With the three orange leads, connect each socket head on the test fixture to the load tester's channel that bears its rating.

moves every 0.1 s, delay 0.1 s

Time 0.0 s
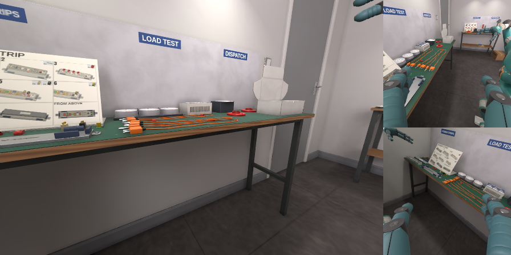C513 R568472298417535543535472589126t500425646i512574647m488574647e629517239 L419465270571529564566505425126t500575645i512426647m488426647e374502181 E477513

hold
R500498500e501496497 L500498500
R500492499e503488491 L500492500e501501509
R500485499501500500500e504479487 L500484499e502499514
R500479500e505473488 L500478499501500500500e502491513
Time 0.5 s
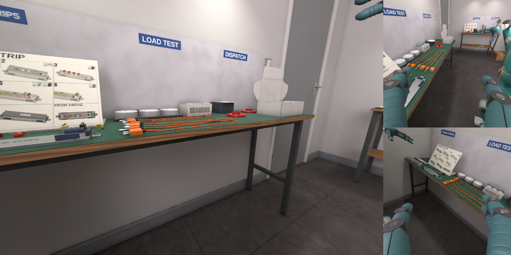C513 R568471297417535543535472589126t500425646i512574647m488574647e630517237 L419464270571529564566506425126t500575645i512426647m488426647e375505182 E477513

R500474500e506469492 L501474499e501484512
R501471499e507468494 L501471500e500480512
R501475499e504472495 L500474500500500501500e501480508
R500477500501500501500e503476495 L500477500e503480505
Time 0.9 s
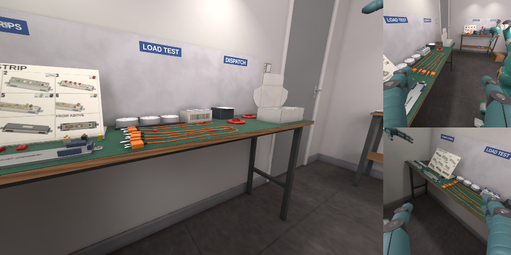C513 R569470296417534544535471589126t500425646i512574647m488574647e633513232 L420462268571528564566506425126t500575645i512426647m488426647e376509187 E477513

R500476500e503476496 L501476499e503480504
R500478499e503476496 L501478499501500500500e504481503
R500479499e504477497 L500479499e505482502
R501480500e504478497 L500480500e505481502
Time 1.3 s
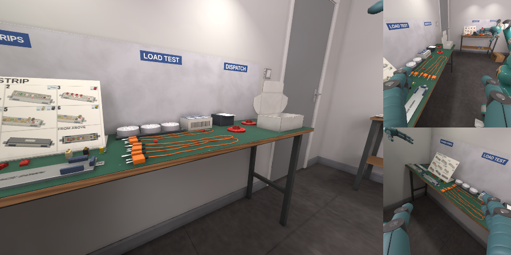C513 R569471294416533544535470589126t500425646i512574647m488574647e635514229 L421464266571528565565508425126t500575645i512426647m488426647e378511187 E477513

R501481500e504478497 L500481500e506481501
R500482501e505477497 L500483501499500500500e507481500
R499486501499500499500e505479496 L499488502e509484499
R499493502e504484496 L499495502498500500500e509489498
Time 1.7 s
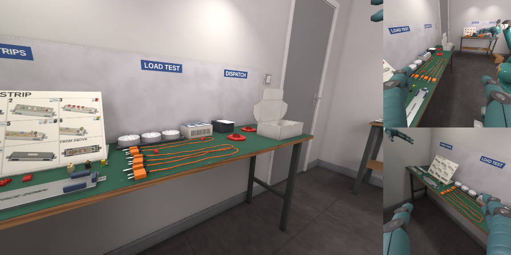C513 R570475293416533544535470589126t500425646i512574647m488574647e638516227 L421467265571528565565507425126t500575645i512426647m488426647e381515187 E477513

R499500503498500499500 L499502503
hold
hold
hold
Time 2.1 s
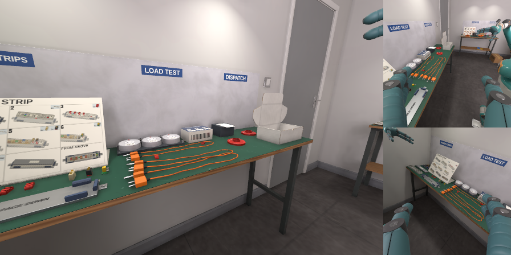C513 R569479294417535543534472590126t500425646i512574647m488574647e639516226 L421473266571529564565505425126t500575645i512426647m488426647e383518186 E477513

L500498499500500500500
hold
B501498500
B503495501
R501500500 B505492501
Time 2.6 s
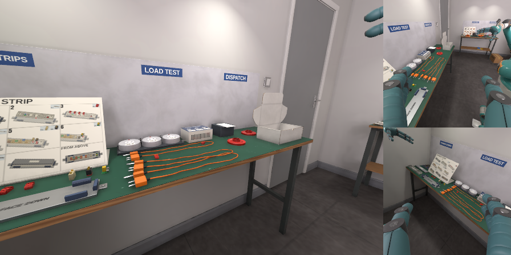C513 R569479294417535543534472590126t500425646i512574647m488574647e639516226 L421472266571529564565505425126t500575645i512426647m488426647e383517186 E477513

B507489501
B509486501
B511484502
B512481503
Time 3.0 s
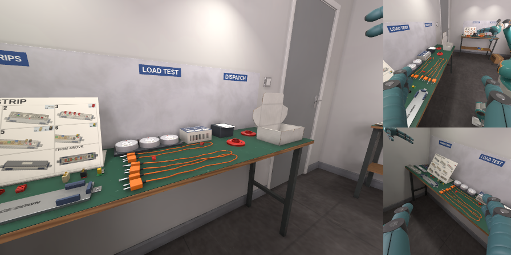C513 R569479293417535543534472590126t500425646i512574647m488574647e639516226 L421472266571529564565505425126t500575645i512426647m488426647e383517186 E477513

B514478503
B516476503
B517473503
B518471503
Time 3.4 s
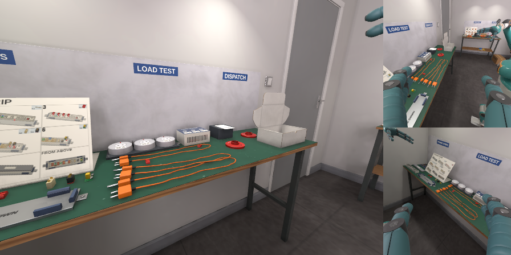C513 R569479293417535543534472590126t500425646i512574647m488574647e639516226 L421472266571529564565505425126t500575645i512426647m488426647e383517186 E477513

B519470503
B521468504
B522466504
B523464504
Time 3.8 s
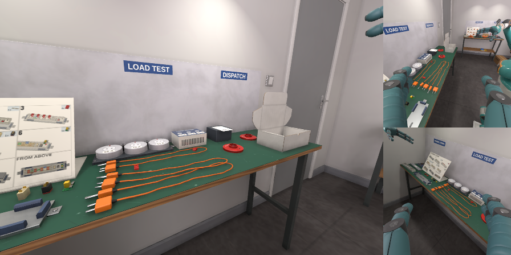C513 R569479293417535543534472590126t500425646i512574647m488574647e639516226 L421472266571529564565505425126t500575645i512426647m488426647e383517186 E477513

B524463504
B524463504
B524462504
B525461505
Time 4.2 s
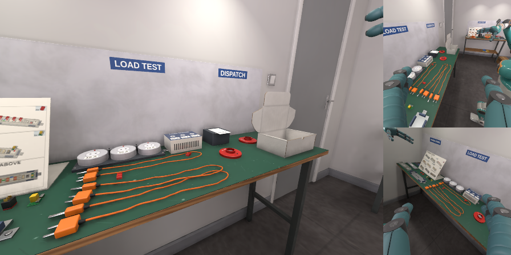C513 R569479293417535543534472590126t500425646i512574647m488574647e639516226 L421472266571529564565505425126t500575645i512426647m488426647e383517186 E477513

B525461505
B525461505
B525461504
L500500499 B525461504
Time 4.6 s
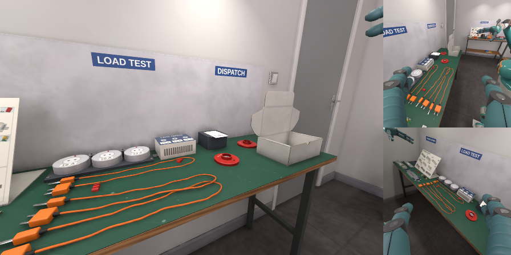C513 R569479293417535543534472590126t500425646i512574647m488574647e639516226 L421472266571529564565505425126t500575645i512426647m488426647e383517186 E477513

B525462504
B524463505
B523464505
B523465504
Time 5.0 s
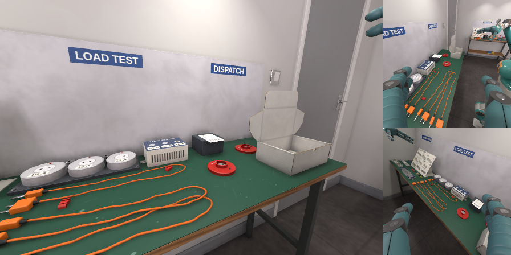C513 R569479293417535543534472590126t500425646i512574647m488574647e639516226 L421472266571529564566505425126t500575645i512426647m488426647e383517186 E477513

B522466503
B520468504
B519470504
B518472503
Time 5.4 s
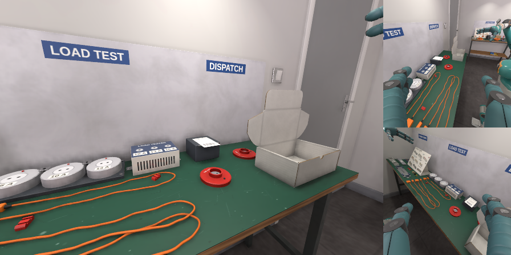C513 R569479293417535543534472590126t500425646i512574647m488574647e639516225 L421472266571529564565505425126t500575645i512426647m488426647e383517186 E477513

B517474503
B515477503
B513479502
B511482502
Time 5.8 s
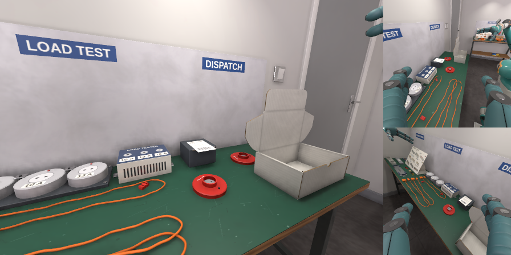C513 R569479293417535543534472590126t500425646i512574647m488574647e639516225 L421472266571529564565505425126t500575645i512426647m488426647e383517186 E477513

B510485502
B508487502
B507490501
B505493500
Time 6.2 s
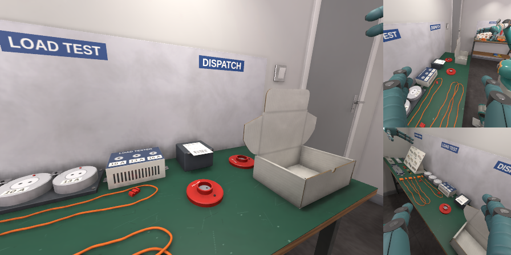C513 R569479293417535543534472590126t500425646i512574647m488574647e639516226 L421472266571529564565505425126t500575645i512426647m488426647e383517186 E477513

B502496500
hold
hold
hold
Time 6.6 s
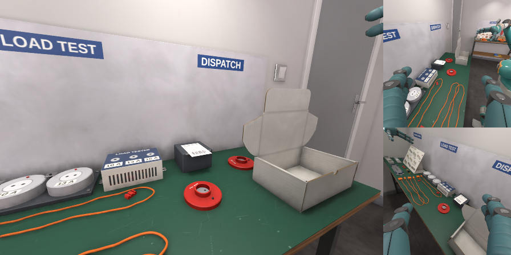C513 R569479293417535543534472590126t500425646i512574647m488574647e639516226 L421472266571529564565505425126t500575645i512426647m488426647e383517186 E477513

hold
hold
hold
R500500500
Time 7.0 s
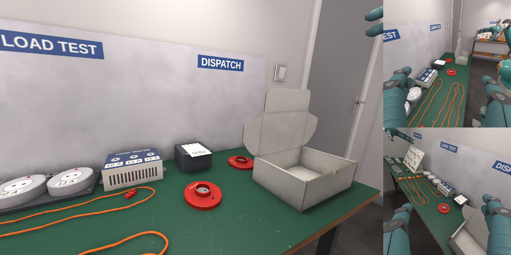C513 R569479293417535543534472590126t500425646i512574647m488574647e639516226 L421472266571529564565505425126t500575645i512426647m488426647e383517186 E477513

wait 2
E505502
E525511
E556524
E590539
E615550
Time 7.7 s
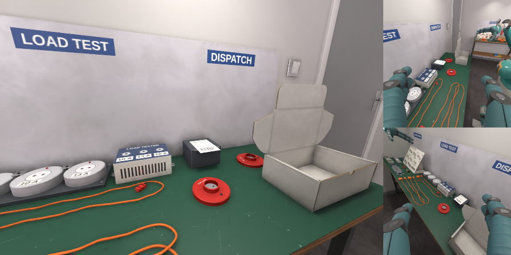C515 R575478287421535550542472586126t500425646i512574647m488574647e638515213 L425471273577529557558505419126t500575645i512426647m488426647e380516197 E482515

E626554
E620551
E598542
E563527
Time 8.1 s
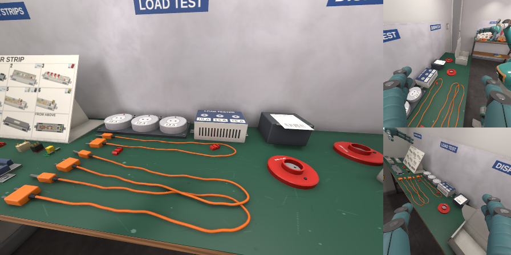C528 R595473244456535583579472554126t500425646i512574647m488574647e614510149 L457466305595529512511505401126t500575645i512426647m488426647e381511261 E511528

hold
hold
hold
hold
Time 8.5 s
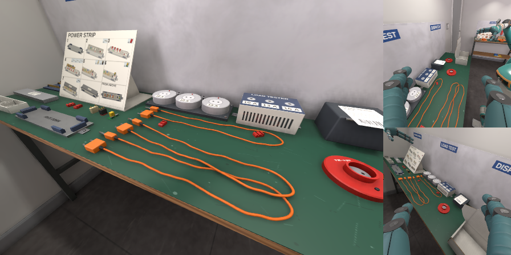C533 R597471224474535590589472536126t500425646i512574647m488574647e595508127 L475464314595529492490505401126t500575645i512426647m488426647e391509287 E524533

hold
hold
L491509511t500497500i500503500m500503500
L482518522t500489500i500511500m500511500
L478522527t500488500i500512500m500512500
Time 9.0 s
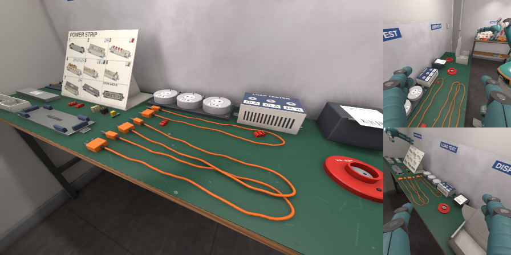C533 R597471224475535590589472536126t500425646i512574647m488574647e594508127 L473467317595529491489505401126t500573646i512428647m488428647e391510287 E524533

L479520524t500490500i500511500m500511500
L487512515t500493500i500511500m500511500
Lt500494500i500511500m500511500
L500500500t500494500i500511500m500511500
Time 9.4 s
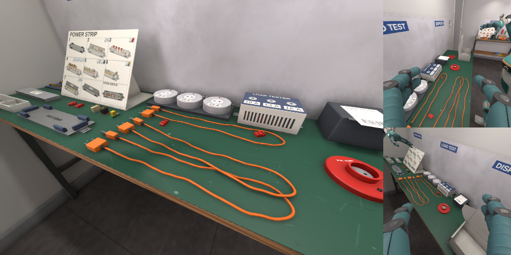C533 R597471224475535590589472536126t500425646i512574647m488574647e594508127 L466473326595528491489506401099t500560646i512444647m488444647e391513284 E524533

Lt500494500i500511500m500511500
Lt500493500i500511500m500511500
Lt500492500i500511500m500511500
Lt500491500i500512500m500512500
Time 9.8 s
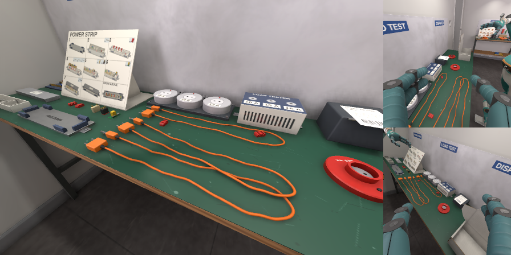C533 R597471224475535590589472536126t500425646i512574647m488574647e594508127 L466473325595529491489506401078t500552646i512457647m488457647e391513284 E524533

Lt500491500i500512500m500512500
Lt500491500i500505500m500505500
L501499499499501500500t500491500i500505500m500505500
L504497498498501498500t500489500
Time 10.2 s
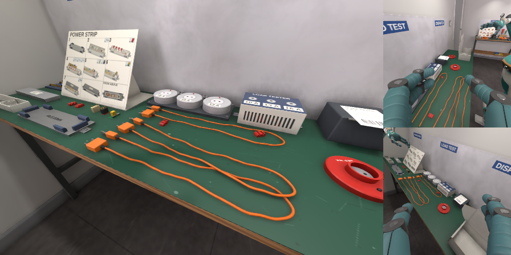C533 R597471224475535590589472536126t500425646i512574647m488574647e594508127 L466473325595529491489505401056t500541646i512468647m488468647e391513284 E524533

L507494496496502497500t500494499i500507499m500507499e500499501
L510492494495503495500t500498500i500501500m500501500e498497501
L512489492493504494500t500494499i500504499m500504499e498496502
L515487490490505493500t500497500i500498500m500498500e500496502
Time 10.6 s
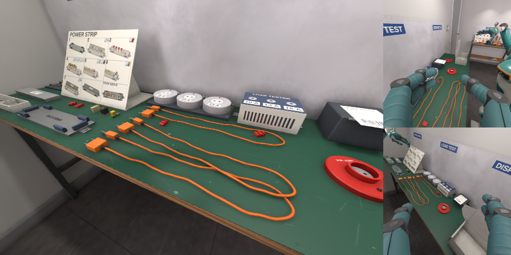C533 R597471224475535590589472536126t500425646i512574647m488574647e594508127 L469470323596523486486500401044t500534646i512472647m488472647e391512285 E524533

L517484489488505492500e500495503
L517483489485506491500e499495503
L517482489482507491500i500499500m500499500e499495504
L518478490479507490500e499494504
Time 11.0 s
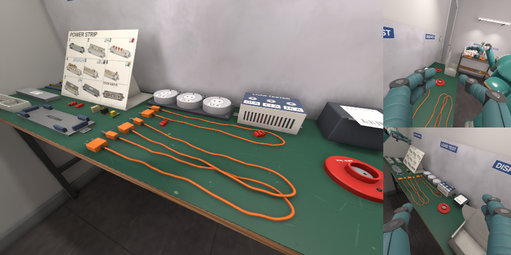C533 R597471224475535590589472536126t500425646i512574647m488574647e594508127 L477463318596507474476481405042t500531646i512471646m488471646e391510286 E524533

L518477492475506490500e499494504
L517477496472506491500e499494504
L517478500469507491500e499493504
L517479505465506492500e499492503
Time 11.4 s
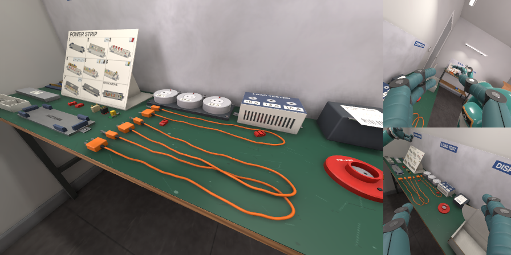C533 R597471224475535590589472536126t500425646i512574647m488574647e594508127 L484452315593483466462451422042t500531646i512471646m488471646e390507288 E524533

L517484512461505493500e498492503
L517489519458505495500e498491503
L518497527455504497500e498491504
L519506534452503499500e498490504
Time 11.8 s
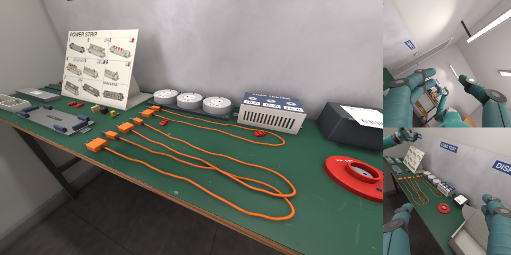C533 R597471224475535590589472536126t500425646i512574647m488574647e594508127 L492445321588458477452419466042t500531646i512471646m488471646e390503290 E524533

L520521540449502501500e497491503
L520532542447500504500e497489502
L519548542445498506500e496489502
L516564539443496508500e495489501
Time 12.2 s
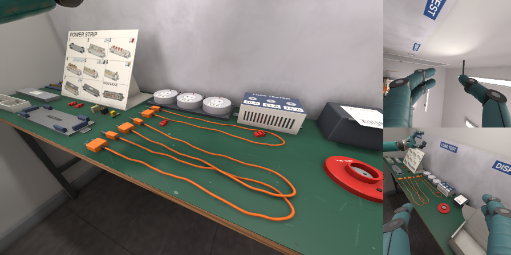C533 R597471224475535590589472536126t500425646i512574647m488574647e594508127 L501456340590457510456417535042t500531646i512471646m488471646e389499292 E524533

L512579534442495511500e496489502
L507582523441495512500e497485503
L504580511439493511500e498478507
L501569501436490511500e500469511
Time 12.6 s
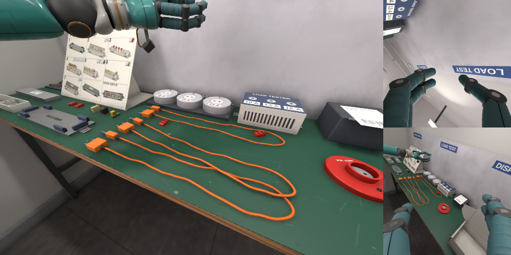C533 R597471224475535590589472536126t500425646i512574647m488574647e594508127 L506490353592495539462466586042t500531646i512471646m488471646e387494293 E524533

L496557493440488511500e502466512
L491545491448485510500e504469511
L487538495455481510500e507475511
L485531497461478510500e509480511
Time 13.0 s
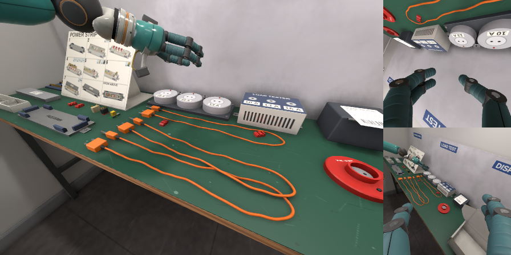C533 R597471224475535590589472536126t500425646i512574647m488574647e594508127 L503516351580545539444533576042t500531646i512471646m488471646e388482297 E524533

L482525498466476510500e509482510
L479522497470475510500e509483509
L476518495473474510500e508483508
L473514494476472511500e508484507
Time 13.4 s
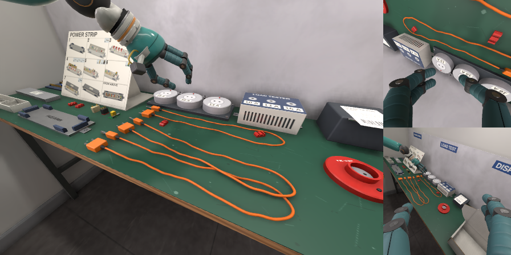C533 R597471224475535590589472536126t500425646i512574647m488574647e594508127 L494527349557574535418549529042t500531646i512471646m488471646e392474301 E524533

L472511493479472511500e508485506
L472506493482473511500e507485505
L472505492484473511500e507487505
L472501492487474511500e506487504
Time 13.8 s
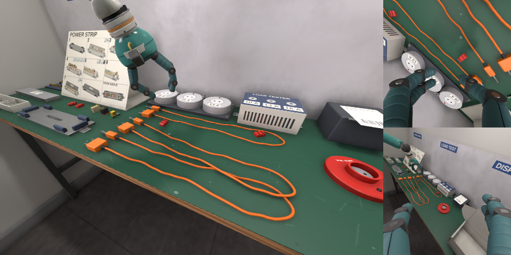C533 R597471224475535590589472536126t500425646i512574647m488574647e594508127 L481532346530591528409536478042t500531646i512471646m488471646e395467303 E524533

L473498493490475511500e505487503
L474497492491477510500e505489502
L476496492493479510500e505490502
L478495493495481509500e503490501
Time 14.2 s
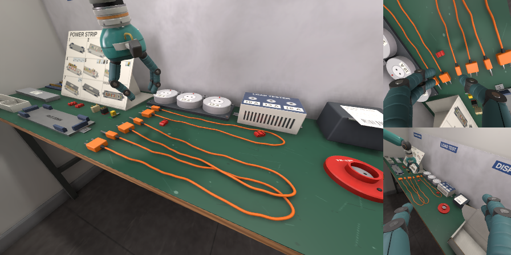C533 R597471224475535590589472536126t500425646i512574647m488574647e594508127 L469531343506598520420517442042t500531646i512471646m488471646e397461305 E524533

L481495493496483508500e503492501
L483493494497485508500e503493501
L486494495498487507500e503494501
L489496496498490505500e502496501
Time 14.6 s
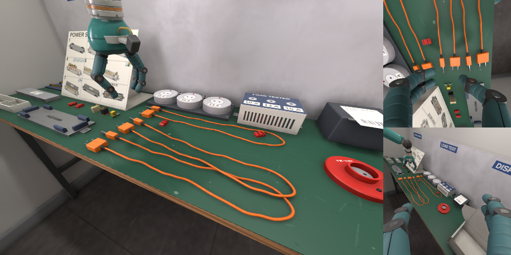C533 R597471224475535590589472536126t500425646i512574647m488574647e594508127 L460529340489598514436504424042t500531646i512471646m488471646e398457305 E524533

L492496497499493504500e502497501
L494497497500495503500
hold
L499500500
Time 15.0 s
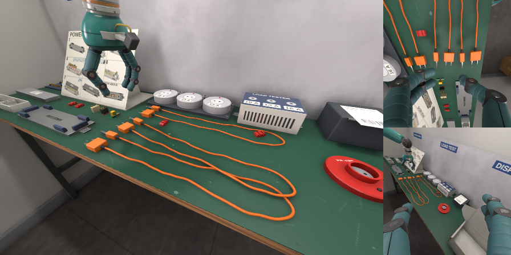C533 R597471224475535590589472536126t500425646i512574647m488574647e594508127 L456527338483598512444501417042t500531646i512471646m488471646e398456305 E524533

L500501500499500500500
hold
L500500500
L500502500
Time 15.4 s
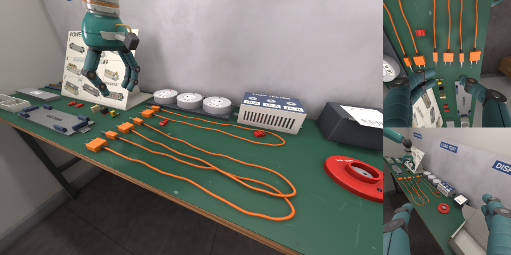C533 R597471224475535590589472536126t500425646i512574647m488574647e594508127 L456527338483598511444500417042t500531646i512471646m488471646e398456305 E524533

L500511500
L499523499
L499534498
L499538498
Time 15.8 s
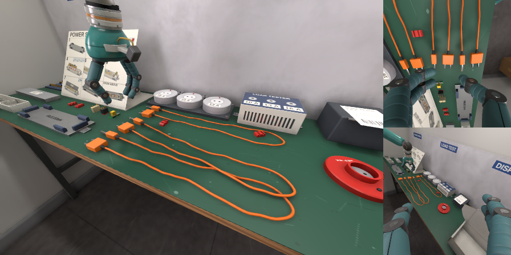C533 R597471224475535590589472536126t500425646i512574647m488574647e594508127 L456534338483598511444500417042t500531646i512471646m488471646e399458305 E524533

L499530499
L499517500
L500507500
L500502499
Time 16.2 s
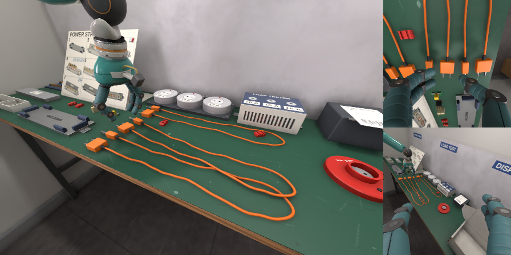C533 R597471224475535590589472536126t500425646i512574647m488574647e594508127 L456545338483598511444500417042t500531646i512471646m488471646e400464307 E524533

L500500500500501501500
hold
L501500500500500500500
Lt500498500i500501500m500501500
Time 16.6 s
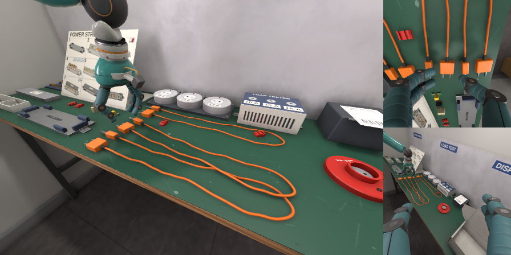C533 R597471224475535590589472536126t500425646i512574647m488574647e594508127 L456545338482598512443499418042t500531646i512471646m488471646e400464307 E524533

L500504500t500491498i500506499m500506499
L500508500t500498500i500501500m500501500
L501513500500499500500i500501500m500501500
L500515501e505504503
L499517500
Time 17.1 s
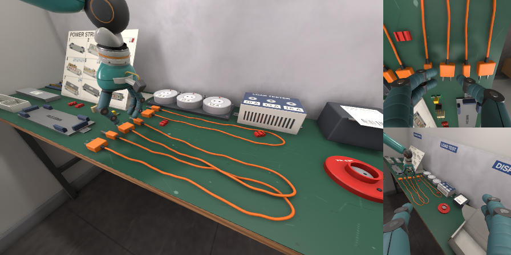C533 R597471224475535590589472536126t500425646i512574647m488574647e594508127 L456548338482598511444500417036t500527645i512474646m488474646e401466307 E524533

L500515500
L500512499
L500507500
L500505500
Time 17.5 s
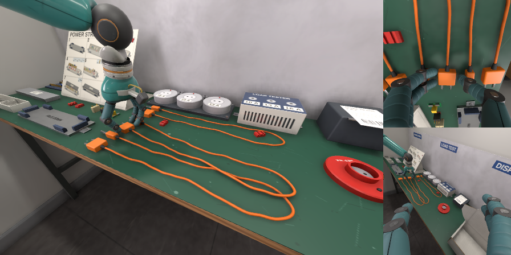C533 R597471224475535590589472536126t500425646i512574647m488574647e594508127 L456555338482598511444499417037t500528645i512475646m488474646e402468308 E524533

L500505501i500497501
hold
L499502500500500500500i500496502
Li500495502
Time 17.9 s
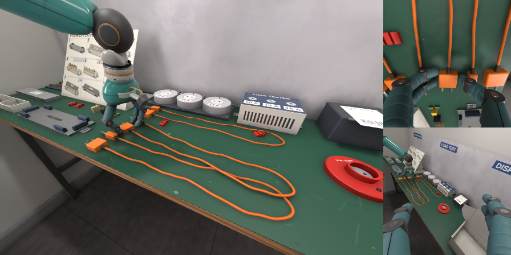C533 R597471224475535590589472536126t500425646i512574647m488574647e594508127 L456556338483598512444500417036t500528646i512476645m488474646e402469308 E524533

Li500495502
Li500494502
Lt500495500i500502502m500504501
L499500500i500503501m500504500
L499499500t500498500i500504501m500505500
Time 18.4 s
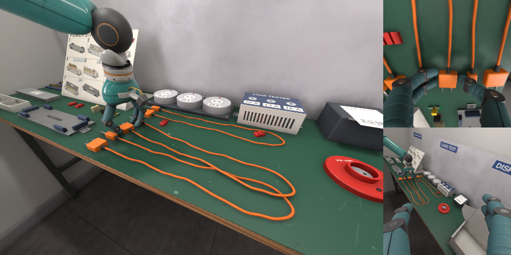C533 R597471224475535590589472536126t500425646i512574647m488574647e594508127 L456556338483598512444500417035t500527646i512476646m488474647e402469308 E524533

Lt500497499i500502499m500502499
Lt500482494i500513496m500513496
Lt500468485i500523490m500523491
L500498500t500462479i500529487m500529487
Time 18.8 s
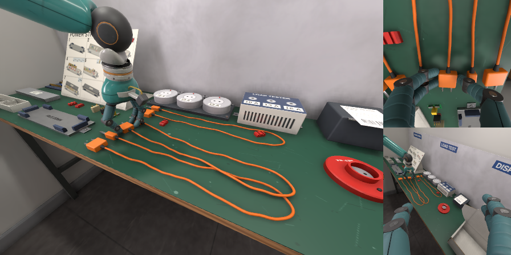C533 R597471224475535590589472536126t500425646i512574647m488574647e594508127 L456555338483598512444500417031t500525646i512477646m488477646e402468308 E524533

L500495500t500467483i500527489m500527489
L501491500t500473488i500523492m500522492
L502486499t500475489i500522492m500521492
L502484499
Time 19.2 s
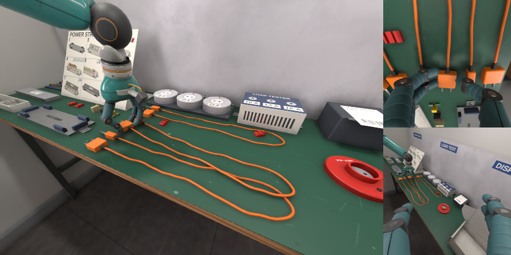C533 R597471224475535590589472536126t500425646i512574647m488574647e594508127 L456553338482598512444500417028t500523645i512477646m488477646e402468308 E524533

L501490500
L501497500
hold
hold
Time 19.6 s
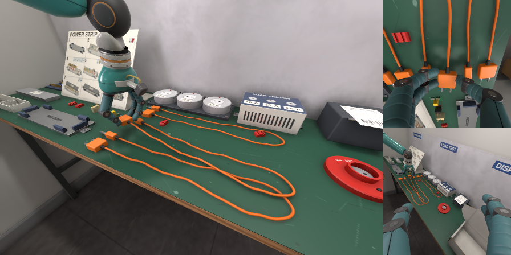C533 R597471224475535590589472536126t500425646i512574647m488574647e594508127 L457549338482598512444500417029t500523645i512477646m488477646e401466308 E524533

L501492500
L503482499
L507466499
L510454499
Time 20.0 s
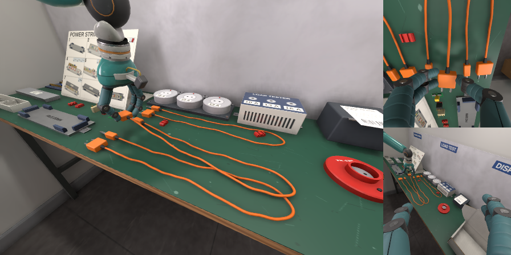C533 R597471224475535590589472536126t500425646i512574647m488574647e594508127 L458544337483598512444500417029t500523645i512477646m488477646e401464307 E524533

L513447500500499499500
L514447500500498498500e503478499
L513447501502494493500t500473488i500524491m500523492e498477495
L513448502504490488500t500470486i500526489m500525490e491479490
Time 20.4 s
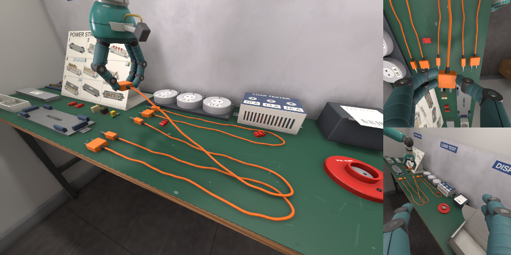C533 R597471224475535590589472536126t500425646i512574647m488574647e594508127 L463521337485598512446502416029t500523645i512477646m488477646e402456307 E524533

L512449503504488486500t500467483i500529487m500528488
L511449505504488485500t500465481i500530486m500529487
L511453506504488486500
L510455507505489486500
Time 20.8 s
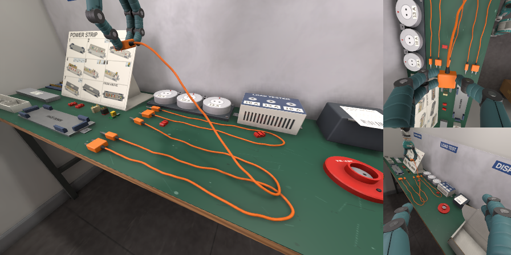C533 R597471224475535590589472536126t500425646i512574647m488574647e594508127 L469499338504598517464518409028t500523645i512478646m488477646e398448303 E524533

L509458509505489486500
L507461511504488485500
L506466513504488485500
L505471514505488486500
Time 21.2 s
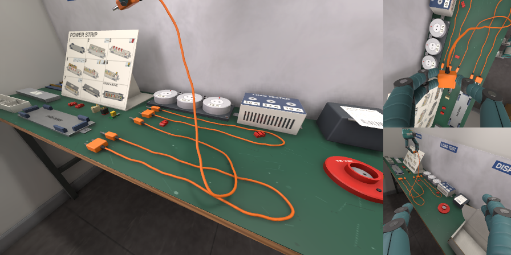C533 R597471224475535590589472536126t500425646i512574647m488574647e594508127 L473481343521594526485529405028t500523644i512478646m488477646e395444299 E524533

L504477515505489486500
L503482517505489485500
L501488518505488485500t500467484i500529488m500528489
L501493519504488486500t500473488i500524490m500523491
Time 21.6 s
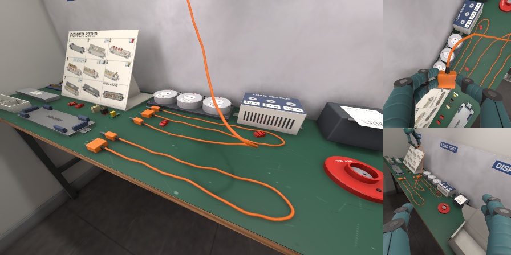C533 R597471224475535590589472536126t500425646i512574647m488574647e594508127 L475471350536586537509536407028t500523645i512478646m488477646e391443296 E524533

L500499520505489486500t500475490i500522492m500521493
L500505521505489485500
L499512521505489485500
L498517521505488486500
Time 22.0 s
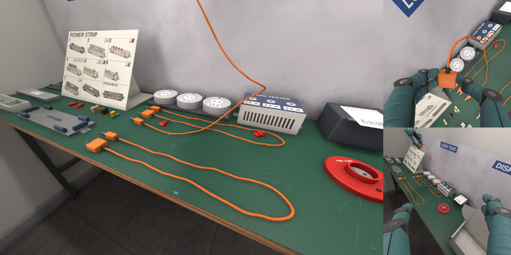C533 R597471224475535590589472536126t500425646i512574647m488574647e594508127 L476471359546574549533537413029t500523645i512478646m488477646e387444293 E524533

L498522522505488486500
L498526522505489485500e495506496
L498532522505489485500t500473488i500523491m500522492e496507499
L498535521504488486500t500469485i500526489m500525490
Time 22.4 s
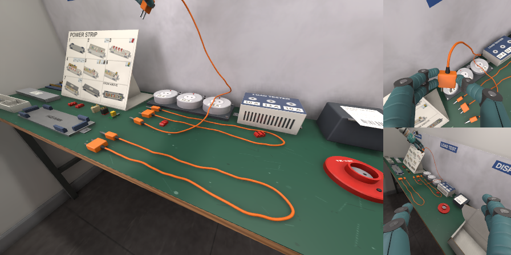C533 R597471224475535590589472536126t500425646i512574647m488574647e594508127 L475481369551560562555533424029t500523645i512478646m488477646e384447291 E524533

L499539521504488486500t500473488i500523491m500522492
L500542520505489485500
L500545519505489485500
L501545518505488485500t500469485i500526489m500525490
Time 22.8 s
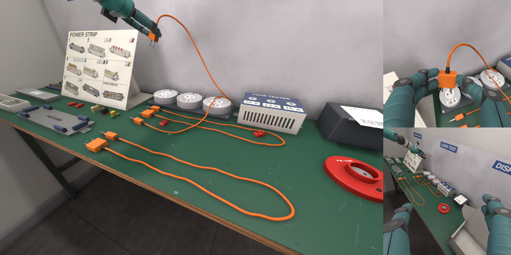C533 R597471224475535590589472536126t500425646i512574647m488574647e594508127 L475498379550545574574523436029t500523645i512478646m488477646e385455294 E524533

L502544518505488485500t500473488i500524491m500522492e507564508
L502544517505488485500t500470485i500526489m500525490e509579500
L501543515505488486500t500466483i500529487m500528488e514587491
L501541512505488486500t500465481i500530486m500529487e521586484
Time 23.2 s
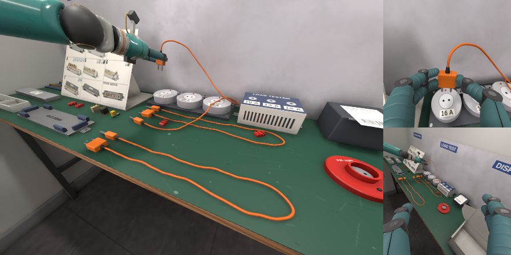C533 R597471224475535590589472536126t500425646i512574647m488574647e594508127 L476517387545529585587508451028t500523645i512478646m488477646e388482297 E524533

L501537510504491491500e523570482
L502531508502496496500t500465482e521551484
L502521505t500467484i500529488m500527489e516532488
L501515502t500473488i500524490m500523491
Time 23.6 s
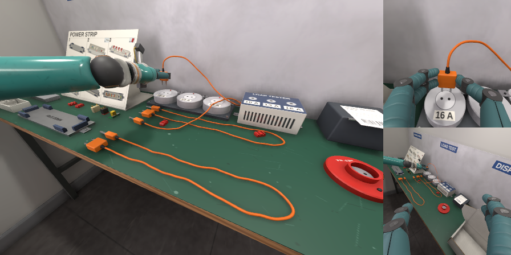C533 R597471224475535590589472536126t500425646i512574647m488574647e594508127 L476532391539521590592500461028t500523645i512478646m488478646e397512290 E524533

L501505502t500475490i500522492m500521493
L501503500500499500500
Li500522491
L500500500500500500500
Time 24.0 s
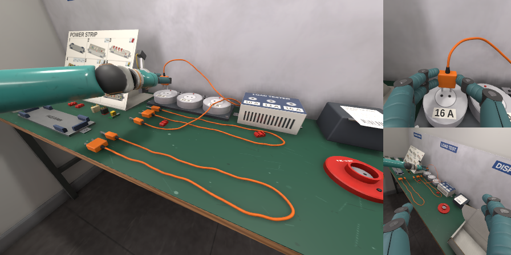C533 R597471224475535590589472536126t500425646i512574647m488574647e594508127 L477535392538521590592500461029t500523645i512478646m488477646e400517288 E524533

hold
hold
L500503500
L499507499501500499500e504511493
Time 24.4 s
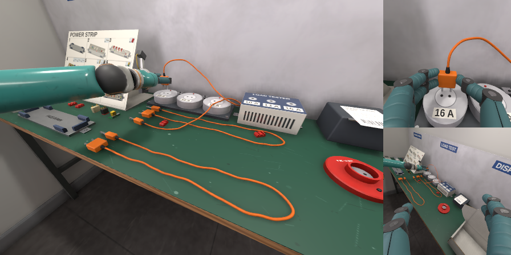C533 R597471224475535590589472536126t500425646i512574647m488574647e594508127 L477535392538520590592500461029t500523645i512478646m488478646e400517288 E524533

L498509499e505515491
L499508499e505512492
L500506501e505509495
L500504502e506507496
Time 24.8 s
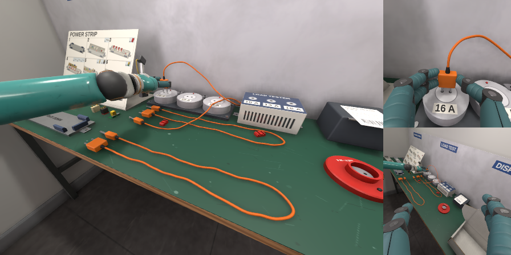C533 R597471224475535590589472536126t500425646i512574647m488574647e594508127 L476538392538519590592499461029t500523645i512478646m488478646e401521285 E524533

L501506502e506507497
L501503502e506507497
L501505501e505507496
L500504500e505506496
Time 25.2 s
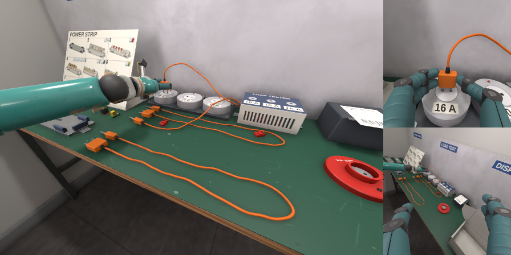C533 R597471224475535590589472536126t500425646i512574647m488574647e594508127 L476540392538519590592499461029t500523645i512478646m488478646e404524284 E524533

L500506499e505507495
L500508499t500473488i500524491m500522492e505508495
L500508500t500469486i500526489m500525490e503506496
Lt500466483i500529487m500528488
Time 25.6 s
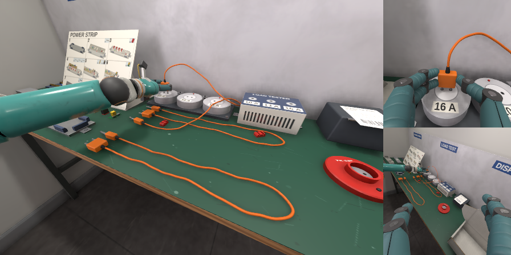C533 R597471224475535590589472536126t500425646i512574647m488574647e594508127 L476541393538519590592499461029t500523645i512478646m488478646e406527282 E524533

L499506500499500500500t500465481i500530486m500529487
hold
L499507500t500465482m500529488
L500511500
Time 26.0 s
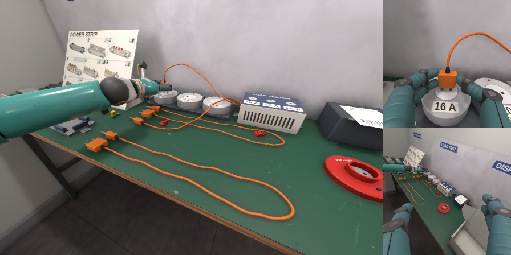C533 R597471224475535590589472536126t500425646i512574647m488574647e594508127 L476541393539518590592499461028t500523645i512478646m488478646e406527282 E524533

L500516500
L500517500e509510493
L499519499e509511492
L499521500t500465481i500529488e508509494
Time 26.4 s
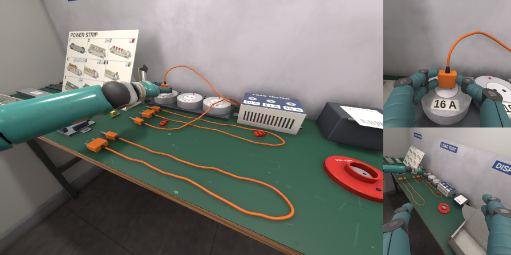C533 R597471224475535590589472536126t500425646i512574647m488574647e594508127 L476543393539517591592499461028t500523645i512478646m488478646e408530281 E524533

L499523500
hold
L499519499
hold
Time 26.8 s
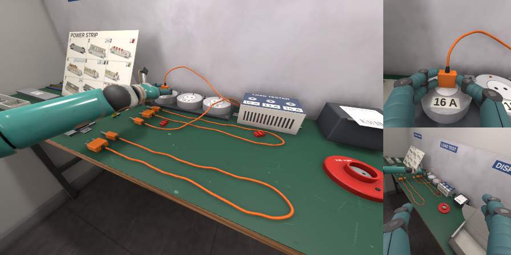C533 R597471224475535590589472536126t500425646i512574647m488574647e594508127 L476544393539516591592499461028t500523644i512477646m488477646e410532280 E524533

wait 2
L499511500t500481492i500516495m500515495
L499505500t500501500i500501500m500501500
L499503500t500501500i500499500m500499500
Lt500502500i500498500m500498500
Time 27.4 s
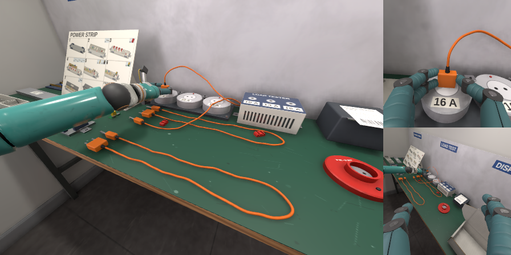C533 R597471224475535590589472536126t500425646i512574647m488574647e594508127 L476544393539518590592499461030t500524645i512477646m488477646e409531280 E524533

L500499500t500502500i500496500m500497500
L499498497t500502500m500497500
L495497488t500502500m500497500
L491497479i500498500
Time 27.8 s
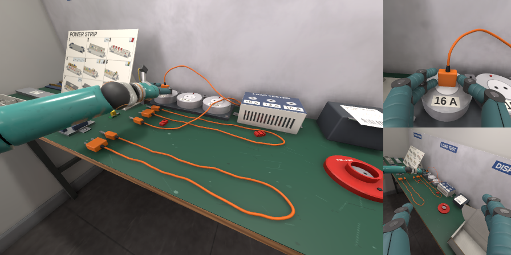C533 R597470224475535590589472536126t500425646i512574647m488574647e594508127 L476544392538519590592499461036t500527645i512473646m488474646e408530280 E524533

L488494473499502503500m500498500
L488490472498505506500t500501500e463479493
L491491478497509510500e461464506
L495494487496511513500t500501500e465454517
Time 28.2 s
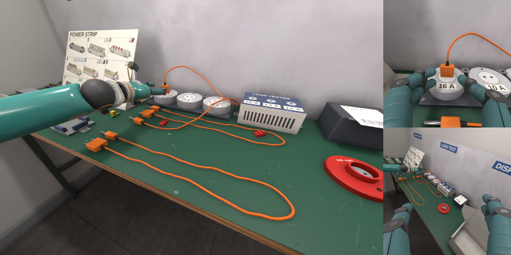C533 R597470224475535590589472536126t500425646i512574647m488574647e594508127 L471541381541522589591503458040t500529645i512472647m488472646e397527274 E524533

L496495491495512514500t500501501
L496495491495512515500
L496493491495512515500
L497494491495512514500
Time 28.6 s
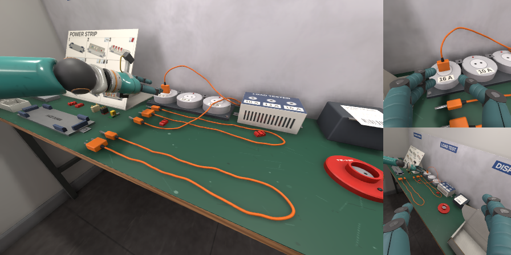C533 R597470224475535590589472536126t500425646i512574647m488574647e594508127 L470538376549536579580518443041t500530646i512471647m488471646e384505283 E524533

L497494491495512514500
L497494491495512515500
L496494491495512515500
L496495490495511515500
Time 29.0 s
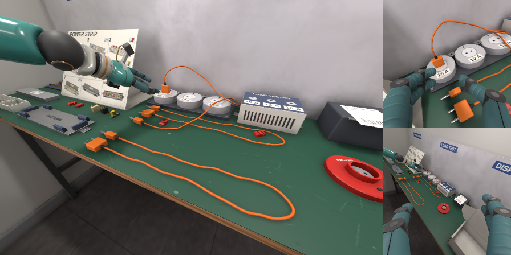C533 R597470224475535590589472536126t500425646i512574647m488574647e594508127 L469536372552552567563530428042t500530646i512471647m488471646e381482290 E524533

L497495490495511515500
L497496489495512515500
L498497489495512514500
L498498489495512514500
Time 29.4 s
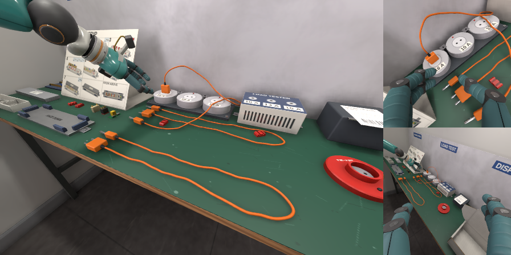C533 R597470224475535590589472536126t500425646i512574647m488574647e594508127 L467534367549568555542537417042t500530646i512471647m488471646e383466293 E524533

L498498489495512515500
L498498489495512515500
L499499489495512515500
L499500489495512515500
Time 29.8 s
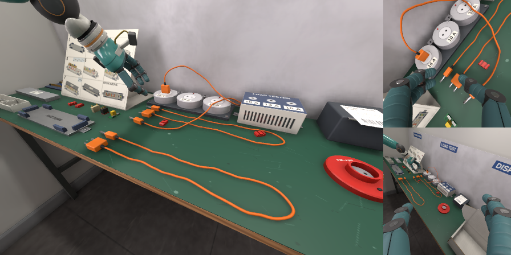C533 R597470224475535590589472536126t500425646i512574647m488574647e594508127 L465533362541581542519538409042t500530646i512471647m488471646e385461295 E524533

L498501489495511515500
L498502489496511515500
L499503489496512515500
L499504490495512515500
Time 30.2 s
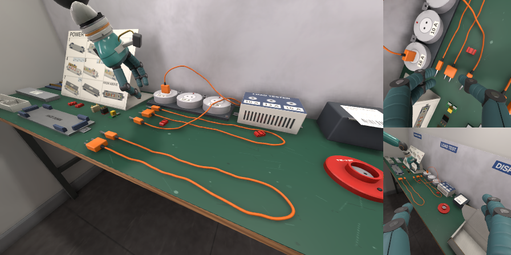C533 R597471224475535590589472536126t500425646i512574647m488574647e594508127 L464533356528591530494533406042t500530646i512471647m488471646e388461298 E524533

L499505491495511514500
L499506491495511514500
L499507491496511515500
L500508492496512515500
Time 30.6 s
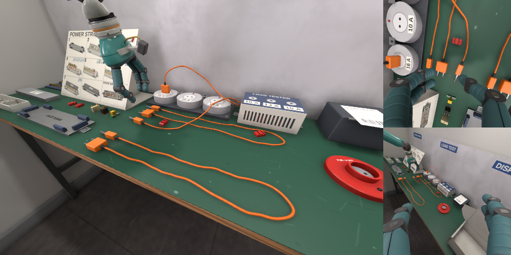C533 R597471224475535590589472536126t500425646i512574647m488574647e594508127 L463535352512597520471523407042t500530646i512471647m488471646e394462303 E524533

L500509493495512515500
L500511494495511515500
L500511495496510513500
L500510496497508511500
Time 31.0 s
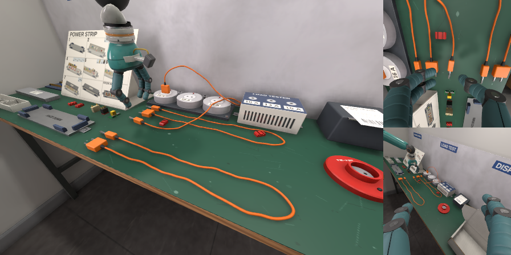C533 R597471224475535590589472536126t500425646i512574647m488574647e594508127 L462539348492599513452508413042t500530646i512471647m488471646e402465308 E524533

L500510498498505507500
L500512498
L500508499
hold
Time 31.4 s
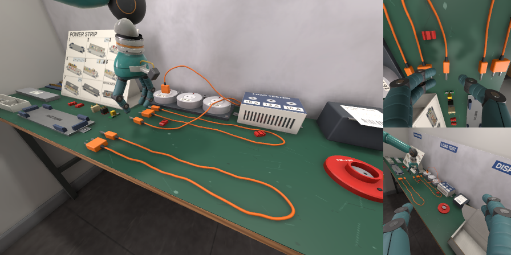C533 R597471224475535590589472536126t500425646i512574647m488574647e594508127 L462544347482598511444499417042t500530646i512471647m488471646e407468311 E524533

L500500500
hold
Lt500495500i500504500m500504500
L500503501t500494500i500505500m500505500
L500505503500499500500t500494500i500505500
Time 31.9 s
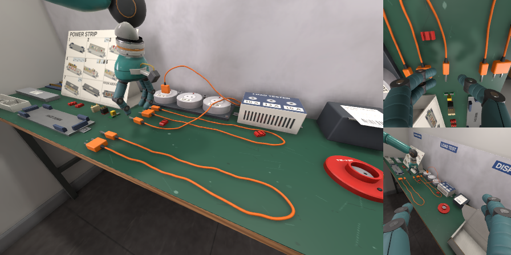C533 R597471224475535590589472536126t500425646i512574647m488574647e594508127 L462545347483598511444500417037t500527646i512473647m488473646e407468311 E524533

L500508503500498500500t500494500i500505500m500505500
L500509502i500505500m500504500
L500511501500499500500t500499499i500501500m500500501
L500512500t500493498i500505499m500505499
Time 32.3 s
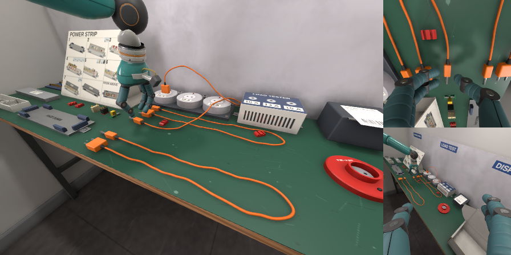C533 R597471224475535590589472536126t500425646i512574647m488574647e594508127 L462548348482598511446500416025t500521646i512479647m488478646e408470311 E524533

L500513499t500499500i500501500m500503500
L500513500t500501501
L500512500t500503501e503503501
L500510500
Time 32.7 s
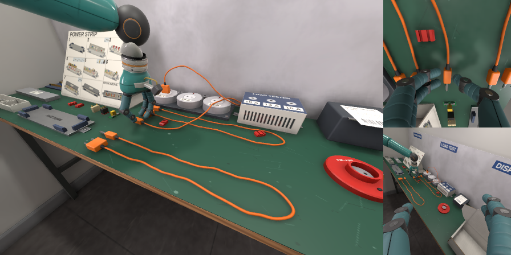C533 R597471224475535590589472536126t500425646i512574647m488574647e594508127 L462554348482598511446500416022t500520645i512481646m488481647e409473311 E524533

L500505500
hold
hold
L500501499t500495500i500504501m500505500
L500500499
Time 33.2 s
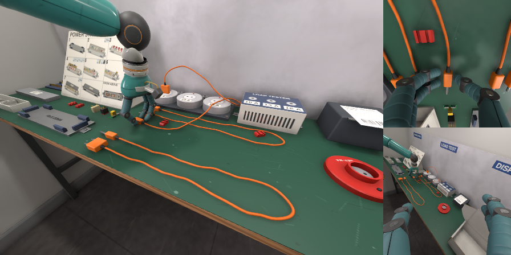C533 R597471224475535590589472536126t500425646i512574647m488574647e594508127 L462555348483598511447500415022t500520646i512481646m488481647e409473312 E524533

Lt500495500i500504500m500505500
L499500499t500494500i500506500m500505500
Lt500499500i500506500m500505500
Lt500493497i500505498m500505498
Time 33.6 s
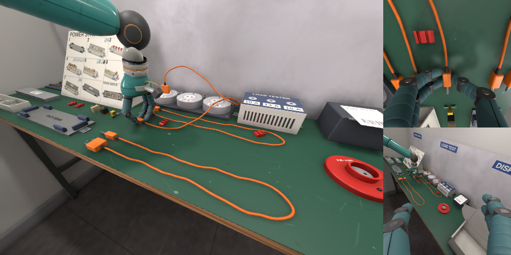C533 R597471224475535590589472536126t500425646i512574647m488574647e594508127 L462555348483598511446500416013t500515646i512484647m488486647e409473312 E524533

L500497500t500479489i500516493m500516493
L500492500t500467479i500524487m500525487
L502486500t500464476i500527485m500528484
L502483499t500465477i500528485
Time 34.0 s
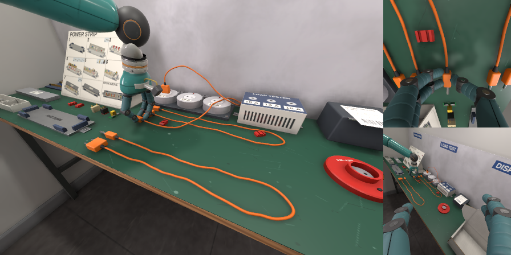C533 R597471224475535590589472536126t500425646i512574647m488574647e594508127 L462553348482598511446500416009t500513644i512486646m488487647e409472311 E524533

L502488499t500469481i500526487m500527485
Lt500474486i500522490m500523488
Lt500476488i500520491m500521490
hold
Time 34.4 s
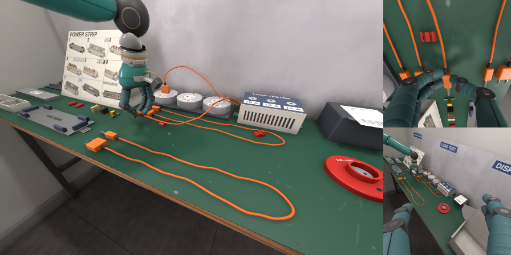C533 R597471224475535590589472536126t500425646i512574647m488574647e594508127 L463549348482598511446500416009t500512644i512486646m488487646e409470311 E524533

L500499500
L500495500501499499500
L501489500501498497500
L504482500503494492500
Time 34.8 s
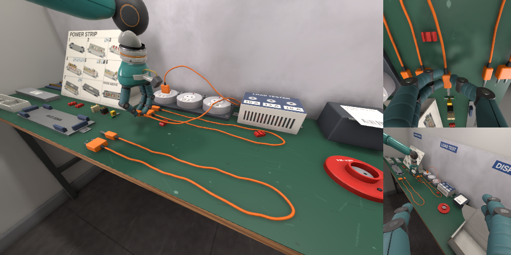C533 R597471224475535590589472536126t500425646i512574647m488574647e594508127 L463547348483598512447501415009t500513644i512486646m488487647e408470311 E524533

L507477499504491488500
L510473498505490486500
L514471498505490486500
L518470498505490486500
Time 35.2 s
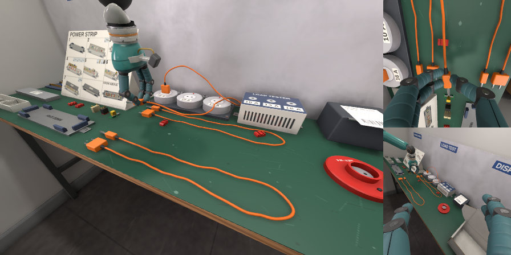C533 R597471224475535590589472536126t500425646i512574647m488574647e594508127 L467537347499599517460515410009t500513644i512486646m488487647e402465308 E524533

L522470498505490486500e492487494
L526470497505489486500
L529470497505489486500
L532472496505490486500
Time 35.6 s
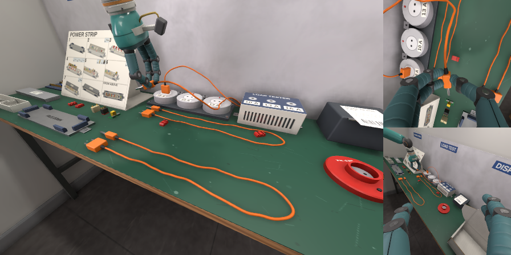C533 R597471224475535590589472536126t500425646i512574647m488574647e594508127 L477524346516595525479528406009t500513644i512486646m488487647e398460306 E524533

L534473497506490486500
L537474497506490486500
L539476497505490485500
L541479496505490485500
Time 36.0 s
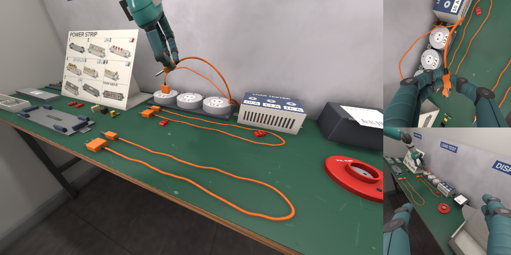C533 R597471224475535590589472536126t500425646i512574647m488574647e594508127 L493512345531588536501538408009t500513644i512486646m488487647e401459307 E524533

L542482496505490486500e523504512
L544484497505490486500e527506513
L544487497506490486500e531510514
L545491497506489486500t500476488m500522489e535514514
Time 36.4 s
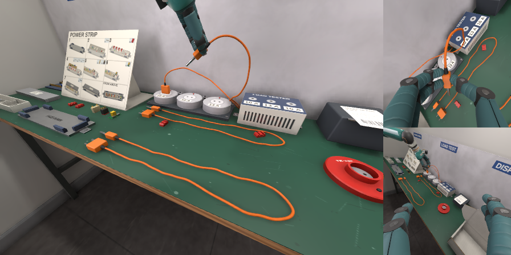C533 R597471224475535590589472536126t500425646i512574647m488574647e594508127 L512504343543577548523542412009t500513644i512486646m488487647e411462312 E524533

L546493497505489486500
L546494497505490485500
L545500497505490486500
L544503498506490486500t500474486i500521490m500523488e544523504
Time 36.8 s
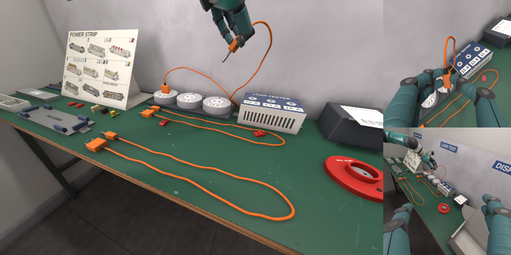C533 R597471224475535590589472536126t500425646i512574647m488574647e594508127 L532501342549563561546541421009t500513645i512486646m488487646e428469317 E524533

L544505498506490486500t500476487i500520491m500522489e545523501
L542508498506490486500t500473485i500522489m500524487e544526497
L540511499506489486500t500470482i500525487m500527485e543527493
L538513499506490485500t500467479i500527486m500529483e542531488
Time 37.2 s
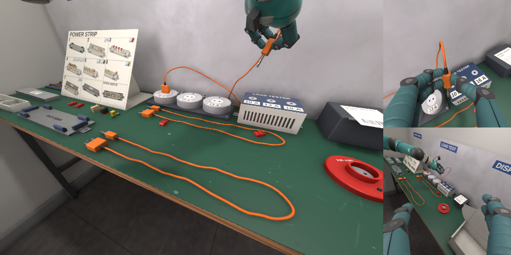C533 R597471224475535590589472536126t500425646i512574647m488574647e594508127 L551503341550547573565535433009t500513645i512486646m488488646e447479317 E524533

L537515499506490485500e540541482
L533518500506490486500e538548475
L531518500506490486500e535548470
L527519500506490486500e532544466
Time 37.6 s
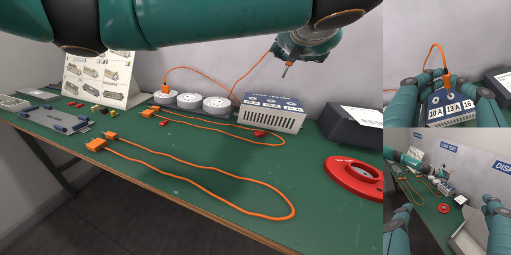C533 R597471224475535590589472536126t500425646i512574647m488574647e594508127 L566510342546530584581524447008t500512644i512486646m488488646e465496310 E524533

L523522501505491487500e529538464
L519523503504494492500e523530467
L516524503502498497500e516523473
L510520503e509515482
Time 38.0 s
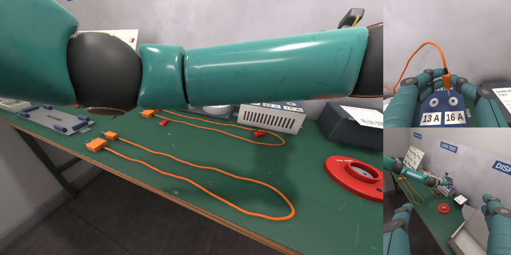C533 R597471224475535590589472536126t500425646i512574647m488574647e594508127 L576519342539519590590514458008t500512644i512486646m488488646e478512295 E524533

L504512503t500470482i500526487m500528484e503509489
L501506502t500475487i500521490m500524488
Lt500477488i500519491m500522488
hold
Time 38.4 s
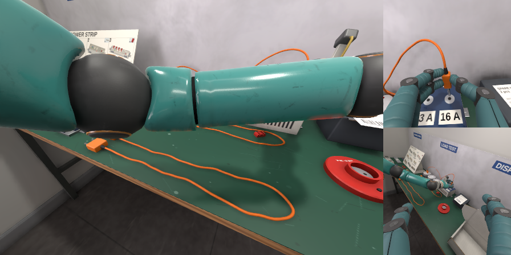C533 R597471224475535590589472536126t500425646i512574647m488574647e594508127 L578524343540519590590514458008t500512644i512487646m488488646e480517289 E524533

Lm500522489
L499501500
L500504501
L501508501e501505494
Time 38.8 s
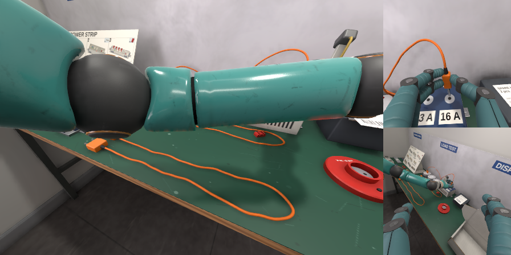C533 R597471224475535590589472536126t500425646i512574647m488574647e594508127 L578525343540519590590514457009t500513644i512486646m488488646e480517289 E524533

L501509501501500501500e502507492
L501508502e502507492
L501506501e502506493
L500505501e501505494
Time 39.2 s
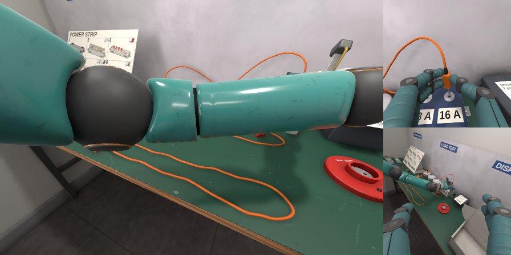C533 R597471224475535590589472536126t500425646i512574647m488574647e594508127 L579528344540518590589515458009t500513644i512486646m488488646e481519286 E524533

L501505502e501504494
L501505502e502504494
L500505501e501505494
L500505500e501505494
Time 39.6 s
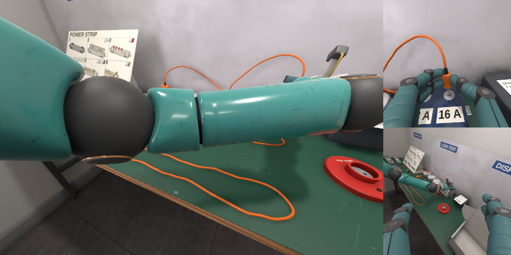C533 R597471224475535590589472536126t500425646i512574647m488574647e594508127 L579530345540518590589515458009t500513644i512486646m488488646e481521283 E524533

L500505500e501505493
L500505499e501505493
L500505499
Lt500474486i500522489m500525487
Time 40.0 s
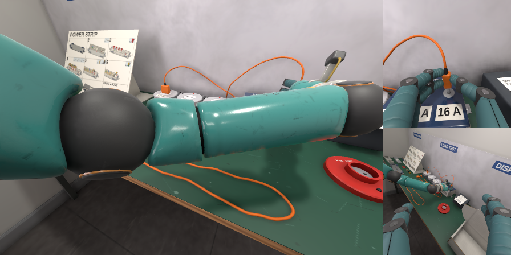C533 R597471224475535590589472536126t500425646i512574647m488574647e594508127 L579532345540518590589515458009t500513644i512486646m488487646e482523281 E524533

Lt500471483i500525487m500528484
Lt500468480i500527485m500530482
L500504501
L500509501i500527486
L500515500
L500517500
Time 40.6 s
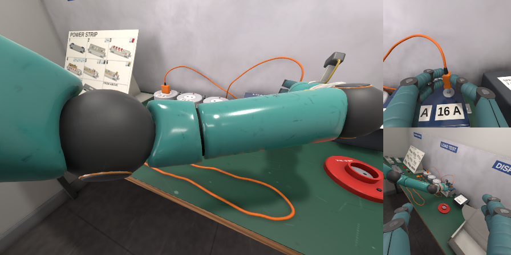C533 R597471224475535590589472536126t500425646i512574647m488574647e594508127 L579533345540518590589515458008t500512644i512487646m488488646e482524280 E524533

L500520500
L500522501t500467478m500528485
L500517500
L499517500e500505494
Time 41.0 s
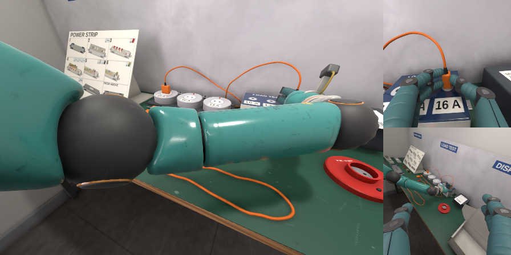C533 R597471224475535590589472536126t500425646i512574647m488574647e595508127 L579537345540516590590515458008t500512644i512486646m488487646e483524279 E524533

hold
hold
hold
L499510500t500482491i500515494m500516494
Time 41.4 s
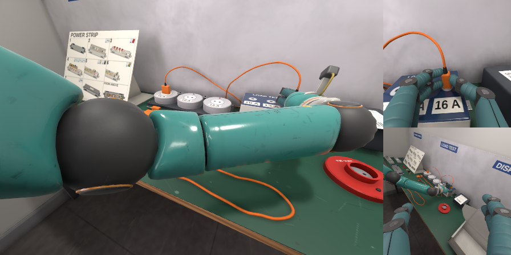C533 R597471224475535590589472536126t500425646i512574647m488574647e595508127 L579537345540515590590515458008t500511644i512485646m488487646e483525278 E524533

L499504501t500501500i500501500m500501500
L499503501t500502500i500499500m500499500
Lt500503500i500498500m500498500
L499501500t500503500i500498500m500497500
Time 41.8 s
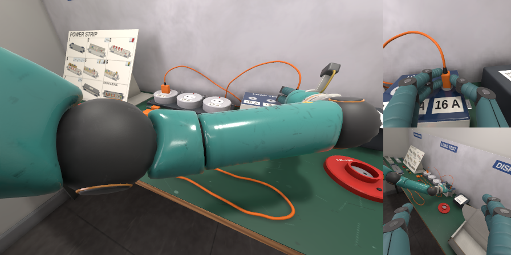C533 R597471224475535590589472536126t500425646i512574647m488574647e594508127 L579537345540518590589515458013t500513644i512483647m488485647e482525278 E524533

L499498498t500508500i500494499m500492499
L495497489t500515501i500487500m500488500
L489497481t500512501i500491500
L481494477498502502500
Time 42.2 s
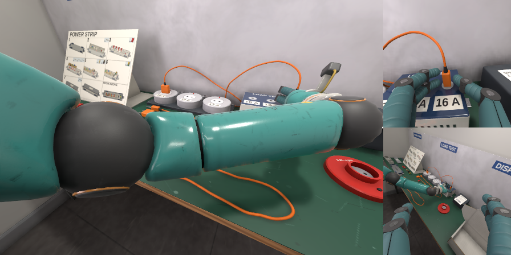C533 R597471224475535590589472536126t500425646i512574647m488574647e594508127 L578537343540518590589515458028t500522645i512476646m488478646e481526277 E524533

L475491479497504505500t500503500m500497500e471515502
L476492488496506510500
L480495496494508513500
L480495501493510514500
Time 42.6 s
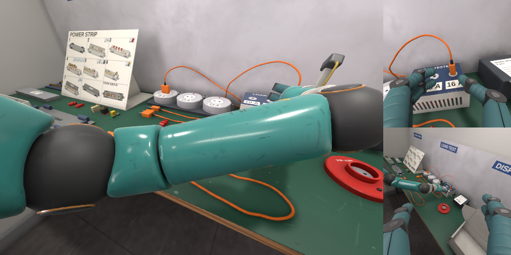C533 R597471224475535590589472536126t500425646i512574647m488574647e594508127 L569533334543525587585520452041t500530645i512471647m488472647e470532278 E524533

L478495502493510515500
L476495503494510515500e477490522
L474495505494510514500e476488524
L471496507493510514500e475487523
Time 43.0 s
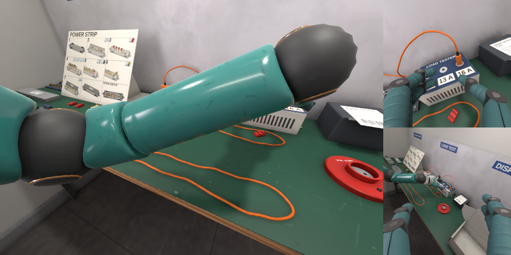C533 R597471224475535590589472536126t500425646i512574647m488574647e594508127 L559531334548543577571532437042t500530645i512471647m488471647e460530286 E524533

L469497507492510515500e475486521
L467496509493510515500e475483520
L465498510493510515500e473482519
L462499511493510514500e472482518
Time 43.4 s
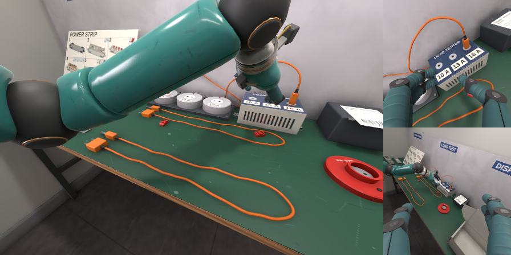C533 R597471224475535590589472536126t500425646i512574647m488574647e594508127 L546529338548560564552539424042t500530645i512471647m488471647e449524296 E524533

L461499512493510514500e471481516
L459500513493509515500
L458500513493509515500
L456502513493510514500
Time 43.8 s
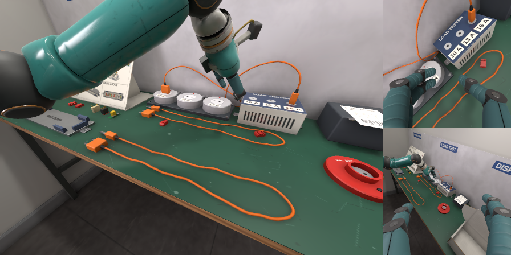C533 R597471224475535590589472536126t500425646i512574647m488574647e594508127 L528529342541575551531541414042t500530645i512471647m488471647e437516303 E524533

L456503514493510514500
L455504515493510515500
L456504515493510515500
L456506515493510515500
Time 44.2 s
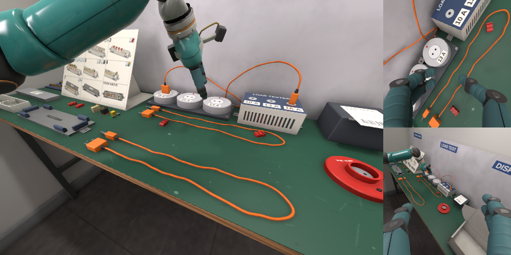C533 R597471224475535590589472536126t500425646i512574647m488574647e594508127 L509530348530588538509537407042t500530645i512471647m488471647e425508306 E524533

L457507515493510515500
L458507514493510514500
L460509513493510515500
L463511513494510515500
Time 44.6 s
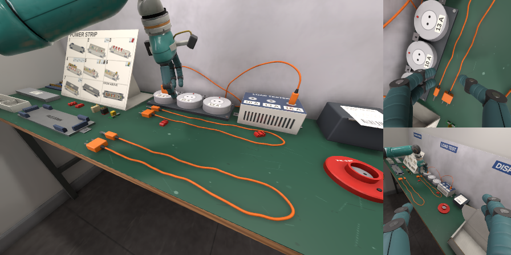C533 R597471224475535590589472536126t500425646i512574647m488574647e594508127 L490533355515596525487527404042t500530645i512471647m488471647e418500308 E524533

L466511512494510515500
L469512510493510515500
L474513509493509514500
L481512507495509513500
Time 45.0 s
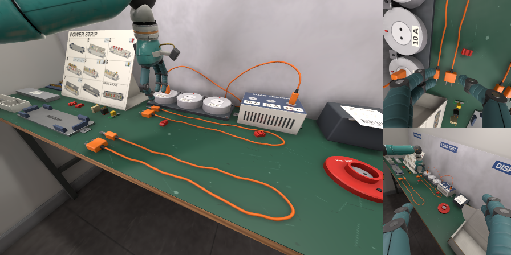C533 R597471224475535590589472536126t500425646i512574647m488574647e594508127 L474538360496599514468512406042t500530645i512471647m488471647e417495310 E524533

L487512504496508511500
L492512503497504507500
L494512502499501503500
L497507501
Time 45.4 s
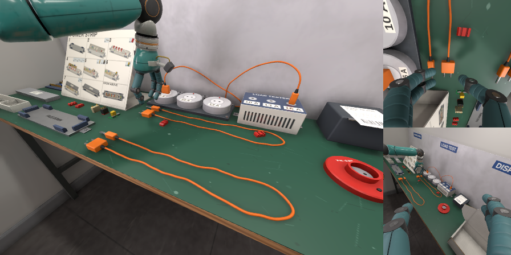C533 R597471224475535590589472536126t500425646i512574647m488574647e594508127 L467543362482598509458500409042t500530645i512471647m488471647e420494311 E524533

hold
hold
hold
L500505499t500501500
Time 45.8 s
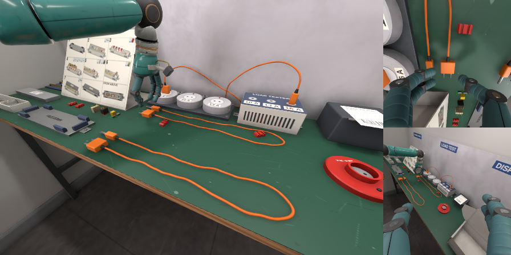C533 R597471224475535590589472536126t500425646i512574647m488574647e594508127 L467545362481598509458500409042t500530645i512471647m488471647e420495311 E524533

L500510499t500496499i500504499m500504499
L500513499t500499500i500501500m500501500
L500514500t500495499i500505499m500505499
L499514500t500501501i500499501m500499501
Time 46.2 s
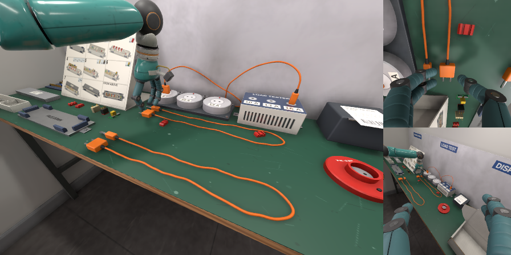C533 R597471224475535590589472536126t500425646i512574647m488574647e594508127 L467549362481598509458500409038t500528645i512473646m488473646e420496310 E524533

L500512500
L500510500
L500508499i500499500m500499500
L500507500
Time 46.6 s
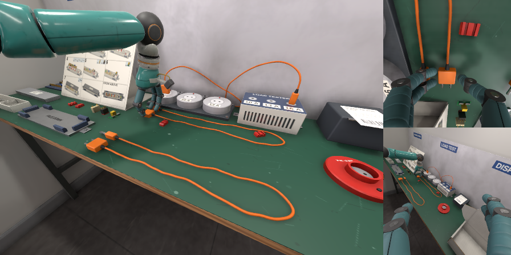C533 R597471224475535590589472536126t500425646i512574647m488574647e594508127 L466554362481598509458500409039t500529645i512473647m488473647e420499309 E524533

L500507500
L500506500
L500504501500500500500i500495501
hold
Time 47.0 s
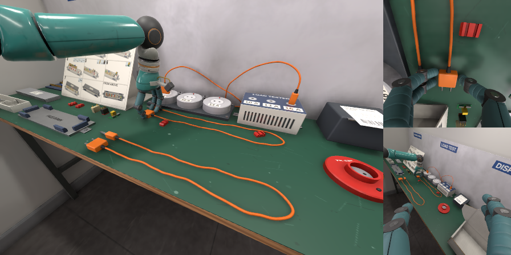C533 R597471224475535590589472536126t500425646i512574647m488574647e594508127 L467556362481598510457501409037t500529645i512476646m488472647e420500309 E524533

Li500493502
Lt500496500i500500502m500505500
L500500500t500495500i500502501
L500499500t500495500i500503501m500505500
Lt500501500i500499501m500506500
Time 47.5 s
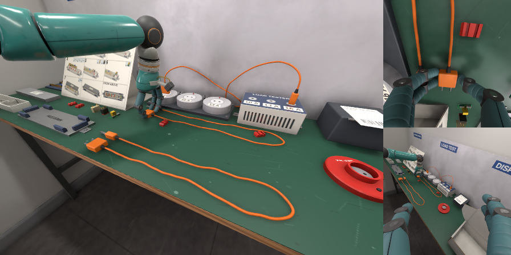C533 R597471224475535590589472536126t500425646i512574647m488574647e594508127 L467555362482598510457501409033t500526646i512477646m488476647e420499309 E524533

Lt500492498i500505499m500506498
Lt500477491i500516495m500516494
L500499500t500464482i500526489m500525489
L500496500t500463480i500529487m500529487
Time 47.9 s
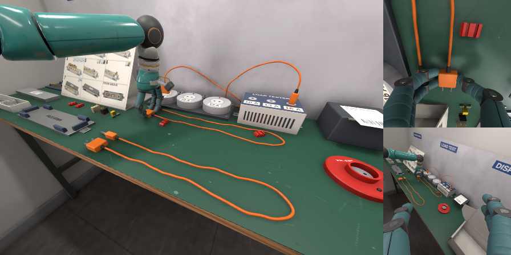C533 R597471224475535590589472536126t500425646i512574647m488574647e594508127 L467555362481598509458501409029t500524645i512478646m488478647e420499309 E524533

L500491500i500530487m500530487
L501486499t500464481e498491503
L503484499
L502489500
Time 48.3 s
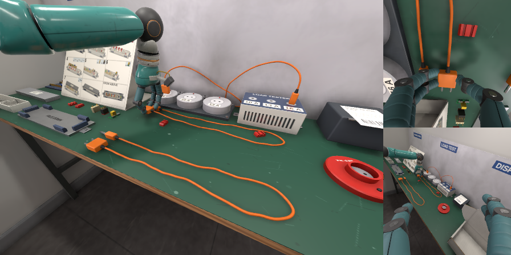C533 R597471224475535590589472536126t500425646i512574647m488574647e594508127 L467551362481598510457501410028t500523644i512478646m488478646e419497310 E524533

hold
hold
hold
L503493501
L509485503
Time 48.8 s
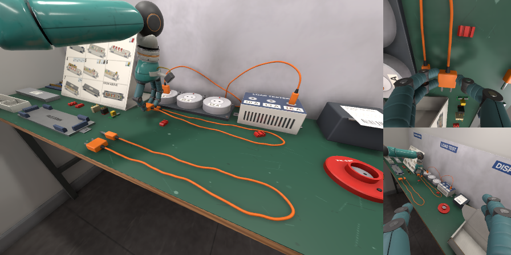C533 R597471224475535590589472536126t500425646i512574647m488574647e594508127 L467549362481598509457501409028t500523644i512478646m488478646e420496310 E524533

L522479509501499498500
L533478513502497496500
L536480513503493492500
L533483511505490488500
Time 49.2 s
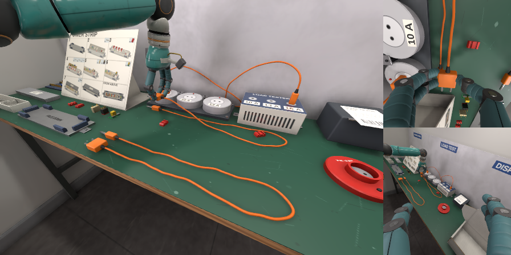C533 R597471224475535590589472536126t500425646i512574647m488574647e594508127 L478540366486598511461504408028t500523644i512478646m488478646e427493313 E524533

L532486510506489486500
L532486509506489485500
L532487508506489485500
L530487506506489486500
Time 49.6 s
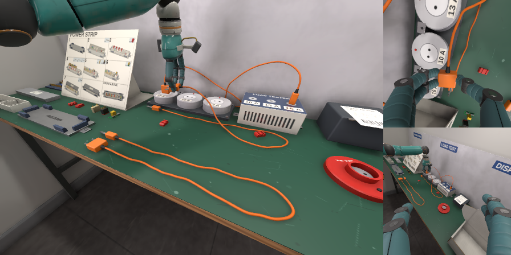C533 R597471224475535590589472536126t500425646i512574647m488574647e594508127 L493533370504598518479518404028t500523644i512478646m488478646e433493314 E524533

L529487504506489486500
L527488503506489485500
L525489501506489485500
L523489499506489485500
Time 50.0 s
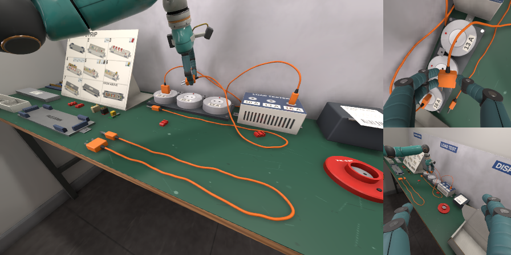C533 R597471224475535590589472536126t500425646i512574647m488574647e594508127 L506528372521594528501529404028t500523644i512478646m488478646e436495313 E524533

L521490498506489486500
L519491497506489486500e495511495
L516492495506489485500
L513492494506489485500
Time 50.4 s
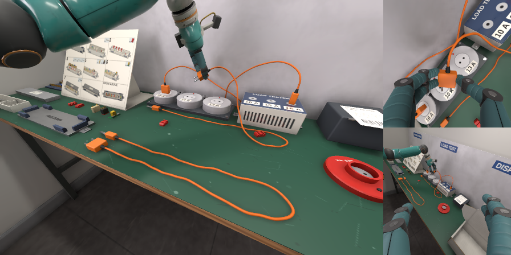C533 R597471224475535590589472536126t500425646i512574647m488574647e594508127 L515523371535584541523534409028t500523644i512478646m488478646e435500311 E524533

L512494493506489486500
L510495493506489486500t500465482i500531486
L508497494506489485500
L507499494506489485500
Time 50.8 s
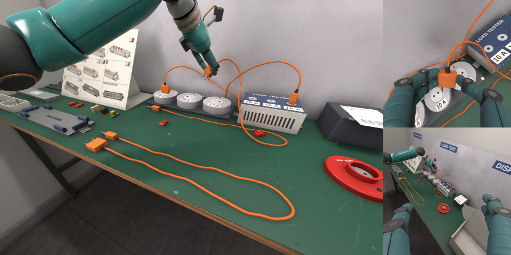C533 R597471224475535590589472536126t500425646i512574647m488574647e594508127 L520520368544572554546534418028t500523644i512478646m488478646e433508307 E524533

L506500494506489486500
L505502494506489486500
L505504495506489486500
L505506496506489486500
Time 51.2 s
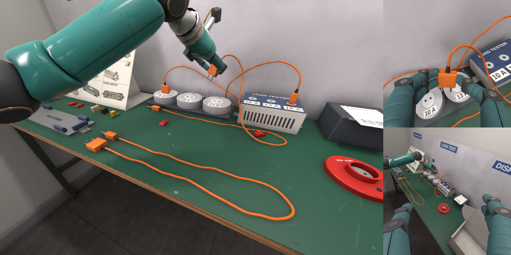C533 R597471224475535590589472536126t500425646i512574647m488574647e594508127 L522520366548556567565528430028t500523644i512478646m488478646e432518300 E524533

L504507497506489485500
L504509498506489485500
L504511499506489486500
L505513501506489486500
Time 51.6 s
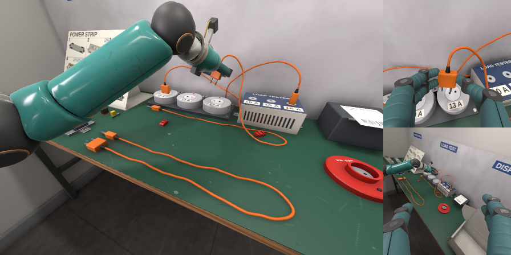C533 R597471224475535590589472536126t500425646i512574647m488574647e594508127 L524523365546539579581517444028t500523644i512478646m488478646e435530290 E524533

L505515503506489486500
L505516503506489486500e520518472
L504516503505491489500
L504515503504494492500
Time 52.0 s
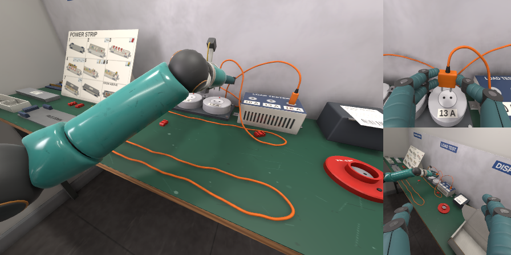C533 R597471224475535590589472536126t500425646i512574647m488574647e594508127 L526530367539524589591502459028t500523644i512478646m488478646e443539277 E524533

L503513503502496496500
L501511502
L500505502500500500500
L500502501
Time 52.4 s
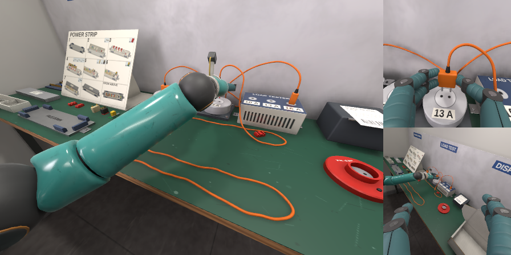C533 R597471224475535590589472536126t500425646i512574647m488574647e594508127 L527535368536520591593499463028t500523644i512478646m488478646e447542272 E524533

hold
hold
L500504499
L499508499
L499509499
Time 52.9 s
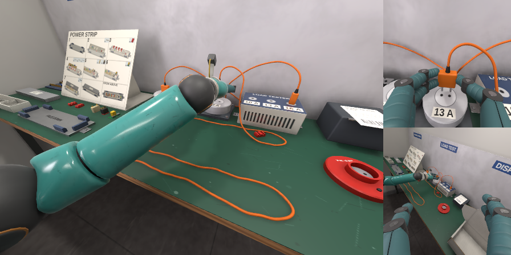C533 R597471224475535590589472536126t500425646i512574647m488574647e594508127 L527536368536520591593499463028t500523644i512478646m488478646e447542271 E524533

L500508500
L500507501
L500505501
L500505502
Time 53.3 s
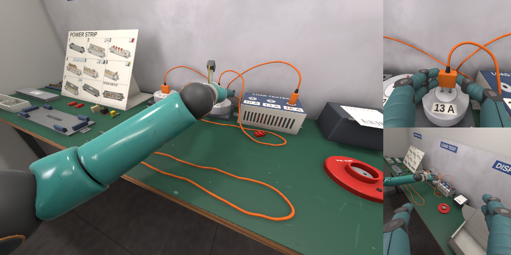C533 R597471224475535590589472536126t500425646i512574647m488574647e594508127 L527539368536520591593498463028t500523644i512478646m488478646e448543270 E524533

L501505502
L501505501
L500505500
L500506499
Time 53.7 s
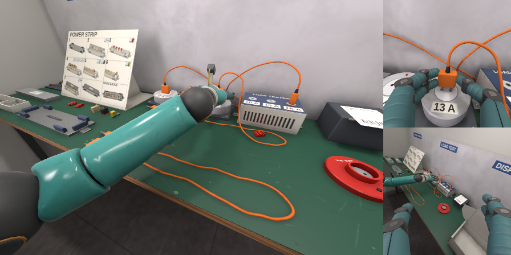C533 R597471224475535590589472536126t500425646i512574647m488574647e594508127 L527541369536519591593498463028t500523644i512478646m488478646e448543269 E524533

L500508499e499501499
Le498501500
hold
hold
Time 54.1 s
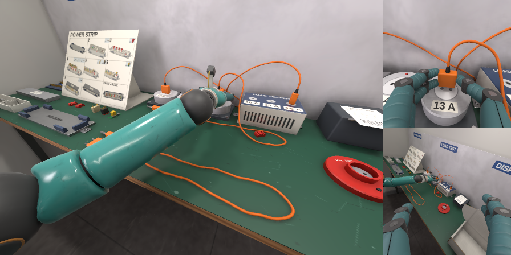C533 R597471224475535590589472536126t500425646i512574647m488574647e594508127 L527542369537519591593498463028t500523644i512478646m488478646e448543269 E524533

Lt500466483i500531485m500530486
L500507500
L500511500
L500516500
L500517500
L500518499
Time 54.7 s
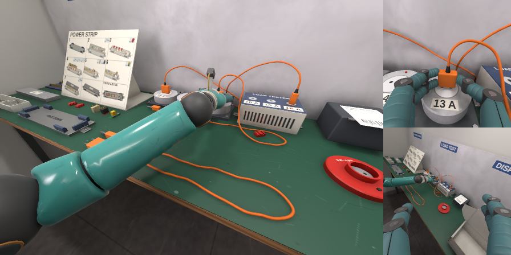C533 R597471224475535590589472536126t500425646i512574647m488574647e594508127 L527543369537518591593499463028t500523644i512478646m488478646e448543269 E524533

L500521499t500464481i500529488m500530487
L500523500
L500523500
hold
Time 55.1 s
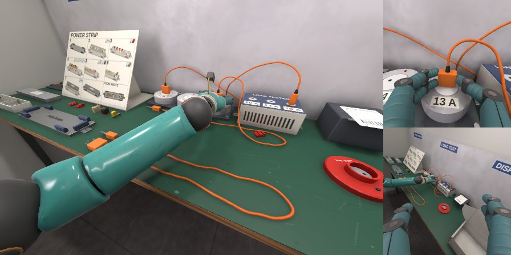C533 R597471224475535590589472536126t500425646i512574647m488574647e595508127 L527545369537517591593499463028t500523644i512478646m488477646e449544268 E524533

hold
L500511499t500472487i500523491m500523491
L500505499t500490497i500508498m500508498e496499503
L500503500t500501500i500499500m500499500
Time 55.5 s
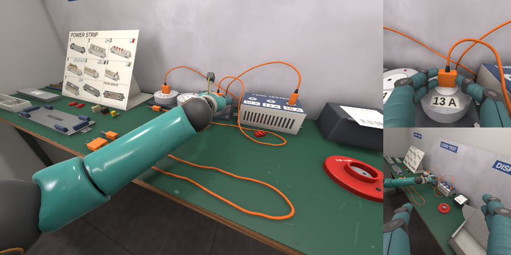C533 R597471224475535590589472536126t500425646i512574647m488574647e595508127 L527545369537517591593498463028t500523644i512478646m488477646e449544268 E524533

Lt500502500i500498500m500499500
L499502499t500503500i500498500m500498500
L499499497500500500500t500503500i500497500m500497500
L495498489t500503500
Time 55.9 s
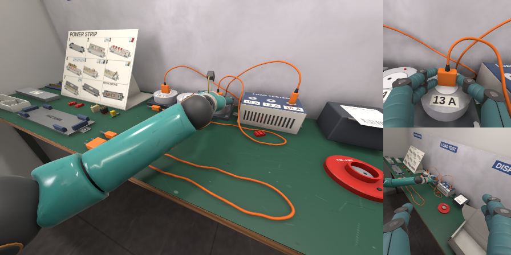C533 R597471224475535590589472536126t500425646i512574647m488574647e594508127 L527545369536519591593498463034t500526645i512475647m488475647e448544268 E524533

L491496480500500501500t500501500
L490496480498504506500t500501500i500498500m500498500
L491495485496509511500t500501501e468494515
L491495490494511513500t500502501e465487526
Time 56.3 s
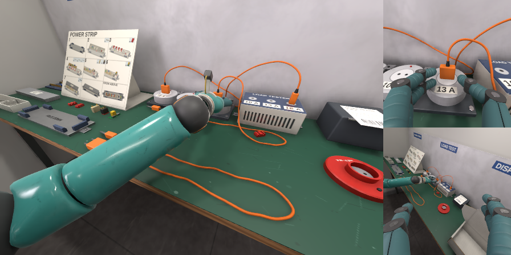C533 R597471224475535590589472536126t500425646i512574647m488574647e594508127 L524544362538522590592502461039t500528645i512472647m488472647e443545265 E524533

L491495492494511514500
L491494494494511515500
L490494495494512515500
L489493497493512515500
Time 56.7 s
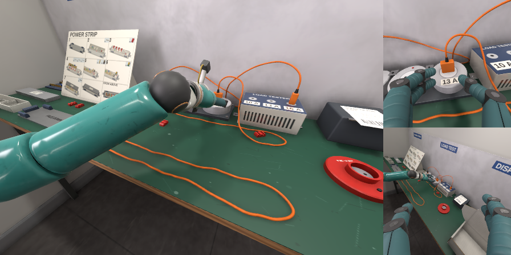C533 R597471224475535590589472536126t500425646i512574647m488574647e594508127 L520541358545537581583517446041t500530645i512471647m488471647e430539277 E524533

L487493499493511514500
L486493501494511514500
L486493502494512515500
L485493503494512515500
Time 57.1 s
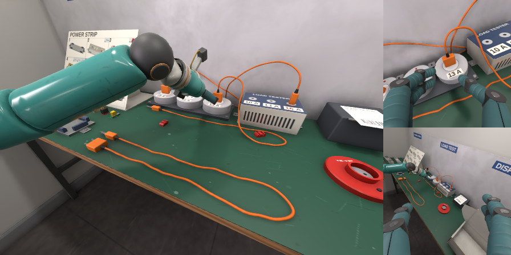C533 R597471224475535590589472536126t500425646i512574647m488574647e594508127 L515538357548554569567528431042t500530646i512471647m488471647e420528289 E524533

L484494504493511514500e485467523
L482494505493511514500
L481494507494511514500
L480495507494511515500
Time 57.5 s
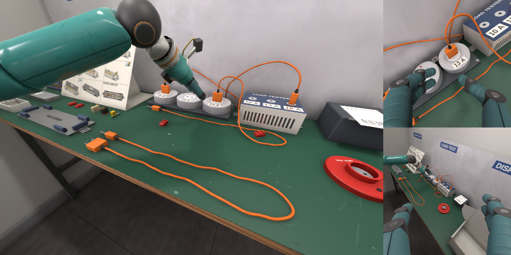C533 R597471224475535590589472536126t500425646i512574647m488574647e594508127 L508535358545570555547534418042t500530646i512471647m488471647e414514299 E524533

L480496507494512515500
L479497509493512514500
L478498509493511514500
L478498509494511515500
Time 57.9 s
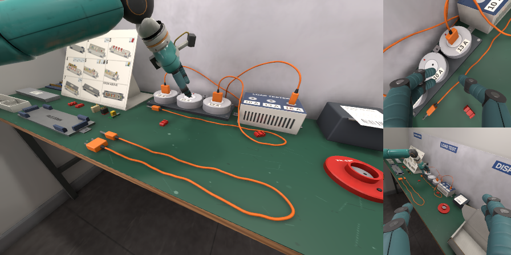C533 R597471224475535590589472536126t500425646i512574647m488574647e594508127 L498534361537583541524534409042t500530646i512471647m488471647e412502305 E524533

L478500510495511515500
L478501510494511515500
L478503510494511515500
L479504510494511515500
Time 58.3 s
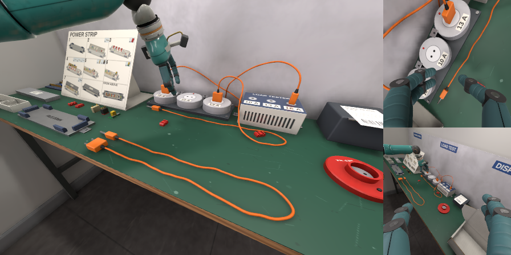C533 R597471224475535590589472536126t500425646i512574647m488574647e594508127 L488534365523593529501529404042t500530646i512471647m488471647e414494309 E524533

L480505509494512515500
L481506509494512514500
L483508508495511514500
L485510507495511515500
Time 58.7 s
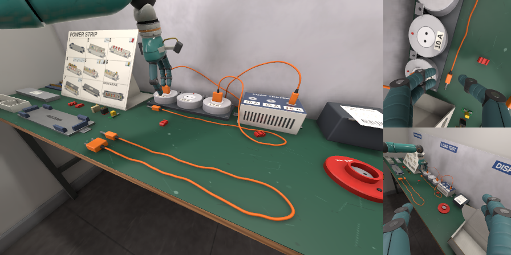C533 R597471224475535590589472536126t500425646i512574647m488574647e594508127 L479536369506598518478518404042t500530646i512471647m488471647e419489312 E524533

L487511506495511515500
L490511505495510513500
L494512503496509511500
L496512502497505507500
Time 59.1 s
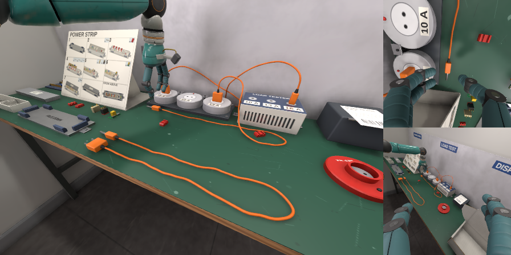C533 R597471224475535590589472536126t500425646i512574647m488574647e594508127 L473540372487599511460505408042t500530646i512471647m488471647e426487314 E524533

L497512501499502503500
L498507501
hold
hold
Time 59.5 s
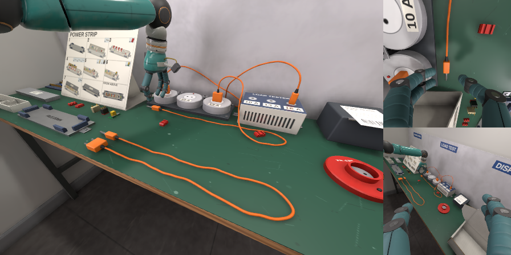C533 R597471224475535590589472536126t500425646i512574647m488574647e594508127 L472545372481598509456500410042t500530646i512471647m488471647e429488315 E524533

L501503499504499498500t500496500i500505500m500505500
L501506500508499496500t500495500
L500508500509499496500t500495500i500505500m500505500
L500509500507500497500t500495500i500505500m500505500
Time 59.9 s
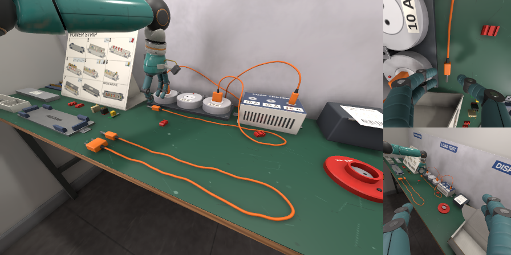C533 R597471224475535590589472536126t500425646i512574647m488574647e594508127 L472546373484598515456506410035t500527646i512474647m488474647e426490314 E524533

L500510500504500498500t500499500i500501500m500501500
L500510501t500490497i500508498m500508498
L500511500t500497500i500503500m500503500
L499511499t500490497i500508498m500508498
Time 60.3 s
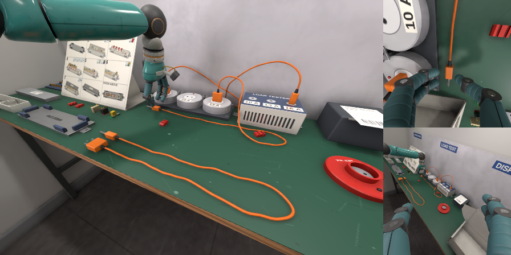C533 R597471224475535590589472536126t500425646i512574647m488574647e594508127 L472550373487597521457514411026t500521645i512479646m488479646e422492312 E524533

L499510498t500502501i500499500m500499500
L499510497i500498501m500498501
L499509498t500505502i500497501m500495502
L499506499
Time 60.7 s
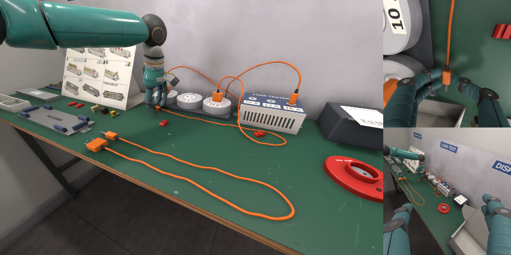C533 R597471224475535590589472536126t500425646i512574647m488574647e594508127 L472554372487597522457514411018t500518645i512482646m488484645e422495311 E524533

L499505500m500495501
Lm500495501
hold
Lm500495502
Lt500497500i500504500m500497501
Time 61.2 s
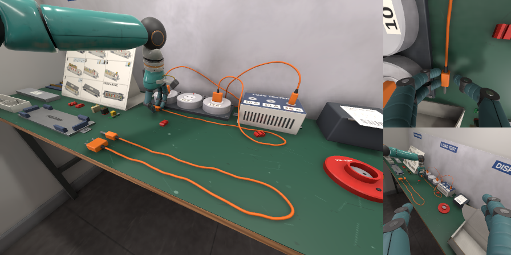C533 R597471224475535590589472536126t500425646i512574647m488574647e594508127 L471555372487597522457515411022t500520645i512480647m488482646e422495311 E524533

L500502500t500496500i500505500m500498500
L500500501t500496500i500505500m500499500
Lt500496500i500505500
Lt500496500i500505500
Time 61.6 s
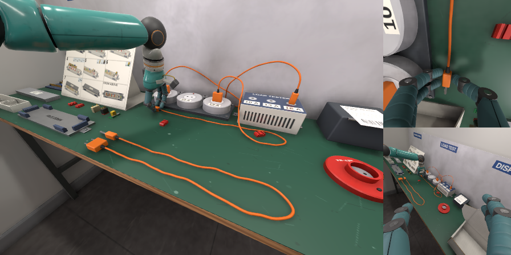C533 R597471224475535590589472536126t500425646i512574647m488574647e594508127 L471555372487597521457514411016t500516645i512485647m488482646e422495311 E524533

Lt500495498i500505498m500503499
L500499501t500481491i500515493m500514495
L501496500t500470481i500525487m500524489
L501492500t500467478i500528485m500526487
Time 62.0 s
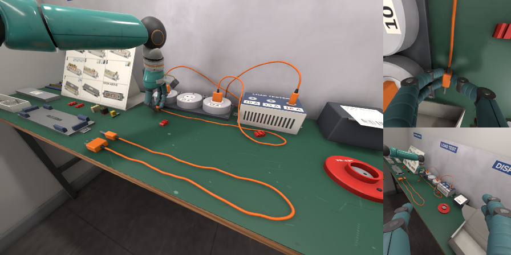C533 R597471224475535590589472536126t500425646i512574647m488574647e594508127 L471555372487597521457514411011t500513644i512487646m488484645e422495311 E524533

L501486499i500528485m500526488
L502483499t500469480i500529485
L501489499t500473484i500525487m500522490
L501497500t500478488i500521490m500518492
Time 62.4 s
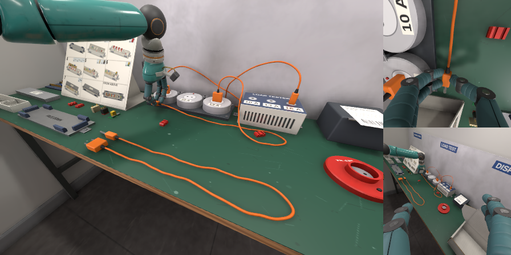C533 R597471224475535590589472536126t500425646i512574647m488574647e594508127 L472549371487597521457514411009t500512643i512487646m488485645e422493312 E524533

hold
hold
hold
L500495500500499499500
L502490501501498497500
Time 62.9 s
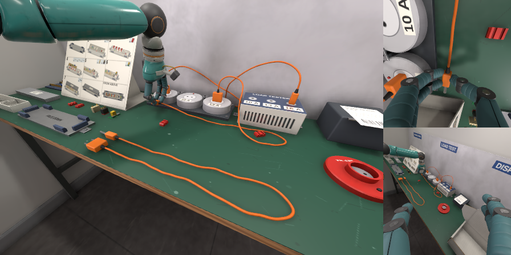C533 R597471224475535590589472536126t500425646i512574647m488574647e594508127 L472549371487597521457514411010t500512644i512487646m488485645e422492312 E524533

L504485502502494492500e491493499
L507483503503491487500
L509480504504490485500
L512480503504489485500
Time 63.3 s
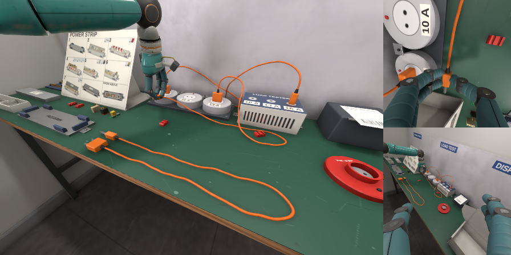C533 R597471224475535590589472536126t500425646i512574647m488574647e594508127 L474543372496597523467521408010t500512644i512487646m488485645e418490312 E524533

L512477502504489485500
L513475500504490485500
L513473497504490485500
L513471496504489485500
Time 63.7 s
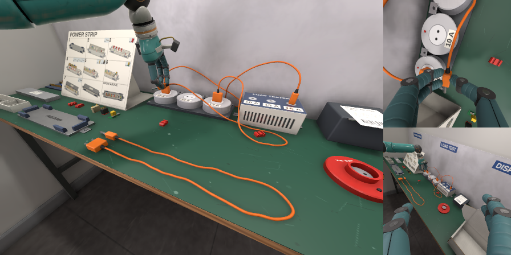C533 R597471224475535590589472536126t500425646i512574647m488574647e594508127 L480533373514594530487532406010t500512644i512487646m488485645e414490310 E524533

L513469494504490485500
L513468491504490485500
L512467488503490485500
L512467486503490485500
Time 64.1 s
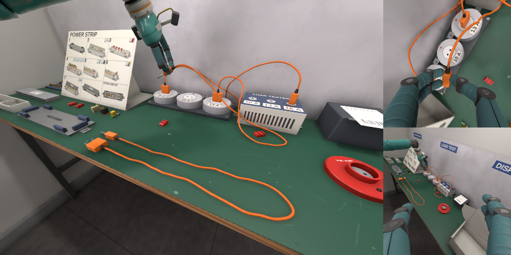C533 R597471224475535590589472536126t500425646i512574647m488574647e594508127 L486519370529587539510537408010t500512644i512487646m488485645e409490308 E524533

L513467485504489485500
L514468484504489485500e493499497
L516469482504490485500
L517471481504490485500t500478489i500522489
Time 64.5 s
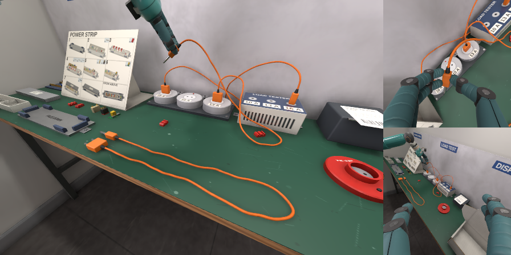C533 R597471224475535590589472536126t500425646i512574647m488574647e594508127 L492505364541577549533537413010t500512644i512487646m488485645e406490307 E524533

L520475480504490485500
L522479481503490485500
L525483482503490485500
L527487483504489485500
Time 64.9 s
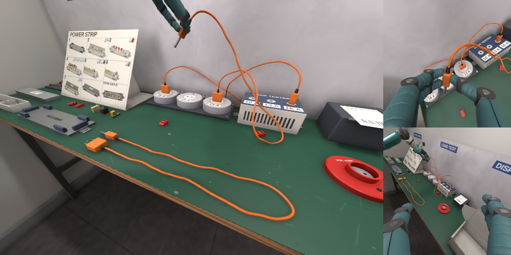C533 R597471224475535590589472536126t500425646i512574647m488574647e594508127 L500493355549564560554532422010t500513644i512487646m488485645e408493307 E524533

L531493484504489486500
L535498485504490485500
L538504487504490485500e538524500
L541510490504489485500e541525497
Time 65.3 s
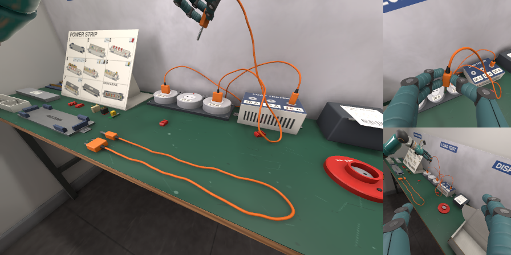C533 R597471224475535590589472536126t500425646i512574647m488574647e594508127 L513489349551549571571522433010t500513644i512487646m488485645e421501308 E524533

L544515493504489485500e544528492
L546520496504490485500e545530486
L546526498505490486500t500476488i500523489m500519492e543529482
L545529500505490487500e541526480
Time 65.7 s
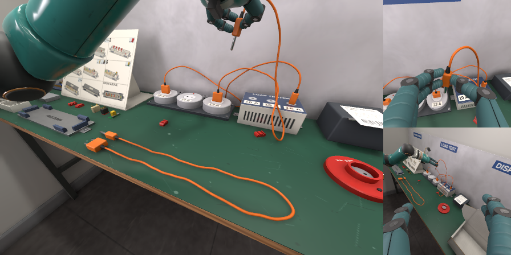C533 R597471224475535590589472536126t500425646i512574647m488574647e594508127 L532495345548534581584507447010t500513644i512487646m488485645e440513305 E524533

L544531502504492489500t500473485i500526487m500522490e539522478
L542532504503495491500t500470481i500528484m500525488e539525470
L540534507502497495500t500468480i500529483m500526487e537525465
L536536508e534518468
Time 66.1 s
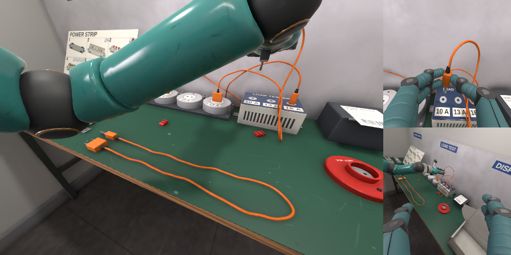C533 R597471224475535590589472536126t500425646i512574647m488574647e594508127 L552508346543522588590494458009t500512644i512487646m488485645e458524294 E524533

L529532508t500469480e526510475
L520527507e519507481
L511520506e511506486
L504513504t500471483i500528485m500524489e506505490
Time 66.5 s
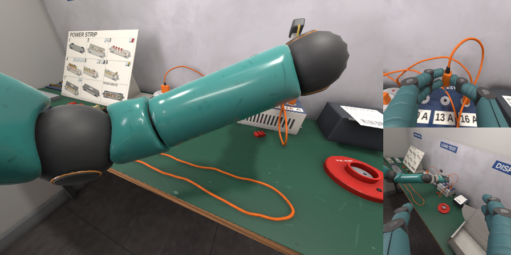C533 R597471224475535590589472536126t500425646i512574647m488574647e594508127 L565522349542521589591493459009t500512644i512487646m488485645e470529282 E524533

L501505502t500476487i500524488m500520491e502502495
L500502501t500478489i500522489m500518492
hold
hold
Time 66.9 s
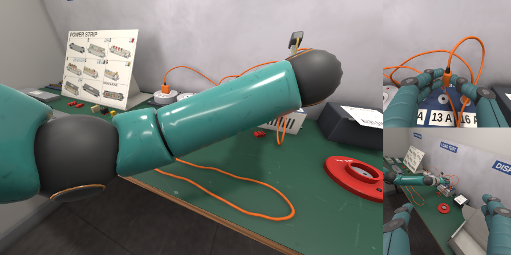C533 R597471224475535590589472536126t500425646i512574647m488574647e594508127 L566525350542521588591493459010t500513644i512487646m488485645e472530280 E524533

hold
L496502499499506500500
L493506499498512499500
L494508500498515499500t500476487i500523489m500519492
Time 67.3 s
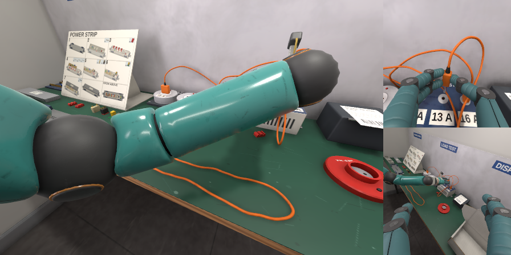C533 R597471224475535590589472536126t500425646i512574647m488574647e594508127 L566526350545521587589493456010t500513644i512487646m488485645e469531280 E524533

L499507502499517500500t500478488i500522489m500518492
L506506506500518500500
L512504510500518500500
L516502512500518500500t500476487i500523489m500519492e490475530
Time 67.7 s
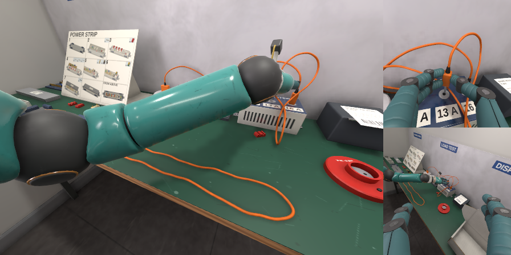C533 R597471224475535590589472536126t500425646i512574647m488574647e594508127 L566529351565522573576492435010t500513644i512487646m488485645e458531286 E524533

L517501513500518500500t500473484i500526486m500522490
L515501513500518500500t500470481i500528484m500524488
L511500511500516500500t500468480i500529483m500526487
L503499506500510500500t500471483i500528485m500524489
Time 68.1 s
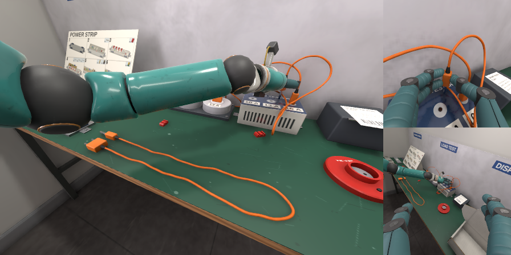C533 R597471224475535590589472536126t500425646i512574647m488574647e594508127 L574529355582522553556492418009t500512644i512487646m488485645e456519299 E524533

L495499498t500474486i500526487m500521491
L488499492t500478489i500522489m500518492
L482498489
L481498489
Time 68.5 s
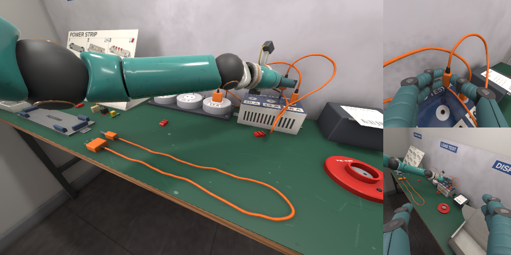C533 R597471224475535590589472536126t500425646i512574647m488574647e594508127 L572529355586522546549492413009t500513644i512487646m488485645e452514303 E524533

L484497491
L489495494
L494493497
L499493499
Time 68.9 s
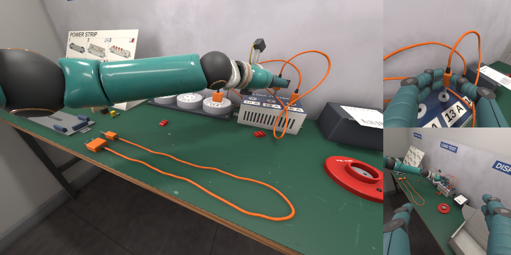C533 R597471224475535590589472536126t500425646i512574647m488574647e594508127 L565528352586522546549492413010t500513644i512487646m488485645e444516302 E524533

L500495500
hold
hold
hold
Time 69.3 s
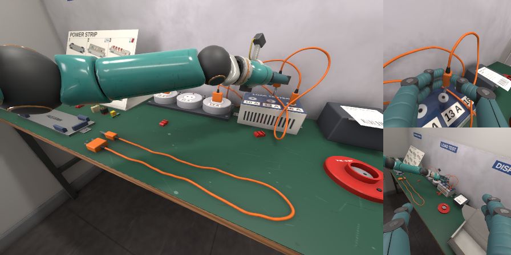C533 R597471224475535590589472536126t500425646i512574647m488574647e594508127 L565525351586522546549492413010t500513644i512487646m488485645e443516303 E524533

L500503500499500500500
L500506500
L499507500
L499506500
L500506500
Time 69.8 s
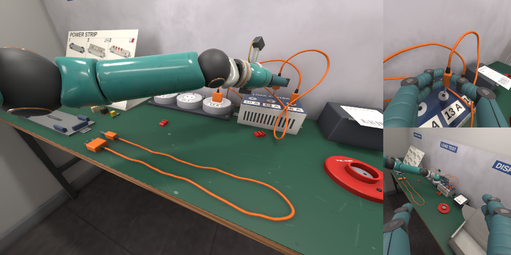C533 R597471224475535590589472536126t500425646i512574647m488574647e594508127 L565527351586522546549491413010t500513644i512487646m488485645e443516302 E524533

L501505501
L501505501
L502505501
L501505500
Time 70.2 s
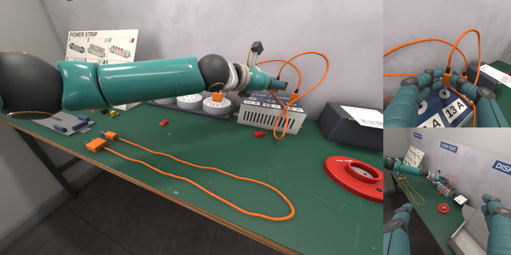C533 R597471224475535590589472536126t500425646i512574647m488574647e594508127 L565529351586522546549491413010t500513644i512487646m488485645e443517302 E524533

L500508500t500474486i500525487m500520491
L500510500t500471483i500527485m500523489
L500513500t500468480i500530483m500526487e500502499
hold
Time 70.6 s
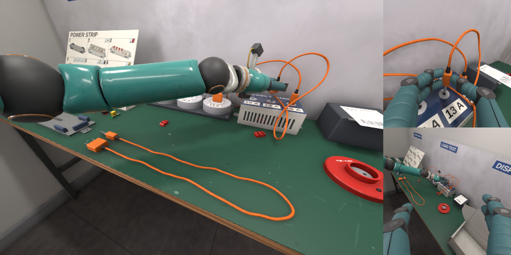C533 R597471224475535590589472536126t500425646i512574647m488574647e594508127 L565530352586521546548492413009t500513644i512487646m488485645e444518301 E524533

Lt500468479i500528486
Lm500525488
hold
hold
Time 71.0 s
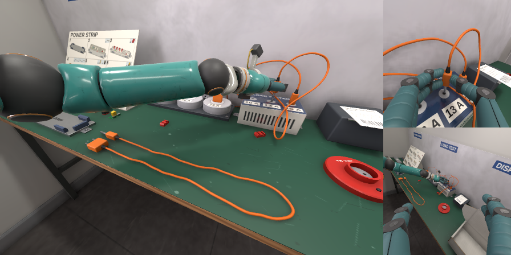C533 R597471224475535590589472536126t500425646i512574647m488574647e595508127 L565530352586520546548492413009t500512644i512487646m488485645e444518301 E524533

L501506501
L501501501
L501496501
L501492500
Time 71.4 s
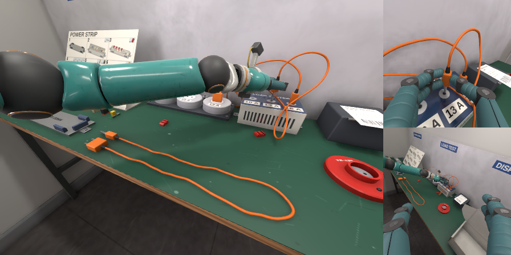C533 R597471224475535590589472536126t500425646i512574647m488574647e594508127 L565529352586522546549491413009t500512644i512487646m488485645e443517302 E524533

Lt500470481i500527486m500524489
L500497500t500475486i500523489m500520492
Lt500478488i500521490m500518493
hold
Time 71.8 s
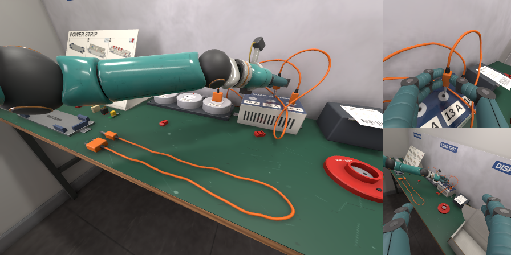C533 R597471224475535590589472536126t500425646i512574647m488574647e594508127 L565527351586522546549491413009t500512644i512486646m488485646e443516303 E524533

Lm500518492
hold
L499502500
L498503500501500501500
L498505500
L500505500
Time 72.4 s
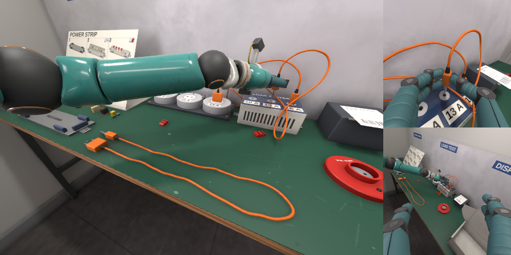C533 R597471224475535590589472536126t500425646i512574647m488574647e594508127 L565528352586522546549493413009t500512644i512486646m488485646e443516303 E524533

L502506501
L502505501
L502505500
L501507500t500476487i500523489m500520491
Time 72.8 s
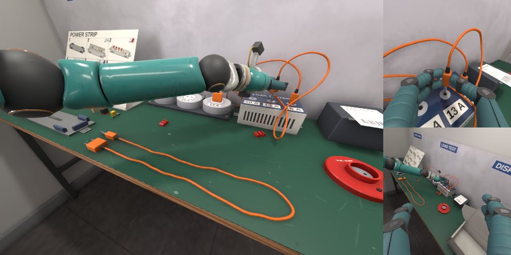C533 R597471224475535590589472536126t500425646i512574647m488574647e594508127 L565530352586522546549493413009t500512644i512486646m488485646e444517302 E524533

L500509500t500473484i500525487m500523489
L500512500t500470481i500528485m500525487
L500513500499499501500t500469480i500529484m500526487
hold
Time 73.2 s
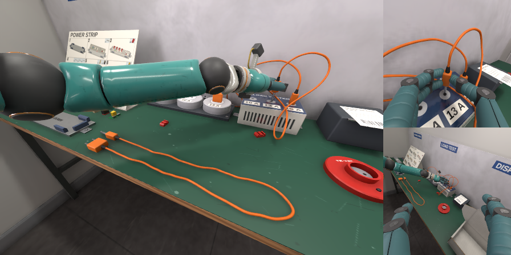C533 R597471224475535590589472536126t500425646i512574647m488574647e595508127 L565530352586521546548493413009t500512644i512487646m488485645e444518302 E524533

L500513500i500528485
hold
hold
L500507501
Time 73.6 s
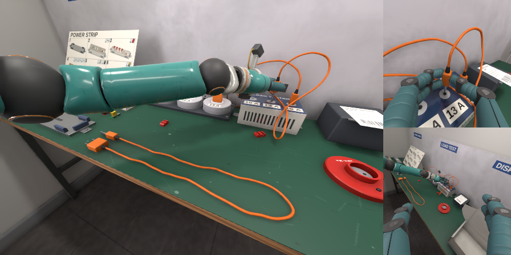C533 R597471224475535590589472536126t500425646i512574647m488574647e595508127 L565530352586520547549493413009t500512643i512487646m488485645e444518301 E524533

L500501501
L501496501
L501493501
L501492500t500471482i500528485m500521490
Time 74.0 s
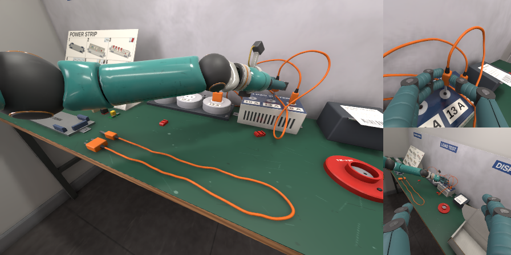C533 R597471224475535590589472536126t500425646i512574647m488574647e594508127 L565529352585523547549493413007t500511643i512486647m488487645e444517302 E524533

Lt500477487i500525488m500516493
Lt500479489i500523489m500514494
hold
hold
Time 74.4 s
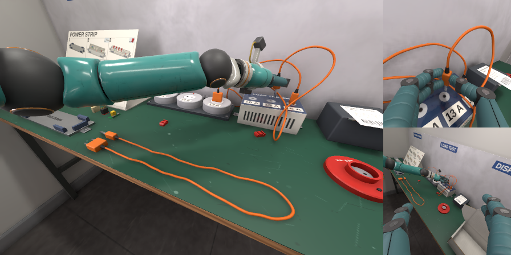C533 R597471224475535590589472536126t500425646i512574647m488574647e594508127 L565527352586522547549493413008t500511643i512485647m488487645e444516302 E524533

hold
hold
L498503498502500501500
L497505496503500502500
L498505497
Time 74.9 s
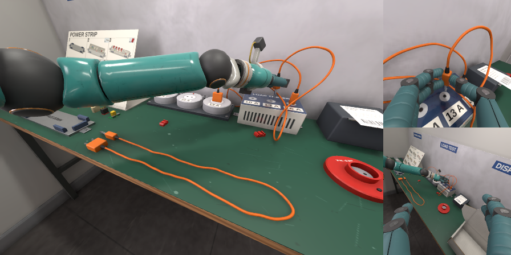C533 R597471224475535590589472536126t500425646i512574647m488574647e594508127 L565528352585522547549494413008t500511643i512485647m488487645e443517302 E524533

L500505499
L502506500
L503506501e502499501
L501506501e501499501
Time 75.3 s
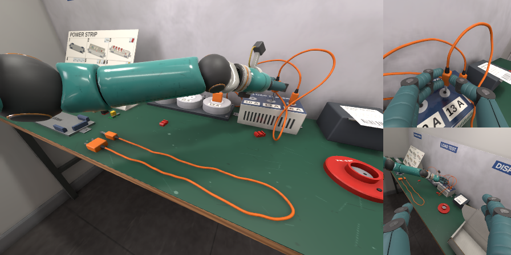C533 R597471224475535590589472536126t500425646i512574647m488574647e594508127 L565530351585523547549496413008t500511643i512485647m488487645e443518301 E524533

L500508500t500476486i500527486m500516493
L499511500t500473484i500529484m500519492
L499513500t500470481i500532482m500522490
hold
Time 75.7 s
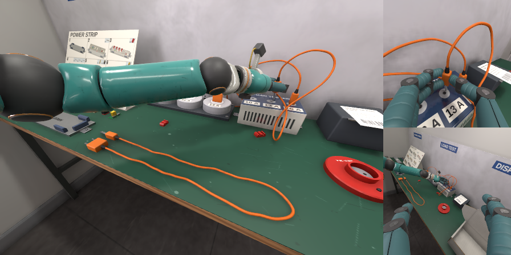C533 R597471224475535590589472536126t500425646i512574647m488574647e595508127 L565530351586521547549496413007t500511643i512485647m488487645e444518301 E524533

hold
Lt500470481i500530484m500524488
hold
hold
L501506501
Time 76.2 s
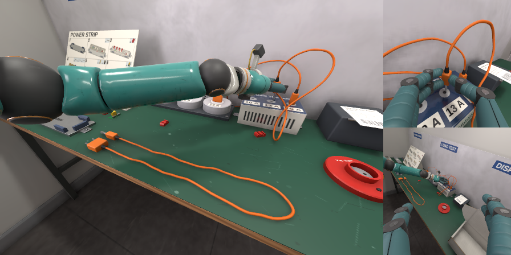C533 R597471224475535590589472536126t500425646i512574647m488574647e595508127 L565530351586521547549496413007t500510643i512485647m488487645e444519301 E524533

L501501501
L501496501
L500492500
L500492500t500472483i500529485m500522489
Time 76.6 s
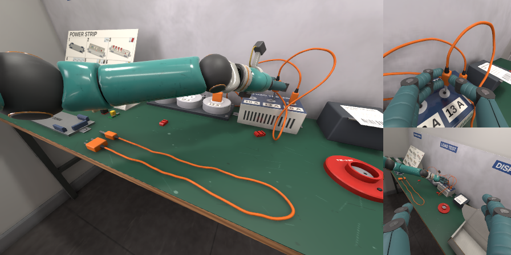C533 R597471224475535590589472536126t500425646i512574647m488574647e594508127 L565529351585523547549496413007t500510643i512485647m488487645e443517302 E524533

Lt500477487i500524488m500518492
Lt500479489i500522489m500516493
hold
Li500523489
L499503502501501501500
L499505503502501501500
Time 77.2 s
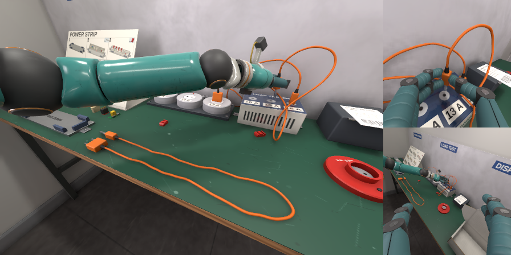C533 R597471224475535590589472536126t500425646i512574647m488574647e594508127 L565527351585523547549496413008t500510643i512485647m488487645e443516302 E524533

L500506503
L502506501
L502505501
L502506500
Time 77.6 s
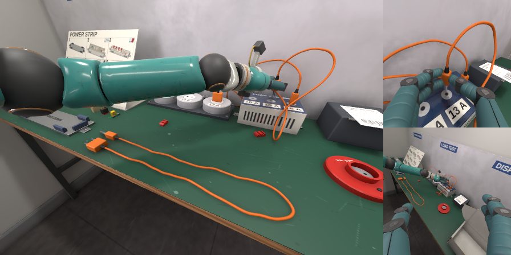C533 R597471224475535590589472536126t500425646i512574647m488574647e594508127 L565529352585522547549498413008t500510643i512485647m488487645e444516302 E524533

L501507500
L500509500t500476486i500526487m500519491
L500511500t500473483i500528485m500521489
L500514500t500470480i500531483m500524487
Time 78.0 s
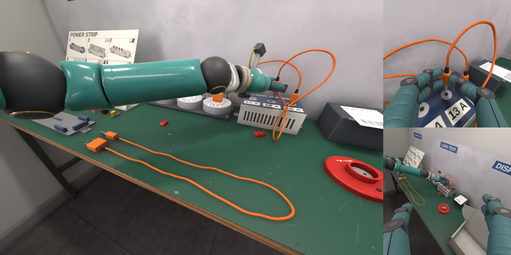C533 R597471224475535590589472536126t500425646i512574647m488574647e595508127 L565530352586521547548498413007t500510643i512485647m488487645e445517302 E524533

Lm500524488
Lt500471481
hold
hold
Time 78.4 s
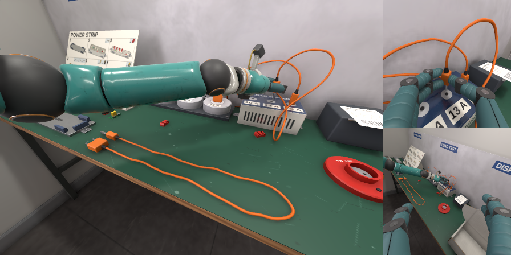C533 R597471224475535590589472536126t500425646i512574647m488574647e595508127 L565530352586520547548499412007t500510642i512485647m488487645e445518301 E524533

L501508500
L501502500
L501497501
L501493500
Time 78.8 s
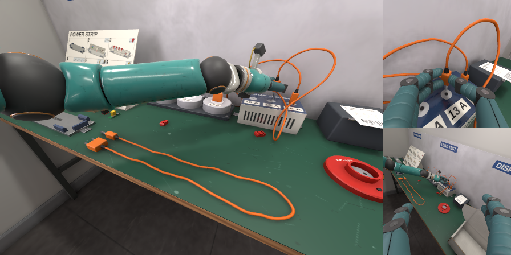C533 R597471224475535590589472536126t500425646i512574647m488574647e594508127 L565530352585522547549498413007t500510642i512485647m488487645e444517302 E524533

L500493500t500473483i500529485m500522489
Lt500478488i500525488m500518492
Lt500480490i500523489m500516493
hold
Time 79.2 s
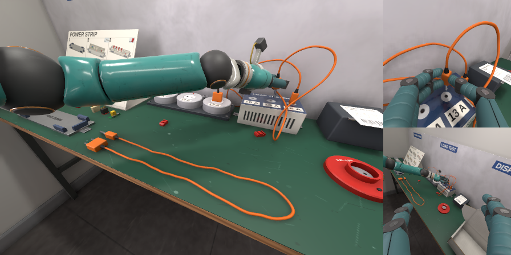C533 R597471224475535590589472536126t500425646i512574647m488574647e594508127 L565528352585522547549498413007t500510642i512484647m488487645e444516303 E524533

hold
hold
hold
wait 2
L498503497501500501500e498501500
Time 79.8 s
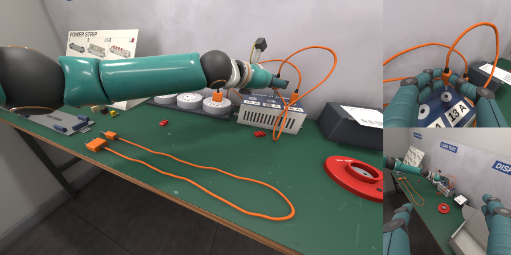C533 R597471224475535590589472536126t500425646i512574647m488574647e594508127 L565528352585522547549498413007t500510643i512485647m488487645e444516303 E524533

L496505495503499502500e496503498
L497505497e498504497
L500505500
L502506501
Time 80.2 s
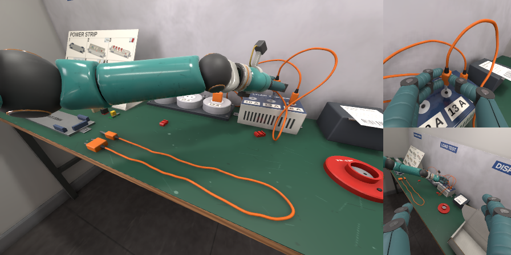C533 R597471224475535590589472536126t500425646i512574647m488574647e594508127 L564529351585522548549501413007t500510643i512485647m488487645e443517302 E524533

L502506501
L501507500t500477487i500524488m500517492
L500509500t500474484i500527486m500520491
L500512500t500472481i500530484m500522489
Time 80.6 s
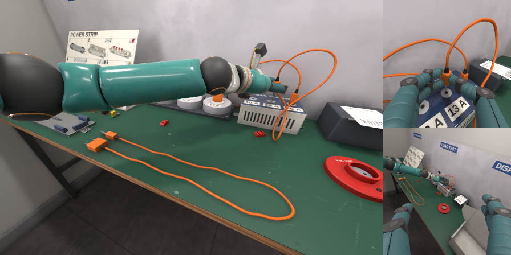C533 R597471224475535590589472536126t500425646i512574647m488574647e595508127 L565530351585522548549501413007t500510643i512484647m488487645e444518302 E524533

L501514500t500471480i500531483m500524488
L501514500t500471481
hold
hold
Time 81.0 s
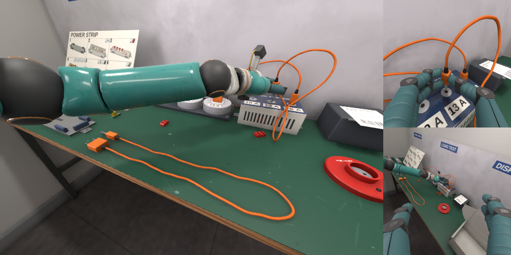C533 R597471224475535590589472536126t500425646i512574647m488574647e595508127 L565531351585521549549502413007t500509642i512484647m488486645e444519301 E524533

L501508501
L501502501
L502497501
L502493501
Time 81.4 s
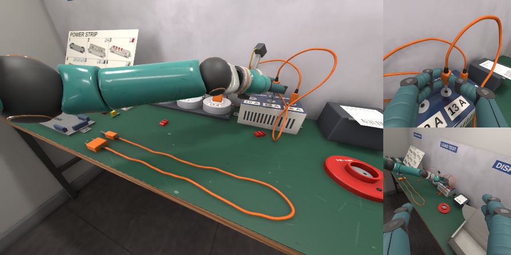C533 R597471224475535590589472536126t500425646i512574647m488574647e594508127 L564530351585522549550501413007t500509642i512484647m488486645e444518301 E524533

L501493501
L500497500500501500500t500476486i500528486m500521490
Lt500481490i500523489m500516493
L500500500
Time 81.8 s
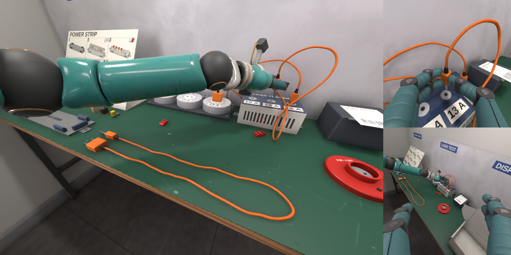C533 R597471224475535590589472536126t500425646i512574647m488574647e594508127 L565528351585523548549501413007t500509642i512484648m488486645e444516302 E524533

hold
hold
hold
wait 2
L500499500498500503500
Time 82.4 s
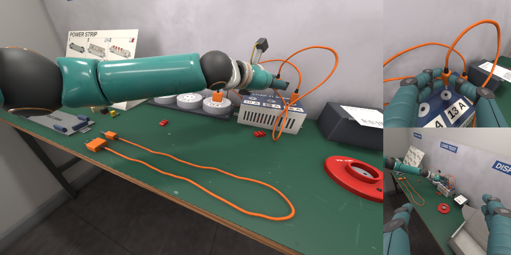C533 R597471224475535590589472536126t500425646i512574647m488574647e594508127 L565528351585523548549501413007t500509643i512484648m488486645e443516303 E524533

L500497500496500507500
L500496500495500509500t500478488i500525488m500517492
L500499500495500510500t500480489i500523489m500516493
L500500501496500508500e504476513
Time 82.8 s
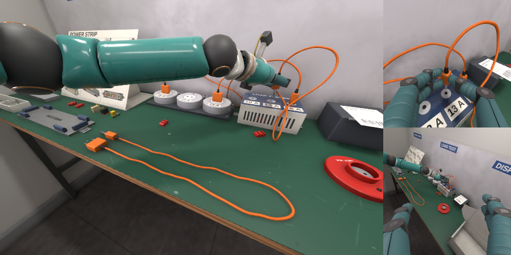C533 R597471224475535590589472536126t500425646i512574647m488574647e594508127 L565527351582534546549501413007t500509642i512484648m488486645e444509307 E524533

L500501500497500506500
hold
L500501500499500501500
L500500500
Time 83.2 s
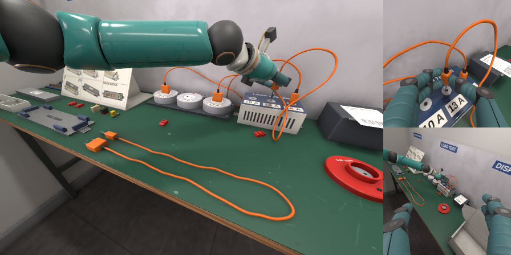C533 R597471224475535590589472536126t500425646i512574647m488574647e594508127 L565527351579541545549502413007t500509642i512484648m488486645e445502311 E524533

hold
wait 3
L501500500
hold
hold
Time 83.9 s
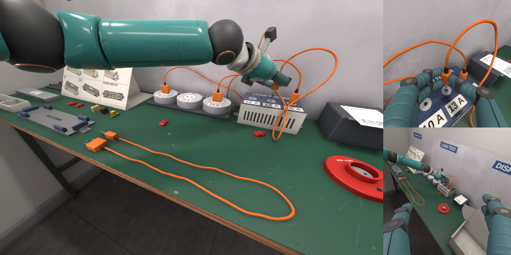C533 R597471224475535590589472536126t500425646i512574647m488574647e594508127 L565527351579541545549502413007t500509642i512484648m488486645e445502311 E524533

L500500500
hold
L500501500
L500502500
L499504500
L499504500
L500504499
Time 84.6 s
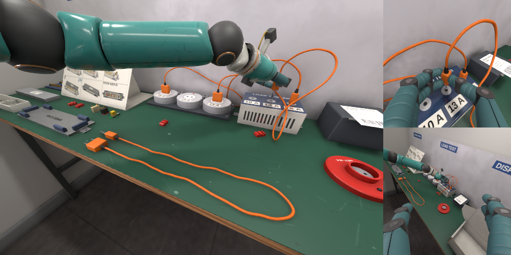C533 R597471224475535590589472536126t500425646i512574647m488574647e594508127 L565528351579541545549502413007t500509642i512484648m488486645e445502311 E524533

L501505499
L500507500
L500507500
L500506500
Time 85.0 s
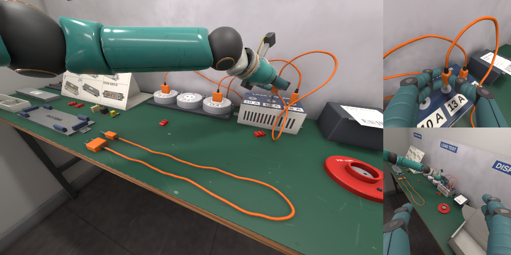C533 R597471224475535590589472536126t500425646i512574647m488574647e594508127 L565530351579541545549502413007t500509642i512484648m488486645e445504310 E524533

hold
hold
L500507500
L500514500
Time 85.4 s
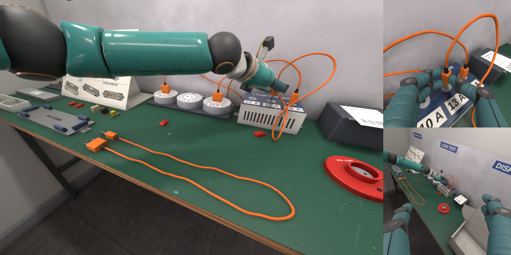C533 R597471224475535590589472536126t500425646i512574647m488574647e594508127 L565531351579541545549502413007t500509642i512484648m488486645e445505309 E524533

L500518500t500477486i500526487m500518491
L500518500t500474483i500529485m500521489
L499520499t500471481i500532483m500524488
L499522500t500472482
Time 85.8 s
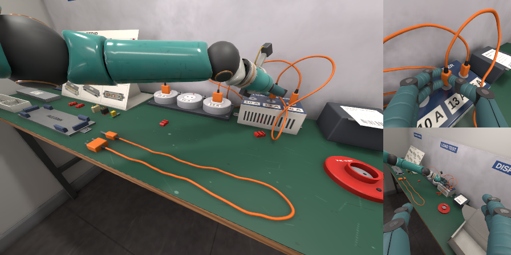C533 R597471224475535590589472536126t500425646i512574647m488574647e595508127 L565535351580540545548502413007t500509642i512484648m488486645e446508308 E524533

L499519500
hold
hold
L499508500t500485492i500517493m500513494e500497502
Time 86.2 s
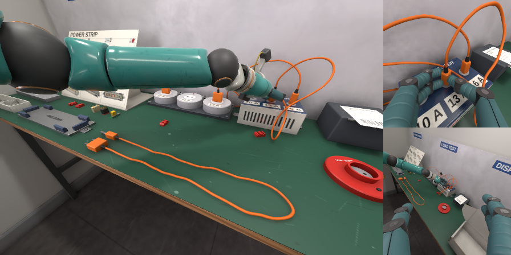C533 R597471224475535590589472536126t500425646i512574647m488574647e594508127 L565537351580539545548502413006t500508642i512484648m488486645e446509307 E524533

L499504500t500501500i500501500m500501500
L499503500t500502500i500499500m500499500
Lt500503500i500498500m500497500
L499499500t500503500i500497499m500496500
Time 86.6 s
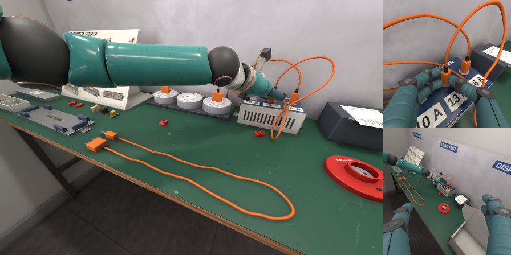C533 R597471224475535590589472536126t500425646i512574647m488574647e594508127 L565537351579541545549502413010t500510642i512481648m488485645e446508308 E524533

L497498499t500510502i500492499m500490501
L489497495t500516503i500489499m500487501
L481496490500500501500t500514503i500492499m500490501
L477495488500503506500t500510501i500496499
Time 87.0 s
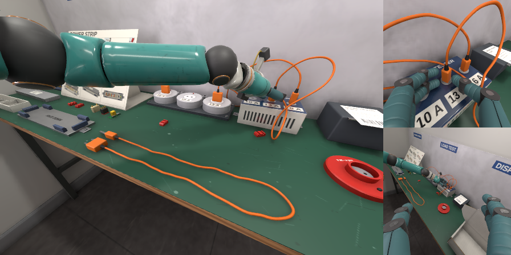C533 R597471224475535590589472536126t500425646i512574647m488574647e594508127 L563537350579541545549502413027t500520644i512474647m488477646e443508308 E524533

L477494489499507512500t500505501
L476493491499509515500
L475493492498509517500
L472492492498509517500e487449513
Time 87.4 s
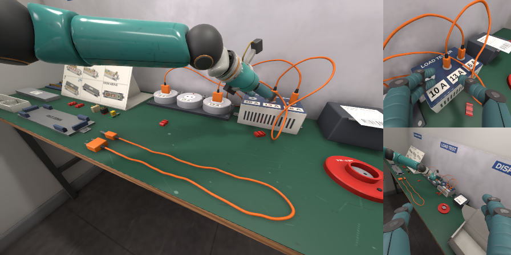C533 R597471224475535590589472536126t500425646i512574647m488574647e594508127 L552534345576553539541508409041t500529645i512470646m488471647e434497313 E524533

L469491492499510517500i500501500
L466493493499510517500
L463494492498509517500
L458494492498509517500
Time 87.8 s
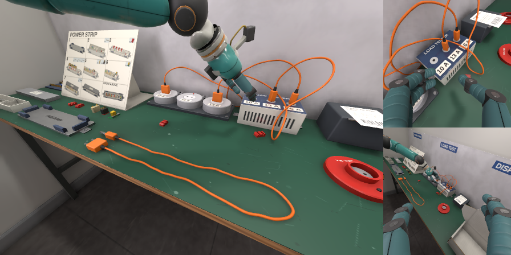C533 R597471224475535590589472536126t500425646i512574647m488574647e594508127 L539531341565571528524516404042t500530645i512471646m488471647e428477317 E524533

L455494492498509516500
L451496492498509516500
L449498491499509516500
L448500491499509516500
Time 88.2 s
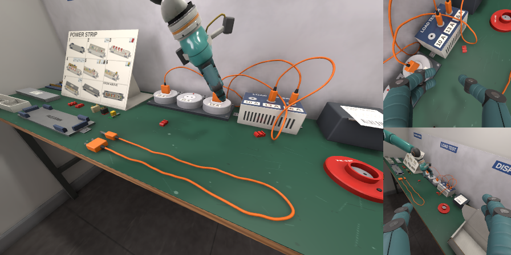C533 R597471224475535590589472536126t500425646i512574647m488574647e594508127 L519529338549585519507518402041t500530646i512471646m488471647e418466315 E524533

L448501492499509516500e477482489
L449502492499508515500
L448504492499508515500
L448506491498508515500
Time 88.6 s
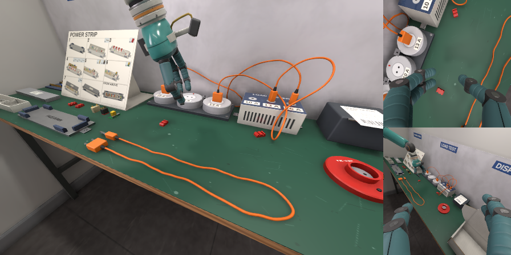C533 R597471224475535590589472536126t500425646i512574647m488574647e594508127 L495529334530594514490517402041t500530646i512471646m488471647e407458310 E524533

L448507491498508515500
L449510492499508515500
L451512492499508516500
L454514493499509517500
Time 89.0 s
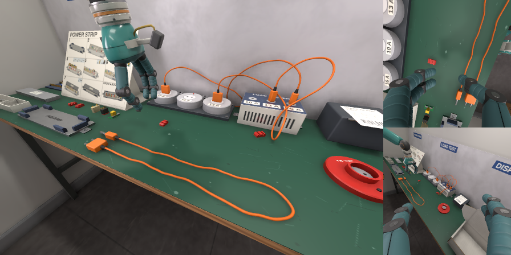C533 R597471224475535590589472536126t500425646i512574647m488574647e594508127 L472533330510599510475512404041t500530646i512471646m488471647e397455304 E524533

L459516493499509517500
L470516495499508515500e500501501
L480516496499507512500e506503505
L488515498499504508500
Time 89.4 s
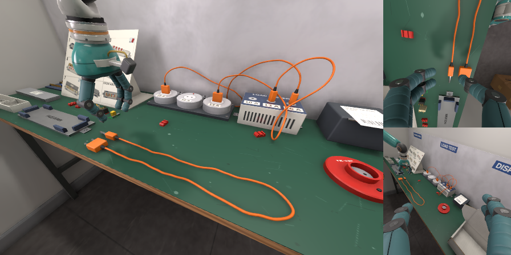C533 R597471224475535590589472536126t500425646i512574647m488574647e594508127 L454539328488599509461503408041t500530646i512471646m488471647e395455302 E524533

L494513499
L497507500
hold
hold
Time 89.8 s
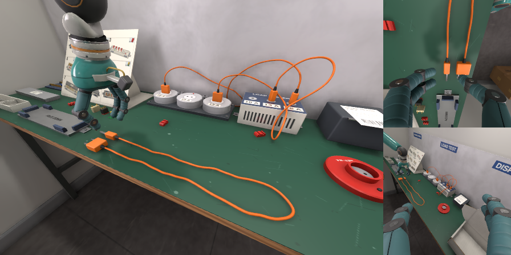C533 R597471224475535590589472536126t500425646i512574647m488574647e594508127 L450544327481598508458500409041t500530646i512471646m488471647e396457303 E524533

hold
L501503501t500492500i500508500m500508500
L500507502t500496499i500503499m500503499
L500509502t500484495i500512497m500512497
L500509502t500495500i500504500m500505500
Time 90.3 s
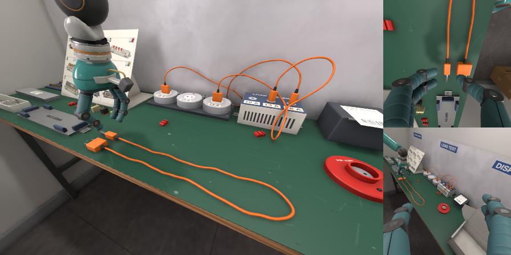C533 R597471224475535590589472536126t500425646i512574647m488574647e594508127 L450546328481598508458499409033t500525645i512475646m488475646e396458304 E524533

L500510501m500503501
L500512500i500501502m500501502
L500513499t500488496i500509498m500509498
L500513500t500500501i500502500m500501500
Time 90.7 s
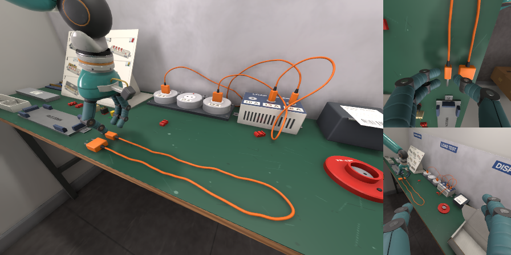C533 R597471224475535590589472536126t500425646i512574647m488574647e594508127 L450550328481598508458499409023t500520645i512480646m488480646e397460305 E524533

L500512500t500502501
L500510500t500506502
L500505500501501500500
L500502500
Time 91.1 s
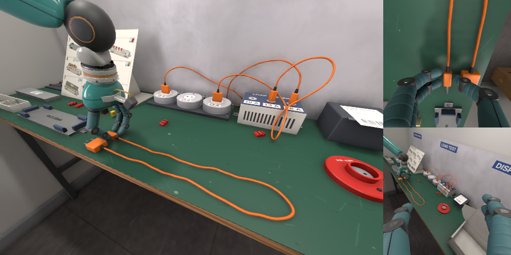C533 R597471224475535590589472536126t500425646i512574647m488574647e594508127 L450555328481598508458499409019t500518645i512482646m488482646e398463306 E524533

Lt500502500
hold
Lt500502501
Li500499501
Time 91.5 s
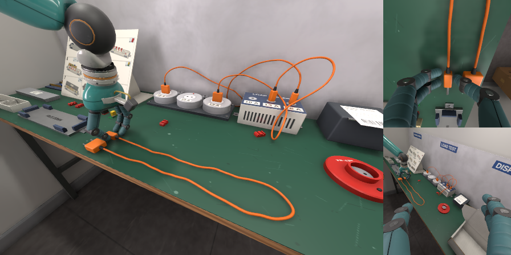C533 R597471224475535590589472536126t500425646i512574647m488574647e594508127 L450556328481598509457500410021t500520645i512482646m488482646e398463306 E524533

Lt500499500
hold
hold
L500500500t500495500i500505500m500504500
L499499500
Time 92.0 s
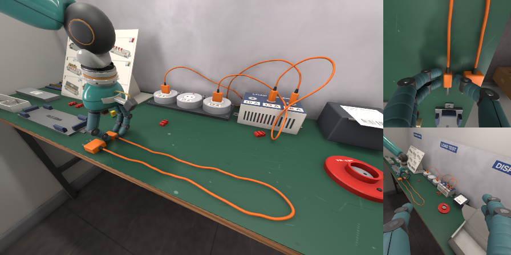C533 R597471224475535590589472536126t500425646i512574647m488574647e594508127 L450556328481598509457500410021t500520645i512482647m488482646e398463306 E524533

Lt500495500i500505500m500505500
Li500502500m500505500
Lt500499500m500501500
L501499500t500485493i500512495m500510496
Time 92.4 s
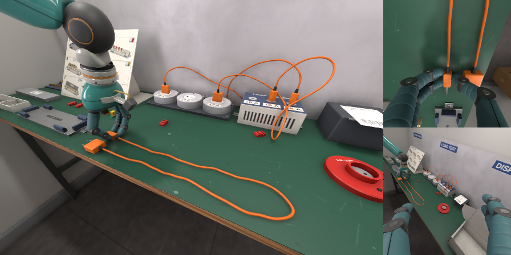C533 R597471224475535590589472536126t500425646i512574647m488574647e594508127 L450555328481598509457500410014t500516646i512485647m488485647e398463305 E524533

L501496500t500472484i500522489m500520490
L501492500t500464476i500529484m500528485
L501486500t500466478
L502483500
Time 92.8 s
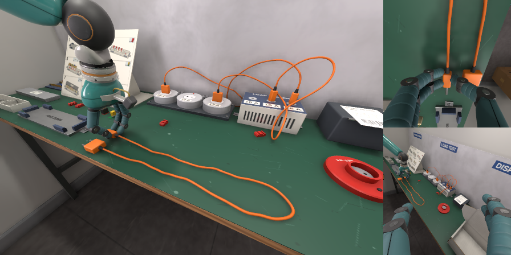C533 R597471224475535590589472536126t500425646i512574647m488574647e594508127 L450554328481598509457500410009t500513644i512487646m488487646e398462305 E524533

L501489499
hold
L500500500
hold
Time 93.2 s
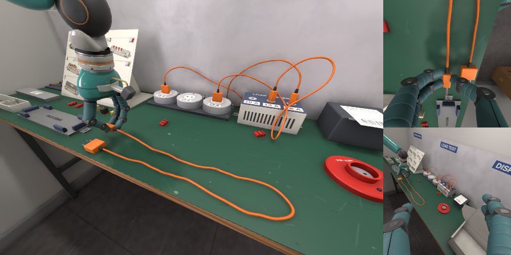C533 R597471224475535590589472536126t500425646i512574647m488574647e594508127 L451549328481598509457500410009t500513644i512487646m488487646e397460305 E524533

hold
L503494501500499499500
L506488502501498497500
L514482504503495493500
L523480506504491489500
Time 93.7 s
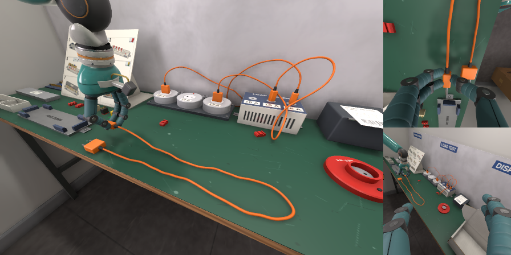C533 R597471224475535590589472536126t500425646i512574647m488574647e594508127 L452546328483598510458502409009t500513644i512487646m488487646e397459304 E524533

L531479508505489486500e502491500
L537478509505489485500
L541479508505489485500
L543480507506489486500
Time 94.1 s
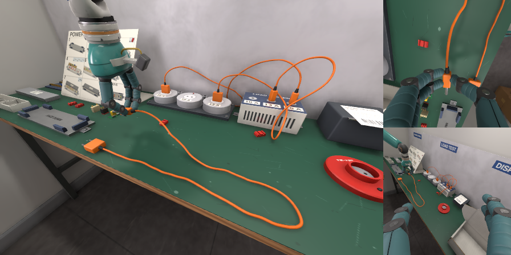C533 R597471224475535590589472536126t500425646i512574647m488574647e594508127 L465537331500599515474515405009t500513644i512487646m488487646e397455304 E524533

L544481506506490486500
L544481505506490485500
L542482504506489485500
L540483502505489486500
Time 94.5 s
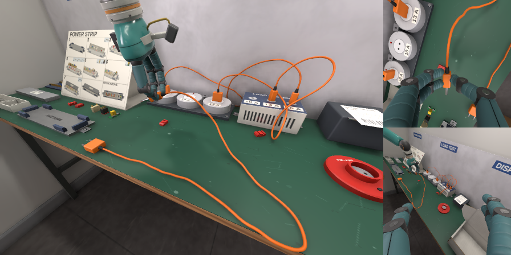C533 R597471224475535590589472536126t500425646i512574647m488574647e594508127 L485528334518595525494526404009t500513644i512487646m488487646e403456308 E524533

L538484501505490485500e514501507
L536485500506490485500
L534487499506489486500
L532489499505489486500t500468480m500528485
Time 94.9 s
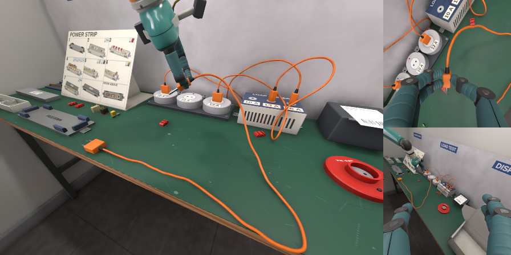C533 R597471224475535590589472536126t500425646i512574647m488574647e594508127 L502521335533587536516533407009t500513644i512487646m488487646e409458311 E524533

L530490500505489485500
L529491501506489485500
L528493502506489486500
L527494504506489486500e520516507
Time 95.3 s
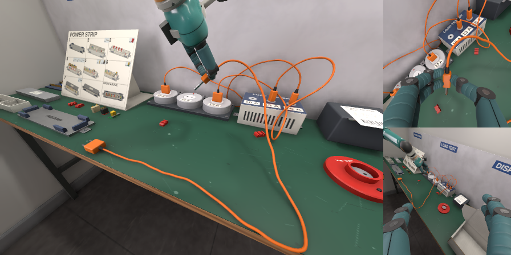C533 R597471224475535590589472536126t500425646i512574647m488574647e594508127 L515517335544575549538534414009t500513644i512487646m488487646e417463314 E524533

L526496506506489485500e521518506
L526497508506490485500
L527500510505490486500
L528501513506489486500e526533501
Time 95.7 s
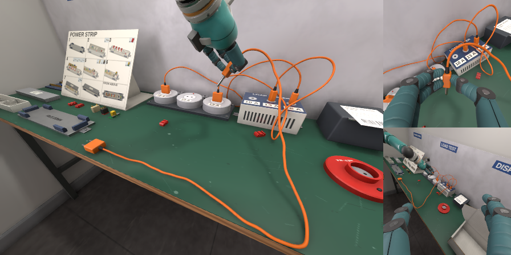C533 R597471224475535590589472536126t500425646i512574647m488574647e594508127 L527514338549561562558530424009t500513644i512487646m488487646e426471317 E524533

L528503515506489486500e526544496
L527505517506489485500e526551491
L526508519506489485500e527552487
L526510519506490486500e529552482
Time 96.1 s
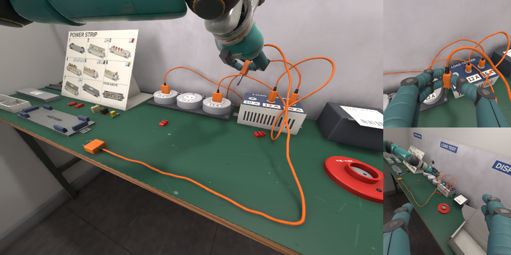C533 R597471224475535590589472536126t500425646i512574647m488574647e594508127 L540515344549544575575521438009t500513644i512487646m488487646e438489315 E524533

L525511519506490486500e530550477
L523513518506489486500e530545474
L517514514506491488500e525537475
L511512509505494491500e518528478
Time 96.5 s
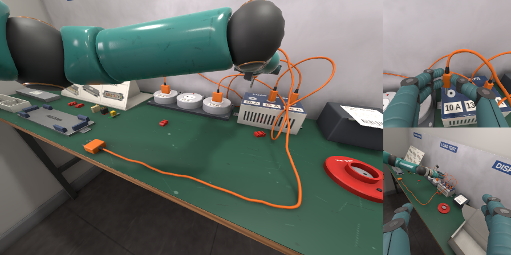C533 R597471224475535590589472536126t500425646i512574647m488574647e594508127 L550520353544528585587508452009t500513644i512487646m488487646e450510306 E524533

L506510506503497495500e511519484
L504509504501499498500e506511490
L502506503e503505495
L501501501
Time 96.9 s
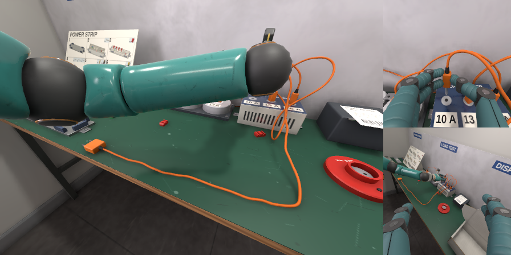C533 R597471224475535590589472536126t500425646i512574647m488574647e594508127 L554524356541521589591502458009t500513644i512487646m488487646e456519299 E524533

hold
hold
Lt500468481i500530484m500529484
hold
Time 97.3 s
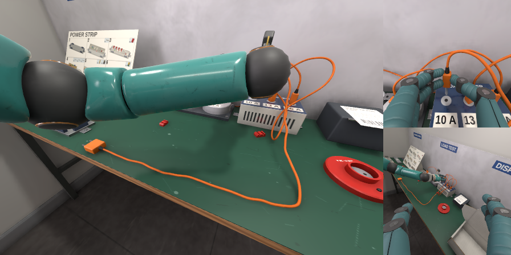C533 R597471224475535590589472536126t500425646i512574647m488574647e594508127 L554525357541521589591502458009t500513644i512487646m488487646e456520298 E524533

L500500500
L500502500
L499506499500500499500e500507495
L499509498e500511491
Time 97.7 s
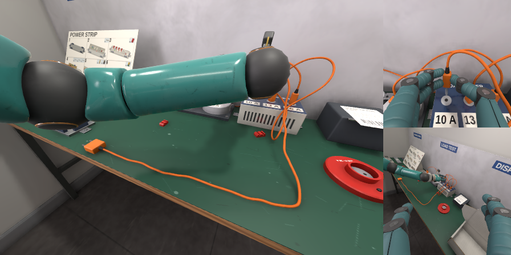C533 R597471224475535590589472536126t500425646i512574647m488574647e594508127 L554525357541521589591502458009t500513644i512487646m488487646e456520298 E524533

L499508498499500499500e500511491
L499505499e501508492
L500506500e501508492
L501504501e503506493
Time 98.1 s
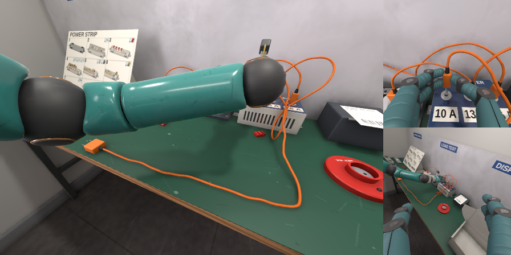C533 R597471224475535590589472536126t500425646i512574647m488574647e594508127 L553529356541521589591500458009t500513644i512487646m488487646e456524294 E524533

L501506502e503506493
L500504502e503506493
L500505500e502507493
L500506500e502507492
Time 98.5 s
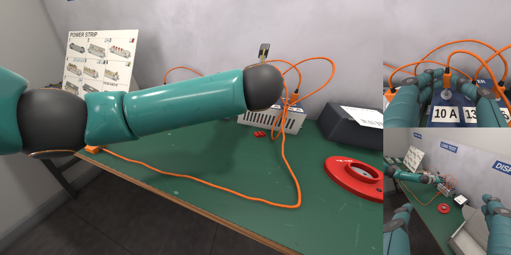C533 R597471224475535590589472536126t500425646i512574647m488574647e594508127 L554531357541521589591500458009t500513644i512487646m488487646e457527291 E524533

L500506500e502507492
L501505499e502505494
hold
L500502500
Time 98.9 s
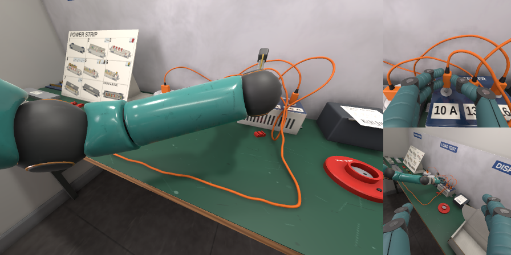C533 R597471224475535590589472536126t500425646i512574647m488574647e594508127 L554533356541521589591500458009t500513644i512487646m488487646e457529288 E524533

hold
hold
L500508500e502506492
L500514500e504511485
L501517500e504511485
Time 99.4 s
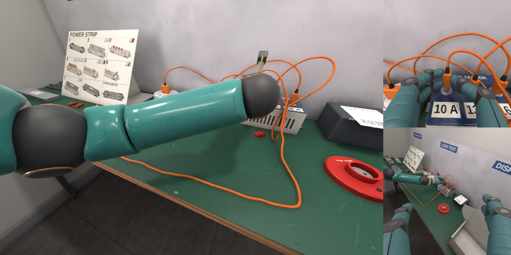C533 R597471224475535590589472536126t500425646i512574647m488574647e594508127 L554534356541521589591500458009t500513644i512487646m488487646e458530287 E524533

L500519500e503509488
L500519500e503508489
L500517500e503506490
L500517500t500467478i500528485m500527486e502505493
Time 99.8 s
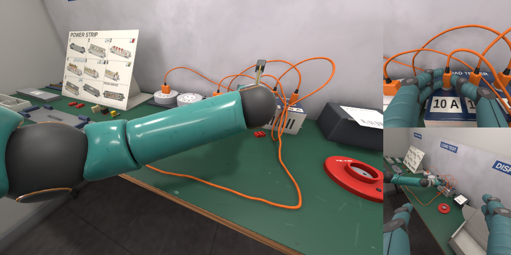C533 R597471224475535590589472536126t500425646i512574647m488574647e595508127 L554537357541519589591500458009t500513644i512487646m488487646e459534282 E524533

hold
hold
hold
L500510501t500474485i500522489m500521490e502504494
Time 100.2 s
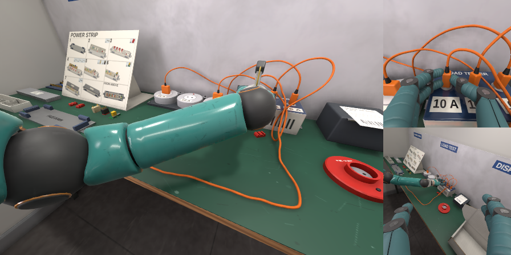C533 R597471224475535590589472536126t500425646i512574647m488574647e595508127 L554537357541519589591500458009t500512644i512486646m488486646e460535281 E524533

L500505501t500491496i500508497m500508497e504505491
L500504501t500501500i500499500m500499500e503504493
L500503501t500502500i500499500m500499500
L500502500t500503500i500498500m500498500
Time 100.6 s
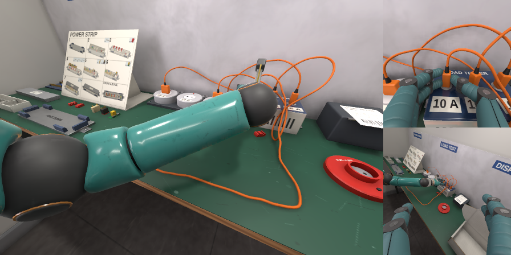C533 R597471224475535590589472536126t500425646i512574647m488574647e594508127 L554538356541521589591500458013t500514644i512484647m488484646e461536278 E524533

L499497498t500504500i500497500m500497500
L495497489t500514501i500487500m500487500
L490497481500500501500m500488500
L487497480498503506500i500491500
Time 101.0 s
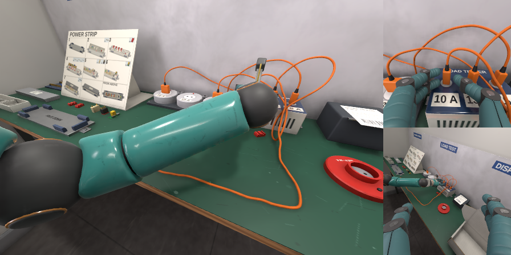C533 R597471224475535590589472536126t500425646i512574647m488574647e594508127 L552537353541521589591500458029t500523645i512477647m488477646e459537277 E524533

L487495484496507511500e478499509
L487495487495510513500t500502500e476494517
L487495488494511514500e478491519
L485494489494511514500e479489519
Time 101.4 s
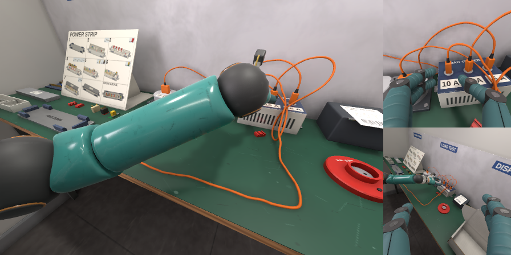C533 R597471224475535590589472536126t500425646i512574647m488574647e594508127 L546535346547533582584512447041t500530645i512471647m488471646e451537279 E524533

L483494490494511514500e479487520
L480495491494511514500
L477494491494511514500
L475494491494511515500
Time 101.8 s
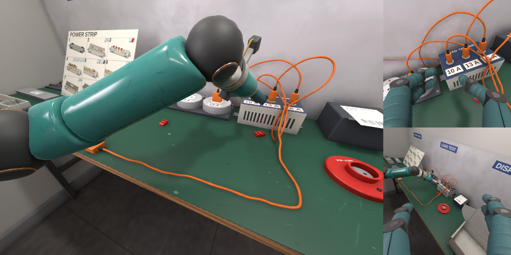C533 R597471224475535590589472536126t500425646i512574647m488574647e594508127 L538532341551550571570524433042t500530645i512471647m488471646e442532287 E524533

L473495491494510515500
L470495491494510514500
L467496491494511514500e473479515
L464497491493511514500
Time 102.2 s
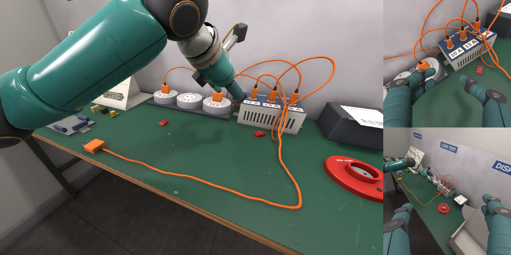C533 R597471224475535590589472536126t500425646i512574647m488574647e594508127 L526530337548566558552532421042t500530645i512471647m488471646e432525295 E524533

L462498490493510514500
L460498490494510515500e469474510
L458499490494511515500e466471508
L456500491494511514500e466474503
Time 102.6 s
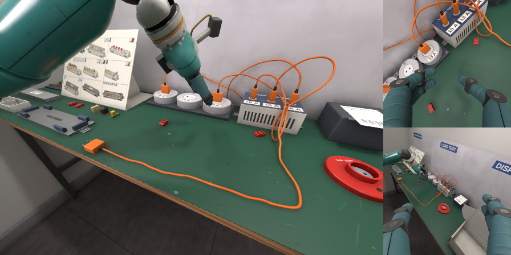C533 R597471224475535590589472536126t500425646i512574647m488574647e594508127 L508529332540580545531534411042t500530645i512471647m488471646e419515300 E524533

L455502490494511514500
L454503490494511515500
L454503490494510515500
L454505490494510514500
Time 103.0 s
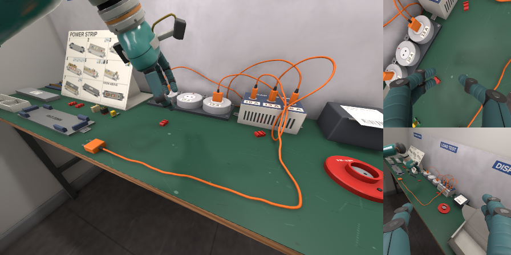C533 R597471224475535590589472536126t500425646i512574647m488574647e594508127 L488530328528590532508531405042t500530645i512471647m488471646e404505300 E524533

L454506490494511514500
L455507490494511515500
L457508490494510515500
L460510491494510514500
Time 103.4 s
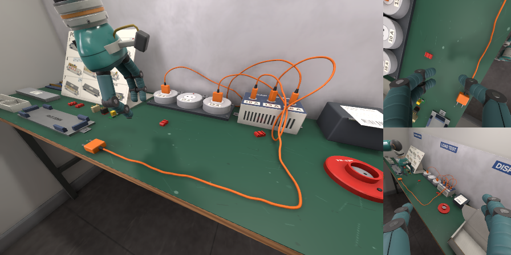C533 R597471224475535590589472536126t500425646i512574647m488574647e594508127 L468533323512597521487522403042t500530645i512471647m488471646e392495296 E524533

L463512492494511514500
L467513493494511515500
L472513494494510515500
L479513495495509513500e501494503
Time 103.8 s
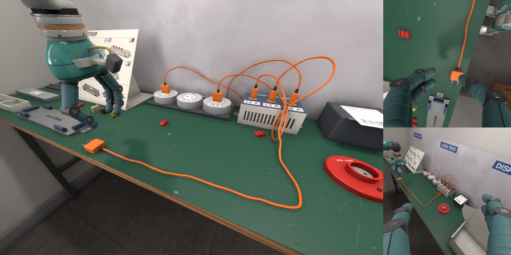C533 R597471224475535590589472536126t500425646i512574647m488574647e594508127 L452538320493599512468509406042t500530645i512471647m488471646e385489292 E524533

L486513497496508511500e503496504
L491513498498505506500e502501501
L495512499499502502500
L497508499
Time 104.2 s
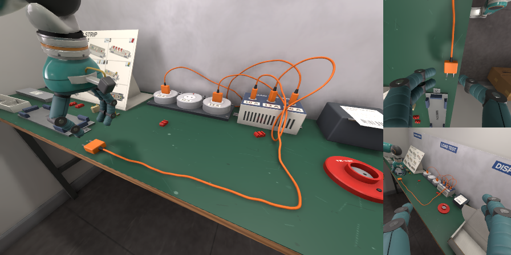C533 R597471224475535590589472536126t500425646i512574647m488574647e594508127 L446544318481598509458500409042t500530645i512471647m488471646e385487293 E524533

hold
hold
hold
L500505498
L499509497
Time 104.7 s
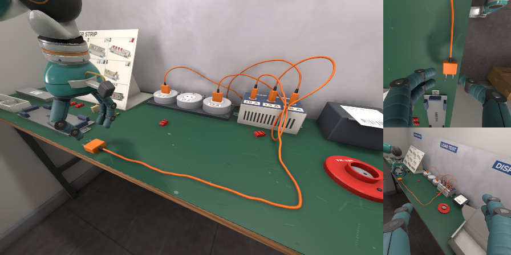C533 R597471224475535590589472536126t500425646i512574647m488574647e594508127 L445544319481598508458500409042t500530645i512471647m488471646e385488292 E524533

L498513497
L498516497
L499517498
L500516500
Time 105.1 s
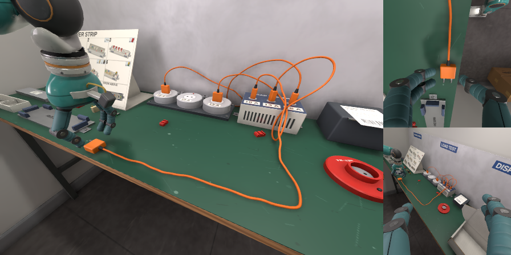C533 R597471224475535590589472536126t500425646i512574647m488574647e594508127 L445550317481598508458500409042t500530645i512471647m488471646e384490291 E524533

L499513500
L500509500
L500505500
hold
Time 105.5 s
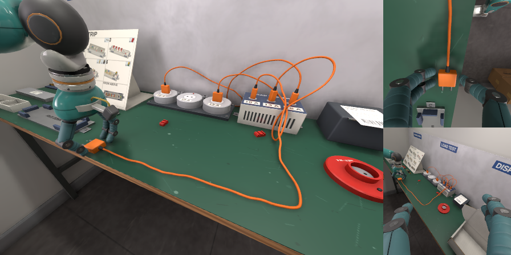C533 R597471224475535590589472536126t500425646i512574647m488574647e594508127 L445555317481598508458500409042t500530645i512471647m488471646e384493290 E524533

hold
L500500499t500497500i500503500m500504500
L500499499t500489500i500510500m500511500
Lt500491498i500507499m500506499
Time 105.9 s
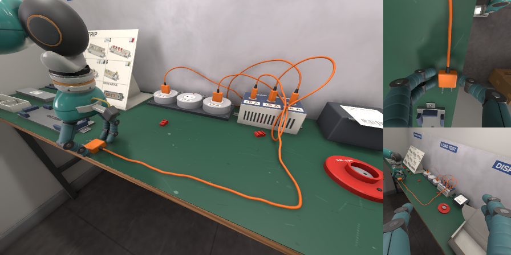C533 R597471224475535590589472536126t500425646i512574647m488574647e594508127 L445555317482598509459500409039t500528645i512472646m488473646e384493290 E524533

L500499500500500501500t500478492i500517495m500516495
Lt500467483i500526489m500526489
L501499501t500466481i500529488m500528488
L500496500t500465482i500530488m500529488
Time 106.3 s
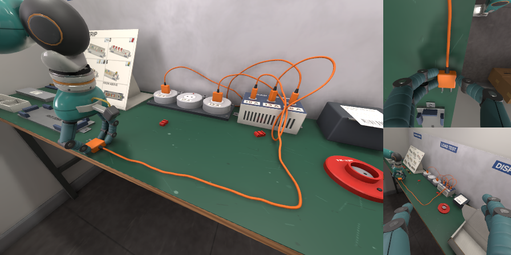C533 R597471224475535590589472536126t500425646i512574647m488574647e594508127 L445555317481598508459500409029t500522644i512477646m488477646e385493290 E524533

L500492500t500466482
L501486500
L503484499
L502489499
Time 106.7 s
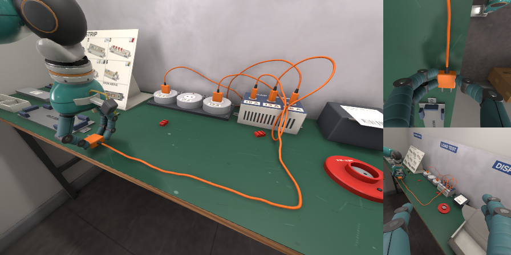C533 R597471224475535590589472536126t500425646i512574647m488574647e594508127 L445551317481598509458500409028t500522644i512477646m488477646e385491291 E524533

hold
hold
hold
L501492500
L503484501500500499500
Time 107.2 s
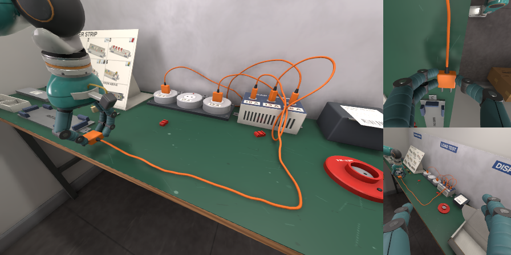C533 R597471224475535590589472536126t500425646i512574647m488574647e594508127 L445549317481598508458500409028t500522644i512477646m488477646e385490291 E524533

L508479503502496495500
L512479505504492490500
L514482508505490487500
L515485510506489486500
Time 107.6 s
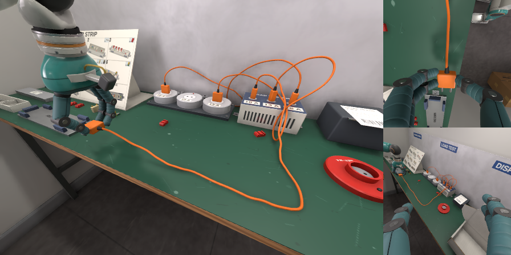C533 R597471224475535590589472536126t500425646i512574647m488574647e594508127 L449541318488599511464506407028t500522644i512477646m488477646e384487292 E524533

L518488513506489486500
L521489517506489486500
L523490521506489486500
L524490523506489485500
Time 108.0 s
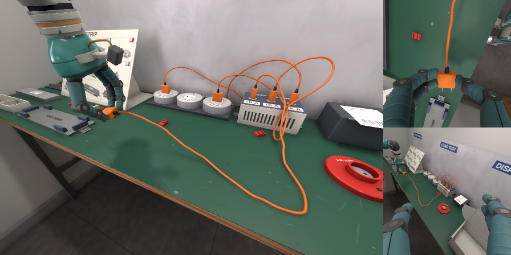C533 R597471224475535590589472536126t500425646i512574647m488574647e594508127 L457535324506598518482519403028t500522644i512477646m488477646e383487290 E524533

L525491526506489485500
L526492529507489486500
L527493531507489486500
L528493532506489486500
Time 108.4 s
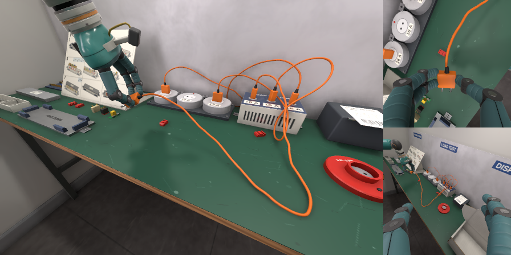C533 R597471224475535590589472536126t500425646i512574647m488574647e594508127 L469531335523593529504529404028t500522644i512477646m488477646e387493292 E524533

L527494534506488485500
L527495534507488485500t500467483i500531487
L526496533507489486500
L525496533507489486500
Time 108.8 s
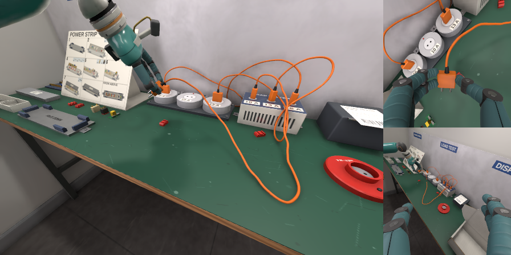C533 R597471224475535590589472536126t500425646i512574647m488574647e594508127 L481528350537583542528534410028t500522644i512477646m488477646e395502295 E524533

L523497532507489486500
L521497530507489486500
L519498527507489485500
L517499525507489485500e518519496
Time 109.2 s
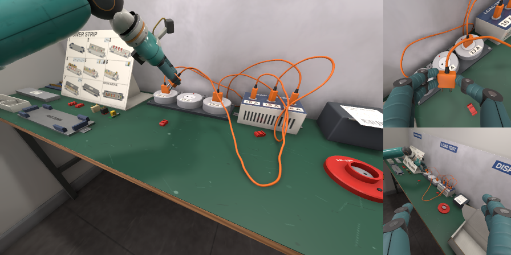C533 R597471224475535590589472536126t500425646i512574647m488574647e594508127 L492526364545570556549534420028t500522644i512477646m488477646e404510296 E524533

L514501522506489486500
L512501519506489486500
L510504515507488485500
L508505512507488485500
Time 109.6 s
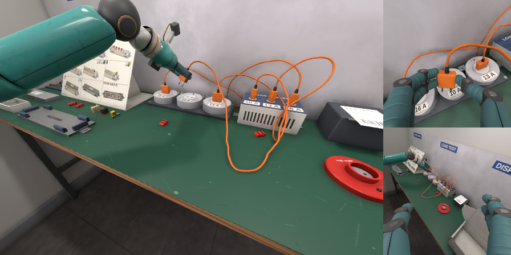C533 R597471224475535590589472536126t500425646i512574647m488574647e594508127 L499526374548554569568527432028t500522644i512477646m488477646e412519294 E524533

L506507509506489486500
L504508507506489486500
L503510504507489486500
L502511502507489486500
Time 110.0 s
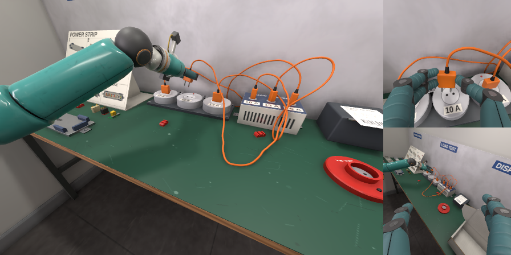C533 R597471224475535590589472536126t500425646i512574647m488574647e594508127 L502528379545537581583515447028t500522644i512477646m488477646e421531285 E524533

L501511501506490488500
L501511501504492491500
L501510501502496495500
L501509501
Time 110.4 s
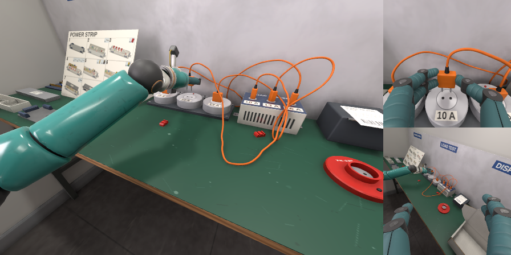C533 R597471224475535590589472536126t500425646i512574647m488574647e594508127 L502533380538522590592503461028t500522644i512477646m488477646e432541274 E524533

L500506501
hold
hold
hold
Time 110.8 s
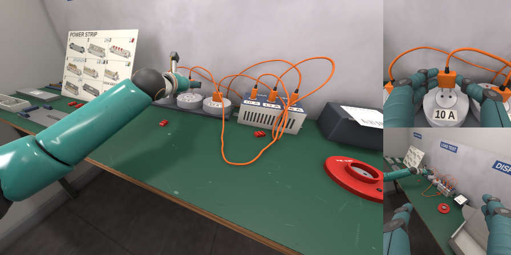C533 R597471224475535590589472536126t500425646i512574647m488574647e594508127 L502535381537521590592502461028t500522644i512477646m488477646e434542272 E524533

L499503499501500499500e498501499
L499506498
L499507498
L500505498
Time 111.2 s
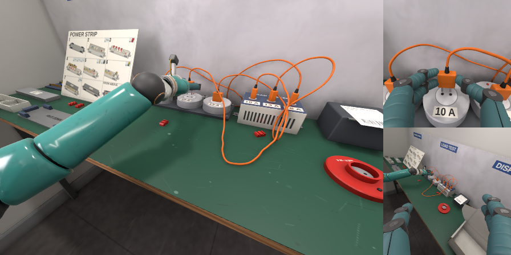C533 R597471224475535590589472536126t500425646i512574647m488574647e594508127 L502537380537520590592501461028t500522644i512477646m488477646e433542271 E524533

L500506499500500499500
L500505501
L500504502
L501505502
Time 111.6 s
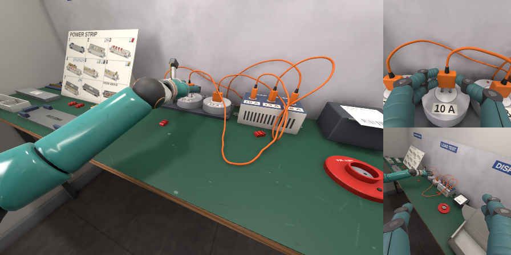C533 R597471224475535590589472536126t500425646i512574647m488574647e594508127 L502539380538520591592501461028t500522644i512477646m488477646e434543270 E524533

L501505501
L500504500
L500506500
L500508500
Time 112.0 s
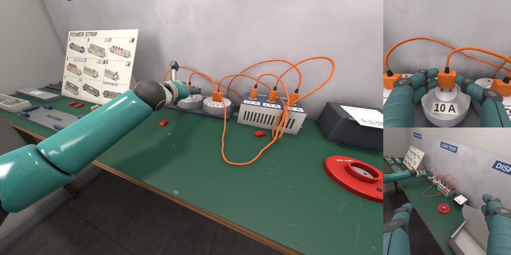C533 R597471224475535590589472536126t500425646i512574647m488574647e594508127 L502541381538519591592501461028t500522644i512477646m488477646e435543270 E524533

L500508500
Lt500468484i500531486m500530487
hold
hold
L500512500
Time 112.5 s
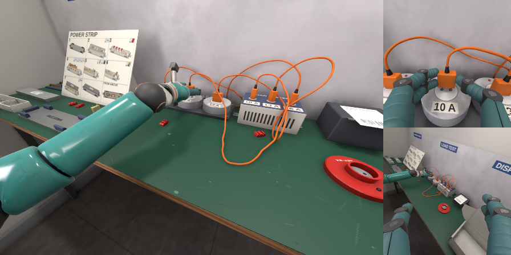C533 R597471224475535590589472536126t500425646i512574647m488574647e594508127 L502541381538519591592501461028t500522644i512477646m488477646e435544269 E524533

L500517500
L500517500
L500519500498500501500
L500522500t500466482i500529488m500529488
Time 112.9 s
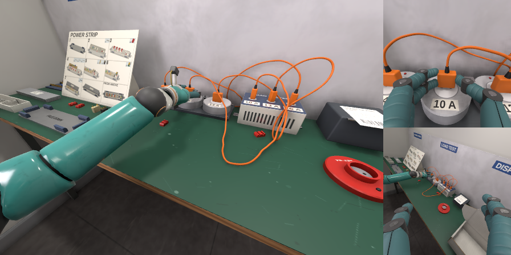C533 R597471224475535590589472536126t500425646i512574647m488574647e594508127 L502543381538517591592501461028t500522644i512477646m488477646e436544268 E524533

L500524500
hold
L500520500
hold
hold
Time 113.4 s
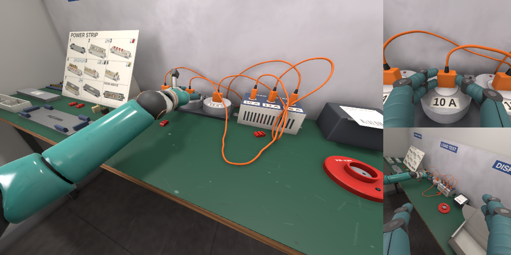C533 R597471224475535590589472536126t500425646i512574647m488574647e594508127 L502545381538517591592501461028t500522644i512476646m488477646e437545268 E524533

L500512500t500482493i500516495m500515495
L500505500t500501500i500501500m500501500e494498504
L500504501t500501500i500499500m500499500
L500504501t500503500i500498500m500498500
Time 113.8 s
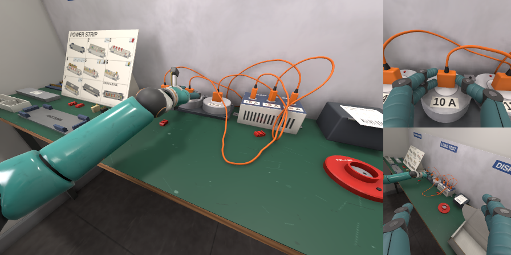C533 R597471224475535590589472536126t500425646i512574647m488574647e594508127 L502545381538519591592501461031t500523644i512475646m488475646e436544268 E524533

L500499500t500503500i500497500m500497500
L499497497t500508500i500492500m500492500
L495496489t500513501i500489500m500488500
L491494480
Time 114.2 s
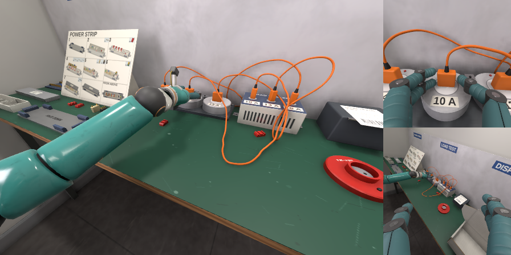C533 R597470224475535590589472536126t500425646i512574647m488574647e594508127 L501544380538520590592501461043t500529644i512469646m488470646e435544268 E524533

L487482472498500500500t500507501
L483469468495500502500e472498493
L482459470491500504500e470491509
L482456474487501505500e476485523
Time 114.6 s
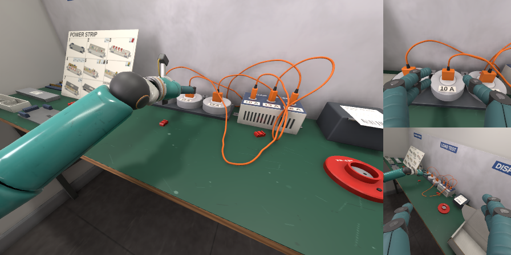C533 R597471224475535590589472536126t500425646i512574647m488574647e594508127 L495534367537525589592501461059t500538645i512463646m488462646e426545263 E524533

L482455477485501506500e483481531
L481454478485501506500e490478536
L478454477485501506500e494475538
L476457476485501506500e497472539
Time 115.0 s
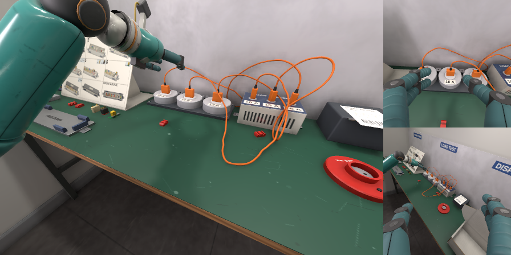C533 R597471224475535590589472536126t500425646i512574647m488574647e594508127 L487515356536546581591501460059t500539645i512463646m488462646e418538275 E524533

L475459475484501507500e498467541
L474463475483501507500e491458542
L478470480484501506500e485454537
L483480485486501506500e480455527
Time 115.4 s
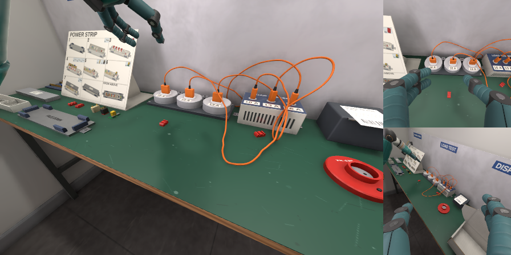C533 R597471224475535590589472536126t500425646i512574647m488574647e594508127 L476499345531566568591501458059t500539645i512463646m488462646e416523292 E524533

L489488491489500504500e482465517
L493494496493500502500e488478509
L497499499497500501500e494491503
L499499500
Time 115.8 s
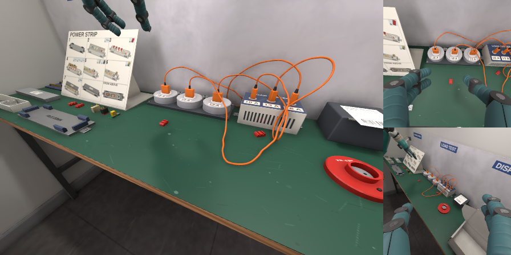C533 R597471224475535590589472536126t500425646i512574647m488574647e594508127 L471495341528577558590500457059t500539645i512463646m488462646e409509300 E524533

hold
hold
hold
hold
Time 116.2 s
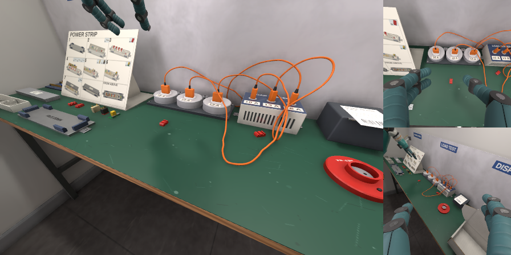C533 R597471224475535590589472536126t500425646i512574647m488574647e594508127 L471494341527577558590500457059t500539645i512463646m488462646e408508300 E524533

hold
hold
hold
hold
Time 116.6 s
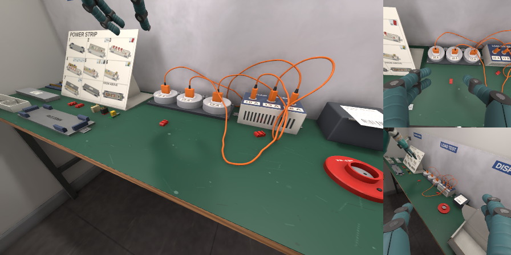C533 R597471224475535590589472536126t500425646i512574647m488574647e594508127 L471494341528576558590500457059t500539645i512463646m488462646e408508300 E524533

done
